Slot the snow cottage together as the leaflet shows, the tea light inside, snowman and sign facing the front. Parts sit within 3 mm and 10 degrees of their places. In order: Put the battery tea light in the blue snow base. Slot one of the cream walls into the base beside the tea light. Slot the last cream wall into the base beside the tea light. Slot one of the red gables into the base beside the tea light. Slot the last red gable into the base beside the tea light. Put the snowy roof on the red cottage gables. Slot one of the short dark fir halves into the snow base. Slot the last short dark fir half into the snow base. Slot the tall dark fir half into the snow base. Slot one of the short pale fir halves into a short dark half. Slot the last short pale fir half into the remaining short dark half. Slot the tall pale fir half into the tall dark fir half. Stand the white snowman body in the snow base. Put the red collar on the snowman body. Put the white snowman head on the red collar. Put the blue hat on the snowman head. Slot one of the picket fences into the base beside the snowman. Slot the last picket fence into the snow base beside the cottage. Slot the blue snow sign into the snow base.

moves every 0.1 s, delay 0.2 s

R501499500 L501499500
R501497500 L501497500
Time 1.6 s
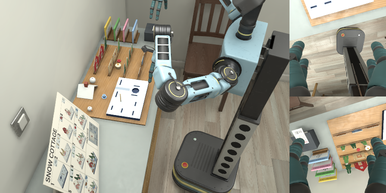C548 R530690586500600500457500410112t519434631i519566631m481566631r481434631e605647594 L526706477500600500544500590112t519566631i519434631m481434631r481566631e531665402

R502490500e498491499 L501490500e499491501
R502481499e499482500 L501482500e500482501
R502476499e499476500 L502476499e500475501
R502477499e498477500 L502477499e500476500
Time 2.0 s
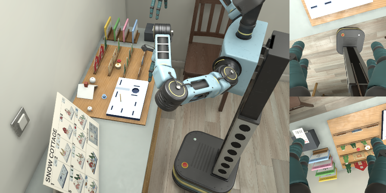C548 R530687586500600500457500410112t519434631i519566631m481566631r481434631e605644594 L526703477500600500544500590112t519566631i519434631m481434631r481566631e531662402

R501483500e498483500 L502482499e499482501
R501491500
hold
hold
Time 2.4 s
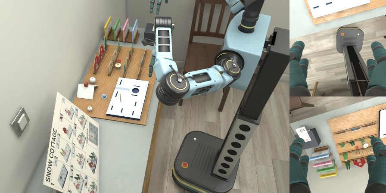C548 R530680586500600500457500410112t519434631i519566631m481566631r481434631e605638594 L526697477500600500544500590112t519566631i519434631m481434631r481566631e531655402

L501499500
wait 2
B500500501
B501500507
B503501517
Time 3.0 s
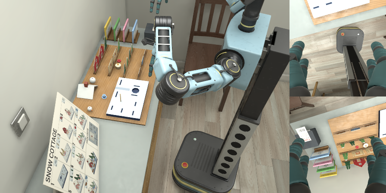C548 R530680586500600500457500410112t519434631i519566631m481566631r481434631e605638594 L526697477500600500544500590112t519566631i519434631m481434631r481566631e531655402

B505502528
B507503538
B508503547
B509504554
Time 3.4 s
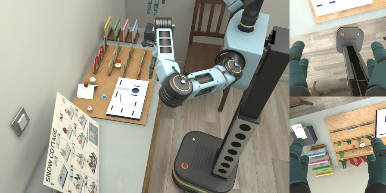C548 R522680580500600500462500407112t519434631i519566631m481566631r481434631e594638592 L525697471500600500538500593112t519566631i519434631m481434631r481566631e535655395

B510504561
B511505568
B512505573
B513506576
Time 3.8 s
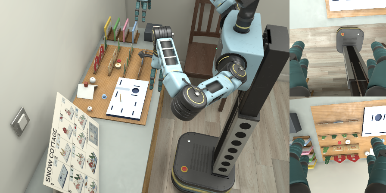C548 R502680560500600500479500402112t519434631i519566631m481566631r481434631e570637584 L524697453500600500521500598112t519566631i519434631m481434631r481566631e549655379

B513506578
B513506579
B513506579
B513506577
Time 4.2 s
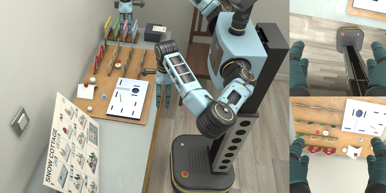C548 R482680528501600500502500400112t519434631i519566631m481566631r481434631e542638567 L528697430500600500498500600112t519566631i519434631m481434631r481566631e570655363

B512505573
B512505569
B511504564
B510504557
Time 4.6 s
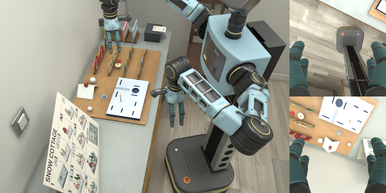C548 R470680493500600500525500403112t519434631i519566631m481566631r481434631e519637546 L537697408500600500475500597112t519566631i519434631m481434631r481566631e592655353

B508503548
B506503540
B505502531
B504501521
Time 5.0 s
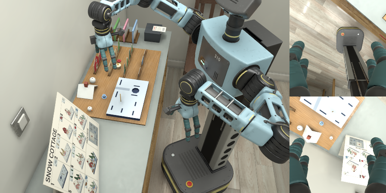C548 R466680466500600500541500409112t519434631i519566631m481566631r481434631e507637528 L546697394500600500459500591112t519566631i519434631m481434631r481566631e609655349

B502501510
hold
hold
hold
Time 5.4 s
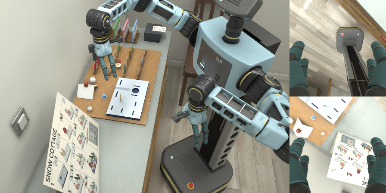C548 R466680458500600500546500411112t519434631i519566631m481566631r481434631e504637523 L550697389500600500454500589112t519566631i519434631m481434631r481566631e613655348

hold
hold
R501499502t500501500i500499500m500499500r500501500
R501495507500501500500t500512500i500488500m500488500r500512500
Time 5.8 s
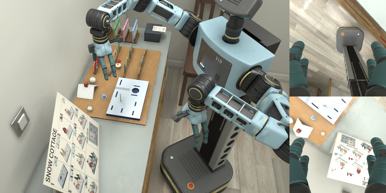C548 R466680458500600500546500411112t519434631i519566631m481566631r481434631e504637523 L550697390500600500454500589112t519566631i519434631m481434631r481566631e613655348

R502492516500503500500
R503503529500506500500t500511500i500489500m500489500r500511500
R503518542500508500500t500510499i500490499m500490499r500510499
R503530550500509500500t500511500i500489500m500489500r500510500
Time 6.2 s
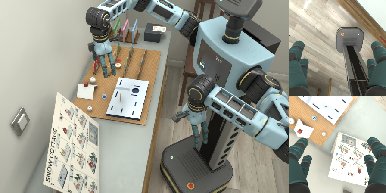C548 R466679461500600500544500410095t519445631i519556632m481556632r481444632e505637528 L550697389500600500454500589112t519566631i519434631m481434631r481566631e613655348

R503534553500509500500t500511500i500489500m500489500r500511500
R503535553500510500500t500512500i500489500m500489500r500511500
R504535553500510499500t500512500i500489500m500489500r500511500
R504535553500510499500t500512500i500489500m500489500r500511500
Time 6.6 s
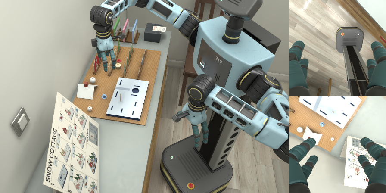C548 R466689479499600500534500406071t519457631i519545631m481545631r481455631e507644546 L550697390500600500454500589112t519566631i519434631m481434631r481566631e613655348

R504535553501510499500t500511500i500489500m500489500r500511500
R504535553501510500500t500505500i500489500m500489500r500511500
R504535553501510500500t500504500i500495500m500495500r500505500
R504536552500510500500t500501500
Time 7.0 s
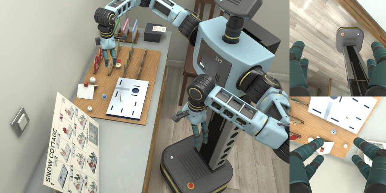C548 R467702498500600499521499402045t519471631i519532632m481532632r481467632e513654562 L550697390500600500454500589112t519566631i519434631m481434631r481566631e613655348

R504536552501510500500t500508499i500491498m500491498r500509498
R504536552501510500500t500501499i500498499m500498499r500502499
R504535552501510500500t500500499r500502500
R504535552501510500500t500497500
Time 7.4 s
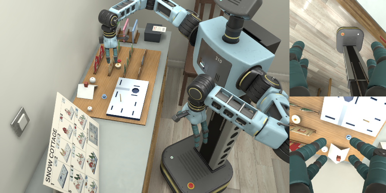C548 R467715517500600499509499400034t519476631i519526631m481526631r481474631e522666574 L550697390500600500454500589112t519566631i519434631m481434631r481566631e613655348

R504535552501510500500
R504535553501510500500
R504535553501510500500
R503535552501510500500
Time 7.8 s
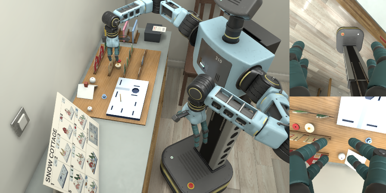C548 R468730538500600499495499400037t519474631i519526631m481526631r481474631e532675580 L550697390500600500454500589112t519566631i519434631m481434631r481566631e613655348

R503536549501510500500
R502538539501508500500
R502539526501505501500e504497502
R501535513e497492500
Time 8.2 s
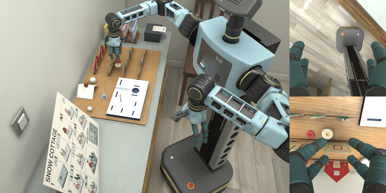C548 R469743555501600499483499401037t519474631i519526631m481526631r481474631e539679583 L550697390500600500454500589112t519566631i519434631m481434631r481566631e613655348

R501528505e492491498
R500517501
hold
hold
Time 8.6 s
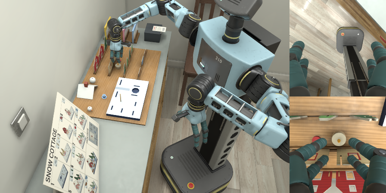C548 R469754559500600500481500402037t519474631i519526631m481526631r481474631e538677583 L550697390500600500454500589112t519566631i519434631m481434631r481566631e613655348

hold
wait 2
R501498499
R502498498
hold
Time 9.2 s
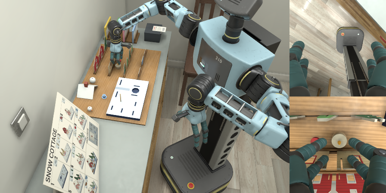C548 R469755559500600500481500402037t519474631i519526631m481526631r481474631e538676583 L550697390500600500454500589112t519566631i519434631m481434631r481566631e613655348

hold
hold
R502509499
R503519498
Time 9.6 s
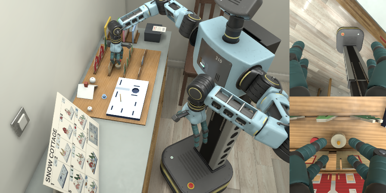C548 R469755558500600500481500402037t519474631i519526631m481526631r481474631e538676583 L550697390500600500454500589112t519566631i519434631m481434631r481566631e613655348

R502525498
R502524499
R501515500
R502506500
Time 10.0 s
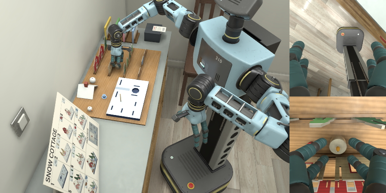C548 R469762558500600500481500402037t519474631i519526631m481526631r481474631e535676582 L550697390500600500454500589112t519566631i519434631m481434631r481566631e613655348

hold
Rt500504501i500496501m500496501r500505500
hold
Rt500505500i500496500m500496500r500505500
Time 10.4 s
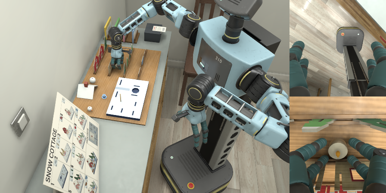C548 R470764558500600500481500402036t519474631i519526631m481526631r481475631e534676582 L550697390500600500454500589112t519566631i519434631m481434631r481566631e613655348

Rt500506500i500495500m500495500r500505500
Rt500506500i500494500m500494500r500505500
Rt500505500r500505500
Rt500506500i500495500m500495500r500505500
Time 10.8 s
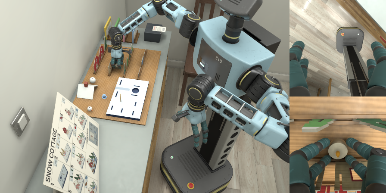C548 R470764558500600500481500402023t519481631i519520631m481520631r481481631e534676581 L550697390500600500454500589112t519566631i519434631m481434631r481566631e613655348

Rt500506500i500495500m500495500r500505500
Rt500501500i500494500m500499500r500505500
Rt500502499i500497499m500497499r500503499
Rt500505497i500493497m500492497r500507497
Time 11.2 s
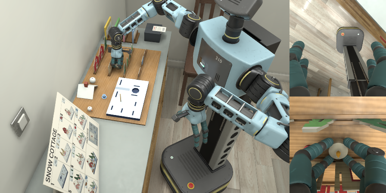C548 R470764558500600500481500402015t519485632i519517632m481517632r481485632e535676582 L550697390500600500454500589112t519566631i519434631m481434631r481566631e613655348

R501500500t500509496i500489495m500487495r500511495
Rt500509496i500487494m500485494r500513494
Rt500506498i500490496m500489496r500510496
Rt499504499i500492497m500493497r500508497
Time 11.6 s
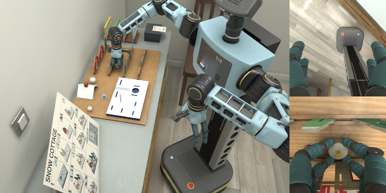C548 R469764558500600500481500402011t519488630i519515631m481514630r481487631e534676581 L550697390500600500454500589112t519566631i519434631m481434631r481566631e613655348

hold
Rm500493498
hold
R501498499
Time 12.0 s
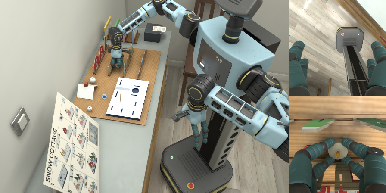C548 R470764558500600500481500402011t519488630i519514630m481514630r481486631e534676581 L550697390500600500454500589112t519566631i519434631m481434631r481566631e613655348

R501491499
R501481500
R501467500
R503457499
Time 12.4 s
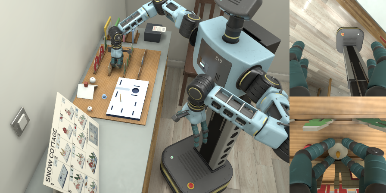C548 R469762558500600500481500402010t519488630i519514630m481513630r481486631e536676582 L550697390500600500454500589112t519566631i519434631m481434631r481566631e613655348

R506450491500495499500t500504499i500491497m500493497r500510496
R510450481500489499500t500505498i500489496m500492496r500512495
R517464466500480499500t500506498i500488495m500491496r500513494
R524482453500472500500t500505498r500513495
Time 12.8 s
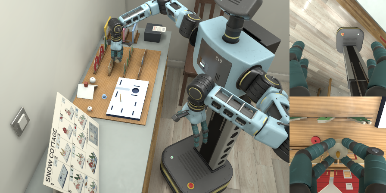C548 R471745555500600500487500401009t519489630i519514630m481512630r481487631e541676584 L550697390500600500454500589112t519566631i519434631m481434631r481566631e613655348

R528497445500467500500m500492497r500512495
R530504442500466499500
R530506441500465499500i500489496
R530507441499465499500
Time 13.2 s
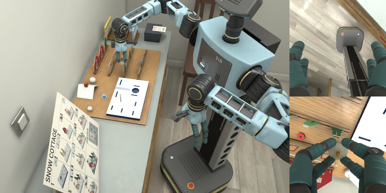C548 R480742537499600501523501403008t519490630i519514630m481511629r481487630e540675584 L550697390500600500454500589112t519566631i519434631m481434631r481566631e613655348

R530507441499465499500
R530508443499466499500
R528513448499469500500
R524520456499473500500
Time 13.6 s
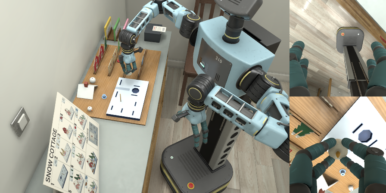C548 R490744517500600501561501421008t519490630i519514630m481512630r481487630e530673580 L550697390500600500454500589112t519566631i519434631m481434631r481566631e613655348

R518526468499481499500
R511528480499488499500t499506498m500490496r500511496
R506527491
R504523497
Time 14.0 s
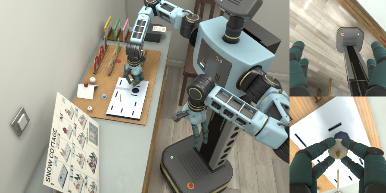C548 R496753504500600501579500439009t520489630i519514630m481513630r481487630e520673573 L550697390500600500454500589112t519566631i519434631m481434631r481566631e613655348

R503514499
R502506500
Rt499505498i500492497m500491497r500509497
R501500500t499504499i500494498m500493498r500507498
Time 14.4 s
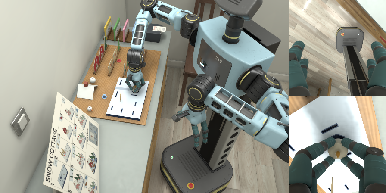C548 R497759503500600500581500441009t520489630i519514630m481513630r481487631e518674571 L550697390500600500454500589112t519566631i519434631m481434631r481566631e613655348

hold
hold
Rt498504498
R501500501
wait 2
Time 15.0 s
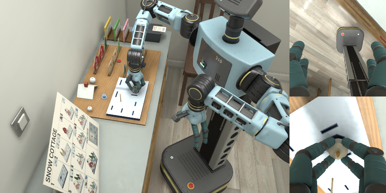C548 R497759503500600500581500441010t520488630i519514631m481514630r481487631e518674571 L550697390500600500454500589112t519566631i519434631m481434631r481566631e613655348

hold
R502500501
R502501502501500500500
R502502502
R502502502502500500500
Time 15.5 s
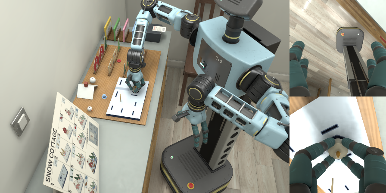C548 R497759504500600500580500441010t519488630i519514631m481514631r481487631e519674571 L550697390500600500454500589112t519566631i519434631m481434631r481566631e613655348

R501503501
R501505500e495498497
R501506500e496498497
R501506500i501493498m501492497r501507497e497499498
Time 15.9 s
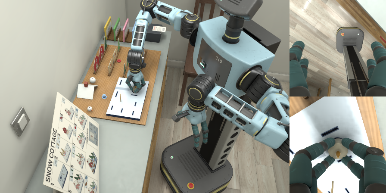C548 R497761504500600502580501441010t519488630i519514631m481514631r481487631e518674570 L550697390500600500454500589112t519566631i519434631m481434631r481566631e613655348

Re497500497
hold
hold
hold
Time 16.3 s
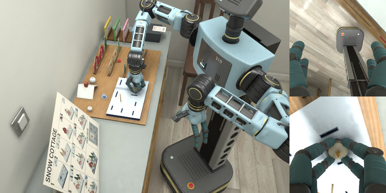C548 R497762504500600502580501441010t519488630i519514631m481514630r481487631e517674569 L550697390500600500454500589112t519566631i519434631m481434631r481566631e613655348

Rt499502500i500497499m500496499r500503499
Rt500501500i500500499m500501500r500500501
R501500501t500498500i500502500m500502500r500498500
Rt500496500i500504500m500505500r500496500
Rt499491500i500507500m500508500r500492499
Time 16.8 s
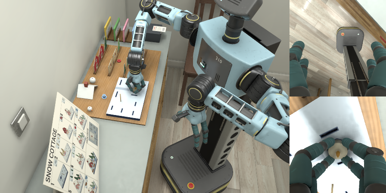C548 R497762504500600502580501441012t520488630i519515631m481515631r481486631e517674569 L550697390500600500454500589112t519566631i519434631m481434631r481566631e613655348

Rt499490500i500508500m500508500r500491499
Rr500493500
Rt499497500i500502500m500502500r500497500
R501494500r500500501
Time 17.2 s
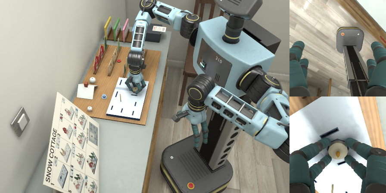C548 R497762504500600502580501441030t519477630i519523631m481523631r481477631e517674570 L550697390500600500454500589112t519566631i519434631m481434631r481566631e613655348

R501484500t500501500m500499500r500501500
R497474505500498501500t500504500i500496500m500496500r500505500
R490467514500496500500i500496500r500505500
R480468526500493500500i500496500m500496500r500505500
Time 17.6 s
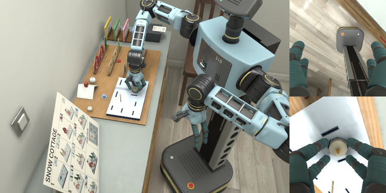C548 R497758505500600502581501441028t519478630i519522631m481522631r481478631e519673571 L550697390500600500454500589112t519566631i519434631m481434631r481566631e613655348

R472476537500490500500t500503500i500496500m500496500r500505500
R466484544500488500500t500503500i500496500m500496500
R464488547500487500500t500504500i500496500
R463489548500487500500t500501500i500497499m500497499r500504499
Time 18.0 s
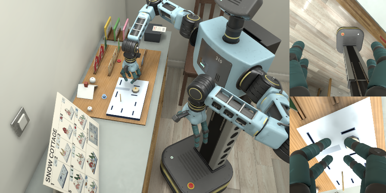C548 R486748518500600501588500452018t518483630i519517631m481517631r481484631e527673578 L550697390500600500454500589112t519566631i519434631m481434631r481566631e613655348

R463489548500487500500t500504499i500492498m500492498r500509497
R463489548500488501500t500500501i500498500m500499500r500502500
R463488547500488501500t500503499i500495498m500495498r500505498
R464491546500488501500t500500501i500500501m500500501r500498501
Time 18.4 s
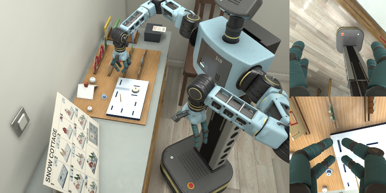C548 R472744535500600500594500467011t518485631i519512630m481512630r481489630e532673580 L550697390500600500454500589112t519566631i519434631m481434631r481566631e613655348

R466495544501488501500i500503501m500503501r500496501
R473503535501490501500t500499501
R483512522m500503501r500496501
R493515510
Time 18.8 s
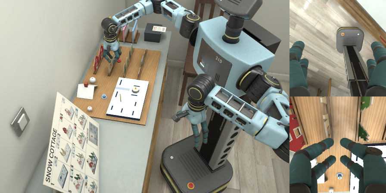C548 R461743548500600499598500479012t518485631i519513631m481514630r481487630e530673579 L550697390500600500454500589112t519566631i519434631m481434631r481566631e613655348

R498510504501499501500
hold
hold
hold
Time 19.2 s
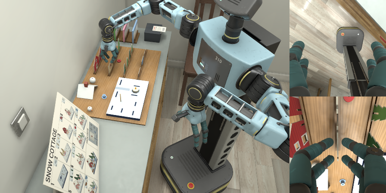C548 R459747551500600500598500481013t518485631i519515631m481515631r481485631e528673578 L550697390500600500454500589112t519566631i519434631m481434631r481566631e613655348

R501507499
R501515499
R501519499500500499500
R502518500
R502512499
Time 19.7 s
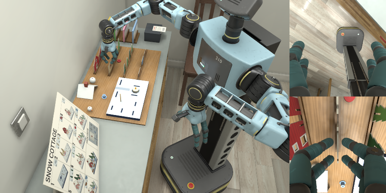C548 R459750551500600500598500481013t518485631i519515631m481515631r481485631e527673577 L550697390500600500454500589112t519566631i519434631m481434631r481566631e613655348

R502505500
hold
Rt500505500i500496500m500496500r500504500
R501499500
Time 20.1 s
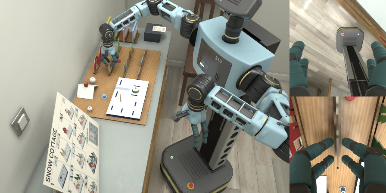C548 R459755550501600500598499481013t518485631i519515631m481515631r481485631e526673577 L550697390500600500454500589112t519566631i519434631m481434631r481566631e613655348

Rt500505500i500496500m500496500r500504500
Rt500505500i500496500m500496500r500504500
Rt500505500i500496500m500496500r500504500
Rt500505500i500496500m500496500r500504500
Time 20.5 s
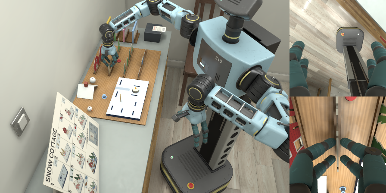C548 R459755551501600500598499481005t518490631i519511631m481511631r481489631e526673577 L550697390500600500454500589112t519566631i519434631m481434631r481566631e613655348

Rt500501500i500501500m500495500r500504500
Ri500501500m500501500r500504500
Rt500506497i500492497m500493497r500506497
Rt500511494i500484493m500486492r500513493
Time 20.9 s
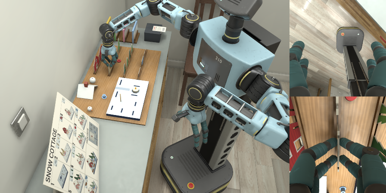C548 R459755551501600500598499481002t518493632i519510631m481509632r481492631e526673577 L550697390500600500454500589112t519566631i519434631m481434631r481566631e613655348

Rt500514493i500479490m500479489r500517490
Ri500481490
Rm500481490
hold
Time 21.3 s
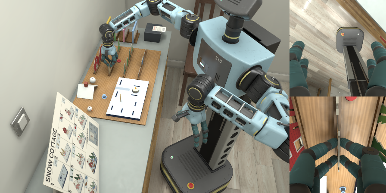C548 R459755551501600500598499481000t518495631i519508631m481508631r481494630e526673577 L550697390500600500454500589112t519566631i519434631m481434631r481566631e613655348

hold
R502498499
hold
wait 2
R501490499
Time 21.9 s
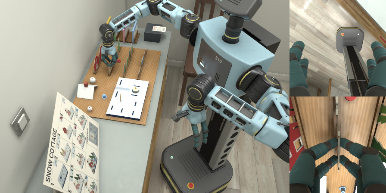C548 R459755550501600500598499481000t518495631i519508631m481508631r481494630e526673577 L550697390500600500454500589112t519566631i519434631m481434631r481566631e613655348

R502481498
R506471492500494501500
R512468482500486500500
R521475469500475500500
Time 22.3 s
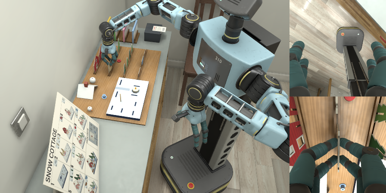C548 R459749550500600500599500483000t518495631i519508631m481508631r481494630e528673578 L550697390500600500454500589112t519566631i519434631m481434631r481566631e613655348

R528486458500467500500
R532494451500461500500
R534497449500459499500
R535497448500458499500
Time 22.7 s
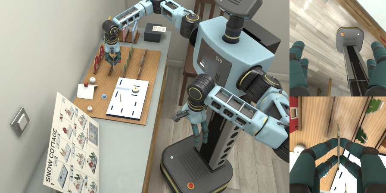C548 R468743537499600500598501519000t518495631i519508631m481508631r481494630e530672579 L550697390500600500454500589112t519566631i519434631m481434631r481566631e613655348

R535498449500458499500
R535498448499458499500
R535498448499458499500
R535497448499459500500
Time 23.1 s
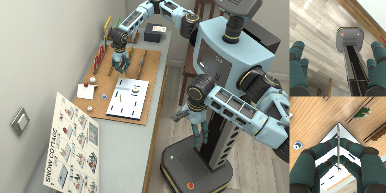C548 R480742519500600501576500565000t518495631i519508631m481508631r481494630e527672577 L550697390500600500454500589112t519566631i519434631m481434631r481566631e613655348

R534499450499460500500e474498481
R530505455499464499500e473499478
R525513463499470499500e475499478
R517519477499481499500
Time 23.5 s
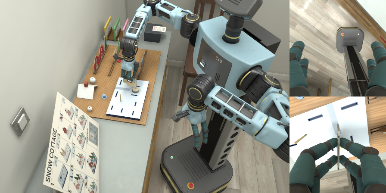C548 R492742501499600501536500593000t518495631i519508631m481508631r481494630e519672571 L550697390500600500454500589112t519566631i519434631m481434631r481566631e613655348

R509520489499490500500
R503514497
hold
R501502501500500500500
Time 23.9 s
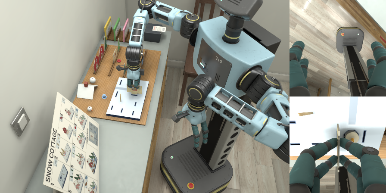C548 R496748495500600500519500598000t518495631i519508631m481508630r481494630e514673567 L550697390500600500454500589112t519566631i519434631m481434631r481566631e613655348

hold
hold
R501499500
hold
R501499500
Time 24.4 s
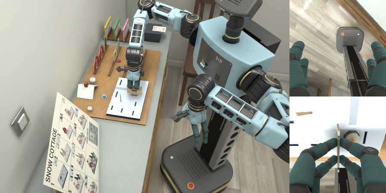C548 R496749495500600500519500598000t518495631i519508631m481508630r481494630e514673566 L550697390500600500454500589112t519566631i519434631m481434631r481566631e613655348

R500501500502500500500t500512495i500481490
R500502499502499500500
R500503499503499500500
R500503500
R501504500
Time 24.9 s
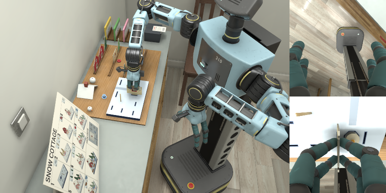C548 R495750495500600502519498598000t518495631i519508631m481508631r481494630e513673565 L550697390500600500454500589112t519566631i519434631m481434631r481566631e613655348

R501505500
R501506500
R501505501
R501503501
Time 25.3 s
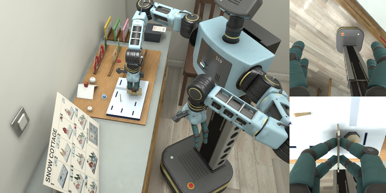C548 R495751495500600503518497598000t518495631i519508631m481508631r481494630e512674564 L550697390500600500454500589112t519566631i519434631m481434631r481566631e613655348

hold
hold
hold
hold
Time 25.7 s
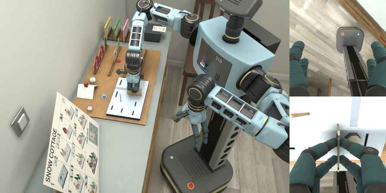C548 R495753495500600503518497598000t518495631i519508631m481508631r481494630e512674564 L550697390500600500454500589112t519566631i519434631m481434631r481566631e613655348

hold
R501500501
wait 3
Rt500506497i500490495m500490495r500508496
Rt500499500i500501500m500501500r500500501
Rt500498500i500502500m500502500r500498500
Rt500496500i500504500m500504500r500496500
Rt500492500i500506500m500507500r500493500
Rt500492500i500506500m500507500r500492500
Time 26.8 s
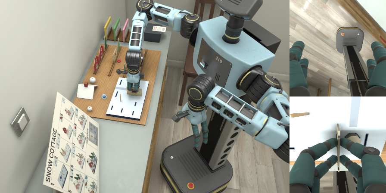C548 R495753495500600503518497598002t518492631i519511631m481510631r481492631e512674564 L550697390500600500454500589112t519566631i519434631m481434631r481566631e613655348

R501500500t500495500i500502500m500503500r500495500
Rr500498500
R501494500
R501482500
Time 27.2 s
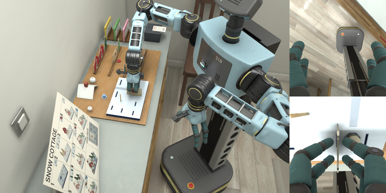C548 R495753495500600503518497598014t518485631i519515631m481515631r481485631e512674564 L550697390500600500454500589112t519566631i519434631m481434631r481566631e613655348

R499469505500502500500i500501500
R496457513500507500500i500501500r500499500
R491460528500515500500
R485473544500524500500
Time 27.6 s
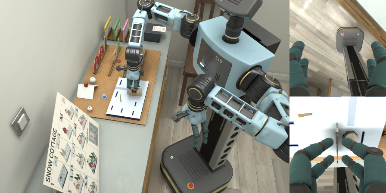C548 R494741498500600503523497597014t518485631i519515631m481515631r481485631e515672567 L550697390500600500454500589112t519566631i519434631m481434631r481566631e613655348

R481489555500530500500
R479498561500533500500
R478502563500535500500
R478503563500535500500e532504516
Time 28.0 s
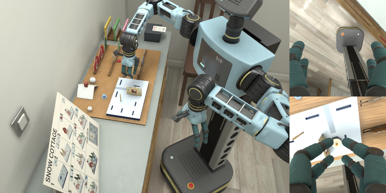C548 R488737514501600502552498586014t518485631i519515631m481515631r481485631e527672578 L550697390500600500454500589112t519566631i519434631m481434631r481566631e613655348

R478504563500535500500e529505513
R478504563500535501500e524505510
R478503563501535501500e518504507
R478503563501534501500
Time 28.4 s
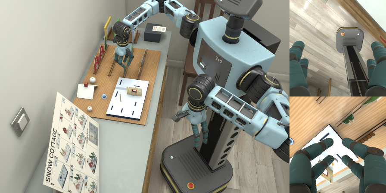C548 R479738536502600500583499556014t518485631i519515631m481515631r481485631e538673583 L550697390500600500454500589112t519566631i519434631m481434631r481566631e613655348

R479503563501534501500
R479504563501535501500
R479505561501534501500
R480508558501533501500
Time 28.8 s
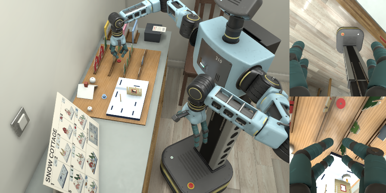C548 R471740558502600499599499517014t518485631i519515631m481515631r481485631e541674585 L550697390500600500454500589112t519566631i519434631m481434631r481566631e613655348

R484513547501526501500
R490519530501517501500
R496518515
R500511506
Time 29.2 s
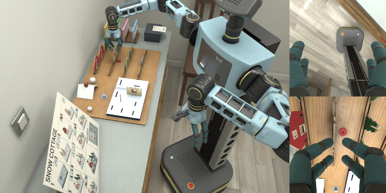C548 R464744575501600499599498484014t518485631i519515631m481515631r481485631e538673583 L550697390500600500454500589112t519566631i519434631m481434631r481566631e613655348

R501504501501501501500
hold
hold
R501499500
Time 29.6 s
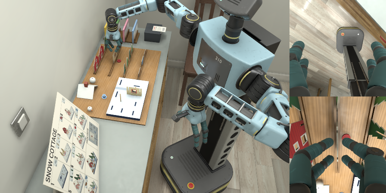C548 R464747576501600500598499481014t518485631i519515631m481515631r481485631e538673583 L550697390500600500454500589112t519566631i519434631m481434631r481566631e613655348

R501503500
R501511499501500501500
R501517499
R501518499
R501514500
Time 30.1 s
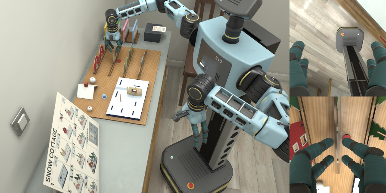C548 R464750576500600500598500481014t518485631i519515631m481515631r481485631e537673583 L550697390500600500454500589112t519566631i519434631m481434631r481566631e613655348

R501508500
hold
hold
Rt500505500i500495500m500496500r500504500
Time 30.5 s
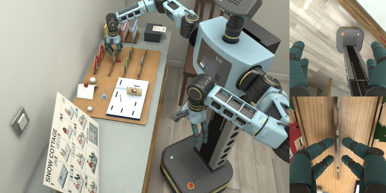C548 R464755576500600500598500481014t518485631i519515631m481515631r481485631e536673582 L550697390500600500454500589112t519566631i519434631m481434631r481566631e613655348

hold
Rt500505500i500495500m500496500r500504500
Rt500505500i500495500m500496500r500504500
Rt500505500i500495500m500496500r500504500
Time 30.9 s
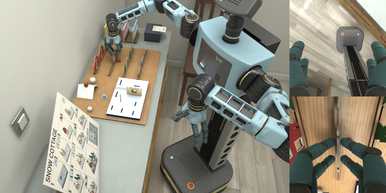C548 R464755576500600500598500481004t518490631i519511631m481511631r481488631e536673582 L550697390500600500454500589112t519566631i519434631m481434631r481566631e613655348

Rt500505500i500495500m500496500r500504500
Rt500500499i500500499m500496500r500504500
Rt500500499i500500499m500501500r500504500
Rt500503499i500496499m500498500r500501500
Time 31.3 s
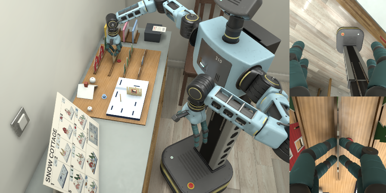C548 R464755576500600500598500481000t518493632i519509632m481509631r481492631e536673582 L550697390500600500454500589112t519566631i519434631m481434631r481566631e613655348

Rt500509497i500489496m500492496r500507496
Rt500513495i500482492m500483492r500513493
Rt500514493i500479489m500480489r500518490
Ri500479489r500517491
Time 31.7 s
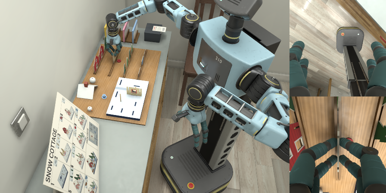C548 R464755576500600500598500481000t518494631i519508631m481508631r481493630e536673582 L550697390500600500454500589112t519566631i519434631m481434631r481566631e613655348

R502499499
R502498498m500482490
hold
hold
hold
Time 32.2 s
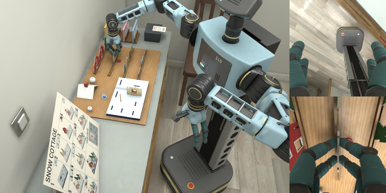C548 R464755576500600501598500481000t518494631i519508631m481507631r481494630e536673582 L550697390500600500454500589112t519566631i519434631m481434631r481566631e613655348

R501490499
R502481498
R503471491500494500500e509503502
R506468481500487500500
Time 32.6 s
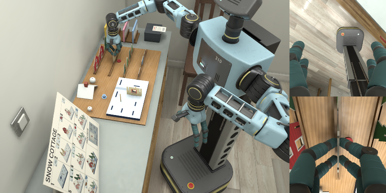C548 R464751576500600501598500482000t518494631i519508631m481507630r481494630e537673583 L550697390500600500454500589112t519566631i519434631m481434631r481566631e613655348

R509475466500476500500
R512486453500467500500
R513494445500461499500
R514497442500459499500
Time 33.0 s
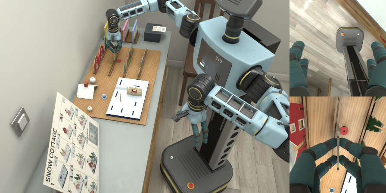C548 R466743566499600501600501506000t518494631i519508631m481507630r481494630e540674584 L550697390500600500454500589112t519566631i519434631m481434631r481566631e613655348

R515497442499459499500
R515497442499459499500
R518497442499459499500
R521498442499459499500
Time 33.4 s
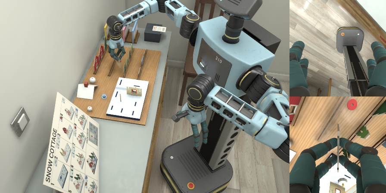C548 R471742545499600501584500554000t518494631i519508631m481507630r481494630e537673583 L550697390500600500454500589112t519566631i519434631m481434631r481566631e613655348

R527498443499460500500
R534498446499462500500
R544498452499467500500
R550499460499472499500
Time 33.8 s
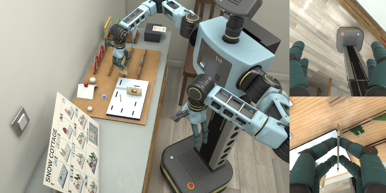C548 R480741525499600501549500587000t518494631i519508631m481507630r481494630e532672580 L550697390500600500454500589112t519566631i519434631m481434631r481566631e613655348

R548506471499479499500
R540514481499486499500
R526520489
R513520495500497499500
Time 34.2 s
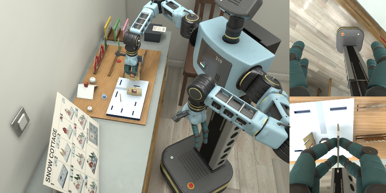C548 R496743514499600500522500598000t518494631i519508631m481507630r481494630e531672580 L550697390500600500454500589112t519566631i519434631m481434631r481566631e613655348

R505514499
hold
hold
R501500500
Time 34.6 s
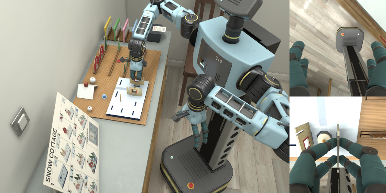C548 R499749513500600500519500598000t518494631i519508631m481507630r481494630e530673579 L550697390500600500454500589112t519566631i519434631m481434631r481566631e613655348

hold
hold
R501501500
R501502500500499501500
R501502500
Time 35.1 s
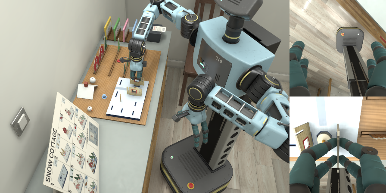C548 R499749513500600500519500598000t518494631i519508631m481507630r481494630e530673579 L550697390500600500454500589112t519566631i519434631m481434631r481566631e613655348

R500503500500498501500
R500504500
R500505500
R501506500
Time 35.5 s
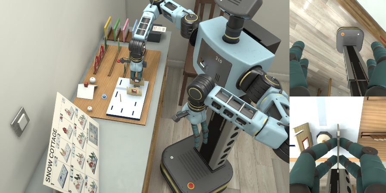C548 R499750513499600500518500598000t518494631i519508631m481507630r481494630e530673579 L550697390500600500454500589112t519566631i519434631m481434631r481566631e613655348

R501506500
hold
hold
R501500500
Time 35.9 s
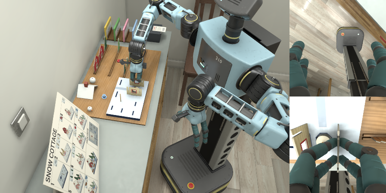C548 R499753513499600500517500598000t518494631i519508631m481507630r481494630e529673579 L550697390500600500454500589112t519566631i519434631m481434631r481566631e613655348

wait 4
R501501501
hold
hold
hold
Rt500506497i500489495m500491496r500509496
Rt500499500i500501500m500501500r500500501
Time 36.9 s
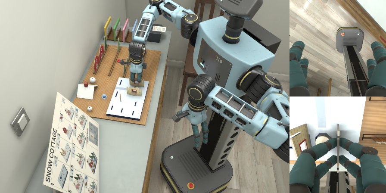C548 R499753513499600500517500598000t518494631i519508631m481508631r481493630e529673579 L550697390500600500454500589112t519566631i519434631m481434631r481566631e613655348

Rt500498500i500502500m500502500r500498500
Rt500496500i500504500m500504500r500496500
Rt500492500i500506500m500507500r500493500
Rt500492500m500507500r500492500
Rt500495500i500503500m500503500r500496500
Rt500499500
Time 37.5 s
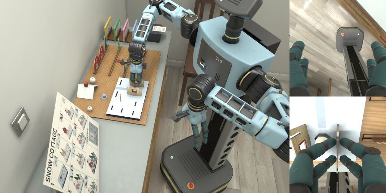C548 R499753513499600500517500598011t518487631i519514632m481514631r481487631e529673579 L550697390500600500454500589112t519566631i519434631m481434631r481566631e613655348

R501493500
R501483500
R496473504500504500500m500501500
R486466511500512500500
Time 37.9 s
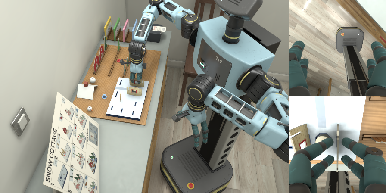C548 R499751513499600500517500599013t518485631i519515632m481514631r481485631e530673579 L550697390500600500454500589112t519566631i519434631m481434631r481566631e613655348

R473468519500521500500
R461477528500530500500t500499500
R453486533500535500500
R450490536500538500500
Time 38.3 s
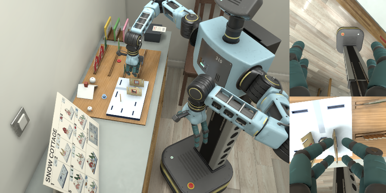C548 R490740519499600500539500592013t518485631i519515632m481515631r481485631e533672581 L550697390500600500454500589112t519566631i519434631m481434631r481566631e613655348

R449492537499539500500
R449492537499539501500
R450492537500539501500
R450491537501539502500
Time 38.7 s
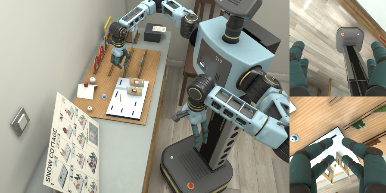C548 R471737531500600499577501564014t518485631i519515632m481515631r481485631e531672580 L550697390500600500454500589112t519566631i519434631m481434631r481566631e613655348

R450491536501539502500
R449492536501539502500
R450494535500538502500
R453499534501537502500e471499477
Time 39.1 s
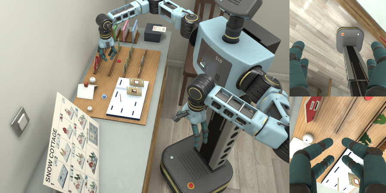C548 R453734544499600499598501521014t518485631i519515632m481515631r481485631e523672575 L550697390500600500454500589112t519566631i519434631m481434631r481566631e613655348

R463505527501530502500e475500478
R477513517501519502500e481501484
R490515508501509502500
R497510503
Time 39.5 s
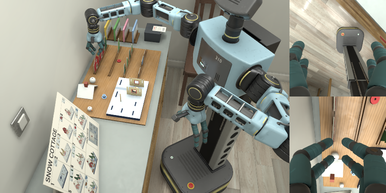C548 R438736554499600499599501484014t518485631i519515632m481515631r481485631e515672567 L550697390500600500454500589112t519566631i519434631m481434631r481566631e613655348

hold
hold
hold
hold
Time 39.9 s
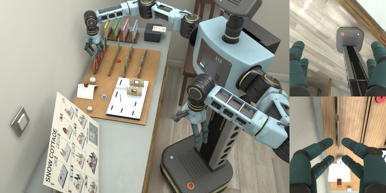C548 R437739555497600500598503481014t518485631i519515632m481515631r481485631e514672567 L550697390500600500454500589112t519566631i519434631m481434631r481566631e613655348

hold
hold
R502498499
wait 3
R501507499
R501515499501501500500
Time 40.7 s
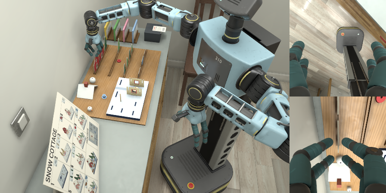C548 R437738555497600500598503481014t518485631i519515632m481515631r481485631e514672567 L550697390500600500454500589112t519566631i519434631m481434631r481566631e613655348

R501522499
R501524499
R501522499
R502519500
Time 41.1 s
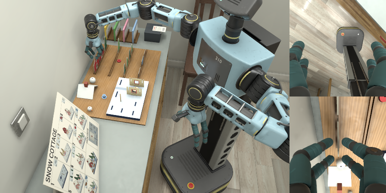C548 R437745554498600501598502480014t518485631i519515632m481515631r481485631e513674565 L550697390500600500454500589112t519566631i519434631m481434631r481566631e613655348

R502511500
R502505500
hold
Rt500505500i500494500m500496501r500504501
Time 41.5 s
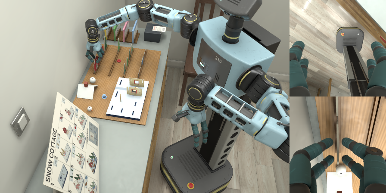C548 R437751555498600501598503480014t518485631i519515632m481515631r481485631e512675564 L550697390500600500454500589112t519566631i519434631m481434631r481566631e613655348

hold
Rt500505500i500494499m500496500r500504500
Rt500505500i500494500m500494500r500506500
Rt500505500i500494500m500494500r500506500
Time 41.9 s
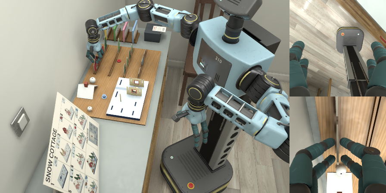C548 R437751555497600501598503480005t518489631i519510631m481512631r481489632e512676564 L550697390500600500454500589112t519566631i519434631m481434631r481566631e613655348

Rt500505500r500506500
Rt500502499i500497499m500499499r500502499
Rt500506497i500490495m500492496r500509496
Rt500510494i500483490m500485491r500515491
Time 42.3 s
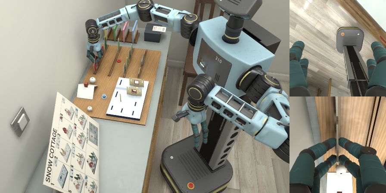C548 R437751555497600501598503480000t518492632i519508633m481509632r481492632e512675564 L550697390500600500454500589112t519566631i519434631m481434631r481566631e613655348

Rt500513493i500479488m500481490r500520489
hold
Rr500518490
Rm500483491
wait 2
R501491499
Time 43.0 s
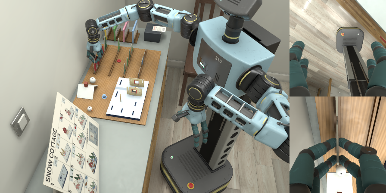C548 R437751555497600501598503480000t518493630i519507631m481507630r481493631e512675564 L550697390500600500454500589112t519566631i519434631m481434631r481566631e613655348

R502483499
R505472496
R511466491
R522468480
R533475470
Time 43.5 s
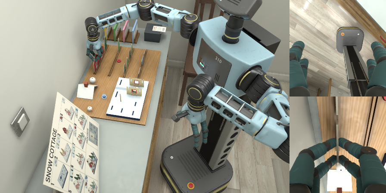C548 R438744554497600501598503480000t518493630i519506631m481507630r481493631e514673567 L550697390500600500454500589112t519566631i519434631m481434631r481566631e613655348

R541481462499500499500
R543483459
R544485459499500498500
R544485459
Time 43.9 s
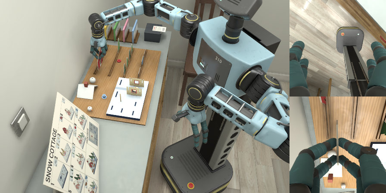C548 R449736543497600501598504480000t518493630i519506631m481507630r481493631e522672574 L550697390500600500454500589112t519566631i519434631m481434631r481566631e613655348

R544485459
R544485459499500498500
R544485459
R544486459
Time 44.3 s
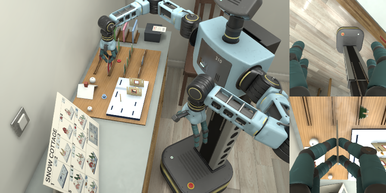C548 R464730529497600501598503480000t518493630i519506631m481507630r481493631e526671577 L550697390500600500454500589112t519566631i519434631m481434631r481566631e613655348

R544486459499500498500
R543487460
R537496465
R529507472
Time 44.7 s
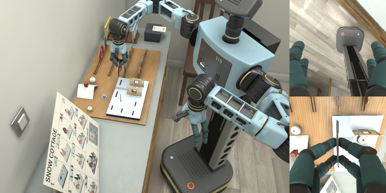C548 R480725515498600500598502480000t518493630i519506631m481507630r481493631e525671576 L550697390500600500454500589112t519566631i519434631m481434631r481566631e613655348

R519515483499500498500
R510517492
R504512498
hold
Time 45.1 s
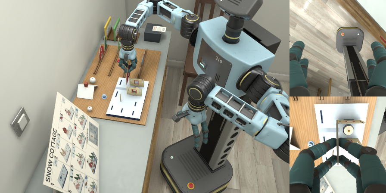C548 R489728506499600500598501480000t518493630i519506631m481507630r481493631e523671575 L550697390500600500454500589112t519566631i519434631m481434631r481566631e613655348

hold
hold
R501501500
R501502501501500499500
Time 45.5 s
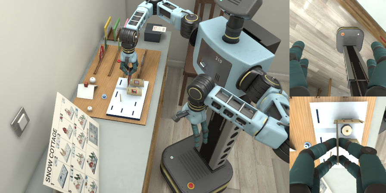C548 R489730506500600500598500480000t518493630i519506631m481507630r481493631e523671575 L550697390500600500454500589112t519566631i519434631m481434631r481566631e613655348

R500503501
R500504500
R501505500
R502507500
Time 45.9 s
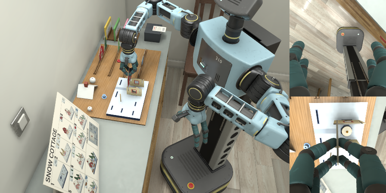C548 R489731506501600501598499480000t518493630i519506631m481507630r481493631e522672574 L550697390500600500454500589112t519566631i519434631m481434631r481566631e613655348

R502511500
R501516500t500511495i500479488m500483492
R501516501
R501513501
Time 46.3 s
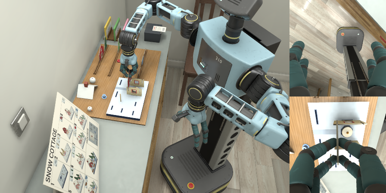C548 R489735506501600501598499480000t518493630i519506631m481507630r481493631e522672574 L550697390500600500454500589112t519566631i519434631m481434631r481566631e613655348

R501509500
R501507500
R501504500
hold
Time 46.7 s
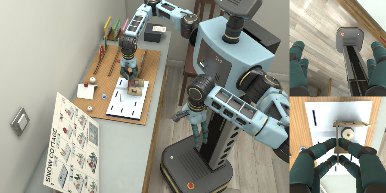C548 R489739506501600501598499480000t518493631i519506631m481507631r481493631e522673574 L550697390500600500454500589112t519566631i519434631m481434631r481566631e613655348

hold
R501500500
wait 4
R501505500500501500500
R501511500
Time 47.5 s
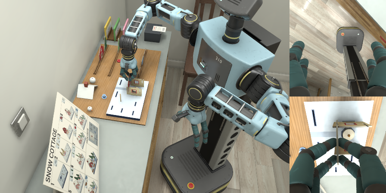C548 R489740506501600501598499480000t518493631i519506631m481507631r481493631e522673574 L550697390500600500454500589112t519566631i519434631m481434631r481566631e613655348

R502514500
R502513500
R501510501
R501507501
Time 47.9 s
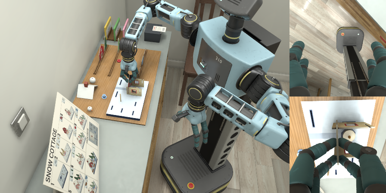C548 R489745506501600501598499479000t518493631i519506631m481507631r481493631e521674573 L550697390500600500454500589112t519566631i519434631m481434631r481566631e613655348

R501504500
hold
R501500500
hold
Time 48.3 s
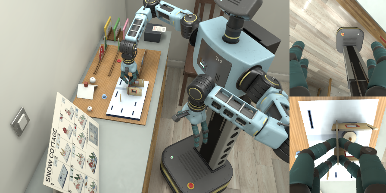C548 R489746506501600501598499479000t518493631i519506631m481507631r481494631e521674573 L550697390500600500454500589112t519566631i519434631m481434631r481566631e613655348

hold
Rt500506498i500489495m500491496r500509496
Rt501500500i500501500m500500501r500499500
Rt500498500i500502500m500502500r500498500
Rt500496500i500504500m500504500r500496500
Rt500494499i500507499m500506499r500494499
Rt500494500i500507500m500506500r500494500
Rt500497500i500505500m500504500r500496500
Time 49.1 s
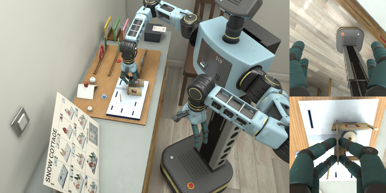C548 R489747506501600501598499479004t519490631i519509631m481510631r481490631e521674573 L550697390500600500454500589112t519566631i519434631m481434631r481566631e613655348

Ri500502500
R501494500
R501484500
R500470502
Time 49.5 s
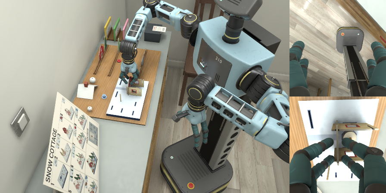C548 R489747506501600501598499479013t519486631i519515631m481515631r481486631e521674573 L550697390500600500454500589112t519566631i519434631m481434631r481566631e613655348

R498458505
R493457515t500499500r500499500
R484465529
R476479542
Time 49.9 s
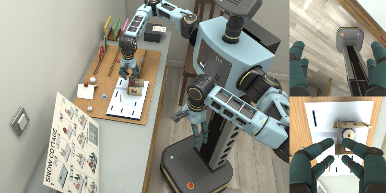C548 R489735507501600500598500479013t519486631i519515631m481515631r481486631e523672575 L550697390500600500454500589112t519566631i519434631m481434631r481566631e613655348

R471491549
R470499552500499501500
R469502553
R470502553
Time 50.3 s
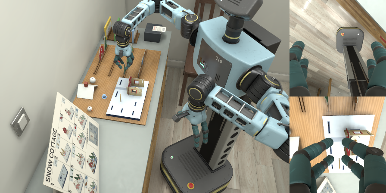C548 R480728521501600500598499479014t519485631i519515631m481515631r481485631e530671579 L550697390500600500454500589112t519566631i519434631m481434631r481566631e613655348

R470502553501500502500
R469502553
R469503553
R469503553
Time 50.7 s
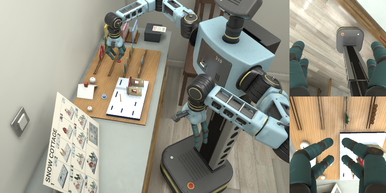C548 R468729540500600499598500480014t519485631i519515631m481515631r481485631e533670581 L550697390500600500454500589112t519566631i519434631m481434631r481566631e613655348

R469503552501499502500
R470502552
R470502553
R471505551
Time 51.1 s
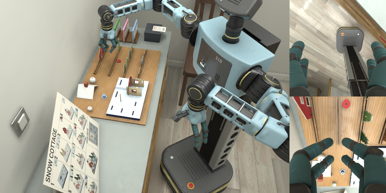C548 R456731559500600499598500481014t519485631i519515631m481515631r481485631e530671579 L550697390500600500454500589112t519566631i519434631m481434631r481566631e613655348

R472509547502500502500
R479514536
R487519522
R495517510e491502494
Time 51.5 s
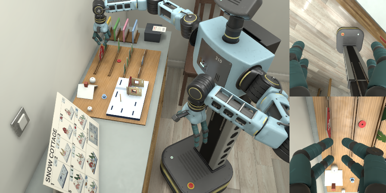C548 R445733576499600499598501481014t519485631i519515631m481515631r481485631e521673574 L550697390500600500454500589112t519566631i519434631m481434631r481566631e613655348

Re497500498
R501503501
hold
hold
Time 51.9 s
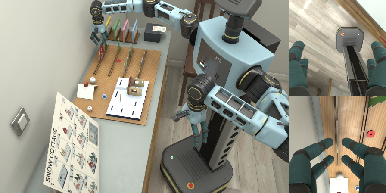C548 R443738581498600500598502481014t519485631i519515631m481515631r481485631e520673572 L550697390500600500454500589112t519566631i519434631m481434631r481566631e613655348

R501499499
R501503499
R500510498500500501500
R500518498
R500523499
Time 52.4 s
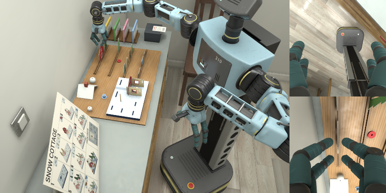C548 R442739581498600501598502481014t519485631i519515631m481515631r481485631e519674572 L550697390500600500454500589112t519566631i519434631m481434631r481566631e613655348

R501523500
R502521500
R502515499
R502508499500500501500
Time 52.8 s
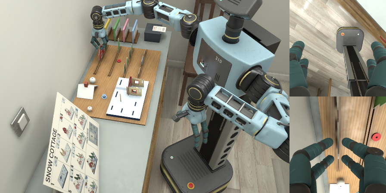C548 R442747580497600501598503481014t519485631i519515631m481515631r481485631e518676570 L550697390500600500454500589112t519566631i519434631m481434631r481566631e613655348

R502502500
hold
Rt500504500i500495500m500495500r500505500
hold
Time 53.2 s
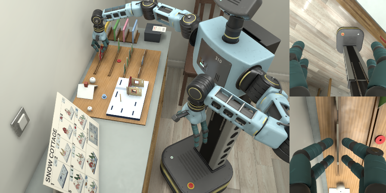C548 R442751580497600501598503481014t519485631i519515631m481515631r481485631e518676570 L550697390500600500454500589112t519566631i519434631m481434631r481566631e613655348

Rt500504500i500495500m500495500
Rt500504500i500495500m500495500r500505500
Rt500504500i500495500m500495500r500505500
Rt500504500i500495500m500495500
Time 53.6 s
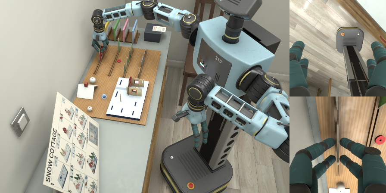C548 R442751580497600501598503481006t519489631i519510631m481510631r481489631e518676570 L550697390500600500454500589112t519566631i519434631m481434631r481566631e613655348

Rt500505500i500499500m500499500r500499500
Rt500504498i500493497m500493497r500507497
Rt500508496i500486493m500486493r500514493
Rt500511493i500480488m500480488r500520489
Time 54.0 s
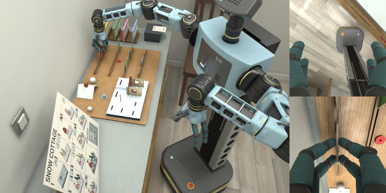C548 R442751580497600501598503481000t519492631i519508632m481508631r481492631e518676570 L550697390500600500454500589112t519566631i519434631m481434631r481566631e613655348

Ri500481489m500481489r500519490
hold
Ri500483491r500518491
Rm500482490
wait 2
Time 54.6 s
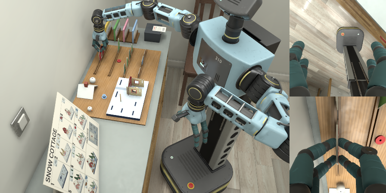C548 R442751580497600501598503481000t519492630i519506630m481506631r481493631e518676570 L550697390500600500454500589112t519566631i519434631m481434631r481566631e613655348

R501490499
R502480499
R504467496
R509458490
R519458478
R529464465
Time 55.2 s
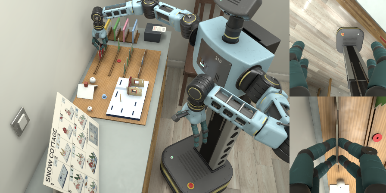C548 R443743580496600501598504481000t519492630i519506630m481506631r481493631e521674573 L550697390500600500454500589112t519566631i519434631m481434631r481566631e613655348

R536473455499500499500
R540479451499500498500
R541483449
R542485448e519500509 Le499500500
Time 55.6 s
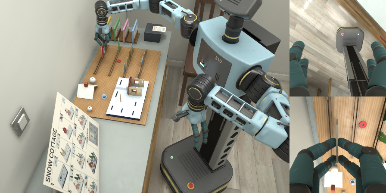C548 R452731567496600501598504481000t519492630i519506630m481506631r481493631e531670580 L550697390500600500454500589112t519566631i519434631m481434631r481566631e613655348

R542485448
R542485448499500498500
R542485448
R542486448
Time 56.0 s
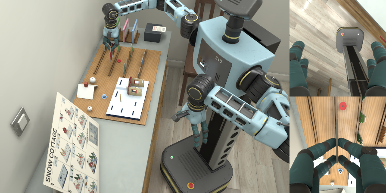C548 R467725549496600501598504481000t519492630i519506630m481506631r481493631e538670583 L550697390500600500454500589112t519566631i519434631m481434631r481566631e613655348

R542485448499500498500
R542486449
R542485449
R542486449499500498500
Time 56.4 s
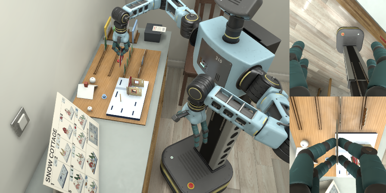C548 R482720531497600501598503481000t519493630i519506630m481506631r481493631e538669583 L550697390500600500454500589112t519566631i519434631m481434631r481566631e613655348

R541489449
R539495452499500497500
R533507460
R526519469
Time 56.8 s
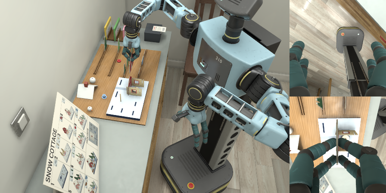C548 R496716514498600501598502480000t519493630i519506630m481506631r481493631e531669580 L550697390500600500454500589112t519566631i519434631m481434631r481566631e613655348

R518527480
R511529489
R506527495
R503523498
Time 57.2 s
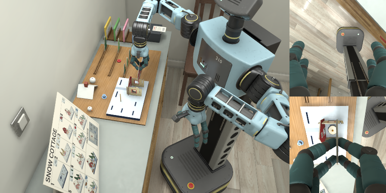C548 R504722503500600501598501480000t519493630i519506630m481506631r481493631e525671576 L550697390500600500454500589112t519566631i519434631m481434631r481566631e613655348

R502514499
R501506500
hold
Rt500510496r500519490
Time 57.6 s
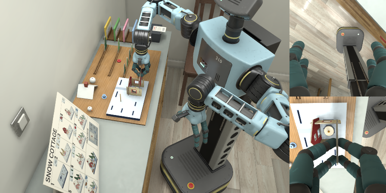C548 R505730502500600500598500480000t519493630i519506630m481506631r481493631e525672576 L550697390500600500454500589112t519566631i519434631m481434631r481566631e613655348

hold
hold
hold
hold
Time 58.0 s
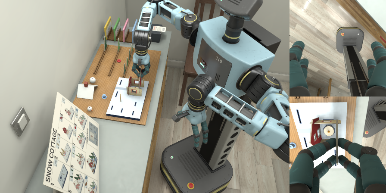C548 R505730503500600500598500480000t519492630i519506630m481506631r481493631e525672576 L550697390500600500454500589112t519566631i519434631m481434631r481566631e613655348

hold
R501500501
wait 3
R501501500499500500500
R501502500
R502504500499501500500
R502506500499501500500
R501511500
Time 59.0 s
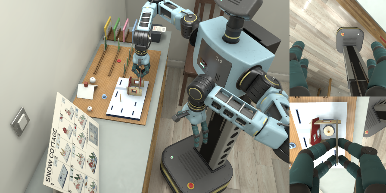C548 R505731503500600499598500480000t519492630i519506630m481506631r481493631e525672576 L550697390500600500454500589112t519566631i519434631m481434631r481566631e613655348

R501515500
R501516500
R501515500
R501512501
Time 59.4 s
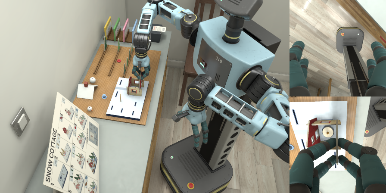C548 R505736502500600499598499480000t519492630i519506630m481506631r481493631e525672576 L550697390500600500454500589112t519566631i519434631m481434631r481566631e613655348

R501509500
R501505500
hold
hold
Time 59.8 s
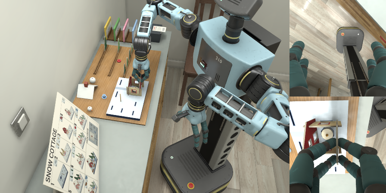C548 R505740503500600499598499480000t519492630i519506630m481506631r481493631e525673576 L550697390500600500454500589112t519566631i519434631m481434631r481566631e613655348

hold
R502506500
R502512500
R501515500
R500513500
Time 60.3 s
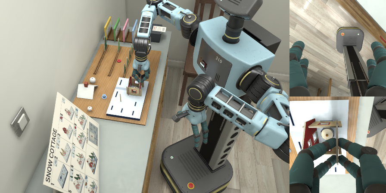C548 R505741502500600499598499480000t519492630i519506630m481506631r481493631e525673576 L550697390500600500454500589112t519566631i519434631m481434631r481566631e613655348

R501510500
R501507500500500501500
R502504500
hold
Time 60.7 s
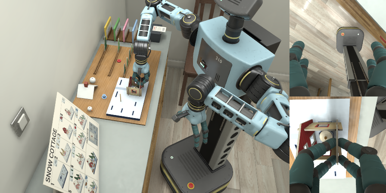C548 R505746502500600499598499480000t519492630i519506630m481506631r481493631e524674575 L550697390500600500454500589112t519566631i519434631m481434631r481566631e613655348

hold
hold
Rt500508497i500487494m500486493r500514493
Rt500503499i500496498m500495498r500505498
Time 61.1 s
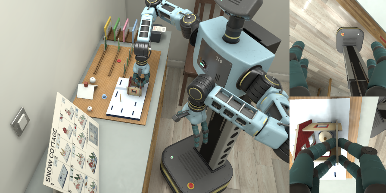C548 R505746502500600499598500480000t519492630i519506630m481506631r481493631e524674575 L550697390500600500454500589112t519566631i519434631m481434631r481566631e613655348

Rt500499500i500501500m500501500r500499500
Rt500497500i500503500m500503500r500497500
Rt500495500i500505500m500505500r500495500
hold
Rt500498500i500504500m500504500
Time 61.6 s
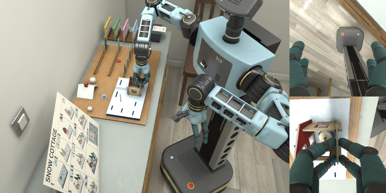C548 R505747502500600499598500480002t519490630i519508631m481509631r481490631e524674575 L550697390500600500454500589112t519566631i519434631m481434631r481566631e613655348

Rt500499500i500503500m500503500r500498500
R501498500t500499500r500498500
R501489500i500502500m500502500
R500477501
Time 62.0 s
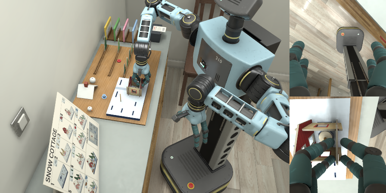C548 R505747502500600499598500480010t519487630i519513631m481513631r481487631e524674575 L550697390500600500454500589112t519566631i519434631m481434631r481566631e613655348

R497462501
R491454501t500493500i500507500m500507500r500493500
R476461500t500491500i500509500m500509500r500491500
R458475500
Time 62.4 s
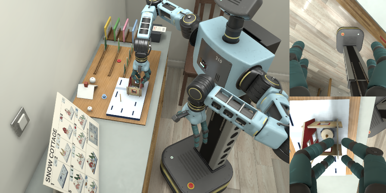C548 R504737502499600499598500479012t519486631i519514631m481515631r481486631e525672576 L550697390500600500454500589112t519566631i519434631m481434631r481566631e613655348

R445492500e479500484 Le500500500
R440502500500499500500
R439508501
R439509501501499501500
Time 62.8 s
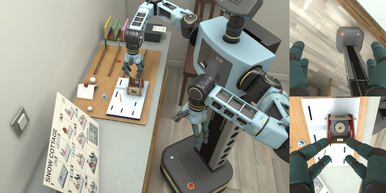C548 R486730502501600499598499480029t519477631i519523631m481523631r481477631e519672572 L550697390500600500454500589112t519566631i519434631m481434631r481566631e613655348

R439510501
R439510501
R439510501
R439510501
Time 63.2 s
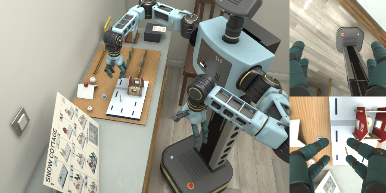C548 R464733502501600499598498481030t519477631i519523631m481523631r481477631e511674563 L550697390500600500454500589112t519566631i519434631m481434631r481566631e613655348

R439510501e475503460
R440511500501499502500
R443513500
R449517500
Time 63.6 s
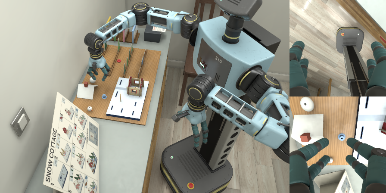C548 R442737502502600499598498481030t519477631i519523631m481523631r481477631e502675549 L550697390500600500454500589112t519566631i519434631m481434631r481566631e613655348

R466521501
R482522501
R494515501
hold
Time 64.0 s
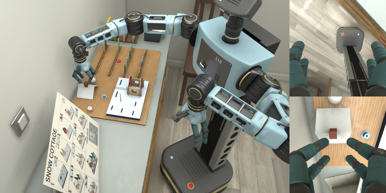C548 R428744502502600500598498482030t519477631i519523631m481523631r481477631e497679532 L550697390500600500454500589112t519566631i519434631m481434631r481566631e613655348

R501502501
hold
hold
R501507500
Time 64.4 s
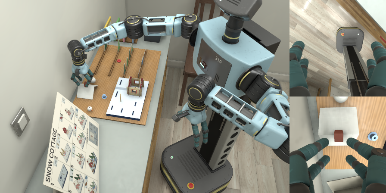C548 R427746502500600500598500482030t519477631i519523631m481523631r481477631e497680532 L550697390500600500454500589112t519566631i519434631m481434631r481566631e613655348

R502513499500499501500
R502517499
R502516500
R502511501
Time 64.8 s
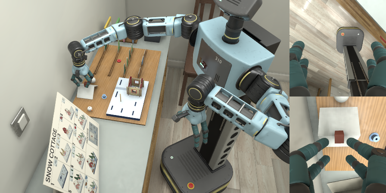C548 R427749502500600500598500482030t519477631i519523631m481523631r481477631e497681531 L550697390500600500454500589112t519566631i519434631m481434631r481566631e613655348

hold
R502501500
Rt500504500i500495500m500495500r500504500
hold
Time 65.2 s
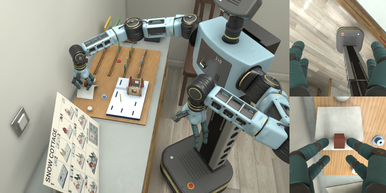C548 R427753502500600500598501483030t519477631i519523631m481523631r481477631e497683530 L550697390500600500454500589112t519566631i519434631m481434631r481566631e613655348

Rm500495500r500504500
Rt500504500i500495500m500495500r500504500
Ri500495500m500495500r500504500
Rt500504500m500495500r500504500
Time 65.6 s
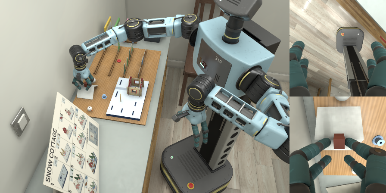C548 R427753502499600500598501483022t519481631i519519631m481519631r481481631e497683530 L550697390500600500454500589112t519566631i519434631m481434631r481566631e613655348

Rt500504500i500495500m500495500r500504500
Rt500499500i500501500m500495500r500504500
Ri500501500m500495500r500504500
Rm500495500r500504500
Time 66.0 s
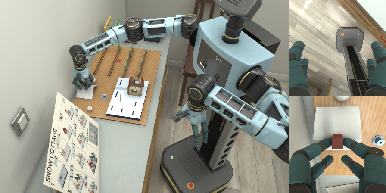C548 R427753502499600500598501483015t519484631i519516631m481513631r481485631e497683530 L550697390500600500454500589112t519566631i519434631m481434631r481566631e613655348

Rm500495500r500504500
Ri500499500m500495500r500504500
Rm500496500r500502501
Rt500504499i500491497m500494497r500506498
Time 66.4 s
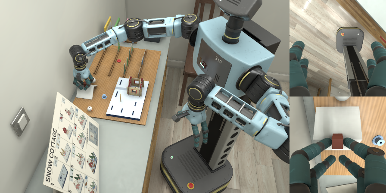C548 R427753502499600500598501483018t519483631i519517631m481508631r481489631e497683530 L550697390500600500454500589112t519566631i519434631m481434631r481566631e613655348

Rt500509497i500484494m500488493r500513494
Rt500513495i500479491m500483490r500518490
Ri500482492
Ri500482492
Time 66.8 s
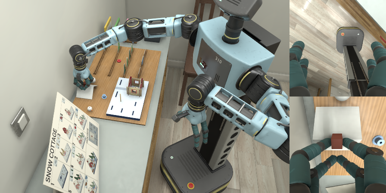C548 R427753502499600500598501483013t519484630i519513631m481504630r481492630e497683530 L550697390500600500454500589112t519566631i519434631m481434631r481566631e613655348

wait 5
R502498500
hold
hold
hold
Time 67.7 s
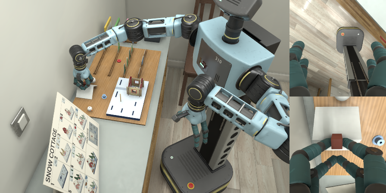C548 R427753501499600500598501483013t519484630i519513631m481504630r481493630e497683530 L550697390500600500454500589112t519566631i519434631m481434631r481566631e613655348

R502492501
R502482501
R503470500
R506460500
R518456499
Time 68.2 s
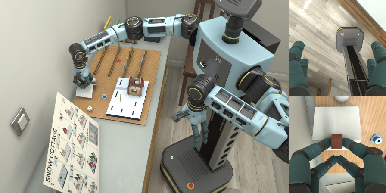C548 R427746501499600500598501483013t519484630i519513631m481504630r481493630e497680533 L550697390500600500454500589112t519566631i519434631m481434631r481566631e613655348

R531457499
R546468499
R555478499499501499500
R561486498
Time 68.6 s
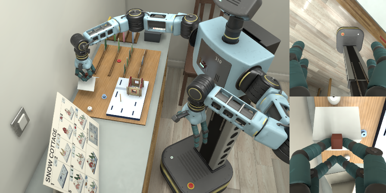C548 R436734501498600500598502483013t519484630i519513631m481504630r481493630e500674545 L550697390500600500454500589112t519566631i519434631m481434631r481566631e613655348

R562489498
R563490497
R563491497
R563491497500501498500
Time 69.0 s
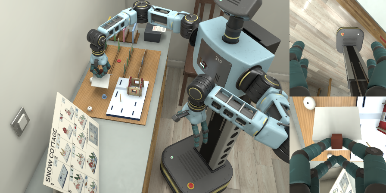C548 R458729501498600500598502482013t519484630i519513631m481504630r481493630e508673560 L550697390500600500454500589112t519566631i519434631m481434631r481566631e613655348

R563491498
R563490498
R561492498
R553500498
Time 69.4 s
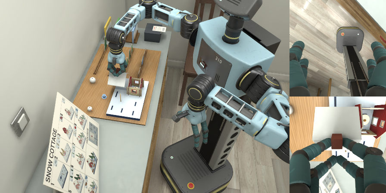C548 R480726500498600500598502481013t519484630i519513631m481504630r481493630e516672568 L550697390500600500454500589112t519566631i519434631m481434631r481566631e613655348

R541510498
R526517499
R513518499
R505513500
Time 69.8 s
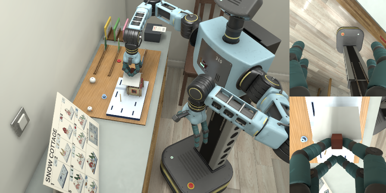C548 R496729500499600500598501481013t519484630i519513631m481504630r481493630e520672572 L550697390500600500454500589112t519566631i519434631m481434631r481566631e613655348

R502506500500500499500
hold
hold
R502502500
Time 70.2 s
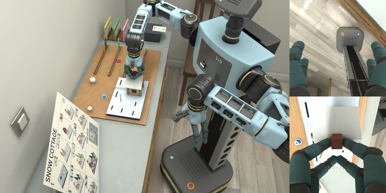C548 R496732500500600500598500481013t519484630i519513631m481504630r481493630e520673572 L550697390500600500454500589112t519566631i519434631m481434631r481566631e613655348

R502504500499500500500
R503506500
R503506500499499500500
R502506500
R501506500
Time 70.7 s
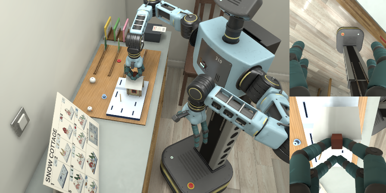C548 R497734499500600499598499481013t519484630i519513631m481504630r481493630e520673573 L550697390500600500454500589112t519566631i519434631m481434631r481566631e613655348

R501504500
hold
hold
hold
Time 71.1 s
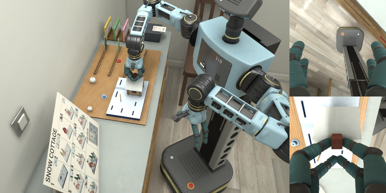C548 R497735499500600499598499482013t519484630i519513631m481504630r481493630e520673573 L550697390500600500454500589112t519566631i519434631m481434631r481566631e613655348

Rt500506498i500491496m500492496r500508496
Rt499500500i500501500m500501500r500501500
Rt500498500i500502500m500502500r500498500
Rt500496500i500504500m500504500r500496500
Rt500492500i500507500m500513500r500488500
Rt500492501m500515501
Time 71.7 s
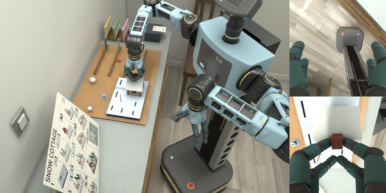C548 R497735499500600499598499482017t518483630i519515631m481506630r481491630e520673573 L550697390500600500454500589112t519566631i519434631m481434631r481566631e613655348

Rt500497501r500490501
Rt500501501
R501494501m500504500
R501483501m500502500
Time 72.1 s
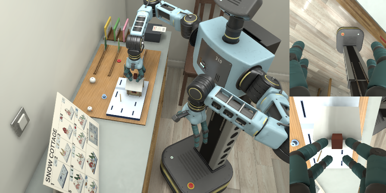C548 R497735499500600499598499482030t518476631i519522631m481519631r481480631e520673573 L550697390500600500454500589112t519566631i519434631m481434631r481566631e613655348

R499471505t500506500i500495500m500495500r500505500
R495461513m500495500
R490467527t500506500r500505500
R484485542t500501500i500499500m500499500r500501500
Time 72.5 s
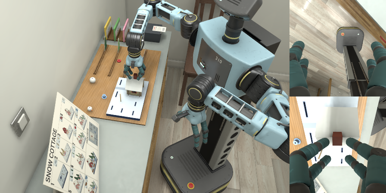C548 R496729500500600499598500482024t518480631i519520631m481520631r481481631e522672574 L550697390500600500454500589112t519566631i519434631m481434631r481566631e613655348

R480505552t500505498i500494498m500494498r500506498
R478516557501501500500t500501500i500498500m500498500r500501500
R478520557t500505498i500493498m500494498r500507498e528501514 Le499500500
R478522555t500508497i500488495m500488495r500512495
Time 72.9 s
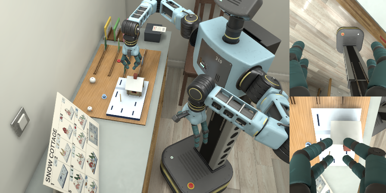C548 R490724515501600498598499482015t518485631i519516630m481515630r481485630e533670581 L550697390500600500454500589112t519566631i519434631m481434631r481566631e613655348

R481527548502500501500t500499501i500501501m500501501r500499501
R486534539
R491536526
R495533514
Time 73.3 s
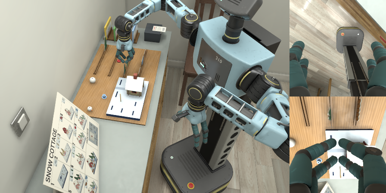C548 R482733533501600499598499481005t518489630i519510629m481509629r481491629e540670584 L550697390500600500454500589112t519566631i519434631m481434631r481566631e613655348

R499523506t500499500
R501512502
hold
hold
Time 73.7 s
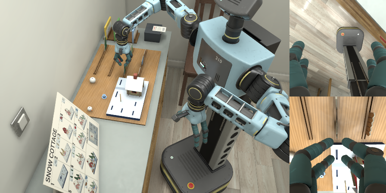C548 R480744539501600500598499481014t518485631i519515631m481515631r481486631e539670584 L550697390500600500454500589112t519566631i519434631m481434631r481566631e613655348

hold
hold
hold
hold
R500500499
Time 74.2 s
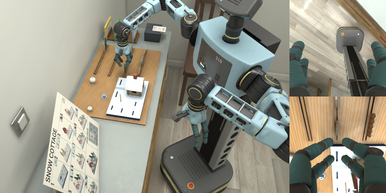C548 R480744539500600500598500481014t518485631i519515631m481515631r481486631e539670584 L550697390500600500454500589112t519566631i519434631m481434631r481566631e613655348

hold
hold
hold
R501509500
R501518501
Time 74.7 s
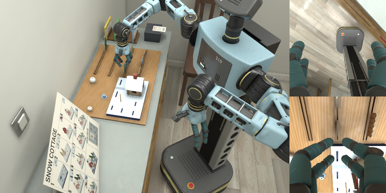C548 R480745539500600500598500481014t518485631i519515631m481515631r481486631e539670584 L550697390500600500454500589112t519566631i519434631m481434631r481566631e613655348

R501524501
R501522500
R501515500
hold
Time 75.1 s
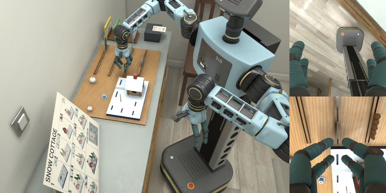C548 R479751539500600500598500481014t518485631i519515631m481515631r481486631e537671583 L550697390500600500454500589112t519566631i519434631m481434631r481566631e613655348

hold
Rt500506500i500495500m500495500r500505500
hold
Ri500495500m500495500r500505500
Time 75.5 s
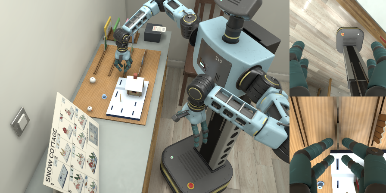C548 R479754539500600500598500481014t518485631i519515631m481515631r481486631e536671582 L550697390500600500454500589112t519566631i519434631m481434631r481566631e613655348

Rt500506500i500495500m500495500r500506500
Rt500506500i500495500m500495500r500505500
Ri500495500m500495500r500505500
Rt500503498i500495498m500496498r500504498
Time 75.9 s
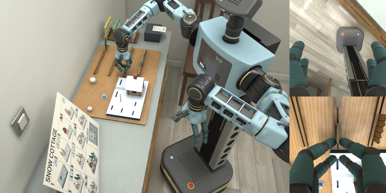C548 R479754539500600500598500481001t518492631i519510631m481509631r481492631e536671582 L550697390500600500454500589112t519566631i519434631m481434631r481566631e613655348

Rt500507495i500487493m500490494r500511494
Rt500511493i500481489m500483490r500517490
Rt500512493i500481489m500483490r500518490
Rt500512494i500482490m500483491
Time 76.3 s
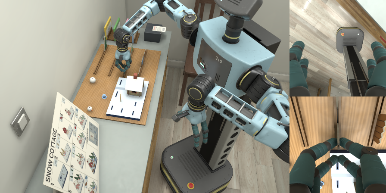C548 R479754539500600500598500481000t518494631i519508631m481506630r481495631e536671582 L550697390500600500454500589112t519566631i519434631m481434631r481566631e613655348

hold
hold
R501491500
R501482499
R499471492
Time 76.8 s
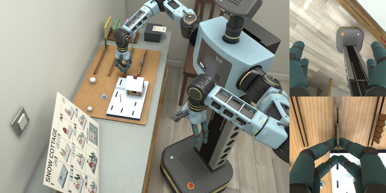C548 R479753539500600500598500481000t518494630i519507630m481506630r481495630e536671583 L550697390500600500454500589112t519566631i519434631m481434631r481566631e613655348

R495465482
R489469466
R485477452
R483484442
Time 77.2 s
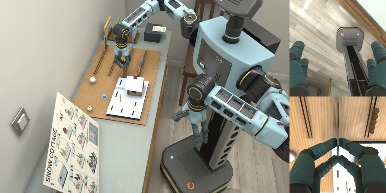C548 R478742533500600500598500481000t518494630i519507630m481506630r481495630e535671582 L550696390500600500454500589112t519566631i519434631m481434631r481566631e613655348

R486486438
R492486438e459503469
R499485438e462501467
R507484438e466497467
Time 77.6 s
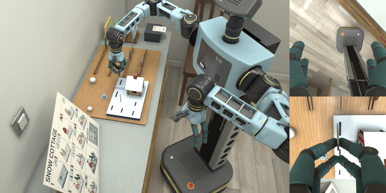C548 R472737512500600501598500481000t518494630i519507630m481506630r481495630e519673572 L550697390500600500454500589112t519566631i519434631m481434631r481566631e613655348

R514484438
R521485440
R526486442
R529486444
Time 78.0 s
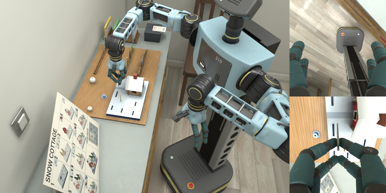C548 R476732490500600501598500481000t518494630i519507630m481506630r481495630e508672559 L550697390500600500454500589112t519566631i519434631m481434631r481566631e613655348

R531488446499501500500
R530495450
R527504455
R521516465
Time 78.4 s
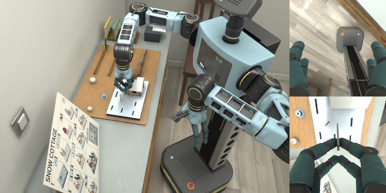C548 R487728470500600501598501480000t518494630i519507630m481506630r481495630e500672545 L550697390500600500454500589112t519566631i519434631m481434631r481566631e613655348

R515525475
R509529486
R505529493
R502527498e500509496
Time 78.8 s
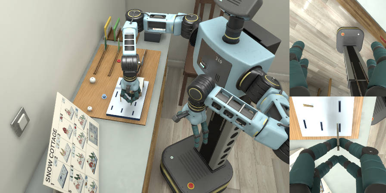C548 R493735459500600501598500480000t518494630i519507630m481506630r481495630e497676535 L550697389500600500454500589112t519566631i519434631m481434631r481566631e613655348

R501525500e500507497
R501523501
R501520501
R501513501
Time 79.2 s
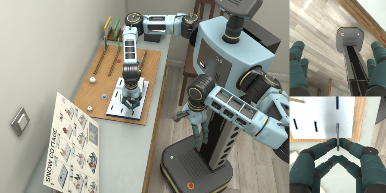C548 R493745459500600500598500480000t518494630i519507630m481506630r481495630e497679534 L550697390500600500454500589112t519566631i519434631m481434631r481566631e613655348

hold
hold
hold
hold
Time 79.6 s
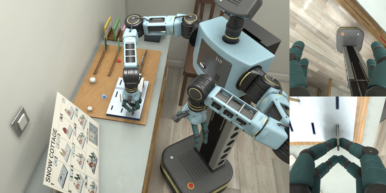C548 R493748459500600500598500480000t518494630i519507630m481506630r481495630e498680534 L550697390500600500454500589112t519566631i519434631m481434631r481566631e613655348

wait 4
R501501502500500499500
R500502502
R500503502499499498500
R500503502
R501504501
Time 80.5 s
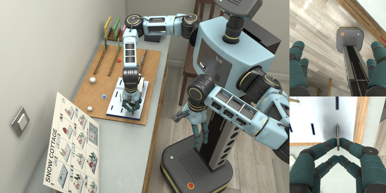C548 R493749459501600500598499480000t518494630i519507630m481506630r481495630e498680534 L550697390500600500454500589112t519566631i519434631m481434631r481566631e613655348

R501505501
R501506500
R501506501
R501504501t500511495i500481489
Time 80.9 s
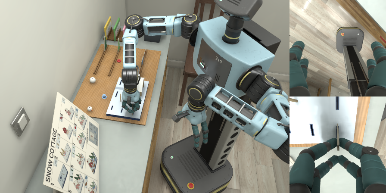C548 R493751459502600499598498481000t518494630i519507630m481506630r481495630e498681534 L550697390500600500454500589112t519566631i519434631m481434631r481566631e613655348

R501502501
hold
hold
hold
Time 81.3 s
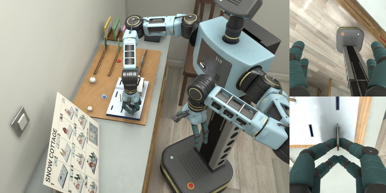C548 R493752459502600499598498481000t518494630i519507630m481506630r481495630e498682534 L550697390500600500454500589112t519566631i519434631m481434631r481566631e613655348

Rt500508497i500486493m500487494r500513494
Rt500503499i500495498m500496498r500504498
Rt500499500i500501500m500501500r500499500
Rt500497500i500503500m500503500r500497500
Rt500495500i500505500m500505500r500495500
Rt500493500i500506500m500506500r500493500
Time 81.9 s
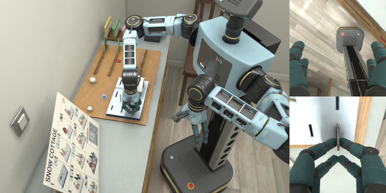C548 R493752459502600499598498481001t518492631i519509631m481508630r481493631e498682534 L550697390500600500454500589112t519566631i519434631m481434631r481566631e613655348

Ri500504500
Rt500497500
R501497500
R501488501m500501500r500499500
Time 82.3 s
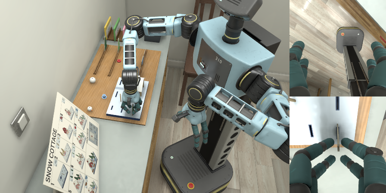C548 R493752459502600499598498481012t518486631i519514631m481513631r481487631e498682534 L550697390500600500454500589112t519566631i519434631m481434631r481566631e613655348

R501476501
R499461505
R497451511t500499500i500501500m500501500r500499500
R491458527
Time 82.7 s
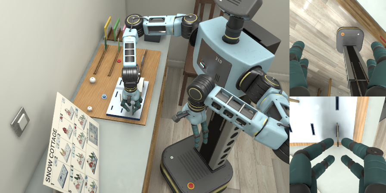C548 R493745459502600499598498481012t518486631i519514631m481514631r481486631e498679536 L550697390500600500454500589112t519566631i519434631m481434631r481566631e613655348

R485472544
R481487556
R479496562
R478501563
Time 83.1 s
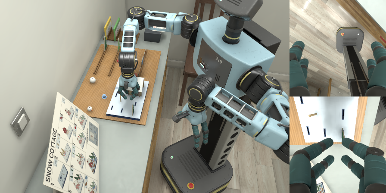C548 R488733472502600499598498481014t518485631i519515631m481515631r481485631e502674548 L550697389500600500454500589112t519566631i519434631m481434631r481566631e613655348

R479503563
R481503563
R483503563
R487503564
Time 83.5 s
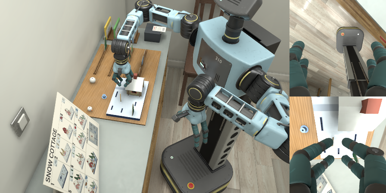C548 R480734494502600498598498481014t518485631i519515631m481515631r481485631e512674564 L550697390500600500454500589112t519566631i519434631m481434631r481566631e613655348

R492503565
R497503565
R502503565
R508503565501500501500
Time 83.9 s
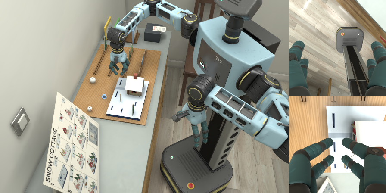C548 R476735517502600498598498481014t518485631i519515631m481515631r481485631e525672576 L550697390500600500454500589112t519566631i519434631m481434631r481566631e613655348

R512502564e543496522
R515502563502500501500e544498519
R517503563e544499515
R517503563
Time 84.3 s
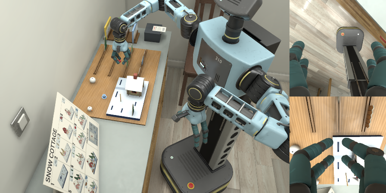C548 R479736541501600499598499481014t518485631i519515631m481515631r481485631e541670584 L550697390500600500454500589112t519566631i519434631m481434631r481566631e613655348

R517504562501500501500
R517506560
R516510554
R511516538
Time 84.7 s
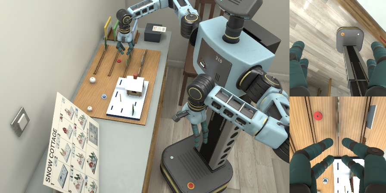C548 R484738563500600499598500481014t518485631i519515631m481515631r481485631e555669588 L550697390500600500454500589112t519566631i519434631m481434631r481566631e613655348

R506519521
R503515508e499502500
Re499504500
hold
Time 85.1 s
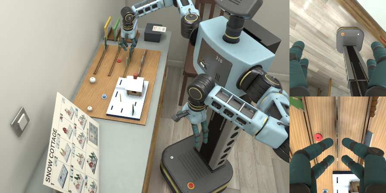C548 R486744574500600500598500481014t518485631i519515631m481515631r481485631e559668588 L550697390500600500454500589112t519566631i519434631m481434631r481566631e613655348

R502499499
hold
hold
hold
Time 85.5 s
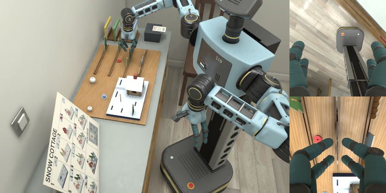C548 R487745574500600500598500481014t518485631i519515631m481515631r481485631e559669588 L550697390500600500454500589112t519566631i519434631m481434631r481566631e613655348

R501499499
R501499498
hold
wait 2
R500509500500501500500
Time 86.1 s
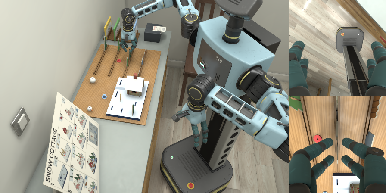C548 R486745573500600500598500481014t518485631i519515631m481515631r481485631e559669588 L550697390500600500454500589112t519566631i519434631m481434631r481566631e613655348

R500518500
R500524500
R501523500
R501515500500500501500
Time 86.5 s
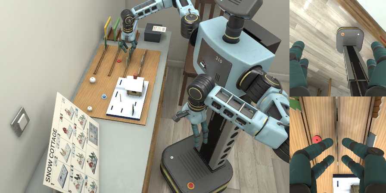C548 R486749573500600500598500480014t518485631i519515631m481515631r481485631e556669588 L550697390500600500454500589112t519566631i519434631m481434631r481566631e613655348

hold
hold
Rt500504500i500496500m500496500r500504500
hold
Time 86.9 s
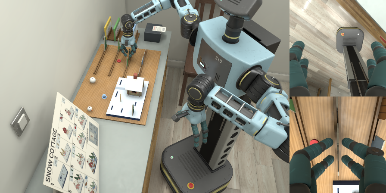C548 R486754573500600500598500480014t518485631i519515631m481515631r481485631e555669588 L550697390500600500454500589112t519566631i519434631m481434631r481566631e613655348

Rt500504500r500504500
Rt500504500i500496500m500496500r500504500
Rt500504500i500496500m500496500r500504500
Rt500504500i500496500r500504500
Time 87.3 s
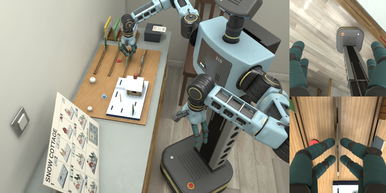C548 R486754573500600500598500480007t518489631i519511631m481511631r481489631e555669588 L550697390500600500454500589112t519566631i519434631m481434631r481566631e613655348

Rt500504500i500496500m500496500r500504500
Rt500499500i500501500m500496500r500504500
Rt500502499i500497499m500498499r500502499
Rt500506497i500490495m500492496r500509495
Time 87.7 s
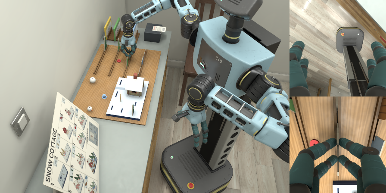C548 R486754573500600500598500480002t518492631i519509631m481507631r481493631e555669588 L550697390500600500454500589112t519566631i519434631m481434631r481566631e613655348

Rt500511494i500483491m500485491r500516491
Rt500512494i500481490m500483490r500518490
Rm500484491
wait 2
R501491500
R501481500
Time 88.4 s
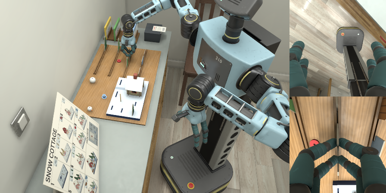C548 R486754573500600500598500480000t518494630i519507630m481506630r481495630e555669588 L550697390500600500454500589112t519566631i519434631m481434631r481566631e613655348

R501468499e510500501
R501458497e512501501
R501450489
R500448479
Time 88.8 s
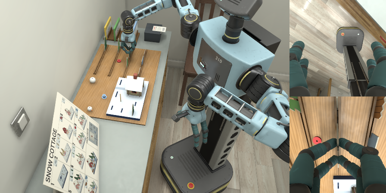C548 R486742573499600500598501480000t518494630i519507630m481506630r481495630e559669588 L550697390500600500454500589112t519566631i519434631m481434631r481566631e613655348

R498457463
R497470450
R496485441
R496494437e466505495
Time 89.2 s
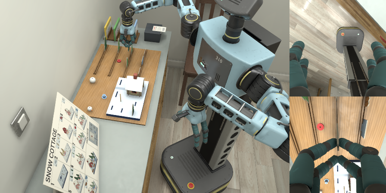C548 R485729562499600500598501480000t518494630i519507630m481506630r481495630e557668588 L550697390500600500454500589112t519566631i519434631m481434631r481566631e612655348

R496499436
R496501435
R496502435
R496502435
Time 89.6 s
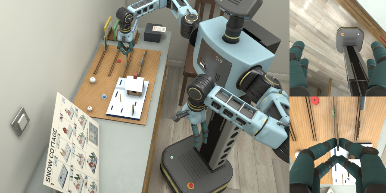C548 R483728537500600501598500480000t518494630i519507630m481506630r481495630e544669586 L550697390500600500454500589112t519566631i519434631m481434631r481566631e613655348

R496502436
R496501436
R496501436
R497501436
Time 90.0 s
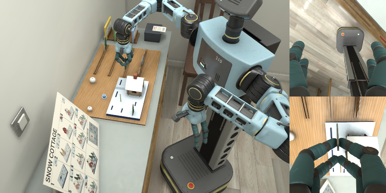C548 R482729516500600501598500480000t518494630i519507630m481506630r481495630e527671578 L550697390500600500454500589112t519566631i519434631m481434631r481566631e613655348

R497502436
R497502436e458503455
R496502436
R496502437
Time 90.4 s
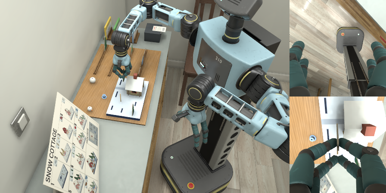C548 R481729493500600501598500480000t518494630i519507630m481506630r481495630e511673563 L550697390500600500454500589112t519566631i519434631m481434631r481566631e613655348

R496507441
R497514448
R498522460
R499528472
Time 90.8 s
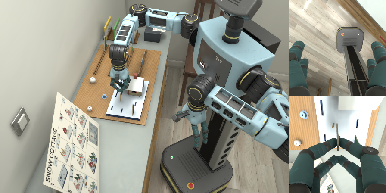C548 R479732472500600501598500480000t518494630i519507630m481506630r481495630e500675545 L550697390500600500454500589112t519566631i519434631m481434631r481566631e613655348

R499530483
R499530491
R499527497
R500522500
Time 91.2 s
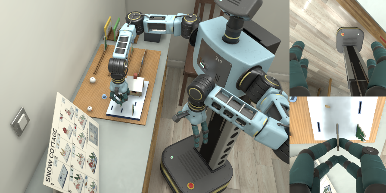C548 R479744463500600501598500480000t518494630i519507630m481506630r481495630e498679537 L550697390500600500454500589112t519566631i519434631m481434631r481566631e613655348

R501514501
hold
hold
hold
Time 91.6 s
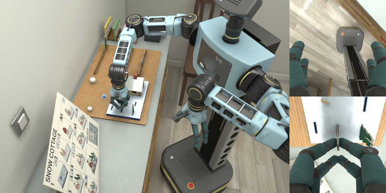C548 R479748463500600500598500480000t518494630i519507630m481506630r481495630e498682536 L550697390500600500454500589112t519566631i519434631m481434631r481566631e613655348

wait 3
R500500502
hold
hold
R501499501
hold
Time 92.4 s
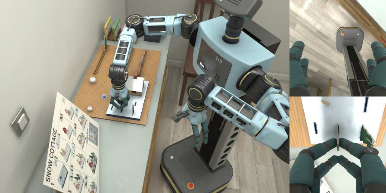C548 R478748463500600500598500480000t518494630i519507630m481506630r481495630e498682537 L550697390500600500454500589112t519566631i519434631m481434631r481566631e613655348

hold
R501501501499500498500
R501502501499500497500
R501504501
R501506500
R501507500
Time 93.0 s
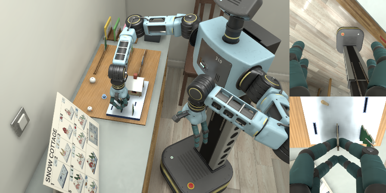C548 R478749464502600499598498480000t518494630i519507630m481506630r481495630e499682537 L550697390500600500454500589112t519566631i519434631m481434631r481566631e613655348

R501507500
R501504500499500500500
R501502501
hold
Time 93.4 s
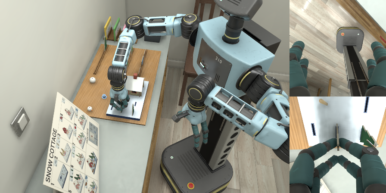C548 R478752463503600499598497480000t518494630i519507630m481506630r481495630e499683536 L550697390500600500454500589112t519566631i519434631m481434631r481566631e613655348

hold
hold
Rt500508497i500486493m500488494r500513494
Rt500503499i500495498m500496498r500504498
Rt500499500i500501500m500501500r500499500
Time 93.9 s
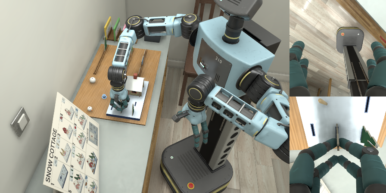C548 R478752464503600499598497480000t518494630i519507630m481506630r481495630e499683537 L550697390500600500454500589112t519566631i519434631m481434631r481566631e613655348

Rt500497500i500503500m500503500r500497500
Rt500495500i500505500m500505500r500495500
hold
Rr500496500
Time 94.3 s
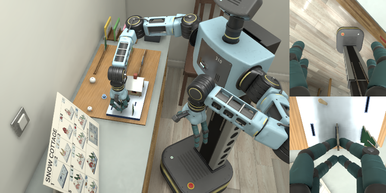C548 R478752463503600499598497480002t518491630i519509631m481508630r481492630e499683537 L550697390500600500454500589112t519566631i519434631m481434631r481566631e613655348

Rt500498500i500502500m500503500r500496500
R501498500t500498501m500503501
R501489500i500501501r500497501
R501477502t500498501i500502501m500502501
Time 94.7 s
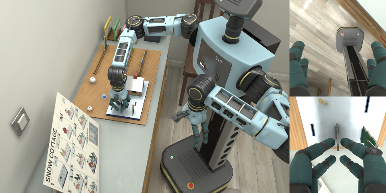C548 R478752464503600499598497480010t518487630i519513631m481512630r481488630e499683537 L550697390500600500454500589112t519566631i519434631m481434631r481566631e613655348

R499464508
R497457516t500499500i500501500r500499500e502480515
R494466533m500501500
R490480549501500500500
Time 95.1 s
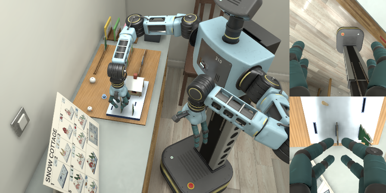C548 R478743465502600498598497480013t518486631i519515631m481514631r481486631e499679540 L550697390500600500454500589112t519566631i519434631m481434631r481566631e613655348

R488492559
R487496563501500500500
R487497563
R487496562501500501500
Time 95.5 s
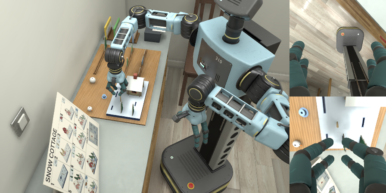C548 R474736481502600499598498480014t518485631i519515631m481515631r481485631e505675554 L550697390500600500454500589112t519566631i519434631m481434631r481566631e613655348

R487496562
R487497562
R488497562
R488497562501500501500
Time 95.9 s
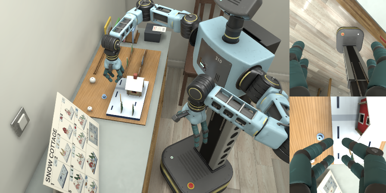C548 R469735504501600499598499480014t518485631i519515631m481515631r481485631e515674567 L550697390500600500454500589112t519566631i519434631m481434631r481566631e613655348

R488497562
R487497562
R487496561501500501500
R487496561
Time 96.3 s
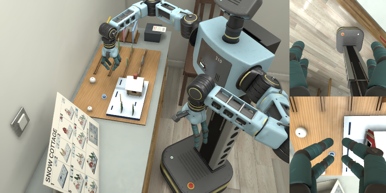C548 R464734526501600499598499481014t518485631i519515631m481515631r481485631e524672575 L550697390500600500454500589112t519566631i519434631m481434631r481566631e613655348

R488496561
R488496562501500501500
R488496562
R488497561
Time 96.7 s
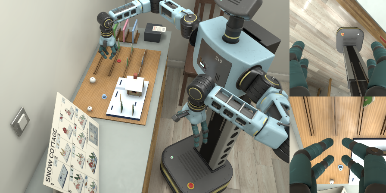C548 R458733548500600499598500481014t518485631i519515631m481515631r481485631e529671579 L550697390500600500454500589112t519566631i519434631m481434631r481566631e613655348

R488497561501500501500
R487497561501500502500
R487496561
R488497560
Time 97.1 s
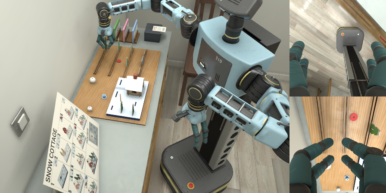C548 R453732571500600499598500481014t518485631i519515631m481515631r481485631e529671579 L550697390500600500454500589112t519566631i519434631m481434631r481566631e613655348

R488500557502500501500
R489505552
R493513536502500501500
R497518519
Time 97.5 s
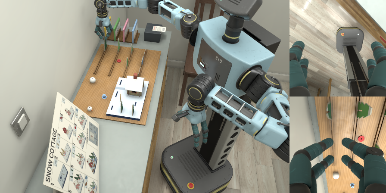C548 R448732592499600499598501481014t518485631i519515631m481515631r481485631e522673574 L550697390500600500454500589112t519566631i519434631m481434631r481566631e613655348

R499514506
R500506501
hold
hold
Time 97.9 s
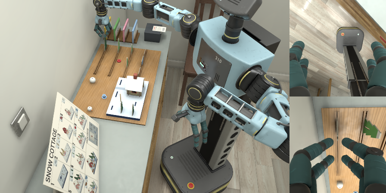C548 R446737600498600500598502481014t518485631i519515631m481515631r481485631e518675570 L550697390500600500454500589112t519566631i519434631m481434631r481566631e613655348

hold
hold
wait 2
R502498498
hold
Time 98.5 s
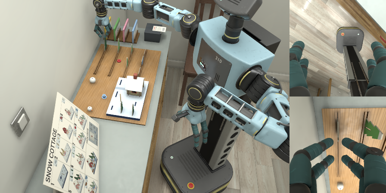C548 R446737600498600500598502481014t518485631i519515631m481515631r481485631e518675570 L550697390500600500454500589112t519566631i519434631m481434631r481566631e613655348

hold
R502499499
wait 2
R501506499
R501513498500499501500
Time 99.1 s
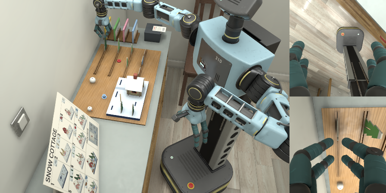C548 R446737599498600500598502481014t518485631i519515631m481515631r481485631e518675571 L550697390500600500454500589112t519566631i519434631m481434631r481566631e613655348

R501519498
R501521499
R502520500
R502516500
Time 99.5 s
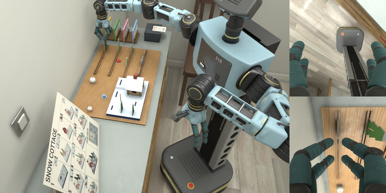C548 R446743599497600500598503482014t518485631i519515631m481515631r481485631e518676570 L550697390500600500454500589112t519566631i519434631m481434631r481566631e613655348

R502510500
hold
hold
Rt500505500i500495500m500495500r500505500
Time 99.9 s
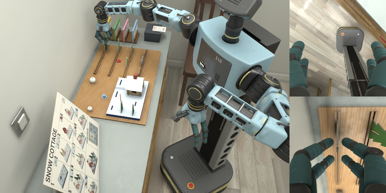C548 R446748599497600500598503482014t518485631i519515631m481515631r481485631e517678569 L550697390500600500454500589112t519566631i519434631m481434631r481566631e613655348

hold
Rt500506500i500495500
Rt500506500i500495500m500495500r500505500
Rt500506500i500495500m500495500r500505500
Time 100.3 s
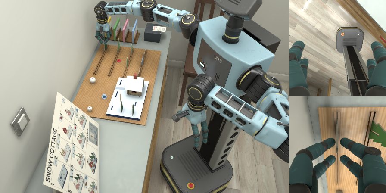C548 R446748599497600500598503482004t518491631i519510631m481510631r481490631e517678569 L550697390500600500454500589112t519566631i519434631m481434631r481566631e613655348

Ri500495500m500495500r500505500
Rt500502499i500497499m500499500r500501500
R501499499t500506496i500490495m500493496r500507496
Rt500511494i500483491m500486492r500514492
Rt500513493i500480489m500482490r500518490
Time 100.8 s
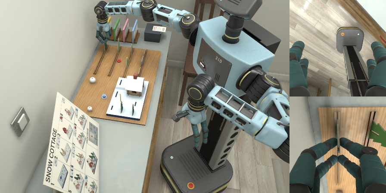C548 R446748599497600500598503482000t518493631i519508632m481507631r481493631e517678569 L550697390500600500454500589112t519566631i519434631m481434631r481566631e613655348

hold
hold
R502490499m500484491r500516491
R502481498
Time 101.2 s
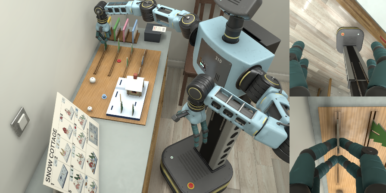C548 R446748599497600500598503482000t518494631i519507631m481505630r481495630e516678569 L550697390500600500454500589112t519566631i519434631m481434631r481566631e613655348

R504470490
R507466478
R511473461
R514482447
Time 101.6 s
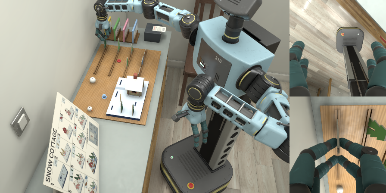C548 R446740596497600501598503482000t518494631i519507631m481505630r481495630e521674573 L550697390500600500454500589112t519566631i519434631m481434631r481566631e613655348

R516490437
R517493434499501499500
R517494434
R517493434
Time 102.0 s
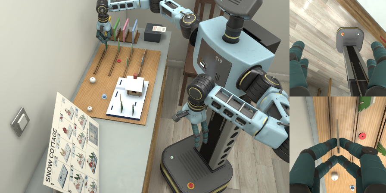C548 R452734573497600502598504481000t518494631i519507631m481505630r481495630e529671579 L550697390500600500454500589112t519566631i519434631m481434631r481566631e613655348

R516493434
R517493434499500498500
R517494434
R516494434
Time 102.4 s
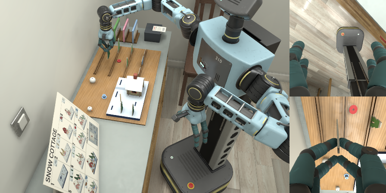C548 R458732550498600501598503480000t518494631i519507631m481505630r481495630e530670579 L550697390500600500454500589112t519566631i519434631m481434631r481566631e613655348

R516494434
R516493434
R517493434
R517493434499500499500e473507479
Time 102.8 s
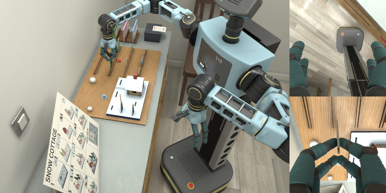C548 R463730529498600501598502480000t518494631i519507631m481505630r481495630e524672576 L550697390500600500454500589112t519566631i519434631m481434631r481566631e613655348

R517494435e472506476
R517494435499500499500e471506472
R520493436e472506470
R524493438499500499500
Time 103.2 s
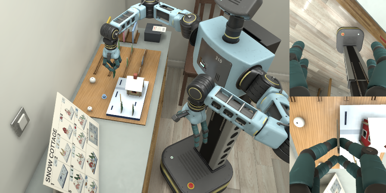C548 R469728503499600501598501480000t518494631i519507631m481505630r481495630e515675567 L550697390500600500454500589112t519566631i519434631m481434631r481566631e613655348

R531493442
R538494448
R546497457
R550502467
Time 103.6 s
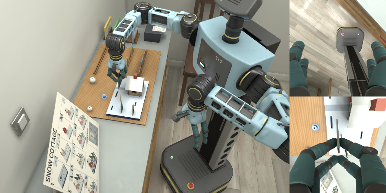C548 R481726483500600501598501480000t518494631i519507631m481505630r481495630e506677556 L550697390500600500454500589112t519566631i519434631m481434631r481566631e613655348

R544514478
R532525487
R519532494
R510532497
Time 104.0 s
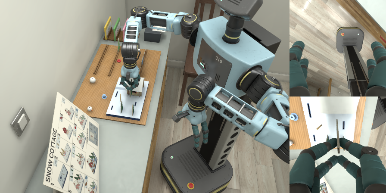C548 R494730475499600501598501480000t518494631i519507631m481505630r481495630e503680551 L550697390500600500454500589112t519566631i519434631m481434631r481566631e613655348

R505529499
R502523500
R501514501
hold
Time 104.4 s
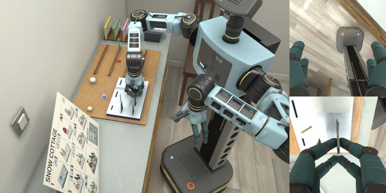C548 R497741474500600500598500480000t518494631i519507631m481505630r481495630e504683550 L550697390500600500454500589112t519566631i519434631m481434631r481566631e613655348

R501501501
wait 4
R500500502t500511495i500480489
hold
hold
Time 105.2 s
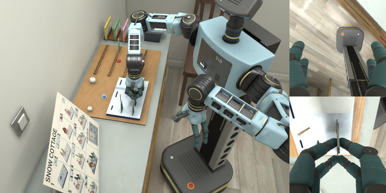C548 R497742474500600500598500480000t518494631i519507631m481505630r481495630e504684550 L550697390500600500454500589112t519566631i519434631m481434631r481566631e613655348

hold
R501500500499500499500
R501502500
R501503501499500498500
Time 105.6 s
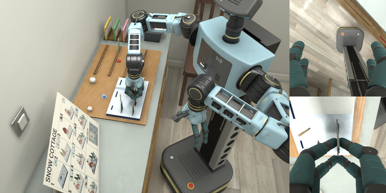C548 R496743474501600500598499480000t518494631i519507631m481505630r481495630e504684551 L550697390500600500454500589112t519566631i519434631m481434631r481566631e613655348

R501503501
R501504501500501498500
R501506501
R501507501
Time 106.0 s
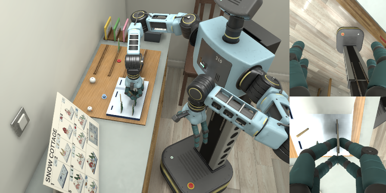C548 R496744475502600499598497480000t518494631i519507631m481505630r481495630e505684551 L550697390500600500454500589112t519566631i519434631m481434631r481566631e613655348

R501506501
R501504500e499499499
Re499498500
hold
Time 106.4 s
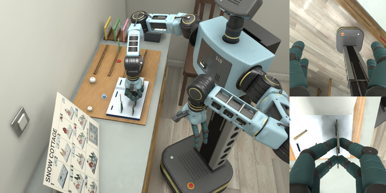C548 R496746475503600499598497480000t518494631i519507631m481505630r481495630e505685551 L550697390500600500454500589112t519566631i519434631m481434631r481566631e613655348

hold
Rt500509496i500485492m500488494r500512494
Rt500503499i500495498m500496498r500504498
Rt500499500i500501500m500501500r500499500
Rt500497500i500503500m500503500r500497500
Rt500495500i500505500m500505500r500495500
Rt500492500i500506500m500506500r500494500
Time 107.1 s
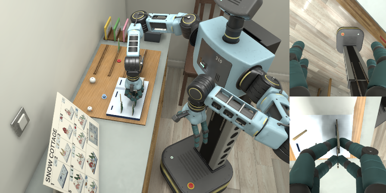C548 R496746475503600499598497480000t518493631i519509631m481507630r481493630e504685551 L550697390500600500454500589112t519566631i519434631m481434631r481566631e613655348

Rt500494500
Ri500502500m500504501r500496501
R501497501
R501489501
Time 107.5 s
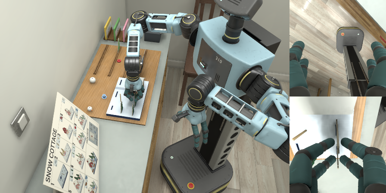C548 R496746475503600499598497480013t518485631i519515631m481513630r481487630e504685551 L550697390500600500454500589112t519566631i519434631m481434631r481566631e613655348

R501477501
R501462502m500501500
R500451505i500501500r500499500
R498450518499500501500m500501500
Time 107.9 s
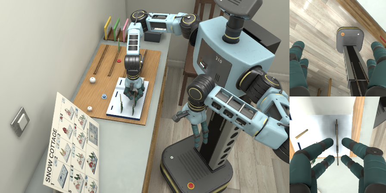C548 R496741475503600499598497480013t518485631i519515631m481514631r481486631e504682551 L550697390500600500454500589112t519566631i519434631m481434631r481566631e613655348

R496458533498499501500
R495476549497500501500
R493494558497500501500
R493506562497500501500
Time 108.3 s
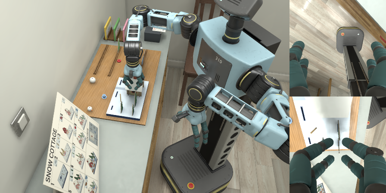C548 R495725482501600497598498480014t518485631i519515631m481515631r481485631e510676561 L550697389500600500454500589112t519566631i519434631m481434631r481566631e613655348

R492511562497500501500
R493513562497500501500
R493513562498500501500
R493513562498499501500e548486523
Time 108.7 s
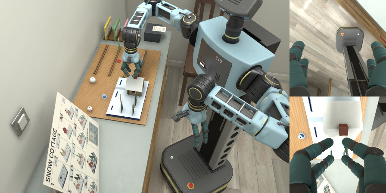C548 R492727504500600492598498480014t518485631i519515631m481515631r481485631e528670578 L550697390500600500454500589112t519566631i519434631m481434631r481566631e613655348

R493513561497499502500
R493513561497500502500
R493513562497500502500
R493513562497500502500
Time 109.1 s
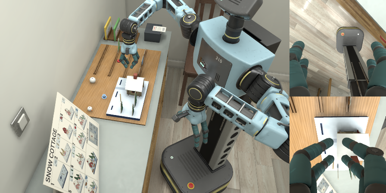C548 R488732526499599488598499481014t518485631i519515631m481515631r481485631e545665585 L550697390500600500454500589112t519566631i519434631m481434631r481566631e613655348

R493514561
R493517557498500502500e515500502
R494520550498500501500
R497522534
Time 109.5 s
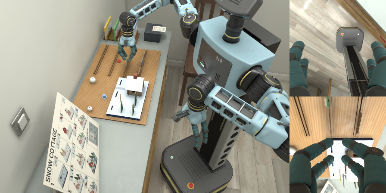C548 R485737548498599484598499481014t518485631i519515631m481515631r481485631e554663587 L550697390500600500454500589112t519566631i519434631m481434631r481566631e613655348

R499522519
R501515507
hold
hold
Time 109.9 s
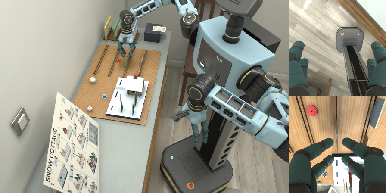C548 R483745559497598482598499481014t518485631i519515631m481515631r481485631e554663587 L550697390500600500454500589112t519566631i519434631m481434631r481566631e613655348

R501499499500500501500
hold
hold
R501509499
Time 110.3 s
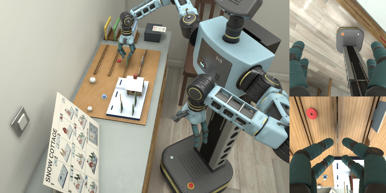C548 R483746559497598482598500481014t518485631i519515631m481515631r481485631e554663587 L550697390500600500454500589112t519566631i519434631m481434631r481566631e613655348

R501518499
R501526499
R501528500
R502527500
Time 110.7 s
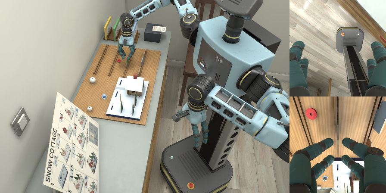C548 R483750559497598482598500481014t518485631i519515631m481515631r481485631e552664587 L550697390500600500454500589112t519566631i519434631m481434631r481566631e613655348

R502523500
R502515500
hold
hold
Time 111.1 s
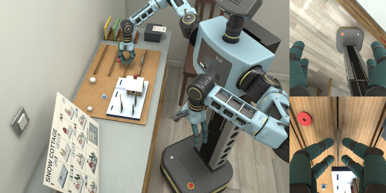C548 R483760559497598482598500481014t518485631i519515631m481515631r481485631e548665586 L550697390500600500454500589112t519566631i519434631m481434631r481566631e613655348

R501499499t500504500i500494500m500495500r500505500
hold
Rt500504500m500495500r500505500
Rt500504500i500494500m500495500r500505500
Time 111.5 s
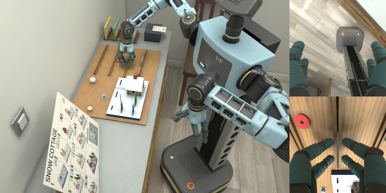C548 R483761559497598482598500481011t518487631i519513631m481513631r481487631e548666586 L550697390500600500454500589112t519566631i519434631m481434631r481566631e613655348

Rt500504500i500494500m500495500r500505500
Rt500504500m500495500r500505500
Rt500501500i500498499m500499500r500501500
Rt500504498i500492496m500493497r500506497
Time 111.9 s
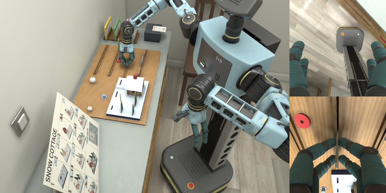C548 R483761559497598482598500481001t518491631i519508632m481507631r481492631e548665586 L550697390500600500454500589112t519566631i519434631m481434631r481566631e613655348

Rt500508495i500486492m500488493r500512493
Rt500510495i500483491m500485492r500515492
hold
Rt500510496m500486493r500514493
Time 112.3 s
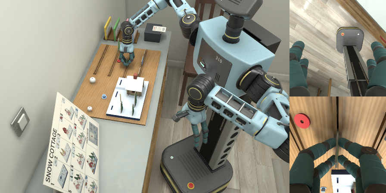C548 R483761559497598482598500481000t518492630i519506631m481506630r481494630e548666586 L550697390500600500454500589112t519566631i519434631m481434631r481566631e613655348

R501498500
R501491500
R501481499
R500468495500498500500e512498502
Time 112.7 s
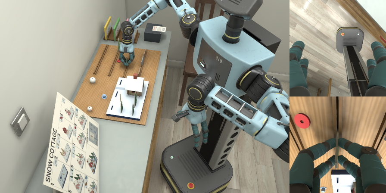C548 R483761559497598482598500481000t518492630i519506631m481505630r481494630e548665586 L550697390500600500454500589112t519566631i519434631m481434631r481566631e613655348

R499460489500495500500e511498502
R495461473500488500500e499503500
R491468457500481500500
R488478445500475500500
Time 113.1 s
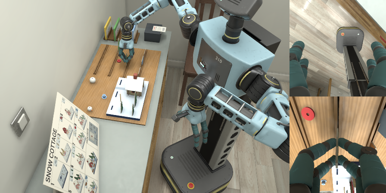C548 R483749557497598482599500485000t518492630i519506631m481505630r481494630e551664587 L550696390500600500454500589112t519566631i519434631m481434631r481566631e613655348

R487485439500473500500
R487488437500472500500
R488489437500472500500
R492489436499471500500
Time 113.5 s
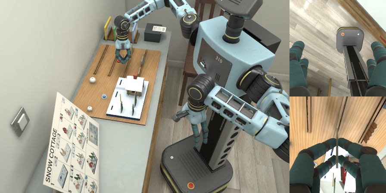C548 R478742537502598482599500515000t518492630i519506631m481505630r481494630e539668584 L550697390500600500454500589112t519566631i519434631m481434631r481566631e613655348

R497490436499471500500
R502489436499470500500
R508489436500470500500
R514489437500471500500
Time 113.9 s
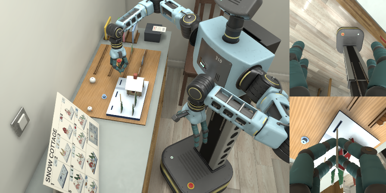C548 R476738512510598485585500553000t518492630i519506631m481505630r481494630e523673575 L550697390500600500454500589112t519566631i519434631m481434631r481566631e613655348

R520490438500471500500
R525490440499471500500e468504464
R528490442499472500500e470503461
R529489443499472500500
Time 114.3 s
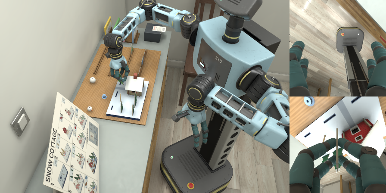C548 R482734489515598490560499580000t518492630i519506631m481505630r481494630e511676562 L550697390500600500454500589112t519566631i519434631m481434631r481566631e613655348

R529491444499473500500
R527499450499476500500
R522508460499480500500
R514516476500488500500
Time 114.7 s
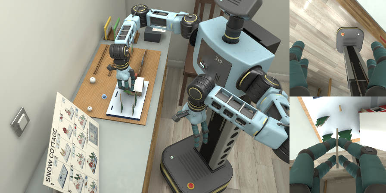C548 R491731472517598494534500594000t518492630i519506631m481505630r481494630e501678547 L550697390500600500454500589112t519566631i519434631m481434631r481566631e613655348

R507519489500494500500
R503514498
hold
hold
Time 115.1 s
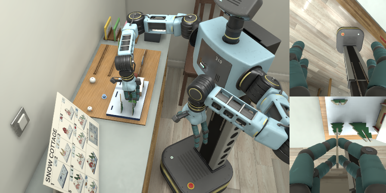C548 R496737463518598497519499598000t518492630i519506631m481505630r481494630e499681540 L550697389500600500454500589112t519566631i519434631m481434631r481566631e613655348

hold
hold
R501500501
R500502502
R500503502
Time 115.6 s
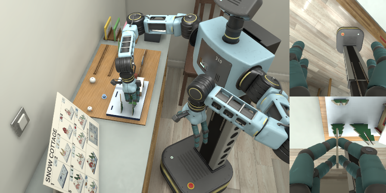C548 R496738463518598497519500598000t518492630i519506631m481505630r481494630e499681540 L550697390500600500454500589112t519566631i519434631m481434631r481566631e613655348

R500505501
R501506501
R501509501
R501514501
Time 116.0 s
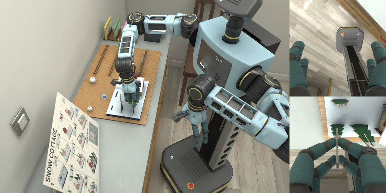C548 R496739463518598497519499598000t518492630i519506631m481505630r481494630e500681540 L550697390500600500454500589112t519566631i519434631m481434631r481566631e613655348

R501518500
R501518500
R501514501
R501510501
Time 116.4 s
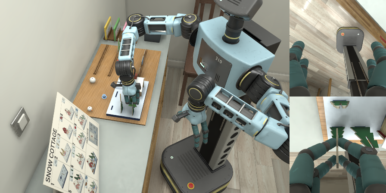C548 R496745463518598497519499598000t518492630i519506631m481505630r481494630e500684540 L550697390500600500454500589112t519566631i519434631m481434631r481566631e613655348

R501508501500501500500
hold
hold
hold
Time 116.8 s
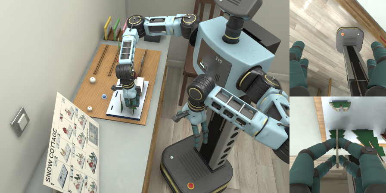C548 R496748463518598497520499598000t518492630i519506631m481505630r481494630e500685540 L550697390500600500454500589112t519566631i519434631m481434631r481566631e613655348

hold
R501507501
R501514500
R502518500
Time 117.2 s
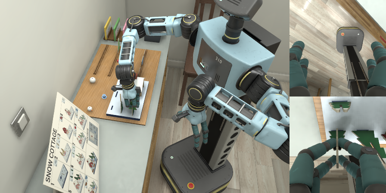C548 R496749463518598497520499598000t518492630i519506631m481505630r481494630e500685540 L550697390500600500454500589112t519566631i519434631m481434631r481566631e613655348

R502517501
R501513501
R501509501
R501505500
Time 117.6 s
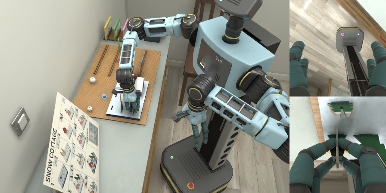C548 R496756463518598497520499598000t518492630i519506631m481505630r481494630e500687539 L550697390500600500454500589112t519566631i519434631m481434631r481566631e613655348

hold
hold
hold
Rt500505498i500492497m500493497r500507497
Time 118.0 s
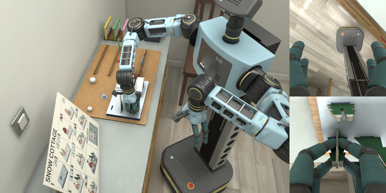C548 R496757463518598497520499598000t518492630i519506631m481506630r481494630e500688539 L550697390500600500454500589112t519566631i519434631m481434631r481566631e613655348

Rt500499500i500500501m500499500r500499500
Rt500498500i500502500m500502500r500498500
Rt500496500i500504500m500504500r500496500
Rt500496500i500504499m500505500r500496500
hold
Ri500504500m500504500r500496500
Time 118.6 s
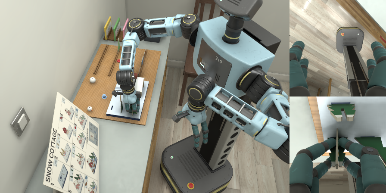C548 R496757463518598497520499598005t518489630i519510631m481509631r481491631e500688539 L550697390500600500454500589112t519566631i519434631m481434631r481566631e613655348

Rm500503500
R501494501t500499500
R501484501m500502500
R501469501r500499500
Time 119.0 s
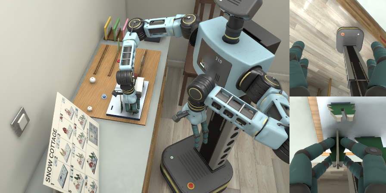C548 R496756463518598497520499598010t518487631i519513631m481513631r481487631e500688539 L550697390500600500454500589112t519566631i519434631m481434631r481566631e613655348

R501455501
R501446505500499500500t500499500i500501500m500501500r500498500e498478507
R500443513500496500500m500501500e500475512
R500451527500491500500
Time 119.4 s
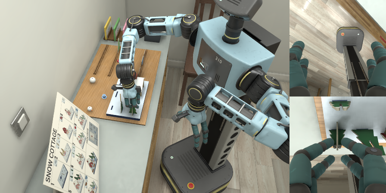C548 R496742464518598496520500598012t518486631i519514631m481514631r481486631e500683541 L550697390500600500454500589112t519566631i519434631m481434631r481566631e613655348

R500464543500485500500
R500480555501481499500i500501500
R499492561501480499500
R499500563501479499500
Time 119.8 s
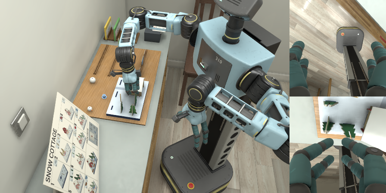C548 R496728477517598499505501600013t518485631i519515631m481515631r481485631e504676552 L550697390500600500454500589112t519566631i519434631m481434631r481566631e613655348

R499503564501478499500
R499503563501478500500
R500503563501478500500
R500503564501478500500
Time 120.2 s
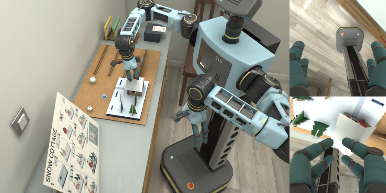C548 R495729499517598503479501598014t518485631i519515631m481515631r481485631e515674568 L550697390500600500454500589112t519566631i519434631m481434631r481566631e613655348

R500504564501478499500
R500504564501478499500
R499504564501478500500
R499503564501478500500
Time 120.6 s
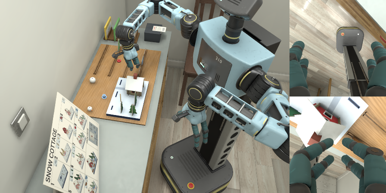C548 R494730521516598508453501588014t518485631i519515631m481515631r481485631e530670579 L550697390500600500454500589112t519566631i519434631m481434631r481566631e613655348

R500503564501479500500e539493515
R500503563501479500500
R500503563501479500500
R500503563501478500500
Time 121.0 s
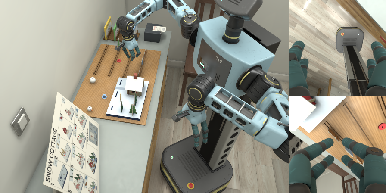C548 R493731544514598511432501573014t518485631i519515631m481515631r481485631e544667585 L550697390500600500454500589112t519566631i519434631m481434631r481566631e613655348

R500503564501478500500
R500503563501478501500
R501503564501478501500e526495502
R500504563501479500500e520497501
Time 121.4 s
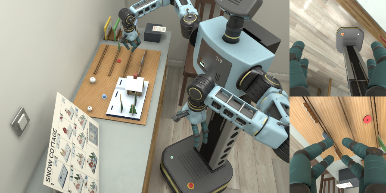C548 R492733567510598514415501552014t518485631i519515631m481515631r481485631e556664588 L550697390500600500454500589112t519566631i519434631m481434631r481566631e613655348

R500505562501479500500e517500501
R500512556501481500500
R501522546501484501500
R501528532501489501500
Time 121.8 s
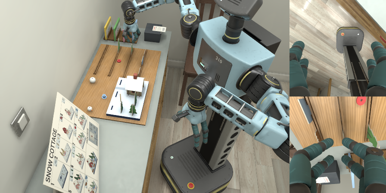C548 R491735588506598516404501529014t518485631i519515631m481515631r481485631e562664588 L550696390500600500454500589112t519566631i519434631m481434631r481566631e613655348

R501528518501494501500
R501521507
R501512502
hold
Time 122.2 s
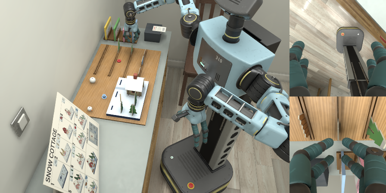C548 R491745597504598517402501519014t518485631i519515631m481515631r481485631e561664588 L550697390500600500454500589112t519566631i519434631m481434631r481566631e613655348

hold
hold
hold
hold
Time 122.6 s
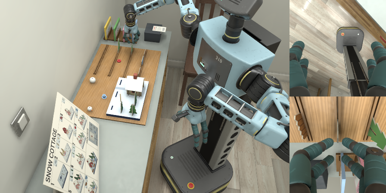C548 R491746597504598518402500519014t518485631i519515631m481515631r481485631e560664588 L550697390500600500454500589112t519566631i519434631m481434631r481566631e613655348

hold
R502499499
hold
R502499499
hold
R501499499
hold
R501501500
R501508500500499500500
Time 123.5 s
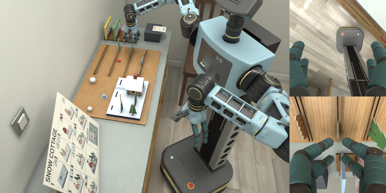C548 R491746597504598518402500519014t518485631i519515631m481515631r481485631e560664588 L550697390500600500454500589112t519566631i519434631m481434631r481566631e613655348

R501517500
R501525500e491507500
R501528500
R501527500
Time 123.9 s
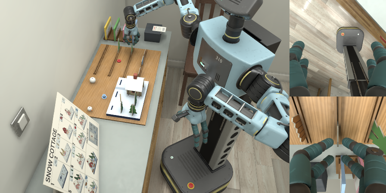C548 R491751597504598518402500519014t518485631i519515631m481515631r481485631e558665588 L550697390500600500454500589112t519566631i519434631m481434631r481566631e613655348

R502523500
R502515500
hold
hold
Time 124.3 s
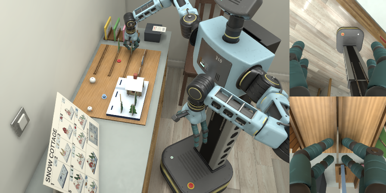C548 R491760597504598518402500519014t518485631i519515631m481515631r481485631e554667588 L550697390500600500454500589112t519566631i519434631m481434631r481566631e613655348

Rt500504500i500494499m500495500r500504500
hold
Ri500495500r500504500
Rt500504500i500496500m500495500r500504500
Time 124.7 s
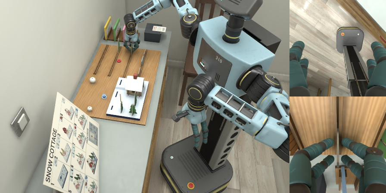C548 R491761597504598518402500519008t518488631i519512631m481512631r481487631e554667588 L550697390500600500454500589112t519566631i519434631m481434631r481566631e613655348

Rt500504500i500496500m500495500r500504500
Rt500504500i500495500m500495500r500504500
Ri500498500m500496500r500504500
Rt500499500i500501500r500504500
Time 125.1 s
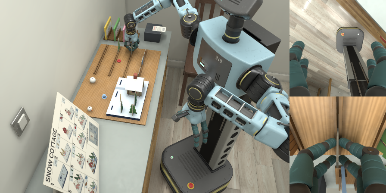C548 R491761597504598518402500519001t518492631i519508631m481507631r481491631e554667588 L550697390500600500454500589112t519566631i519434631m481434631r481566631e613655348

Rt500502499i500496498m500497499r500503499
Rt500506497i500489495m500491495r500508496
Rt500510495i500483492m500485492r500514492
Rt500511495m500484491r500515492
Rm500485492
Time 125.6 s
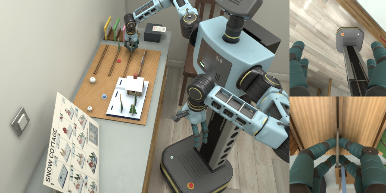C548 R491761597504598518402500519000t518492631i519507631m481505631r481493631e554667588 L550697390500600500454500589112t519566631i519434631m481434631r481566631e613655348

Rt500510496
hold
hold
R501491499
R501482498
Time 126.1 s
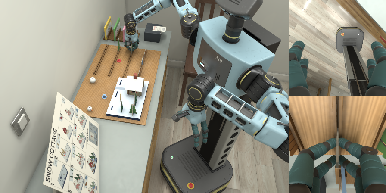C548 R491761597504598518402500519000t518493630i519507631m481505630r481494630e554667588 L550697390500600500454500589112t519566631i519434631m481434631r481566631e613655348

R499472493501502500500
R496467484500506500500e505497500
R490471468500512499500e497503500
R485480454500517499500
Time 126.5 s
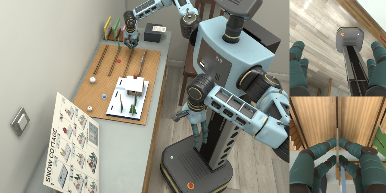C548 R490752595504598518402500521000t518493630i519507631m481505630r481494630e557665588 L550697390500600500454500589112t519566631i519434631m481434631r481566631e613655348

R482486444500520500500
R481490441500521500500
R481490441500521500500
R481490441500521500500
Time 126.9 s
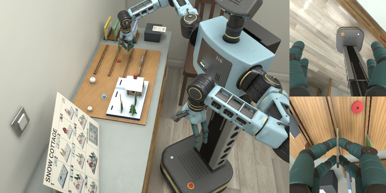C548 R484747577508598517410500543000t518493630i519507631m481505630r481494630e549667587 L550697390500600500454500589112t519566631i519434631m481434631r481566631e613655348

R481490441499521500500
R481490441499521500500
R482490441500521500500
R483490441500521501500
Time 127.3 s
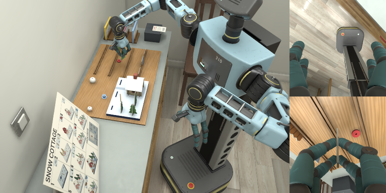C548 R477743555512598514424500565000t518493630i519507631m481505630r481494630e536670582 L550697390500600500454500589112t519566631i519434631m481434631r481566631e613655348

R486490440500522501500
R490489439499522501500
R495489438499522500500
R498489438499521500500
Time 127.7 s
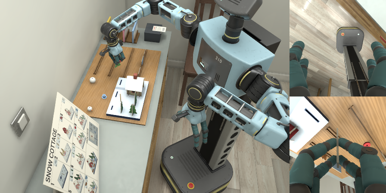C548 R472740534515598511444500583000t518493630i519507631m481505630r481494630e523673575 L550697390500600500454500589112t519566631i519434631m481434631r481566631e613655348

R502490439500521500500
R506490439500521500500e474500474
R510490439500521500500
R512490439499521501500
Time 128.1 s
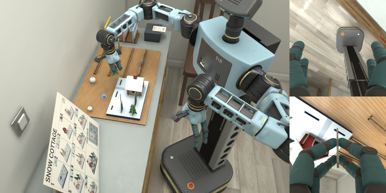C548 R472736511518598507467500595000t518493630i519507631m481505630r481494630e513674565 L550697390500600500454500589112t519566631i519434631m481434631r481566631e613655348

R514490440499521500500
R514490440499521500500
R514490440499522500500
R513492441499521500500
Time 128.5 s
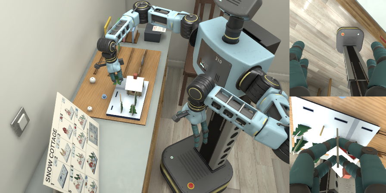C548 R476733489518598502493500600000t518493630i519507631m481505630r481494630e505674554 L550697390500600500454500589112t519566631i519434631m481434631r481566631e613655348

R512500449499518500500
R510509460499514500500
R507517476500509500500
R503518489
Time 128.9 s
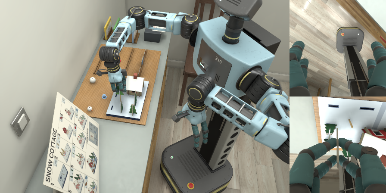C548 R480733470518598498516500599000t518493630i519507631m481505630r481494630e500676543 L550697390500600500454500589112t519566631i519434631m481434631r481566631e613655348

R501513498
hold
R501501501499500501500
R501500501
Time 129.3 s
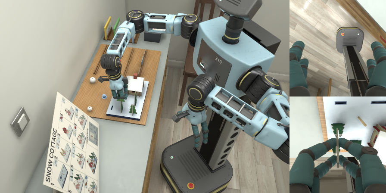C548 R481738467518598497520499598000t518493630i519507631m481505630r481494630e499678540 L550697390500600500454500589112t519566631i519434631m481434631r481566631e613655348

hold
hold
R501501501
R501502501501500499500
R502503501
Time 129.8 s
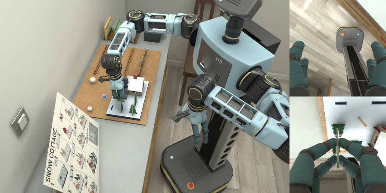C548 R481738467518598496520500598000t518493630i519507631m481505630r481494630e499678541 L550697390500600500454500589112t519566631i519434631m481434631r481566631e613655348

R502504501
R502506501
R501509501
R501514501
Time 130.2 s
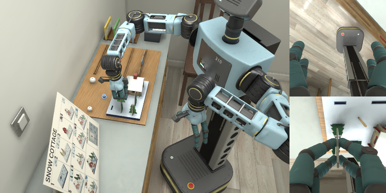C548 R481739468519598497520499598000t518493630i519507631m481505630r481494630e499678540 L550697390500600500454500589112t519566631i519434631m481434631r481566631e613655348

R501518501
R501518500
R501515500
R501511501
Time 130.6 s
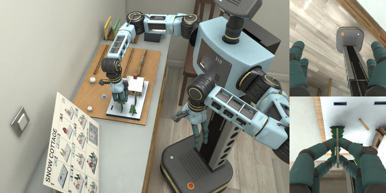C548 R481744468519598498520499598000t518493630i519507631m481505630r481494630e499681540 L550697390500600500454500589112t519566631i519434631m481434631r481566631e613655348

R501508501
hold
hold
hold
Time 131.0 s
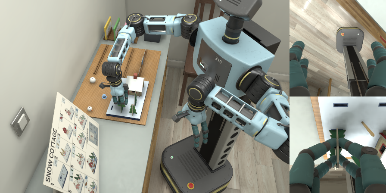C548 R481749468519598497520499598000t518493630i519507631m481505630r481494630e499682539 L550697390500600500454500589112t519566631i519434631m481434631r481566631e613655348

hold
hold
hold
R501500502
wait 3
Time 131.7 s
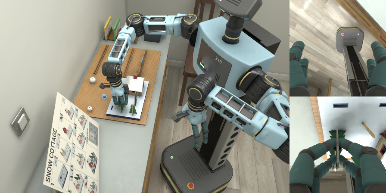C548 R481749468519598497520499598000t518493630i519507631m481505630r481494630e499682540 L550697390500600500454500589112t519566631i519434631m481434631r481566631e613655348

R501506500
R501513500
R501517501
R501517501500499501500
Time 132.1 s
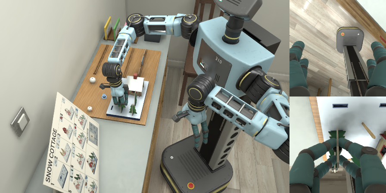C548 R481751468519598497520499598000t518493630i519507631m481505630r481494630e499683539 L550697390500600500454500589112t519566631i519434631m481434631r481566631e613655348

R501513501
R502509501
R501505500
R501502500
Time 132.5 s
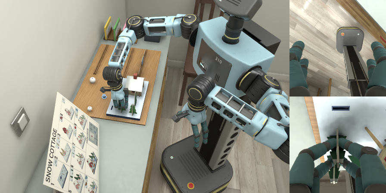C548 R481756468518598498519499598000t518493630i519507631m481505630r481494630e500685539 L550697390500600500454500589112t519566631i519434631m481434631r481566631e613655348

hold
hold
Rt500507497i500488495m500489495r500510495
Rt500502499i500496498m500496498r500504498
Rt500499500i500501500m500501500r500499500
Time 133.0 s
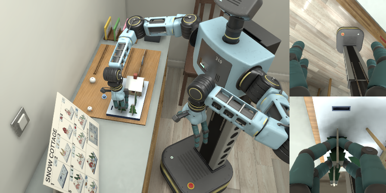C548 R481757468518598498519499598000t518492631i519507631m481505631r481493630e500685539 L550697390500600500454500589112t519566631i519434631m481434631r481566631e613655348

Rt500497500i500503500m500503500r500497500
Rt500495500i500505500m500505500r500495500
Rt500494500i500506500m500507500r500495500
Rt500496500
hold
R501497501i500501500r500498500
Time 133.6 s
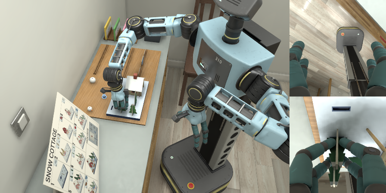C548 R481757468518598498519499598009t518487631i519512631m481511631r481488631e500685539 L550697390500600500454500589112t519566631i519434631m481434631r481566631e613655348

R501489501m500501500
R501477501
R501462500e498482503
R501450503500501500500t500499500i500501500m500502500r500499500e499480506
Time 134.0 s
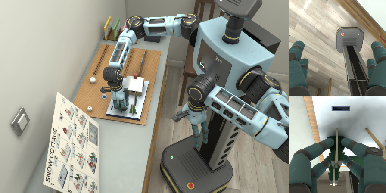C548 R481755468518598498519499598012t518486631i519514631m481513631r481486631e500684539 L550697390500600500454500589112t519566631i519434631m481434631r481566631e613655348

R500447514500505500500e503478516
R499452527500509500500m500501500e508482525
R497467543500514499500
R496483555500518499500
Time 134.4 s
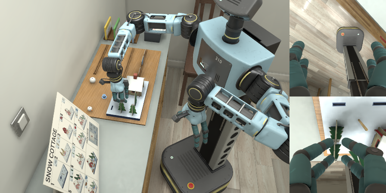C548 R481738471517598496522500598014t518485631i519515631m481515631r481485631e501676545 L550697389500600500454500589112t519566631i519434631m481434631r481566631e613655348

R496494563500521500500
R496499565501522500500
R496500565501522500500
R496500564501522500500
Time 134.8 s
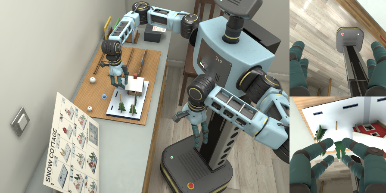C548 R479732490515598492543501590014t518485631i519515631m481515631r481485631e510674563 L550697390500600500454500589112t519566631i519434631m481434631r481566631e613655348

R496500563500522500500
R497500563501522501500
R497500563501522501500
R497500564501522501500
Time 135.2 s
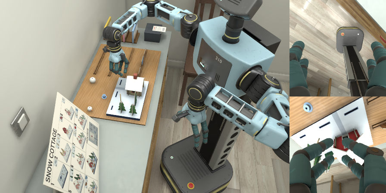C548 R477732512513598488566501575014t518485631i519515631m481515631r481485631e524672576 L550697390500600500454500589112t519566631i519434631m481434631r481566631e613655348

R496500563501522500500
R496500563501522500500
R496499562501521501500e526497511
R497499563501521501500e524500509
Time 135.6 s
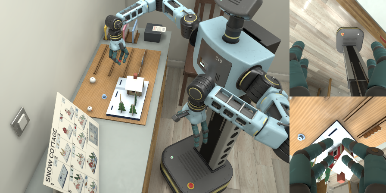C548 R475732535508599485584501554014t518485631i519515631m481515631r481485631e537669583 L550697390500600500454500589112t519566631i519434631m481434631r481566631e613655348

R497499562501521501500
R497500562501522501500
R496500562501522501500
R496499562502522501500
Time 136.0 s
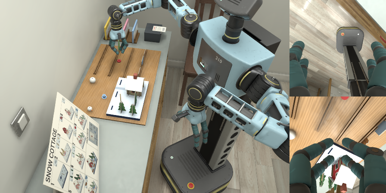C548 R472732560503599484596502527014t518485631i519515631m481515631r481485631e545669586 L550697390500600500454500589112t519566631i519434631m481434631r481566631e613655348

R496499562502522501500
R497500561502522501500e500503501
R497504558501520501500
R497508552501518500500
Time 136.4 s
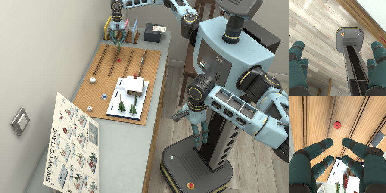C548 R470732580498599485600502503014t518485631i519515631m481515631r481485631e547668586 L550697390500600500454500589112t519566631i519434631m481434631r481566631e613655348

R498514537502513500500
R499517520
R500514506502503501500
hold
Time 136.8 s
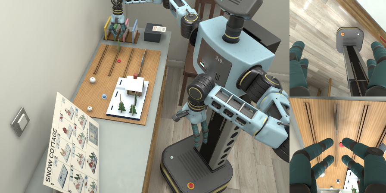C548 R469736597496599486598502482014t518485631i519515631m481515631r481485631e544669585 L550697390500600500454500589112t519566631i519434631m481434631r481566631e613655348

hold
hold
R501499500
R501500500
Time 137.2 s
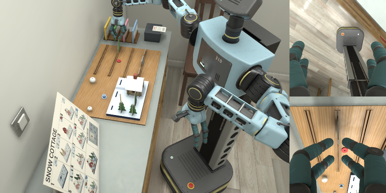C548 R469739598495599487598503481014t518485631i519515631m481515631r481485631e544669585 L550697390500600500454500589112t519566631i519434631m481434631r481566631e613655348

R501507499
R501514498500499501500
R501521498
R501523499
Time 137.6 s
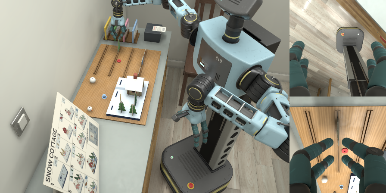C548 R469741598495599487598503481014t518485631i519515631m481515631r481485631e544669585 L550697390500600500454500589112t519566631i519434631m481434631r481566631e613655348

R501522500
R501519500
R502512499
hold
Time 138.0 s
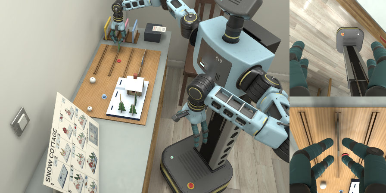C548 R468750598494599487598503482014t518485631i519515631m481515631r481485631e541670585 L550697390500600500454500589112t519566631i519434631m481434631r481566631e613655348

hold
Rt500504500i500495500m500495500r500504500
R501499500
Ri500495500
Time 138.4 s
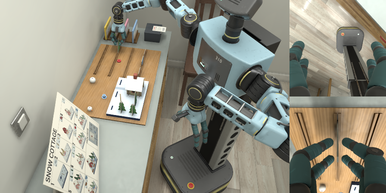C548 R469751598494599487598503482013t518486631i519515631m481514631r481486631e541670584 L550697390500600500454500589112t519566631i519434631m481434631r481566631e613655348

Rt500504500i500495500m500495500r500504500
Rt500504500i500495500m500495500r500504500
Ri500495500m500495500r500504500
Ri500498500m500496500r500504500
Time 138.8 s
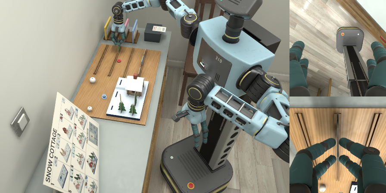C548 R468751598494599487598503482002t518491631i519509631m481508631r481490631e541670584 L550697390500600500454500589112t519566631i519434631m481434631r481566631e613655348

Rt500499500i500500499r500504500
Rt500503499i500494497m500496498r500503498
Rt500507497i500488494m500490495r500509495
Rt500511495i500483492m500484491r500514492
hold
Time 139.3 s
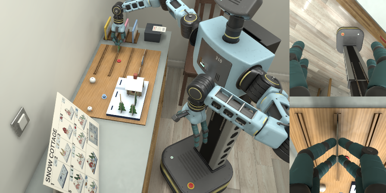C548 R469751598494599487598503482000t518491631i519507631m481506631r481493631e541670584 L550697390500600500454500589112t519566631i519434631m481434631r481566631e613655348

Rr500514493
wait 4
R501499498
hold
hold
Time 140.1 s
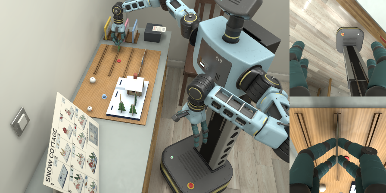C548 R469751598494599487598503482000t518492630i519506631m481505630r481494630e541670584 L550697390500600500454500589112t519566631i519434631m481434631r481566631e613655348

hold
R502490500
R502481498
R502469491500497500500
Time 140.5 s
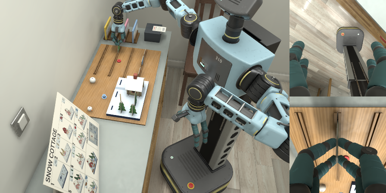C548 R469750597494599487598503482000t518492630i519506631m481505630r481494630e541670585 L550697390500600500454500589112t519566631i519434631m481434631r481566631e613655348

R502464480499493500500e513499504
R503468463499487500500
R504476448500482500500
R505483439500478499500
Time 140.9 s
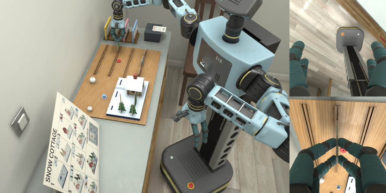C548 R469738589495599486600504492000t518492630i519506631m481505630r481494630e546669586 L550697390500600500454500589112t519566631i519434631m481434631r481566631e613655348

R505485435500477499500
R505485435499476498500
R505485435499476499500
R506485435499476499500
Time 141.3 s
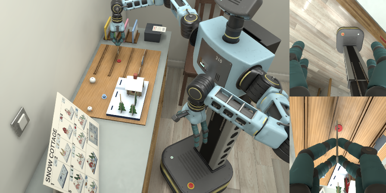C548 R471734569499599487599503516000t518492630i519506631m481505630r481494630e546668586 L550697390500600500454500589112t519566631i519434631m481434631r481566631e613655348

R506486434499477499500
R506486434499477499500
R505486434500477499500
R505485435500476499500
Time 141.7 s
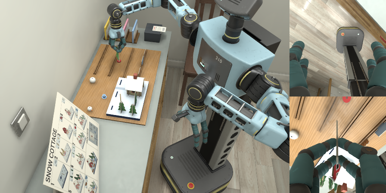C548 R472729546504599487590502544000t518492630i519506631m481505630r481494630e540668584 L550697390500600500454500589112t519566631i519434631m481434631r481566631e613655348

R505485435500476499500
R506485435499477499500
R508485436500477499500
R512485437500477499500
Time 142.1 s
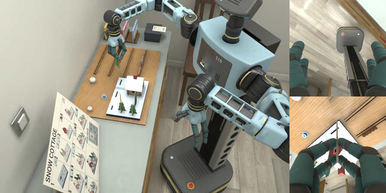C548 R474723520509599490571501571000t518492630i519506631m481505630r481494630e528670578 L550697390500600500454500589112t519566631i519434631m481434631r481566631e613655348

R517485438500477500500e465500471 Le500500500
R524485440499477500500
R531485443500477500500
R538486448500478499500
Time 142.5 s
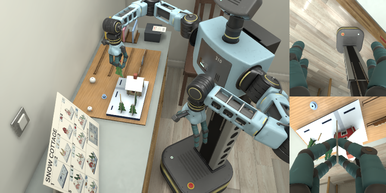C548 R481718498512599494548500588000t518492630i519506631m481505630r481494630e515671568 L550697390500600500454500589112t519566631i519434631m481434631r481566631e613655348

R541488452499480500500
R540497461499483500500
R535506469499486499500
R524515482499491499500
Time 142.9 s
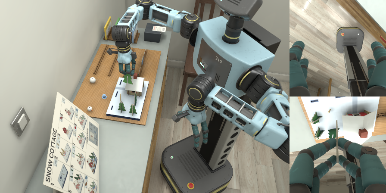C548 R493714483512599497527500596000t518492630i519506631m481505630r481494630e507671558 L550697390500600500454500589112t519566631i519434631m481434631r481566631e613655348

R512518492
R504514498
hold
hold
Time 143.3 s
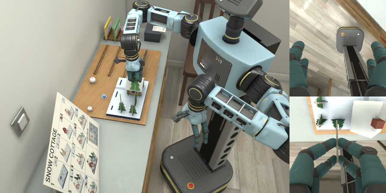C548 R499720478513599497519500598000t518492630i519506631m481505630r481494630e505673555 L550697390500600500454500589112t519566631i519434631m481434631r481566631e613655348

R501500501
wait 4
R501500501
hold
hold
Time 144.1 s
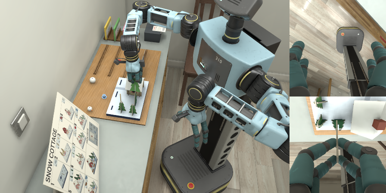C548 R499721479514599497520500598000t518492630i519506631m481505630r481494630e505673555 L550697390500600500454500589112t519566631i519434631m481434631r481566631e613655348

R501500502501500499500
R501501502
R501503502502500499500
R501504502501500499500
R501505501501500499500
R501508501
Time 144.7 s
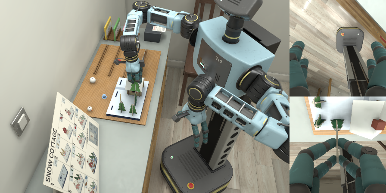C548 R499721479515599499520499598000t518492630i519506631m481505630r481494630e505673555 L550697390500600500454500589112t519566631i519434631m481434631r481566631e613655348

R501513501
R501519501
R501522501
R501522500t500510495i500486493e500504500
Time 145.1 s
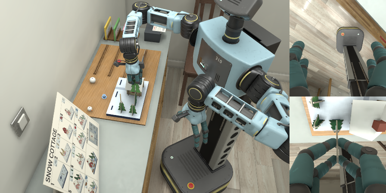C548 R499725479516599499520498598000t518492630i519506631m481505630r481494630e505675555 L550697390500600500454500589112t519566631i519434631m481434631r481566631e613655348

R501518500e500503500
R501514500e500503500
R501510501e500502500
R501508501
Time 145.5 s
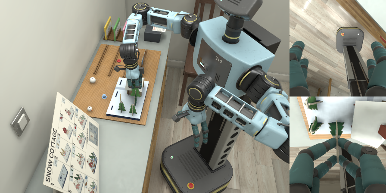C548 R499733479516599499520498598000t518493630i519506631m481505630r481494630e505676555 L550697390500600500454500589112t519566631i519434631m481434631r481566631e613655348

hold
hold
R501500500
hold
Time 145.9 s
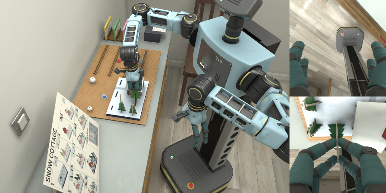C548 R499735479516599499520498598000t518493630i519506631m481505630r481494630e505676555 L550697390500600500454500589112t519566631i519434631m481434631r481566631e613655348

hold
R501509500
R501518500
R501525500
R501526500501500501500
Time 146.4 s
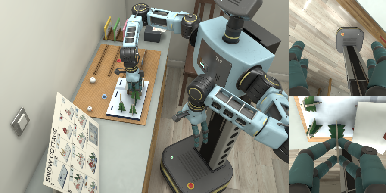C548 R499739479516599499520498598000t518493630i519506631m481505630r481494630e505677555 L550697390500600500454500589112t519566631i519434631m481434631r481566631e613655348

R501521500
R501514500
R501507501
hold
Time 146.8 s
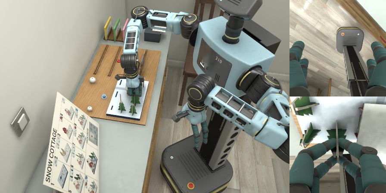C548 R499746479515599500519497598000t518493630i519506631m481505630r481494630e505680553 L550697390500600500454500589112t519566631i519434631m481434631r481566631e613655348

hold
hold
R501500500
Rt500507497i500489495m500489495r500510495
Rt500503499i500496498m500496498r500504498
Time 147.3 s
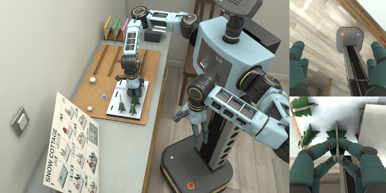C548 R499747479515599500520497598000t518493630i519506631m481505630r481494630e505680554 L550697390500600500454500589112t519566631i519434631m481434631r481566631e613655348

Rt500499500i500501500m500501500r500499500
Rt500497500i500503500m500503500r500497500
Rt500495500i500505500m500505500r500495500
hold
Rt500498500i500504500m500506500
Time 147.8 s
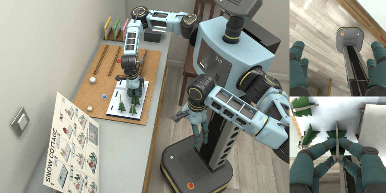C548 R499747479515599500520497598002t518490630i519509631m481507631r481491630e505680553 L550697390500600500454500589112t519566631i519434631m481434631r481566631e613655348

Rt500498500i500503500r500497500
R501498501m500504500
R501489501t500498501r500498501
R501478501i500501500
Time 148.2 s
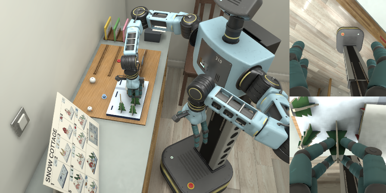C548 R499747479515599500520497598010t518487630i519513631m481513631r481487630e505680553 L550697390500600500454500589112t519566631i519434631m481434631r481566631e613655348

R500463501
R496455504500499500500t500494500i500507500m500507500r500493500
R483465514500494501500t500489500i500512500m500512500r500488500
R468482525500489502500
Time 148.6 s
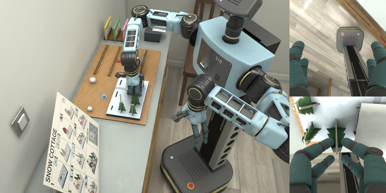C548 R499738480515599500520497598013t518485631i519514631m481514631r481486631e505677555 L550697390500600500454500589112t519566631i519434631m481434631r481566631e613655348

R457498532500486503500
R453507535500485503500
R453511537500485503500
R453512537500485504500
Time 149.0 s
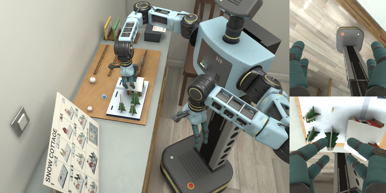C548 R487732488512599501507498600035t518475631i519525631m481525631r481475631e508675559 L550697390500600500454500589112t519566631i519434631m481434631r481566631e613655348

R453512537500485504500e502498503
R453512536500485504500
R453512536499485504500
R453512536499484505500
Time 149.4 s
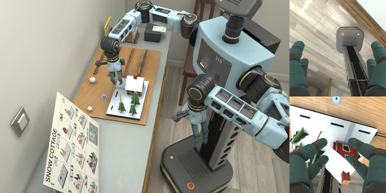C548 R467737502509600502486499599036t518474631i519526631m481526631r481474631e509675561 L550697390500600500454500589112t519566631i519434631m481434631r481566631e613655348

R453512537499484505500
R453512537499485505500
R454514536499485504500
R456518534499486504500
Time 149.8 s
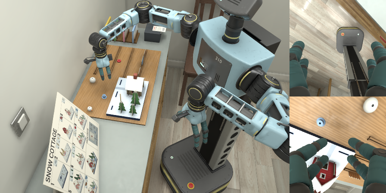C548 R452741513505600501469500595036t518474631i519526631m481526631r481474631e508676560 L550697390500600500454500589112t519566631i519434631m481434631r481566631e613655348

R464525528499488504500
R474531520499491503500
R485531512500495503500
R493527506
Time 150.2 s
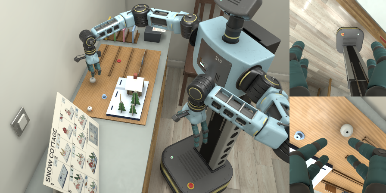C548 R437748524502600500455501589036t518474631i519526631m481526631r481474631e505680553 L550697390500600500454500589112t519566631i519434631m481434631r481566631e613655348

R498516502501499502500
hold
R501501500
hold
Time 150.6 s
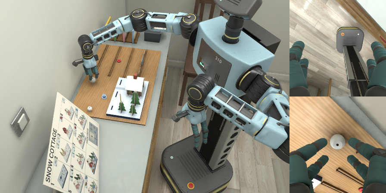C548 R434757526501600500452500588036t518474631i519526631m481526631r481474631e504682551 L550697390500600500454500589112t519566631i519434631m481434631r481566631e613655348

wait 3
R502499499
hold
R502499499
hold
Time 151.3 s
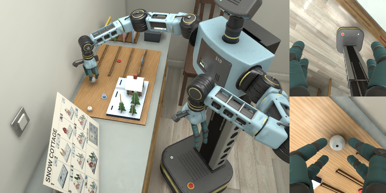C548 R434757526500600500452500587036t518474631i519526631m481526631r481474631e504682551 L550697390500600500454500589112t519566631i519434631m481434631r481566631e613655348

hold
R501508499
R501517499
R502523500
R501522500
R502514500
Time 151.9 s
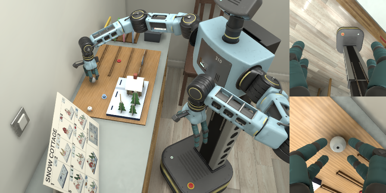C548 R434762526500600500452500588036t518474631i519526631m481526631r481474631e504685549 L550697390500600500454500589112t519566631i519434631m481434631r481566631e613655348

R501506500
hold
Rt500505500i500495500m500496500r500505500
hold
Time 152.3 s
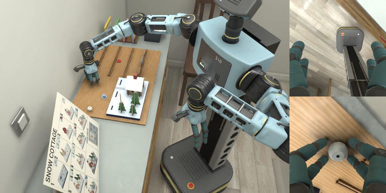C548 R434766526500600500452500587036t518474631i519526631m481526631r481474631e503686548 L550697390500600500454500589112t519566631i519434631m481434631r481566631e613655348

Rt500505500i500495500m500496500r500505500
Rt500505500i500495500m500496500r500505500
Rt500505500i500495500m500496500r500505500
Rt500505500i500495500m500496500r500505500
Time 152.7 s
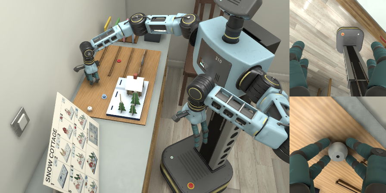C548 R434766526500600500452500587025t518480631i519521631m481522631r481479631e503686548 L550697390500600500454500589112t519566631i519434631m481434631r481566631e613655348

Rt500505500i500495500m500496500r500505500
Rt500505500i500495500m500496500r500505500
Rt500503500i500498500m500496500r500502500
Rt500502499i500496499m500497499r500504499
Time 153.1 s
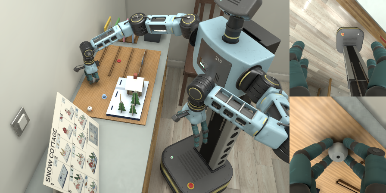C548 R434766526500600500452500587015t518486631i519516631m481518631r481484631e503686548 L550697390500600500454500589112t519566631i519434631m481434631r481566631e613655348

Rt500506497i500490496m500491497r500510496
Rt500510495i500484493m500485494r500516493
Rm500484494r500517493
Rt500504499i500492497m500489496r500511496
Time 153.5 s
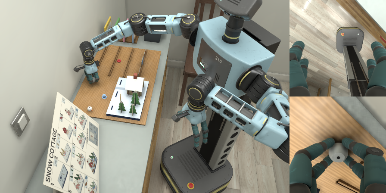C548 R434766526500600500452500587008t518489630i519513630m481517631r481486631e503686548 L550697390500600500454500589112t519566631i519434631m481434631r481566631e613655348

Rt500504499m500491497r500510496
Ri500493497
Ri500492497
hold
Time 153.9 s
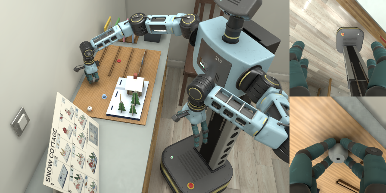C548 R434766526500600500452500587006t519490630i519512630m481516630r481486631e503686548 L550697390500600500454500589112t519566631i519434631m481434631r481566631e613655348

R502498500m500490496r500511495
R502491500i500491496
R503482499500499500500t500505498m500489496r500512495
R509472492500496500500
R518467483500492500500
R530469472500487500500t499505498i500490496m500488496r500514495
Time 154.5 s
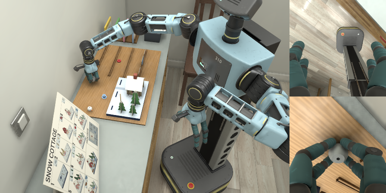C548 R434762526500600500451500587006t519490630i519512630m481516630r481486630e504684550 L550697390500600500454500589112t519566631i519434631m481434631r481566631e613655348

R538474463500483500500t499506497i500488495m500486494r500515494
R544478457499481499500e507490513
R545479456499480499500e504490508
R546480456500480498500
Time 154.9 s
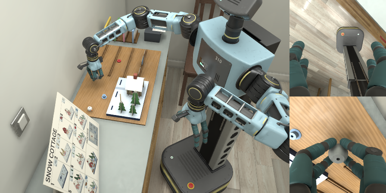C548 R444752515499600500437499578004t519491629i519511629m481516630r481486630e508679558 L550697390500600500454500589112t519566631i519434631m481434631r481566631e613655348

R546480456500479499500
R546479456500479499500
R545480456500479499500
R543485457499481499500
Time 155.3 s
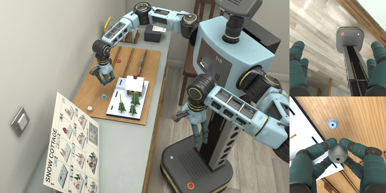C548 R461745500499600500420499560003t519491629i519511629m481516630r481486630e508677559 L550697390500600500454500589112t519566631i519434631m481434631r481566631e613655348

R539493462499483499500
R528504473500488499500
R515513486500493499500
R506513495
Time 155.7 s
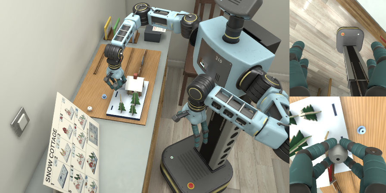C548 R475740486499600500408499540003t519491629i519511629m481516630r481486630e506677555 L550697390500600500454500589112t519566631i519434631m481434631r481566631e613655348

hold
hold
hold
hold
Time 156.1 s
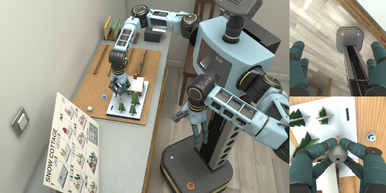C548 R477744484500600500407500536003t519491629i519511629m481516630r481486630e505679554 L550697390500600500454500589112t519566631i519434631m481434631r481566631e613655348

R501500500501500499500
R501501499503500498500
R500502499505500497500
R500503499505500497500
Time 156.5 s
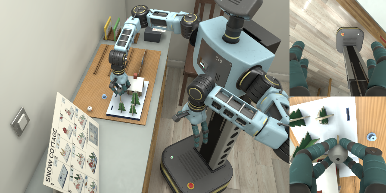C548 R478745483501600501407500536003t519491629i519511629m481516630r481486630e505679553 L550697390500600500454500589112t519566631i519434631m481434631r481566631e613655348

R501503499504500498500
R501503499503500498500
R501505500502500499500
R501506500
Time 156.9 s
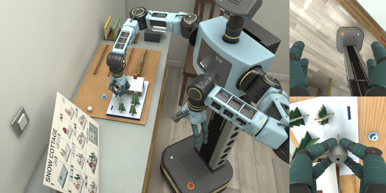C548 R477746483504600507407501536003t519491629i519511629m481516630r481486630e503680550 L550697390500600500454500589112t519566631i519434631m481434631r481566631e613655348

hold
hold
hold
R501508500
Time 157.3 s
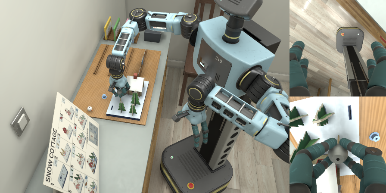C548 R477747483505600508407501536003t519491629i519511629m481516630r481486630e503680549 L550697390500600500454500589112t519566631i519434631m481434631r481566631e613655348

R501516500
R501523500
R501525500e498506494
R501524500
R501522500
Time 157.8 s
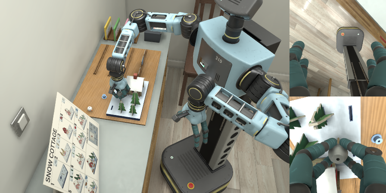C548 R477753483505600508407502536003t519491629i519511629m481516630r481486630e503682548 L550697390500600500454500589112t519566631i519434631m481434631r481566631e613655348

R501517500
R501511500
R501506500
hold
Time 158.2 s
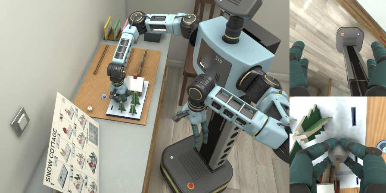C548 R477761483505600508407502536003t519491629i519511629m481516630r481486630e502684547 L550697390500600500454500589112t519566631i519434631m481434631r481566631e613655348

R501500500500500500500
hold
hold
Rt499504498i500491496m500488495r500513494
Rt499497500i500499499m500495498r500505498
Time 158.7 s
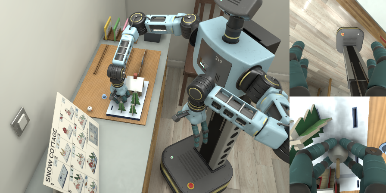C548 R477762483505600508407502536003t519491629i519511629m481516630r481486630e502684547 L550697390500600500454500589112t519566631i519434631m481434631r481566631e613655348

Rt499489502i500508501m500503500r500496500
Rt499487502i500511502m500506501r500493501
Rt500488502i500512502m500507501r500492501
Rt500494501i500509501m500506501
Rt500499500i500504500m500503500r500497500
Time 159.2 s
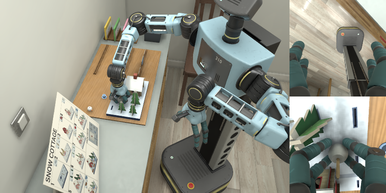C548 R477762483505600508407502536024t518479631i519519631m481520631r481480631e502684547 L550697390500600500454500589112t519566631i519434631m481434631r481566631e613655348

Ri500503500m500501500
R501494501i500501500m500499500r500501500
R501484501i500499500
R501470500
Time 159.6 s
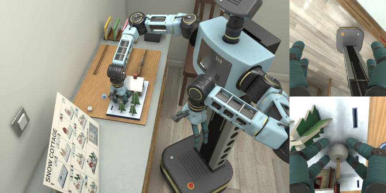C548 R477761483505600508407502536030t518478631i519523631m481523631r481477631e502684547 L550697390500600500454500589112t519566631i519434631m481434631r481566631e613655348

R501456500
R501446502
R501441504500502499500
R501445514501506499500
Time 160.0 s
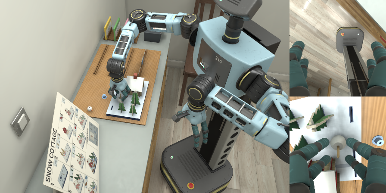C548 R477745483504600507407501536028t518478631i519522631m481522631r481478631e503680549 L550697390500600500454500589112t519566631i519434631m481434631r481566631e613655348

R501455530502513499500
R500473545503520498500
R500493554503524498500
R500509559503526497500
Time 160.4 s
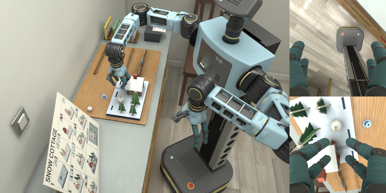C548 R477731492506600508413501549028t518478631i519522631m481522631r481478631e507675557 L550697390500600500454500589112t519566631i519434631m481434631r481566631e613655348

R501517560503527497500
R501520559503527498500
R501520559504526498500
R500520559503526498500
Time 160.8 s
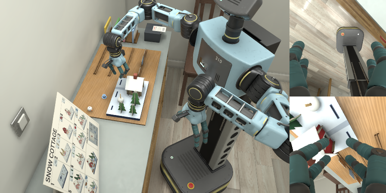C548 R477736513512599508433502574028t518478631i519522631m481522631r481478631e516674569 L550697390500600500454500589112t519566631i519434631m481434631r481566631e613655348

R500519559503526497500
R501520559502526497500
R501520559502526497500
R501520559502526497500
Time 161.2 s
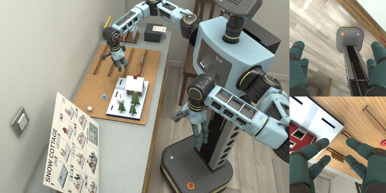C548 R476744534518598506461502592028t518478631i519522631m481522631r481478631e526673577 L550697390500600500454500589112t519566631i519434631m481434631r481566631e613655348

R501519558502526497500
R501512547501521498500
R501498528501513499500
R501490511
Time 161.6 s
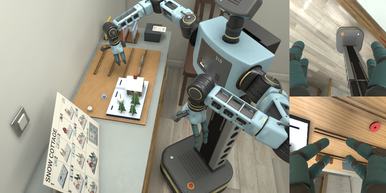C548 R476750555523597500494501600028t518478631i519522631m481522631r481478631e531671580 L550697390500600500454500589112t519566631i519434631m481434631r481566631e613655348

R501490502
hold
hold
hold
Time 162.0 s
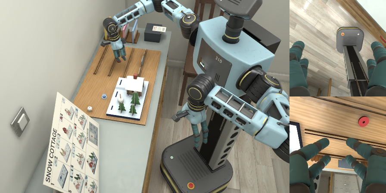C548 R476748557523597500496501600028t518478631i519522631m481522631r481478631e532671581 L550697390500600500454500589112t519566631i519434631m481434631r481566631e613655348

Rr500499500
Rt500494502i500506502m500506502r500493502
Rt500480504i500521504m500521504r500479504
Rt500468502i500535502m500535502r500465502
Rt500463498i500538498m500538498r500462498
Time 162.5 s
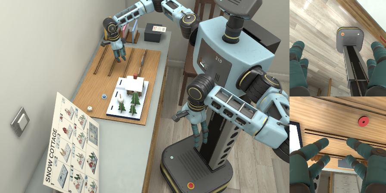C548 R476748557523597500496501600040t518471633i519527633m481527633r481472633e532671581 L550697390500600500454500589112t519566631i519434631m481434631r481566631e613655348

Rm500528496
Rt500486497
hold
hold
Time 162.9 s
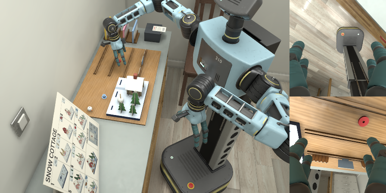C548 R476748557523597500496501600111t518436631i519563631m481563632r481437632e532671581 L550697390500600500454500589112t519566631i519434631m481434631r481566631e613655348

R501514520500509499500t500505500i500494500m500494500r500505500
R501528538500517498500t500512500i500487500m500488500r500511500
R501538543500519498500m500488500r500511500
R501538534501515499500t500511500i500489500m500489500r500510500
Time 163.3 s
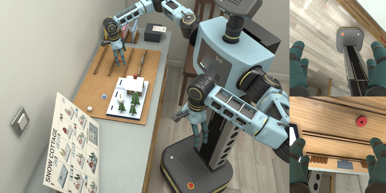C548 R476752563525597498505501600104t518440632i519560631m481560631r481439632e532671580 L550697390500600500454500589112t519566631i519434631m481434631r481566631e613655348

R501533520501509500500t500511500i500489499m500489500r500510500
R501527508t500511496i500488494m500489496r500510499
R501516502t500511491i500488489m500489492r500510496
Rt500515483i500483482m500486485r500510489
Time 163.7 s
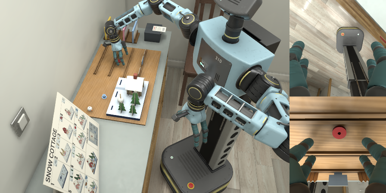C548 R476765572526596495519500598075t518454631i519546630m481547631r481451632e528674578 L550697390500600500454500589112t519566631i519434631m481434631r481566631e613655348

Rt500515484i500486485m500485484r500515483
Rt501512487i500489488m500487486r500515483
Rt501505494i500496495m500490490r500512487
Rt500502497i500497497m500497496r500508492
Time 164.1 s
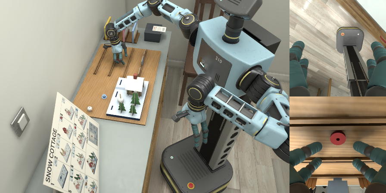C548 R476767572526597495519500598039t519473612i519528612m481529614r481469615e528675578 L550697390500600500454500589112t519566631i519434631m481434631r481566631e613655348

R501499499t500502499i500497498m500498498r500503497
Rt500502499m500499499r500502498
R501500499t500502499i500497499m500497498r500502499
R501504500t500500499i500499499m500499499r500501499
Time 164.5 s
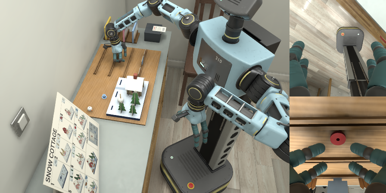C548 R476767572526597495519500598035t519475610i519525610m481526611r481474611e528675578 L550697390500600500454500589112t519566631i519434631m481434631r481566631e613655348

R502508500t500502498i500496498m500496498r500504498
R502511499t500499500i500501500m500501500r500500499
R502510499i500501500m500501500
R501507500t500499501
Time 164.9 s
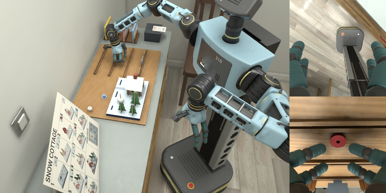C548 R476769572526597495519500598031t519476609i519523609m481523609r481477609e527676577 L550697390500600500454500589112t519566631i519434631m481434631r481566631e613655348

hold
R501501500
Rt500505500i500495500m500495500r500505500
hold
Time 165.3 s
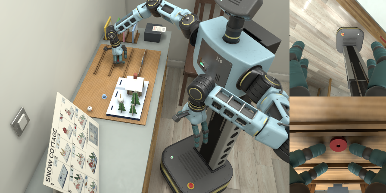C548 R476771572525597495519500598033t519475609i519524609m481525609r481475609e526676577 L550697390500600500454500589112t519566631i519434631m481434631r481566631e613655348

Rt500505500r500505500
Rt500505500i500495500m500495500r500505500
Rt500505500i500495500m500495500r500505500
Rt500505500m500495500r500505500
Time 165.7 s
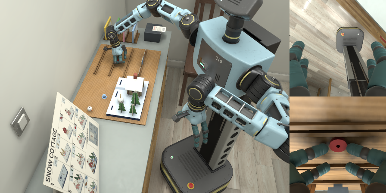C548 R476771572525597495519500598023t519480609i519520609m481520609r481481609e526676577 L550697390500600500454500589112t519566631i519434631m481434631r481566631e613655348

Rt500499500i500501500m500495500r500505500
Ri500501500m500495500r500505500
Rm500495500r500505500
Rm500495500r500505500
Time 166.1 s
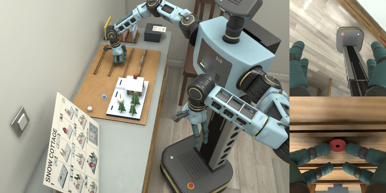C548 R476771572525597495519500598021t519482609i519518609m481514609r481486609e526676577 L550697390500600500454500589112t519566631i519434631m481434631r481566631e613655348

Rm500495500r500505500
Rm500495500r500505500
Rm500495500r500505500
Ri500499500m500499499r500500499
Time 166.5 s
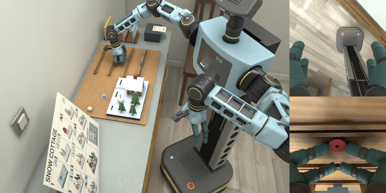C548 R476771572525597495519500598021t519481608i519518608m481509609r481492609e526676577 L550697390500600500454500589112t519566631i519434631m481434631r481566631e613655348

Rt500502500i500497499m500498498r500501498
Rt500502499i500496498m500498497r500502497
Rt500503499m500497497r500503498
hold
R501499499i500497499
R501498499
R501498500
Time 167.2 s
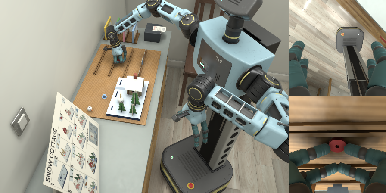C548 R476771572525597495519500598019t519482608i519517608m481506608r481494608e526676577 L550697390500600500454500589112t519566631i519434631m481434631r481566631e613655348

R501498500i500497499
R501498500i500497499m500497499r500503499
Rt500502500
R501498499i500497499m500496498r500504498
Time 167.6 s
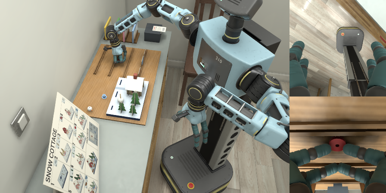C548 R476770572525597495519500598016t519484607i519515607m481506608r481494608e526676577 L550697390500600500454500589112t519566631i519434631m481434631r481566631e613655348

R502497499t500502499i500496498m500495497
R502496500t500503499r500505497
R501497500t500502500i500498500m500497499r500503499
R501498500t500501500m500498499r500502499
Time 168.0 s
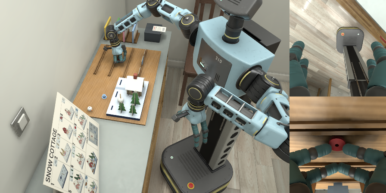C548 R476770572525597495519500598015t519484608i519515608m481506608r481494608e527676577 L550697390500600500454500589112t519566631i519434631m481434631r481566631e613655348

hold
Rt500501499m500497498r500503499
hold
R501498500
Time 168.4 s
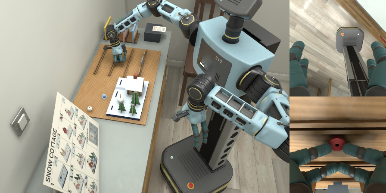C548 R476770572526597495519500598015t519484609i519515608m481506609r481494609e527676577 L550697390500600500454500589112t519566631i519434631m481434631r481566631e613655348

R501491500
R501482499
R502470495500502500500
R502462487500505500500t500502499i500497498r500503498
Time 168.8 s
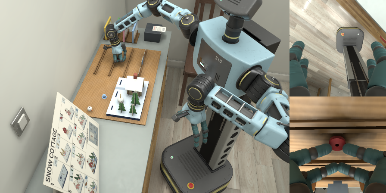C548 R476766572525597495519500598015t519484608i519515609m481506609r481494609e528675578 L550697390500600500454500589112t519566631i519434631m481434631r481566631e613655348

R502461472500512500500m500496497r500504497
R502467457500518500500i500496498m500495497
R501476446499523499500t500503499i500495497r500505497
R501483440499526499500t500503498m500494496r500506496
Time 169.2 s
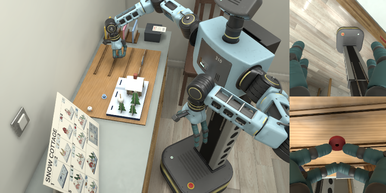C548 R476754563524597493531500595015t519484608i519515609m481506609r481494609e532671581 L550697390500600500454500589112t519566631i519434631m481434631r481566631e613655348

R501486437499527499500t500504498i500494496m500494496
R502487437499527500500
R502487437499527500500
R502487437499527500500
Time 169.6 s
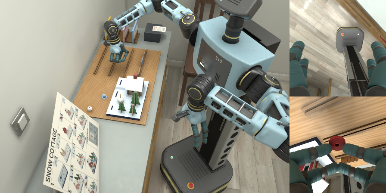C548 R476749542520597485560500580015t519484609i519515609m481506609r481495609e531671580 L550697390500600500454500589112t519566631i519434631m481434631r481566631e613655348

R502488436499527500500
R502488437499527500500
R502488437499527500500
R502487437499527500500
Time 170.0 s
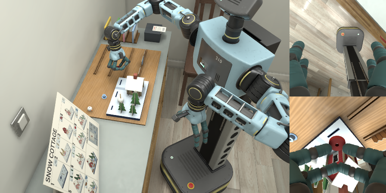C548 R476745519514597480583500556015t519484609i519515609m481506609r481495609e526673577 L550697390500600500454500589112t519566631i519434631m481434631r481566631e613655348

R502487438499527500500
R502488438499527500500e474505479
R502492440499526500500e473506475
R502497444499524500500
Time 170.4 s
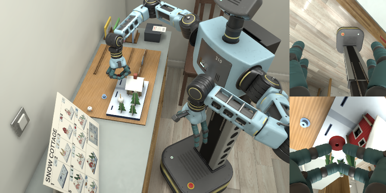C548 R477741496507597476597500526015t519484609i519515609m481506609r481495609e518676571 L550697390500600500454500589112t519566631i519434631m481434631r481566631e613655348

R502509457499519500500
R501519470499514500500
R501524485
R501523494
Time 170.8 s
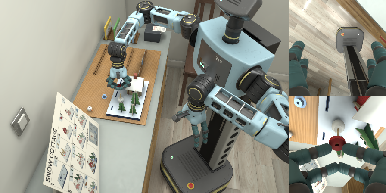C548 R477743479501597475600499501015t519484609i519515608m481506609r481495609e510679562 L550697390500600500454500589112t519566631i519434631m481434631r481566631e613655348

R502515500500501501500
Rt500503498
R501501501t500502499i500497498m500496498r500503498
Rm500497498
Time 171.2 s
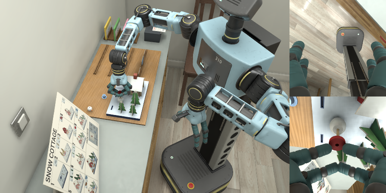C548 R477749478500597474600500498015t519484609i519515608m481506609r481495609e509681560 L550697390500600500454500589112t519566631i519434631m481434631r481566631e613655348

hold
Rr500503498
hold
R502500500
R502501501499500501500
R502503501
R502505501
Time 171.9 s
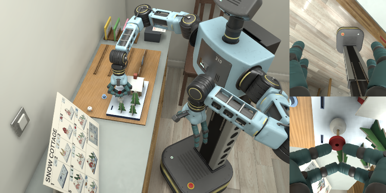C548 R477749478499597474600500498015t519484609i519515609m481506609r481494609e510681560 L550697390500600500454500589112t519566631i519434631m481434631r481566631e613655348

R502505501
hold
R501501500
hold
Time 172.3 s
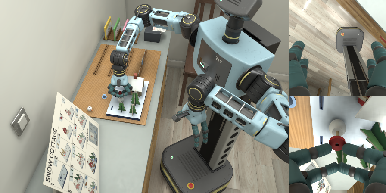C548 R477751478499596474600501498015t519484609i519515608m481506609r481494609e510681561 L550697390500600500454500589112t519566631i519434631m481434631r481566631e613655348

hold
hold
R501506501
R501512501
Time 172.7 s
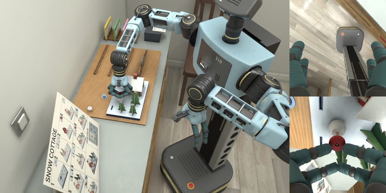C548 R477751478499596474600501498015t519484609i519515609m481506609r481494609e510681561 L550697390500600500454500589112t519566631i519434631m481434631r481566631e613655348

R501515501
R501514501
R502511501
R501508501
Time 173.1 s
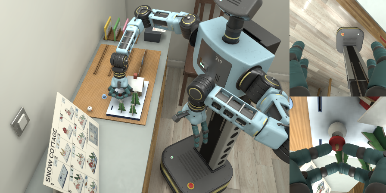C548 R477755478499596474600501498015t519484609i519515608m481506609r481494609e510683560 L550697390500600500454500589112t519566631i519434631m481434631r481566631e613655348

R501505501i500496497m500495497r500504497
Ri500497498m500497498r500503498
hold
hold
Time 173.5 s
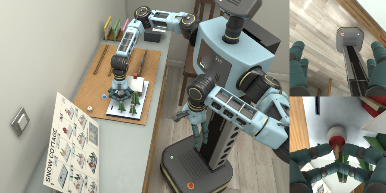C548 R478758478499596474600501498015t519484609i519515608m481506609r481494609e510684559 L550697390500600500454500589112t519566631i519434631m481434631r481566631e613655348

Rt500501499i500499499m500498499r500502499
Rt500499500i500499500m500499500r500501500
Rt500498500i500502500m500502500r500498500
Rt500495500i500505500m500504499r500496499
R501499500t500491501i500510501m500516499r500484499
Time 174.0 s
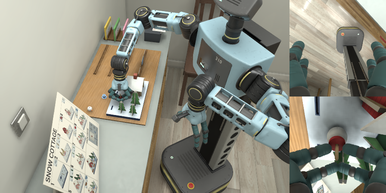C548 R478758478499596474600501498015t519483609i519514608m481507610r481494609e510684560 L550697390500600500454500589112t519566631i519434631m481434631r481566631e613655348

Rt500494501i500508501m500516500r500484500
Rt500497500m500513500
Rr500493500
hold
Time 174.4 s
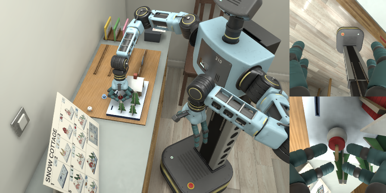C548 R478758478499596474600501498030t519476609i519522609m481520609r481481609e510684560 L550697390500600500454500589112t519566631i519434631m481434631r481566631e613655348

hold
R501494500
R501484500
R499470500500498500500
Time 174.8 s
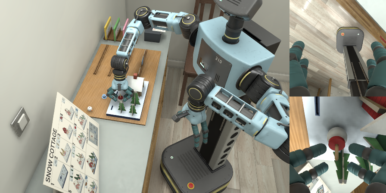C548 R478758478499596474600501498031t519476609i519524609m481524609r481476609e510683560 L550697390500600500454500589112t519566631i519434631m481434631r481566631e613655348

R496456499500495500500
R487456497502487500500
R474467494504476500500
R464484491506467500500e476497463
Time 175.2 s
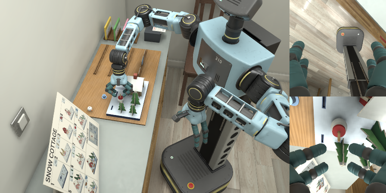C548 R474743478501597475600501508031t519476609i519524609m481524609r481476609e509680560 L550697390500600500454500589112t519566631i519434631m481434631r481566631e613655348

R459497489506463501500
R458505489506461503500
R459509490506461504500
R468503493505469504500
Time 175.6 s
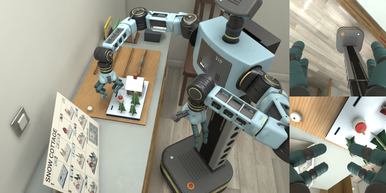C548 R462742474509598483589500546031t519476609i519524609m481524609r481476609e501680546 L550697390500600500454500589112t519566631i519434631m481434631r481566631e613655348

R482493496503482503500
R494488499
hold
hold
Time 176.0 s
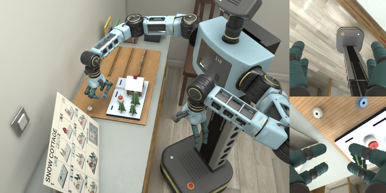C548 R453741472510599490572500569031t519476609i519524609m481524609r481476609e498680536 L550697390500600500454500589112t519566631i519434631m481434631r481566631e613655348

R501499501500500501500
hold
hold
hold
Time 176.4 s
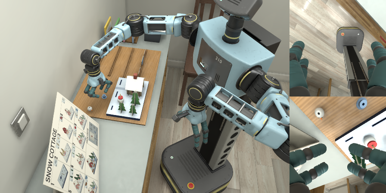C548 R453740473509599490572500569031t519476609i519524609m481524609r481476609e498679536 L550697390500600500454500589112t519566631i519434631m481434631r481566631e613655348

hold
hold
R501500501
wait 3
Rt500498503i500502503m500502503r500498503
Rt500489512i500511512m500511512r500490512
Rt500476520i500526520m500526520r500474520
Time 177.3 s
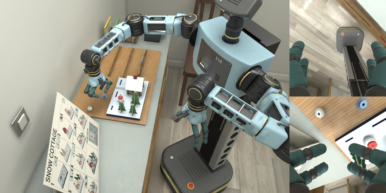C548 R453740473509599490572500569032t519476609i519524610m481524610r481476609e498680536 L550697390500600500454500589112t519566631i519434631m481434631r481566631e613655348

Rt500464518i500534519m500534519r500466519
Rt500469511i500531512m500531512r500468512
Ri500518504m500518504r500482504
Rt500493500i500511500m500511500r500490500
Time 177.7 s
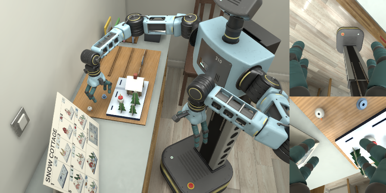C548 R453740473509599490572500569098t519441631i519555631m481555631r481444631e498680536 L550697390500600500454500589112t519566631i519434631m481434631r481566631e613655348

hold
Rr500497500
R493506499501493501500t500512500i500488500m500488500r500512500
R479518496502480503500
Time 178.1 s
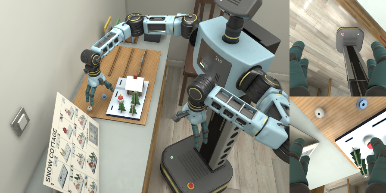C548 R453740473509599490572500569112t519434631i519566631m481566631r481435631e498680536 L550697390500600500454500589112t519566631i519434631m481434631r481566631e613655348

R470530493503471504500t500511500i500488500m500488500
R469537492503470504500t500510499i500489499m500489499r500510499
R477536494503477504500t500511500i500489500m500489500r500511500
R487531497502487504500t500511500i500489500m500489500r500512500
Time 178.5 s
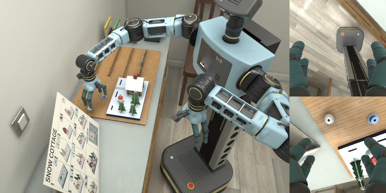C548 R443751470509599496547500588084t519450631i519550631m481551631r481449631e497683523 L550697390500600500454500589112t519566631i519434631m481434631r481566631e613655348

R495522500501494503500t500512500i500488500m500488500r500512500
Rt500511500i500488500m500488500r500512500
R501504502t500511500i500488500m500488500r500512500
Rt500512500i500488500m500488500r500512500
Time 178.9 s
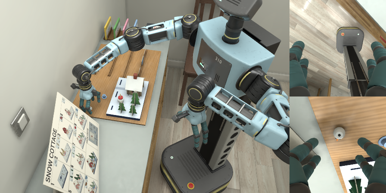C548 R440758470507600498539500592060t519462631i519539631m481539631r481461631e497686515 L550697390500600500454500589112t519566631i519434631m481434631r481566631e613655348

Rt500502500i500497500m500497500r500503500
Rt500506499i500492499m500492499r500508499
Rt500502500i500498500m500498500r500502500
Rt500506499i500493499m500493499r500507499
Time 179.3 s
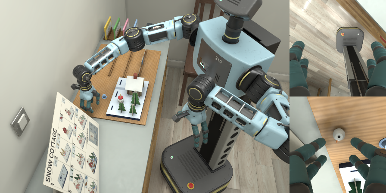C548 R440759470506600498539500592044t519470631i519530631m481530631r481470631e497686516 L550697390500600500454500589112t519566631i519434631m481434631r481566631e613655348

Rt500501500i500499500m500499500r500501500
R501504501t500503499i500494499m500494499r500506499
R501512502t500499500i500500501m500500501r500500501
R502518502
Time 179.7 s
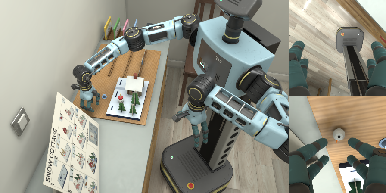C548 R440759470506600497539500592035t519475631i519525631m481526631r481475631e497687516 L550697390500600500454500589112t519566631i519434631m481434631r481566631e613655348

R502520502t500499501
R502516501i500501500m500501500r500499500
R502509500
hold
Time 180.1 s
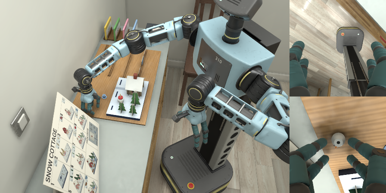C548 R440766470507600497539500592035t519474631i519526632m481526632r481475632e498690513 L550697390500600500454500589112t519566631i519434631m481434631r481566631e613655348

R501500501
Rt500506500i500494500m500494500r500506500
hold
Rt500506500
Rt500506500i500494500m500494500r500506500
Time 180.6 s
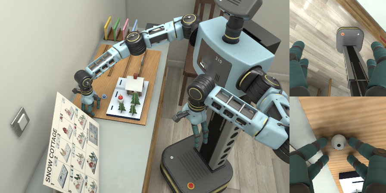C548 R440766470506600497539500592031t519477631i519524631m481524631r481477631e499690512 L550697390500600500454500589112t519566631i519434631m481434631r481566631e613655348

Rt500506500i500494500m500494500r500506500
Rt500502500i500499500
Rt500501499m500494500r500506500
Rm500494500r500506500
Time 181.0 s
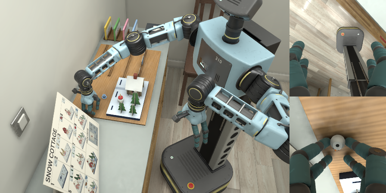C548 R440766470506600497539500592022t519481632i519519632m481517631r481483631e499690512 L550697390500600500454500589112t519566631i519434631m481434631r481566631e613655348

Rr500506500
Rm500494500r500506500
Rm500494500r500506500
Rm500494500r500505500
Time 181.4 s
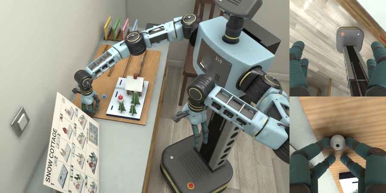C548 R440766470506600498539500592023t519481631i519520632m481510631r481490631e499690512 L550697390500600500454500589112t519566631i519434631m481434631r481566631e613655348

Rt500502499i500496499m500498499r500502499
Rt500506498i500491497m500494496r500506496
Rt500509497i500486495m500489494r500511494
Rt500509497i500485495m500488494r500512494
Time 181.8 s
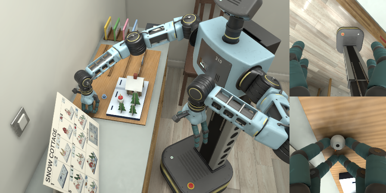C548 R440766470506600498539500592023t519481631i519520632m481507632r481493632e499690512 L550697390500600500454500589112t519566631i519434631m481434631r481566631e613655348

R502499501
hold
hold
hold
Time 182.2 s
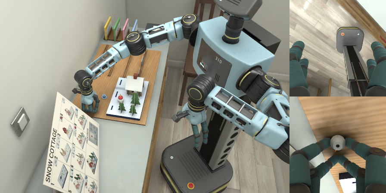C548 R440766470506600498539500592020t519482631i519518631m481506630r481495630e499690512 L550697390500600500454500589112t519566631i519434631m481434631r481566631e613655348

R502491501
R502483501500502500500
R506474503499510500500
R510471504499520500500
R514475506500529500500
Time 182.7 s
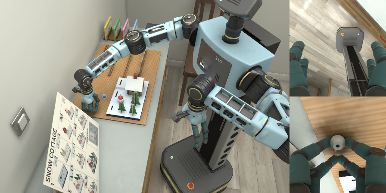C548 R440763470506600497541500591020t519482631i519518631m481506630r481495630e498688516 L550697390500600500454500589112t519566631i519434631m481434631r481566631e613655348

R517480507500535499500
R518485508500539499500
R519487508499540499500
R519488507499540499500
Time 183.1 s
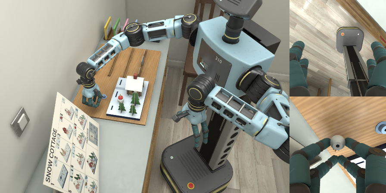C548 R445755472504600495570501571020t519482631i519518631m481506630r481495630e497685528 L550697390500600500454500589112t519566631i519434631m481434631r481566631e613655348

R519489507500540499500
R518489507500540499500
R518489507500540499500
R518489507500540499500
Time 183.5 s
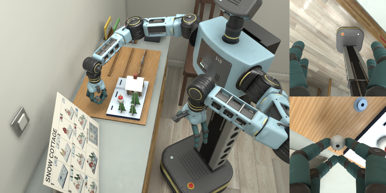C548 R452750475501600493597501523020t519482631i519518631m481506630r481495630e499683538 L550697390500600500454500589112t519566631i519434631m481434631r481566631e613655348

R518489508500540499500
R518489508500540499500
R519489507500539499500e505494514
R518489506499539499500e504493512
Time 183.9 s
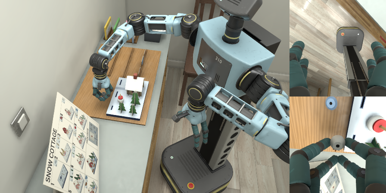C548 R457747477498600493598501480020t519482631i519518631m481506630r481495630e501682545 L550697390500600500454500589112t519566631i519434631m481434631r481566631e613655348

R518489506500539500500
R518490507500540500500
R518489507500540499500
R518490507500540499500
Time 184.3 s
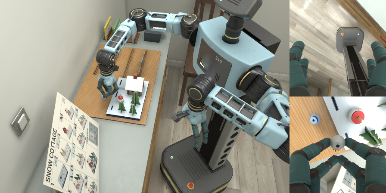C548 R463743480495600495577501436020t519482631i519518631m481506630r481495630e503679550 L550697390500600500454500589112t519566631i519434631m481434631r481566631e613655348

R518491507500539499500
R518498507500539499500
R516505506499536500500
R511513504500525500500
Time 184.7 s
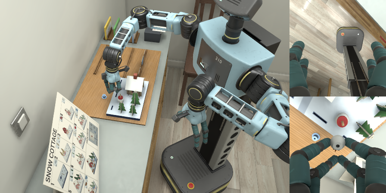C548 R469740482493600498537500407020t519482631i519518631m481506630r481495630e505679554 L550697390500600500454500589112t519566631i519434631m481434631r481566631e613655348

R506516502500513500500
R503513501
hold
hold
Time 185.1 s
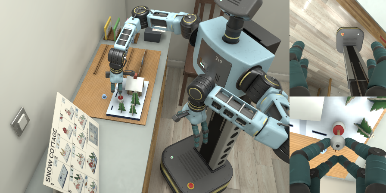C548 R473744484493600500509500400020t519482631i519518631m481506630r481495630e506680554 L550697390500600500454500589112t519566631i519434631m481434631r481566631e613655348

hold
hold
R501500500500501500500
R501501500499503500500
R501503500499503500500
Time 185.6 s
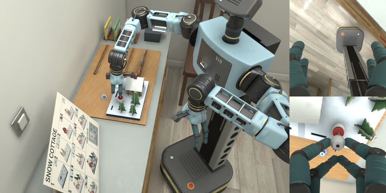C548 R473745484493600499509500400020t519482631i519518631m481506630r481495630e506681554 L550697390500600500454500589112t519566631i519434631m481434631r481566631e613655348

R502504500499503500500
R502504500
R501505500
hold
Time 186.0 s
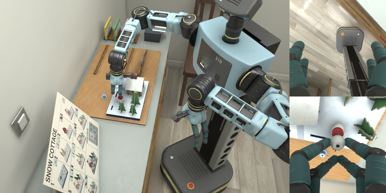C548 R473747484493600499505499400020t519482631i519518631m481506630r481495630e506681555 L550697390500600500454500589112t519566631i519434631m481434631r481566631e613655348

hold
hold
hold
R501507500
R501514500
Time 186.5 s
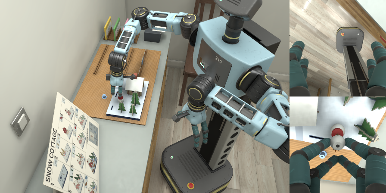C548 R473748483493600499505499400020t519482631i519518631m481506630r481495630e506681554 L550697390500600500454500589112t519566631i519434631m481434631r481566631e613655348

R501516500
R501512501
R501506501
hold
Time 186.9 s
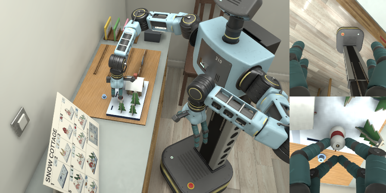C548 R473753483493600499505499400020t519482631i519518631m481506630r481495630e506683554 L550697390500600500454500589112t519566631i519434631m481434631r481566631e613655348

hold
hold
Rt500504499i500493498m500495498r500505498
Rt500499500i500499500m500499500r500499500
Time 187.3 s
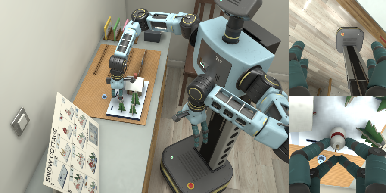C548 R473753484493600499505499400020t519482631i519518631m481506630r481495630e506683554 L550697390500600500454500589112t519566631i519434631m481434631r481566631e613655348

Rt500498500i500502500m500502500r500498500
Rt500496500i500504500m500504500r500496500
Rt500491500i500510500m500515500r500486500
Rt500491500m500516500r500484500
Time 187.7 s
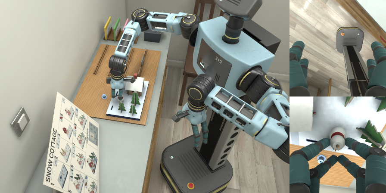C548 R473753484493600499505499400026t519479631i519521631m481509631r481491631e506683554 L550697390500600500454500589112t519566631i519434631m481434631r481566631e613655348

Rt500497500i500503499m500514500r500486500
Rt500502500m500508500
R501495500t500503500i500498500r500496500
R501486500
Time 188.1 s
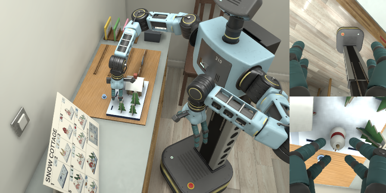C548 R473753484493600499505499400037t519473631i519527631m481523631r481477631e506683554 L550697390500600500454500589112t519566631i519434631m481434631r481566631e613655348

R497477502t500501500i500498500m500497500r500502500e499490501
R489470506500499500500t500504499i500493498m500492498r500508498
R477476512500497500500t500501500i500498500m500499500r500501500
R465491518501495500500t500504499i500493499m500495499r500506499
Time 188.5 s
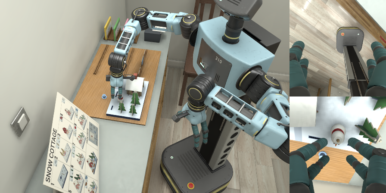C548 R471746484493600498505499400032t519476631i519524631m481522631r481478631e506680555 L550697390500600500454500589112t519566631i519434631m481434631r481566631e613655348

R458507521501494500500t500501500i500499500m500500501r500500501
R456516522501494500500t500504499i500494499m500494499r500506499
R462523519501495501500t500500501i500502501m500503501r500497501
R472530515500496501500
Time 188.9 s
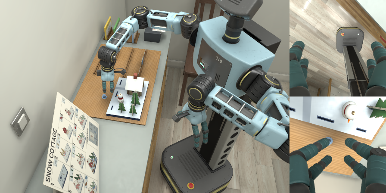C548 R457746491494600499512499401025t519479630i519520630m481519630r481481630e505680553 L550697390500600500454500589112t519566631i519434631m481434631r481566631e613655348

R483531509
R492528505
R498520502m500501500
hold
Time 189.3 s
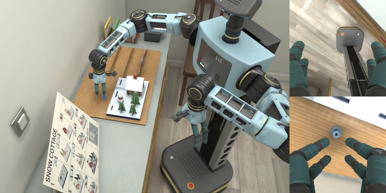C548 R449757494494600498515499401027t519478631i519522631m481522631r481479631e504684550 L550697390500600500454500589112t519566631i519434631m481434631r481566631e613655348

hold
R501500500
hold
hold
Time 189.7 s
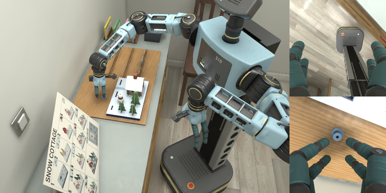C548 R449760495493600499515500401028t519478631i519522631m481522631r481478631e504685549 L550697390500600500454500589112t519566631i519434631m481434631r481566631e613655348

hold
hold
R501499499
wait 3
R501506501
R501513502
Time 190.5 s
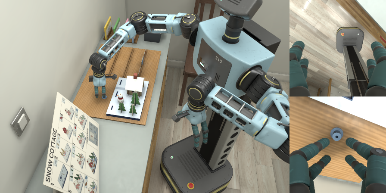C548 R449760494493600499515500401028t519478631i519522631m481522631r481478631e504685549 L550697390500600500454500589112t519566631i519434631m481434631r481566631e613655348

R501517502501499500500
R501515501
R501510500
hold
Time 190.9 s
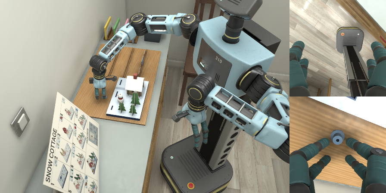C548 R449765495494600499516500401028t519478631i519522631m481522631r481478631e504687548 L550697390500600500454500589112t519566631i519434631m481434631r481566631e613655348

hold
Rt500505500i500495500m500495500r500505500
hold
Rt500505500i500495500r500505500
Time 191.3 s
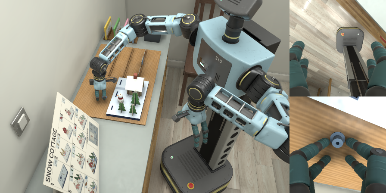C548 R449766495493600499516500401026t519479631i519521631m481522631r481479631e504687547 L550697390500600500454500589112t519566631i519434631m481434631r481566631e613655348

Rt500505500i500495500m500495500r500505500
Rt500505500i500495500m500495500r500505500
Rt500505500i500495500m500495500r500505500
Rt500500499i500500499m500495500r500505500
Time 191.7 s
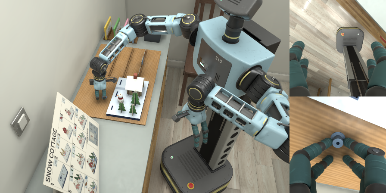C548 R449766495493600499516500401015t519485631i519516631m481515631r481485631e504687547 L550697390500600500454500589112t519566631i519434631m481434631r481566631e613655348

Ri500500499m500495500r500505500
Rm500495500r500505500
Rm500495500r500505500
Rm500495500r500505500
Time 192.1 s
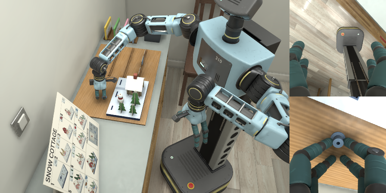C548 R449766495493600499516500401016t519485631i519517631m481510631r481490631e504687547 L550697390500600500454500589112t519566631i519434631m481434631r481566631e613655348

Rm500499500r500501500
Rt500503499i500494498m500496497r500505497
Rt500504499i500493498m500495497
hold
hold
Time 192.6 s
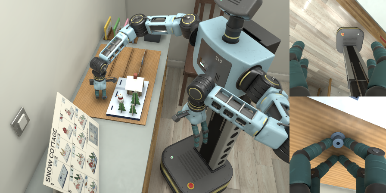C548 R449766495493600499516500401015t519485630i519516631m481507631r481494631e504687547 L550697390500600500454500589112t519566631i519434631m481434631r481566631e613655348

R501492501
R502484500
R506473497500498500500
R512466494500496500500m500495498r500505498
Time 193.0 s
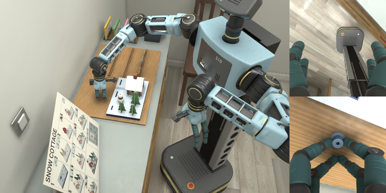C548 R449765495493600499516501401014t519485631i519515631m481507630r481494630e504686548 L550697390500600500454500589112t519566631i519434631m481434631r481566631e613655348

R523464488500491500500
R534464482500487500500
R541465478500484500500e502485509
R543467477500483499500e501487506
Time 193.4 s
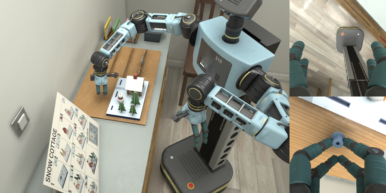C548 R454753492493600499523500403014t519485631i519515631m481507630r481494630e505682552 L550697390500600500454500589112t519566631i519434631m481434631r481566631e613655348

R541474478500484499500
R537483480500485499500
R526497486500490499500
R514508493500494499500
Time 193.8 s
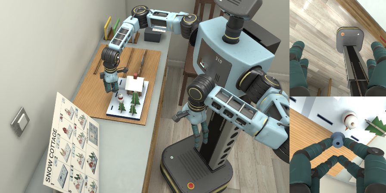C548 R468743484493600497542501409014t519485631i519515631m481507630r481494630e505679554 L550697390500600500454500589112t519566631i519434631m481434631r481566631e613655348

R506511498
hold
hold
hold
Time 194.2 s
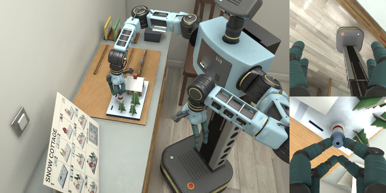C548 R473744481493600497548500412014t519485631i519515631m481507630r481494630e505680554 L550697390500600500454500589112t519566631i519434631m481434631r481566631e613655348

R501499500
hold
R501501500499500500500
R502503500499500501500
R502506501
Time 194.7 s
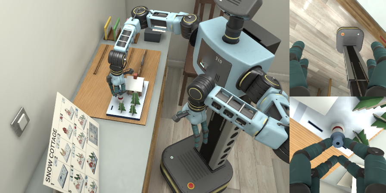C548 R473745481494600497548500412014t519485631i519515631m481507630r481494630e505680554 L550697390500600500454500589112t519566631i519434631m481434631r481566631e613655348

R501507500
R501505500
hold
hold
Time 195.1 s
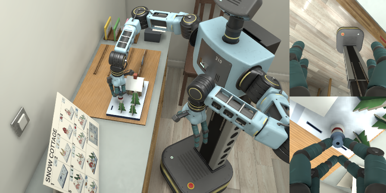C548 R473747481493600496548500412014t519485631i519515631m481507630r481494630e505681554 L550697390500600500454500589112t519566631i519434631m481434631r481566631e613655348

hold
Rt500503499i500496499m500496499r500504499
Rt500501500i500499500m500499500r500501500
Rt500499500i500501500m500501500r500499500
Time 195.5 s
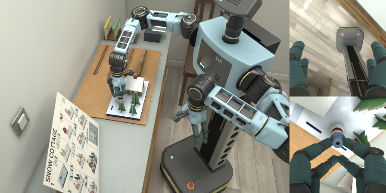C548 R473747481493600496548500412014t519485631i519515631m481507630r481494630e505681554 L550697390500600500454500589112t519566631i519434631m481434631r481566631e613655348

Rt500497500i500503500m500503500r500497500
Rt500495500i500505500m500505500r500495500
Rt500492500i500508500m500512500r500487500
Rt500496500i500504500m500512500
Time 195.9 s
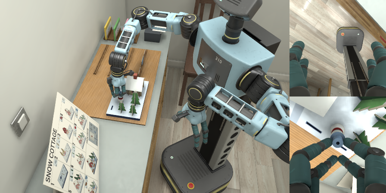C548 R473747481493600496548500412019t519482631i519518631m481509631r481491631e505681554 L550697390500600500454500589112t519566631i519434631m481434631r481566631e613655348

Rr500490500
R501498501m500505500
R501488501
R501475502
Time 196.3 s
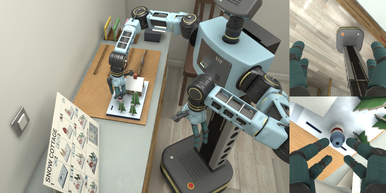C548 R473747481493600496548500412028t519478631i519522631m481520631r481480631e505681554 L550697390500600500454500589112t519566631i519434631m481434631r481566631e613655348

R504460507500497500500
R509452515500494500500t500504500i500495500m500496500r500504500
R516457530501488499500
R523470544501482498500t500504500i500495500
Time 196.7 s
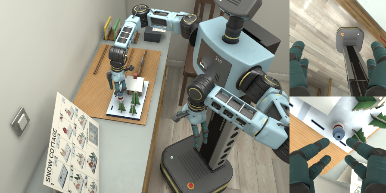C548 R474735484493600495551500414027t519479631i519521631m481521631r481479631e507677557 L550697390500600500454500589112t519566631i519434631m481434631r481566631e613655348

R528486554502477498500i500498500
R531497558502475498500t500503499i500494498m500495499r500505499
R531503560503475498500t500502500i500498500m500498500r500502500
R532505560503475497500t500502500i500495499m500496499r500504499
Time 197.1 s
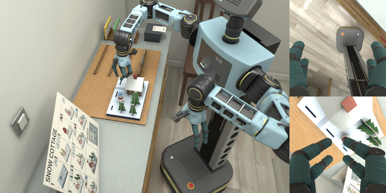C548 R483728501495600495571500429018t519483631i519517631m481517631r481483631e520673572 L550697390500600500454500589112t519566631i519434631m481434631r481566631e613655348

R532506559503475498500t500501501i500500501m500500501r500500501
R532506558503475498500t500502499i500496499m500496499r500504499e561489525
R530511556503476498500t500499501i500501501m500501501r500498501
R528517552503478498500t500500501r500499500
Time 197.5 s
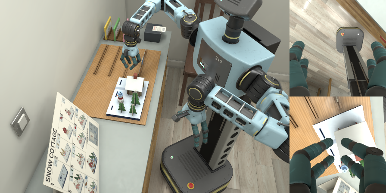C548 R493730522498600497589501454012t519485631i519514631m481514631r481486631e541668584 L550697390500600500454500589112t519566631i519434631m481434631r481566631e613655348

R524527543503482499500t500499501i500502501r500498501
R518534533502486499500
R512540521501491499500i500501500
R507541512501495500500
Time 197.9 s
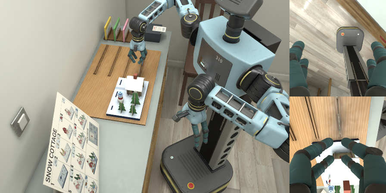C548 R502739538499600499597500477013t519485631i519514631m481515631r481485631e557664588 L550697390500600500454500589112t519566631i519434631m481434631r481566631e613655348

R504537505
R503529502e490505499
R502518500
hold
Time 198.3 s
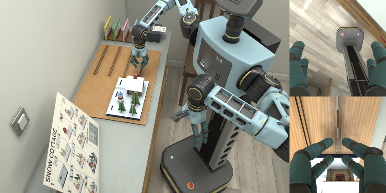C548 R503752542500600500598500481014t519485631i519515631m481515631r481484631e555664587 L550697390500600500454500589112t519566631i519434631m481434631r481566631e613655348

R501501500
hold
hold
R501507500
R501515501
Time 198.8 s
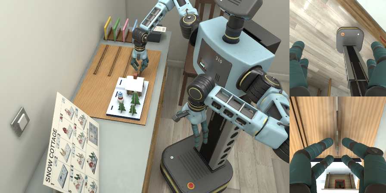C548 R503754542499600500598501481014t519485631i519515631m481515631r481484631e554665587 L550697390500600500454500589112t519566631i519434631m481434631r481566631e613655348

R501520501
R501519501
R501513500
hold
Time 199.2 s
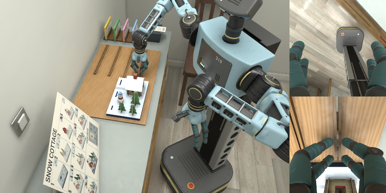C548 R503761542500600500598500481014t519485631i519515631m481515631r481484631e551666587 L550697390500600500454500589112t519566631i519434631m481434631r481566631e613655348

hold
Rt500506500i500495500m500495500r500505500
hold
Rt500506500i500495500m500495500r500505500
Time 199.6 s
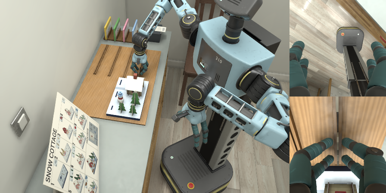C548 R503762542499600500598501481013t519486631i519514631m481514631r481485631e550666587 L550697390500600500454500589112t519566631i519434631m481434631r481566631e613655348

Rt500506500i500495500m500495500r500505500
Rt500506500i500495500m500495500r500505500
Ri500495500m500495500r500505500
Rt500503498i500496498m500497498r500503498
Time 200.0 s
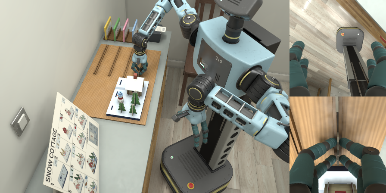C548 R503762542499600500598501481000t519492632i519509632m481509631r481491631e550666587 L550697390500600500454500589112t519566631i519434631m481434631r481566631e613655348

Rt500508495i500489494m500489494r500510495
Rt500513493i500482490m500483490r500516491
Rt500514493i500480489m500481490r500518490
Ri500481490r500517491
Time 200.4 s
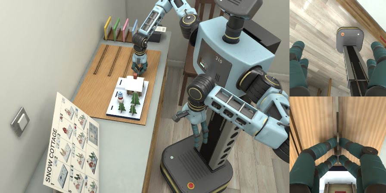C548 R503762542499600500598501481000t519494631i519507631m481507630r481493630e550666587 L550697390500600500454500589112t519566631i519434631m481434631r481566631e613655348

hold
hold
R501491500
R500482500
R492472500500501500500
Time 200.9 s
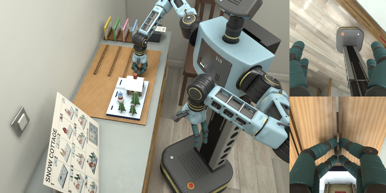C548 R503762542499600500598501481000t519494631i519507631m481507630r481493630e550666587 L550697390500600500454500589112t519566631i519434631m481434631r481566631e613655348

R481468501
R463475502
R448486503
R439494497
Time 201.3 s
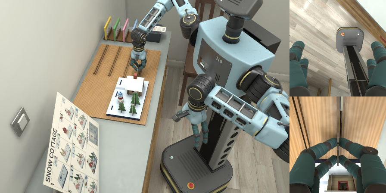C548 R499753542499600500598501480000t519494631i519507631m481507630r481493630e551666587 L550697390500600500454500589112t519566631i519434631m481434631r481566631e613655348

R439495488500500500500
R448493472500500499500
R460490458500500499500
R476489446500500499500
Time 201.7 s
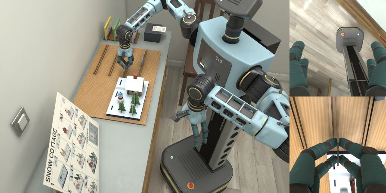C548 R478750540501600500598499480000t519494631i519507631m481507630r481493630e534671581 L550697390500600500454500589112t519566631i519434631m481434631r481566631e613655348

R489488439500500499500
R498489436499500499500e465507473
R502490435499500499500e466505470
R504497439499500498500e467505467
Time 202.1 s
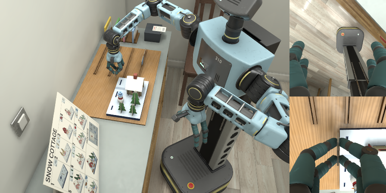C548 R469746518504600500598496480000t519494631i519507631m481507630r481493630e520675572 L550697390500600500454500589112t519566631i519434631m481434631r481566631e613655348

R504506446
R503518464
R502527482
R501528495
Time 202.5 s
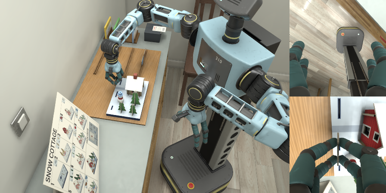C548 R470747500506600499598494480000t519494631i519507631m481507630r481493630e510677561 L550697390500600500454500589112t519566631i519434631m481434631r481566631e613655348

R502523501
R501514501
hold
R501501500
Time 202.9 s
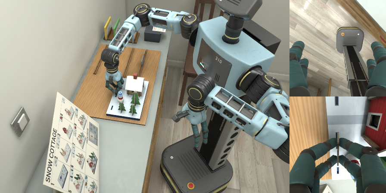C548 R471756497506600499598494480000t519494631i519507631m481507630r481493630e508680559 L550697390500600500454500589112t519566631i519434631m481434631r481566631e613655348

hold
hold
R501500501500499500500
R500502502
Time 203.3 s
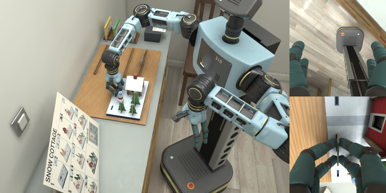C548 R471757497506600499598494480000t519494631i519507631m481507630r481493630e508680559 L550697390500600500454500589112t519566631i519434631m481434631r481566631e613655348

R500504502
R501506501500499500500
R501507500
R501507500
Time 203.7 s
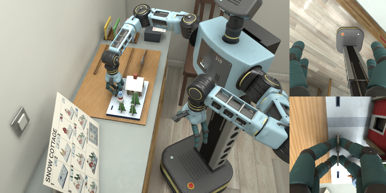C548 R470758498506600499598494482000t519494631i519507631m481507630r481493630e508680559 L550697390500600500454500589112t519566631i519434631m481434631r481566631e613655348

hold
R501502501
hold
hold
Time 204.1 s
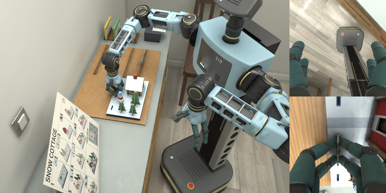C548 R470760497506600499598494482000t519494631i519507631m481507630r481493630e508681558 L550697390500600500454500589112t519566631i519434631m481434631r481566631e613655348

Rt500510495i500485492m500487493r500512494
Rt500503499i500495498m500495498r500504498
Rt500499500i500501500m500501500r500499500
Rt500497500i500503500m500503500r500497500
Rt500495500i500505500m500505500r500495500
Rr500496500
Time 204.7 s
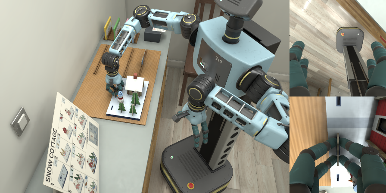C548 R470760497506600499598494482001t519492631i519509631m481509631r481491631e508681558 L550697390500600500454500589112t519566631i519434631m481434631r481566631e613655348

Rt500496500i500502500m500502500r500498500
Rm500501500r500499500
R501497499
R501488500r500499500
R501476500
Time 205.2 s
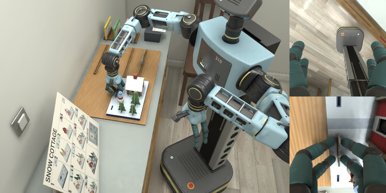C548 R470760498506600499598494482009t519487631i519513631m481512631r481488631e508681558 L550697390500600500454500589112t519566631i519434631m481434631r481566631e613655348

R502460501
R504449505t500498500i500502500m500503500r500497500
R509447516
R515454529
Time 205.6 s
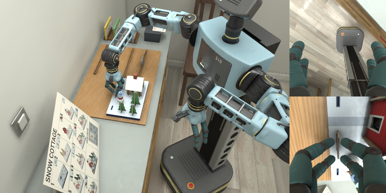C548 R470751498505600499598495482010t519487631i519513631m481512631r481487631e510678561 L550697390500600500454500589112t519566631i519434631m481434631r481566631e613655348

R521471543501500500500
R526488552i500501500
R528501557501500500500
R529507559
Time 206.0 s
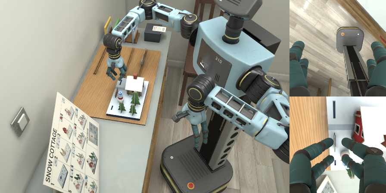C548 R475736509504600499598496482013t519485631i519514631m481515631r481485631e520673573 L550697390500600500454500589112t519566631i519434631m481434631r481566631e613655348

R530509559500500500500
R530509558e555491524
R530508558501501501500e557494519
R529508557e556493514
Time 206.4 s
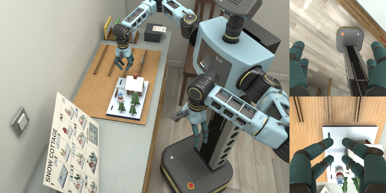C548 R486739532503600499598496482014t519485631i519515631m481515631r481485631e540669584 L550697390500600500454500589112t519566631i519434631m481434631r481566631e613655348

R529509557
R529509558
R529509558501500501500
R529508558e547492498
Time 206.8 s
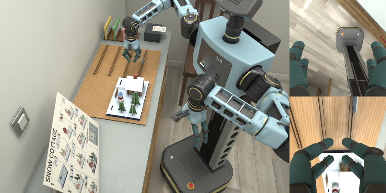C548 R495742551503600499598497481014t519485631i519515631m481515631r481485631e560666588 L550697390500600500454500589112t519566631i519434631m481434631r481566631e613655348

R529508558e543494496
R529509557e535495494
R527513554501500501500e529497494
R525516549e522500495
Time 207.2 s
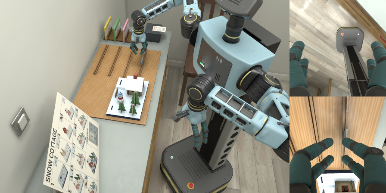C548 R506746574501600499598499481014t519485631i519515631m481515631r481485631e575663587 L550697390500600500454500589112t519566631i519434631m481434631r481566631e613655348

R518519534
R510521518
R504515507
hold
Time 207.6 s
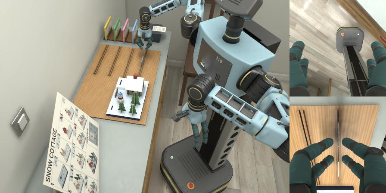C548 R512751588501600499598499481014t519485631i519515631m481515631r481485631e581664586 L550696390500600500454500589112t519566631i519434631m481434631r481566631e613655348

hold
hold
R501508499
R500516499
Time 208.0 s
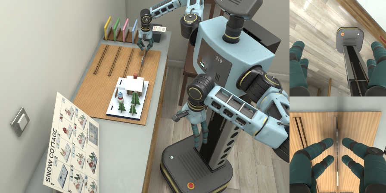C548 R512754589501600500598499481014t519485631i519515631m481515631r481485631e580664586 L550697390500600500454500589112t519566631i519434631m481434631r481566631e613655348

R500521500
R500519500e494508502
R500513500
hold
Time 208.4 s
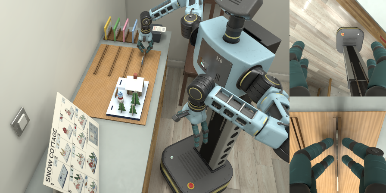C548 R512760589501600500598499481014t519485631i519515631m481515631r481485631e577666587 L550697390500600500454500589112t519566631i519434631m481434631r481566631e613655348

hold
Rt500505500i500495500m500496500r500504500
hold
Rt500505500i500495500m500496500
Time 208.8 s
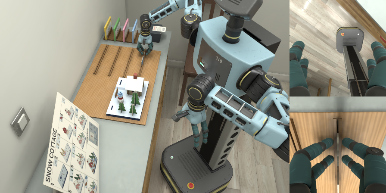C548 R512762589501600500598499481014t519485631i519515631m481515631r481485631e576667587 L550697390500600500454500589112t519566631i519434631m481434631r481566631e613655348

Rt500505500i500495500m500496500r500504500
Rt500505500i500495500m500496500r500504500
Rt500505500i500495500m500496500r500504500
Rt500500499i500499500m500496501r500504501
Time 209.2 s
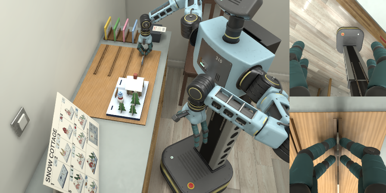C548 R512762589501600500598499481002t519491631i519509631m481511631r481489631e576667587 L550697390500600500454500589112t519566631i519434631m481434631r481566631e613655348

Rt500500499i500500499m500501500r500504500
Rt500503499i500496499m500499500r500501500
Rt500508497i500489495m500492496r500507496
Rt500512495i500482492m500483492r500514493
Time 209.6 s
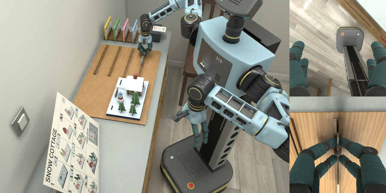C548 R512762588501600500598500481001t519492631i519509632m481510632r481492631e577667587 L550697390500600500454500589112t519566631i519434631m481434631r481566631e613655348

Rt500514493i500478488m500480489r500518490
Ri500479489m500481490r500517491
hold
hold
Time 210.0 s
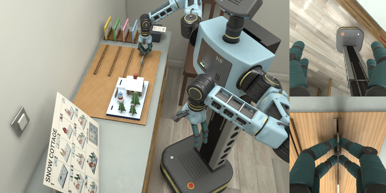C548 R512762589501600500598499481000t519494631i519507631m481507631r481494630e576667587 L550697390500600500454500589112t519566631i519434631m481434631r481566631e613655348

R501491500t500513494
R501483499
R499473494
R494468487
R486473473e495496501
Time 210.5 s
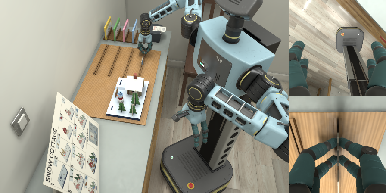C548 R512759588500600500598500481000t519494631i519507631m481507631r481493630e578665587 L550697390500600500454500589112t519566631i519434631m481434631r481566631e613655348

R478482459499500499500e483502504
R473490450e469506505
R471493448499500498500e462507505
R471494447e460507504
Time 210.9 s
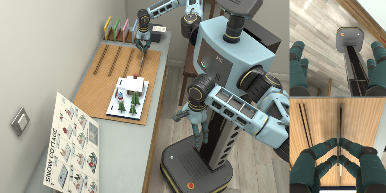C548 R506750578501600500598499481000t519494631i519507631m481507631r481493630e573664588 L550697390500600500454500589112t519566631i519434631m481434631r481566631e613655348

R471493447e456510501
R472493447499500499500
R472493447
R472493447499500499500
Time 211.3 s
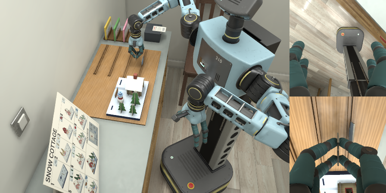C548 R496748559503600500598497481000t519494631i519507631m481507631r481493630e558668588 L550697390500600500454500589112t519566631i519434631m481434631r481566631e613655348

R471494447
R472494447499500499500
R472495448
R474502451
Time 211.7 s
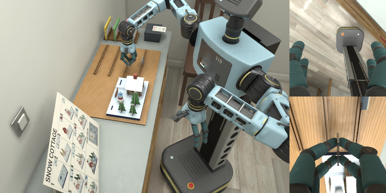C548 R485746540504600499598496481000t519494631i519507631m481507631r481493630e539671584 L550697390500600500454500589112t519566631i519434631m481434631r481566631e613655348

R478510457500500500500
R486519472
R494524487
R499524497
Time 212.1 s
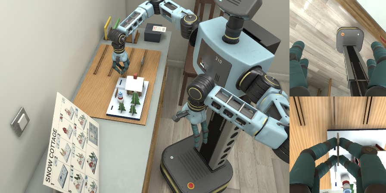C548 R476748523506600499598494481000t519494631i519507631m481507631r481493630e524674575 L550697390500600500454500589112t519566631i519434631m481434631r481566631e613655348

R502521501
R501513501
hold
R501501500
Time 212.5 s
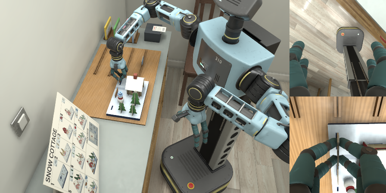C548 R475756521506600499598494481000t519494631i519507631m481507631r481493630e522675574 L550697390500600500454500589112t519566631i519434631m481434631r481566631e613655348

hold
hold
R501500500499500499500
R501502500499500498500
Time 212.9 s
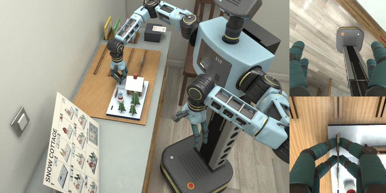C548 R475757521506600499598494481000t519494631i519507631m481507631r481493630e522676574 L550697390500600500454500589112t519566631i519434631m481434631r481566631e613655348

R501504500500500498500
R501506500
R501507500500500499500t500512494r500517490
R501507500
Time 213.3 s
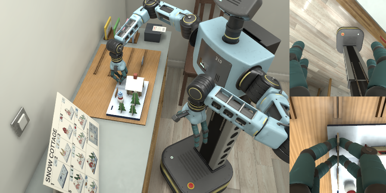C548 R475758521508600499598492481000t519494631i519507631m481507631r481493630e521676573 L550697390500600500454500589112t519566631i519434631m481434631r481566631e613655348

R501505500
hold
R501500500
hold
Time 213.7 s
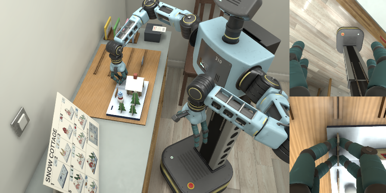C548 R475760521508600499598491481000t519494631i519507631m481507631r481494630e520677572 L550697390500600500454500589112t519566631i519434631m481434631r481566631e613655348

hold
Rt500506498i500489496m500490496r500509496
Rt500499500i500499500m500501500r500500501
Rt500498500i500502500m500502500r500498500
Rt500496500i500504500m500504500r500496500
Rt500496499i500504499m500504499r500496499
Rt500497500m500503500
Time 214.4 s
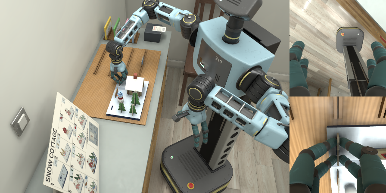C548 R475760521508600499598492481002t519492631i519510632m481510631r481491631e520677572 L550697390500600500454500589112t519566631i519434631m481434631r481566631e613655348

Rt500497500
Rr500499501
R501494500r500499501
R501484500
R502469501r500499500
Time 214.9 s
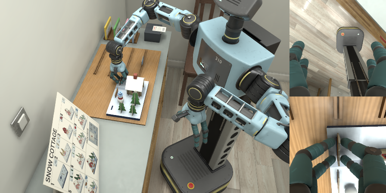C548 R475760521508600498598491481009t519487631i519513631m481512631r481488631e520676572 L550697390500600500454500589112t519566631i519434631m481434631r481566631e613655348

R504456503
R511456512t500498500i500502500m500503500r500497500
R522469527501500501500
R531484540501500502500i500502500m500502500r500498500
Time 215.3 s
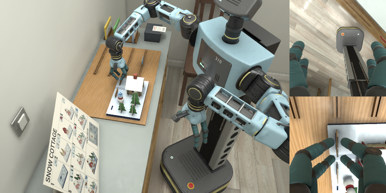C548 R475749522508600498598492481010t519487631i519513631m481513631r481487631e525674576 L550697390500600500454500589112t519566631i519434631m481434631r481566631e613655348

R537496548501500502500e554492525 Le499499500
R539501551500500502500
R539503550500500502500
R539504550
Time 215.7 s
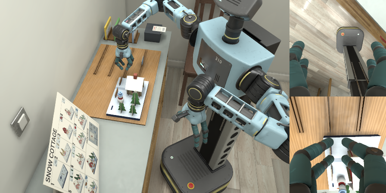C548 R486743536505600499598495481013t519485631i519515631m481515631r481485631e543670585 L550696390500600500454500589112t519566631i519434631m481434631r481566631e613655348

R539503550501500501500
R538505549501500502500e559490501
R536509545e551493497
R529514536501500501500
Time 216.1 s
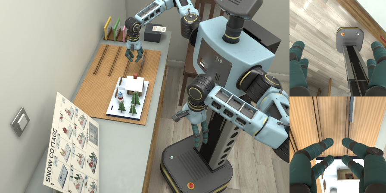C548 R499745554502600499598498481014t519485631i519515631m481515631r481485631e565666588 L550697390500600500454500589112t519566631i519434631m481434631r481566631e613655348

R518519522
R508517510
R503511503
hold
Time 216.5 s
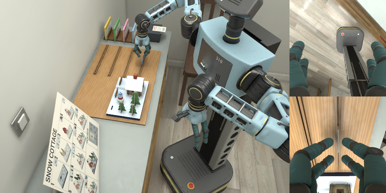C548 R508751566501600499598499481014t519485631i519515631m481515631r481485631e574665587 L550696390500600500454500589112t519566631i519434631m481434631r481566631e613655348

hold
R501499500500500501500
hold
R501499500
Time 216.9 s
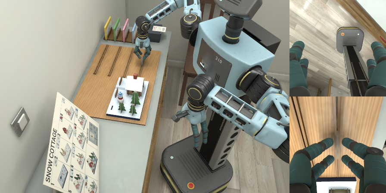C548 R508752566501600500598499481014t519485631i519515631m481515631r481485631e574665587 L550697390500600500454500589112t519566631i519434631m481434631r481566631e612655348

hold
R501503500
R501510500
R501516500
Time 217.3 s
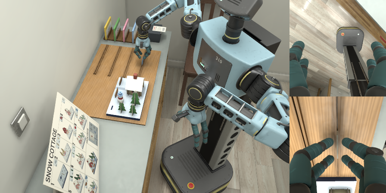C548 R508752566500600500598500481014t519485631i519515631m481515631r481485631e574665587 L550697390500600500454500589112t519566631i519434631m481434631r481566631e612655348

R501517500
R501513500501500500500e493505501
R501507500
hold
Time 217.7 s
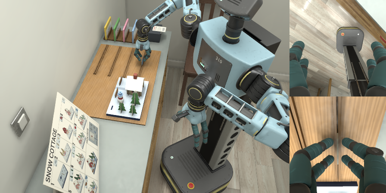C548 R508758566501600500598499481014t519485631i519515631m481515631r481485631e571666588 L550697390500600500454500589112t519566631i519434631m481434631r481566631e613655348

hold
Rt500505500i500495500m500495500r500505500
hold
Rt500505500i500495500
Rt500505500i500495500m500495500r500505500
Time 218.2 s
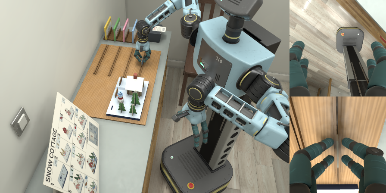C548 R508759566500600500598500481010t519487631i519513631m481513631r481487631e570666588 L550697390500600500454500589112t519566631i519434631m481434631r481566631e613655348

Rt500505500i500495500m500495500r500505500
Rt500505500i500495500m500495500r500505500
Rt500501500i500499500m500499500r500501500
Rt500505497i500491495m500492496r500507496
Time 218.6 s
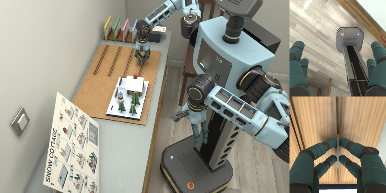C548 R508759566500600500598500481000t519492632i519509632m481509631r481492631e571666588 L550697390500600500454500589112t519566631i519434631m481434631r481566631e613655348

Rt500510494i500484491m500485492r500514492
Rt500513493i500480489m500480489r500519490
Rm500482490
Rr500517491
R501495499
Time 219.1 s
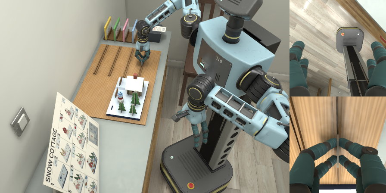C548 R508759566500600500598500481000t519494630i519507631m481507631r481493630e571666588 L550697390500600500454500589112t519566631i519434631m481434631r481566631e613655348

R501487499
R499475499500498500500
R496463498500496500500
R485461493500488500500e497501500
R469469486500477500500
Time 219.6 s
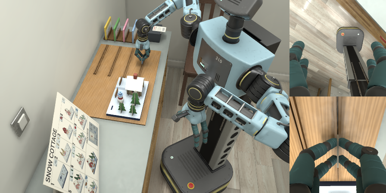C548 R507753566500600500598500482000t519494630i519507631m481507631r481493630e573664588 L550697390500600500454500589112t519566631i519434631m481434631r481566631e612655348

R458480478499467500500
R455490472500462500500
R459496467500460500500
R466498463500460500500
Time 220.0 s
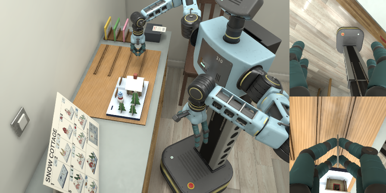C548 R496743561500600500599500512000t519494630i519507631m481507631r481493630e561666588 L550697390500600500454500589112t519566631i519434631m481434631r481566631e613655348

R473498461500459501500
R479498459500459501500
R483498457499459501500
R486498455499460501500
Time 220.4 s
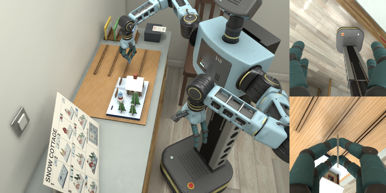C548 R483742546501600501577499564000t519494630i519507631m481507631r481493630e545668586 L550697390500600500454500589112t519566631i519434631m481434631r481566631e613655348

R488498454500460501500
R490498454500460501500
R490498453500459500500
R491498453499459500500
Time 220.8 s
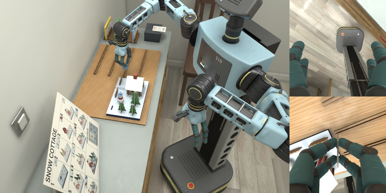C548 R479742531500600501542499591000t519494630i519507631m481507631r481493630e532671581 L550697390500600500454500589112t519566631i519434631m481434631r481566631e613655348

R491498453499459500500
R491498454499460500500e466505475
R491498454500460500500e467503472
R490497454500460501500
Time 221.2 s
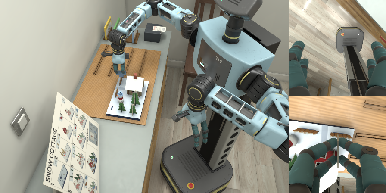C548 R475741514500600500492500600000t519494630i519507631m481507631r481493630e520674572 L550697390500600500454500589112t519566631i519434631m481434631r481566631e613655348

R490498453499459501500
R491498453499459501500
R491498454499459500500
R491498454500460500500
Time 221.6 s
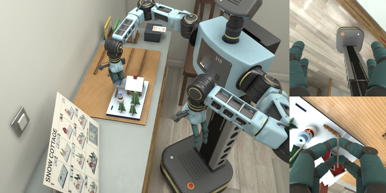C548 R471741495500600500439500580000t519494630i519507631m481507631r481493630e509675561 L550697390500600500454500589112t519566631i519434631m481434631r481566631e613655348

R491502454499460501500
R491508455499461501500
R493516463499467501500
R495523474500477501500
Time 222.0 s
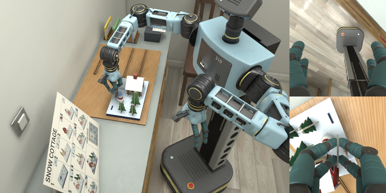C548 R468741481500600500411500546000t519494630i519507631m481507631r481493630e501677547 L550697390500600500454500589112t519566631i519434631m481434631r481566631e613655348

R498526486500487501500
R499525495
R500519500499498501500
R501511501
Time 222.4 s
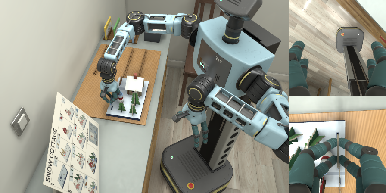C548 R466749471500600501402500520000t519494630i519507631m481507631r481493630e499680539 L550697390500600500454500589112t519566631i519434631m481434631r481566631e613655348

hold
hold
hold
R501500501
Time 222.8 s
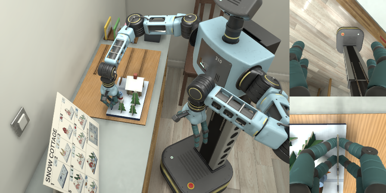C548 R466753471500600500402500519000t519494630i519507631m481507631r481493630e499682539 L550697390500600500454500589112t519566631i519434631m481434631r481566631e613655348

R501502501e499498498
R501503501500500501500
R501503500
R502505501
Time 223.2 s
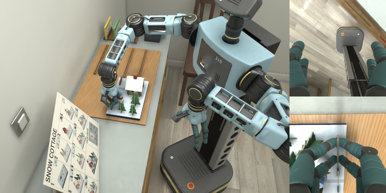C548 R466754471499600500402499519000t519494630i519507631m481507631r481493630e499681539 L550697390500600500454500589112t519566631i519434631m481434631r481566631e613655348

R502506501
R501506501
R501506500
hold
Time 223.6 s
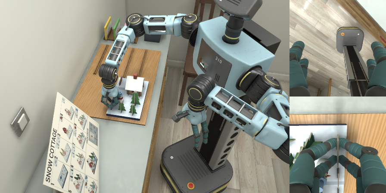C548 R466756472499600500402499519000t519494630i519507631m481507631r481493630e499682539 L550697390500600500454500589112t519566631i519434631m481434631r481566631e613655348

hold
hold
hold
Rt500506498i500490496m500491496r500509496
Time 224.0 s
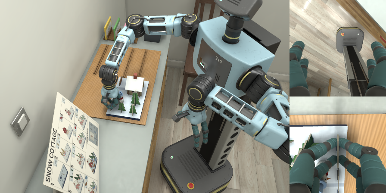C548 R466757471499600500402499519000t519494630i519507631m481507630r481493630e499682538 L550697390500600500454500589112t519566631i519434631m481434631r481566631e613655348

Rt500499500i500501500m500499500r500499500
Rt500498500i500502500m500502500r500498500
Rt500496500i500504500m500504500r500496500
Rt500496500i500504500m500504500r500496500
hold
Rt500498500m500502500
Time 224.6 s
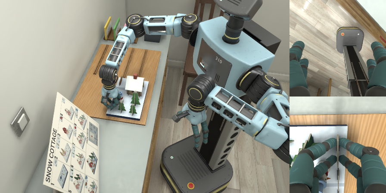C548 R466757471499600500402499519004t519490631i519510631m481510631r481490631e499682538 L550697390500600500454500589112t519566631i519434631m481434631r481566631e613655348

Rt500498500m500502500
R501494501i500501500r500499500
R501486501
R501474500
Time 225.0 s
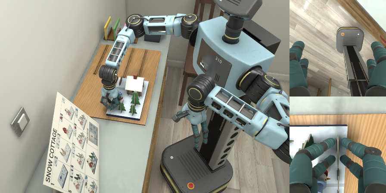C548 R466757471499600500402499519009t519487631i519513631m481512631r481488631e499682538 L550697390500600500454500589112t519566631i519434631m481434631r481566631e613655348

R501461500
R500452501
R501446501
R501445500
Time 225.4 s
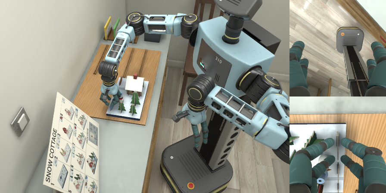C548 R466747472498600500402499519011t519487631i519513631m481513631r481487631e499678540 L550697390500600500454500589112t519566631i519434631m481434631r481566631e613655348

R501447500
R501455501
R501465501
R501477500
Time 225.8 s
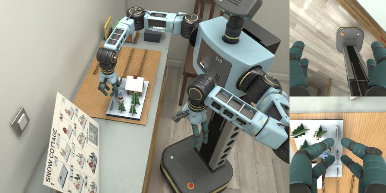C548 R466728471498600500402498519011t519487631i519513631m481513631r481487631e499672541 L550697390500600500454500589112t519566631i519434631m481434631r481566631e613655348

R501488500
hold
R501499501
hold
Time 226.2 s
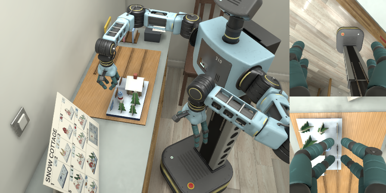C548 R466721471499600500402499519011t519487631i519513631m481513631r481487631e499670541 L550697390500600500454500589112t519566631i519434631m481434631r481566631e613655348

hold
hold
hold
hold
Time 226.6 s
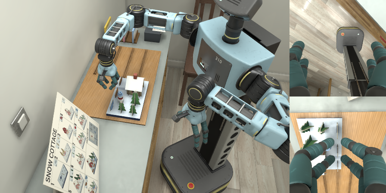C548 R466720472499600500402499519011t519487631i519513631m481513631r481487631e499670541 L550697390500600500454500589112t519566631i519434631m481434631r481566631e613655348

hold
hold
hold
hold
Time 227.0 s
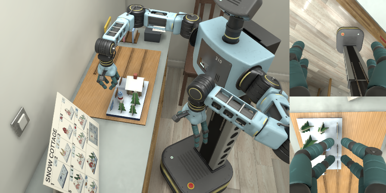C548 R466721472499600500402499519011t519487631i519513631m481513631r481487631e499670541 L550697390500600500454500589112t519566631i519434631m481434631r481566631e613655348

done
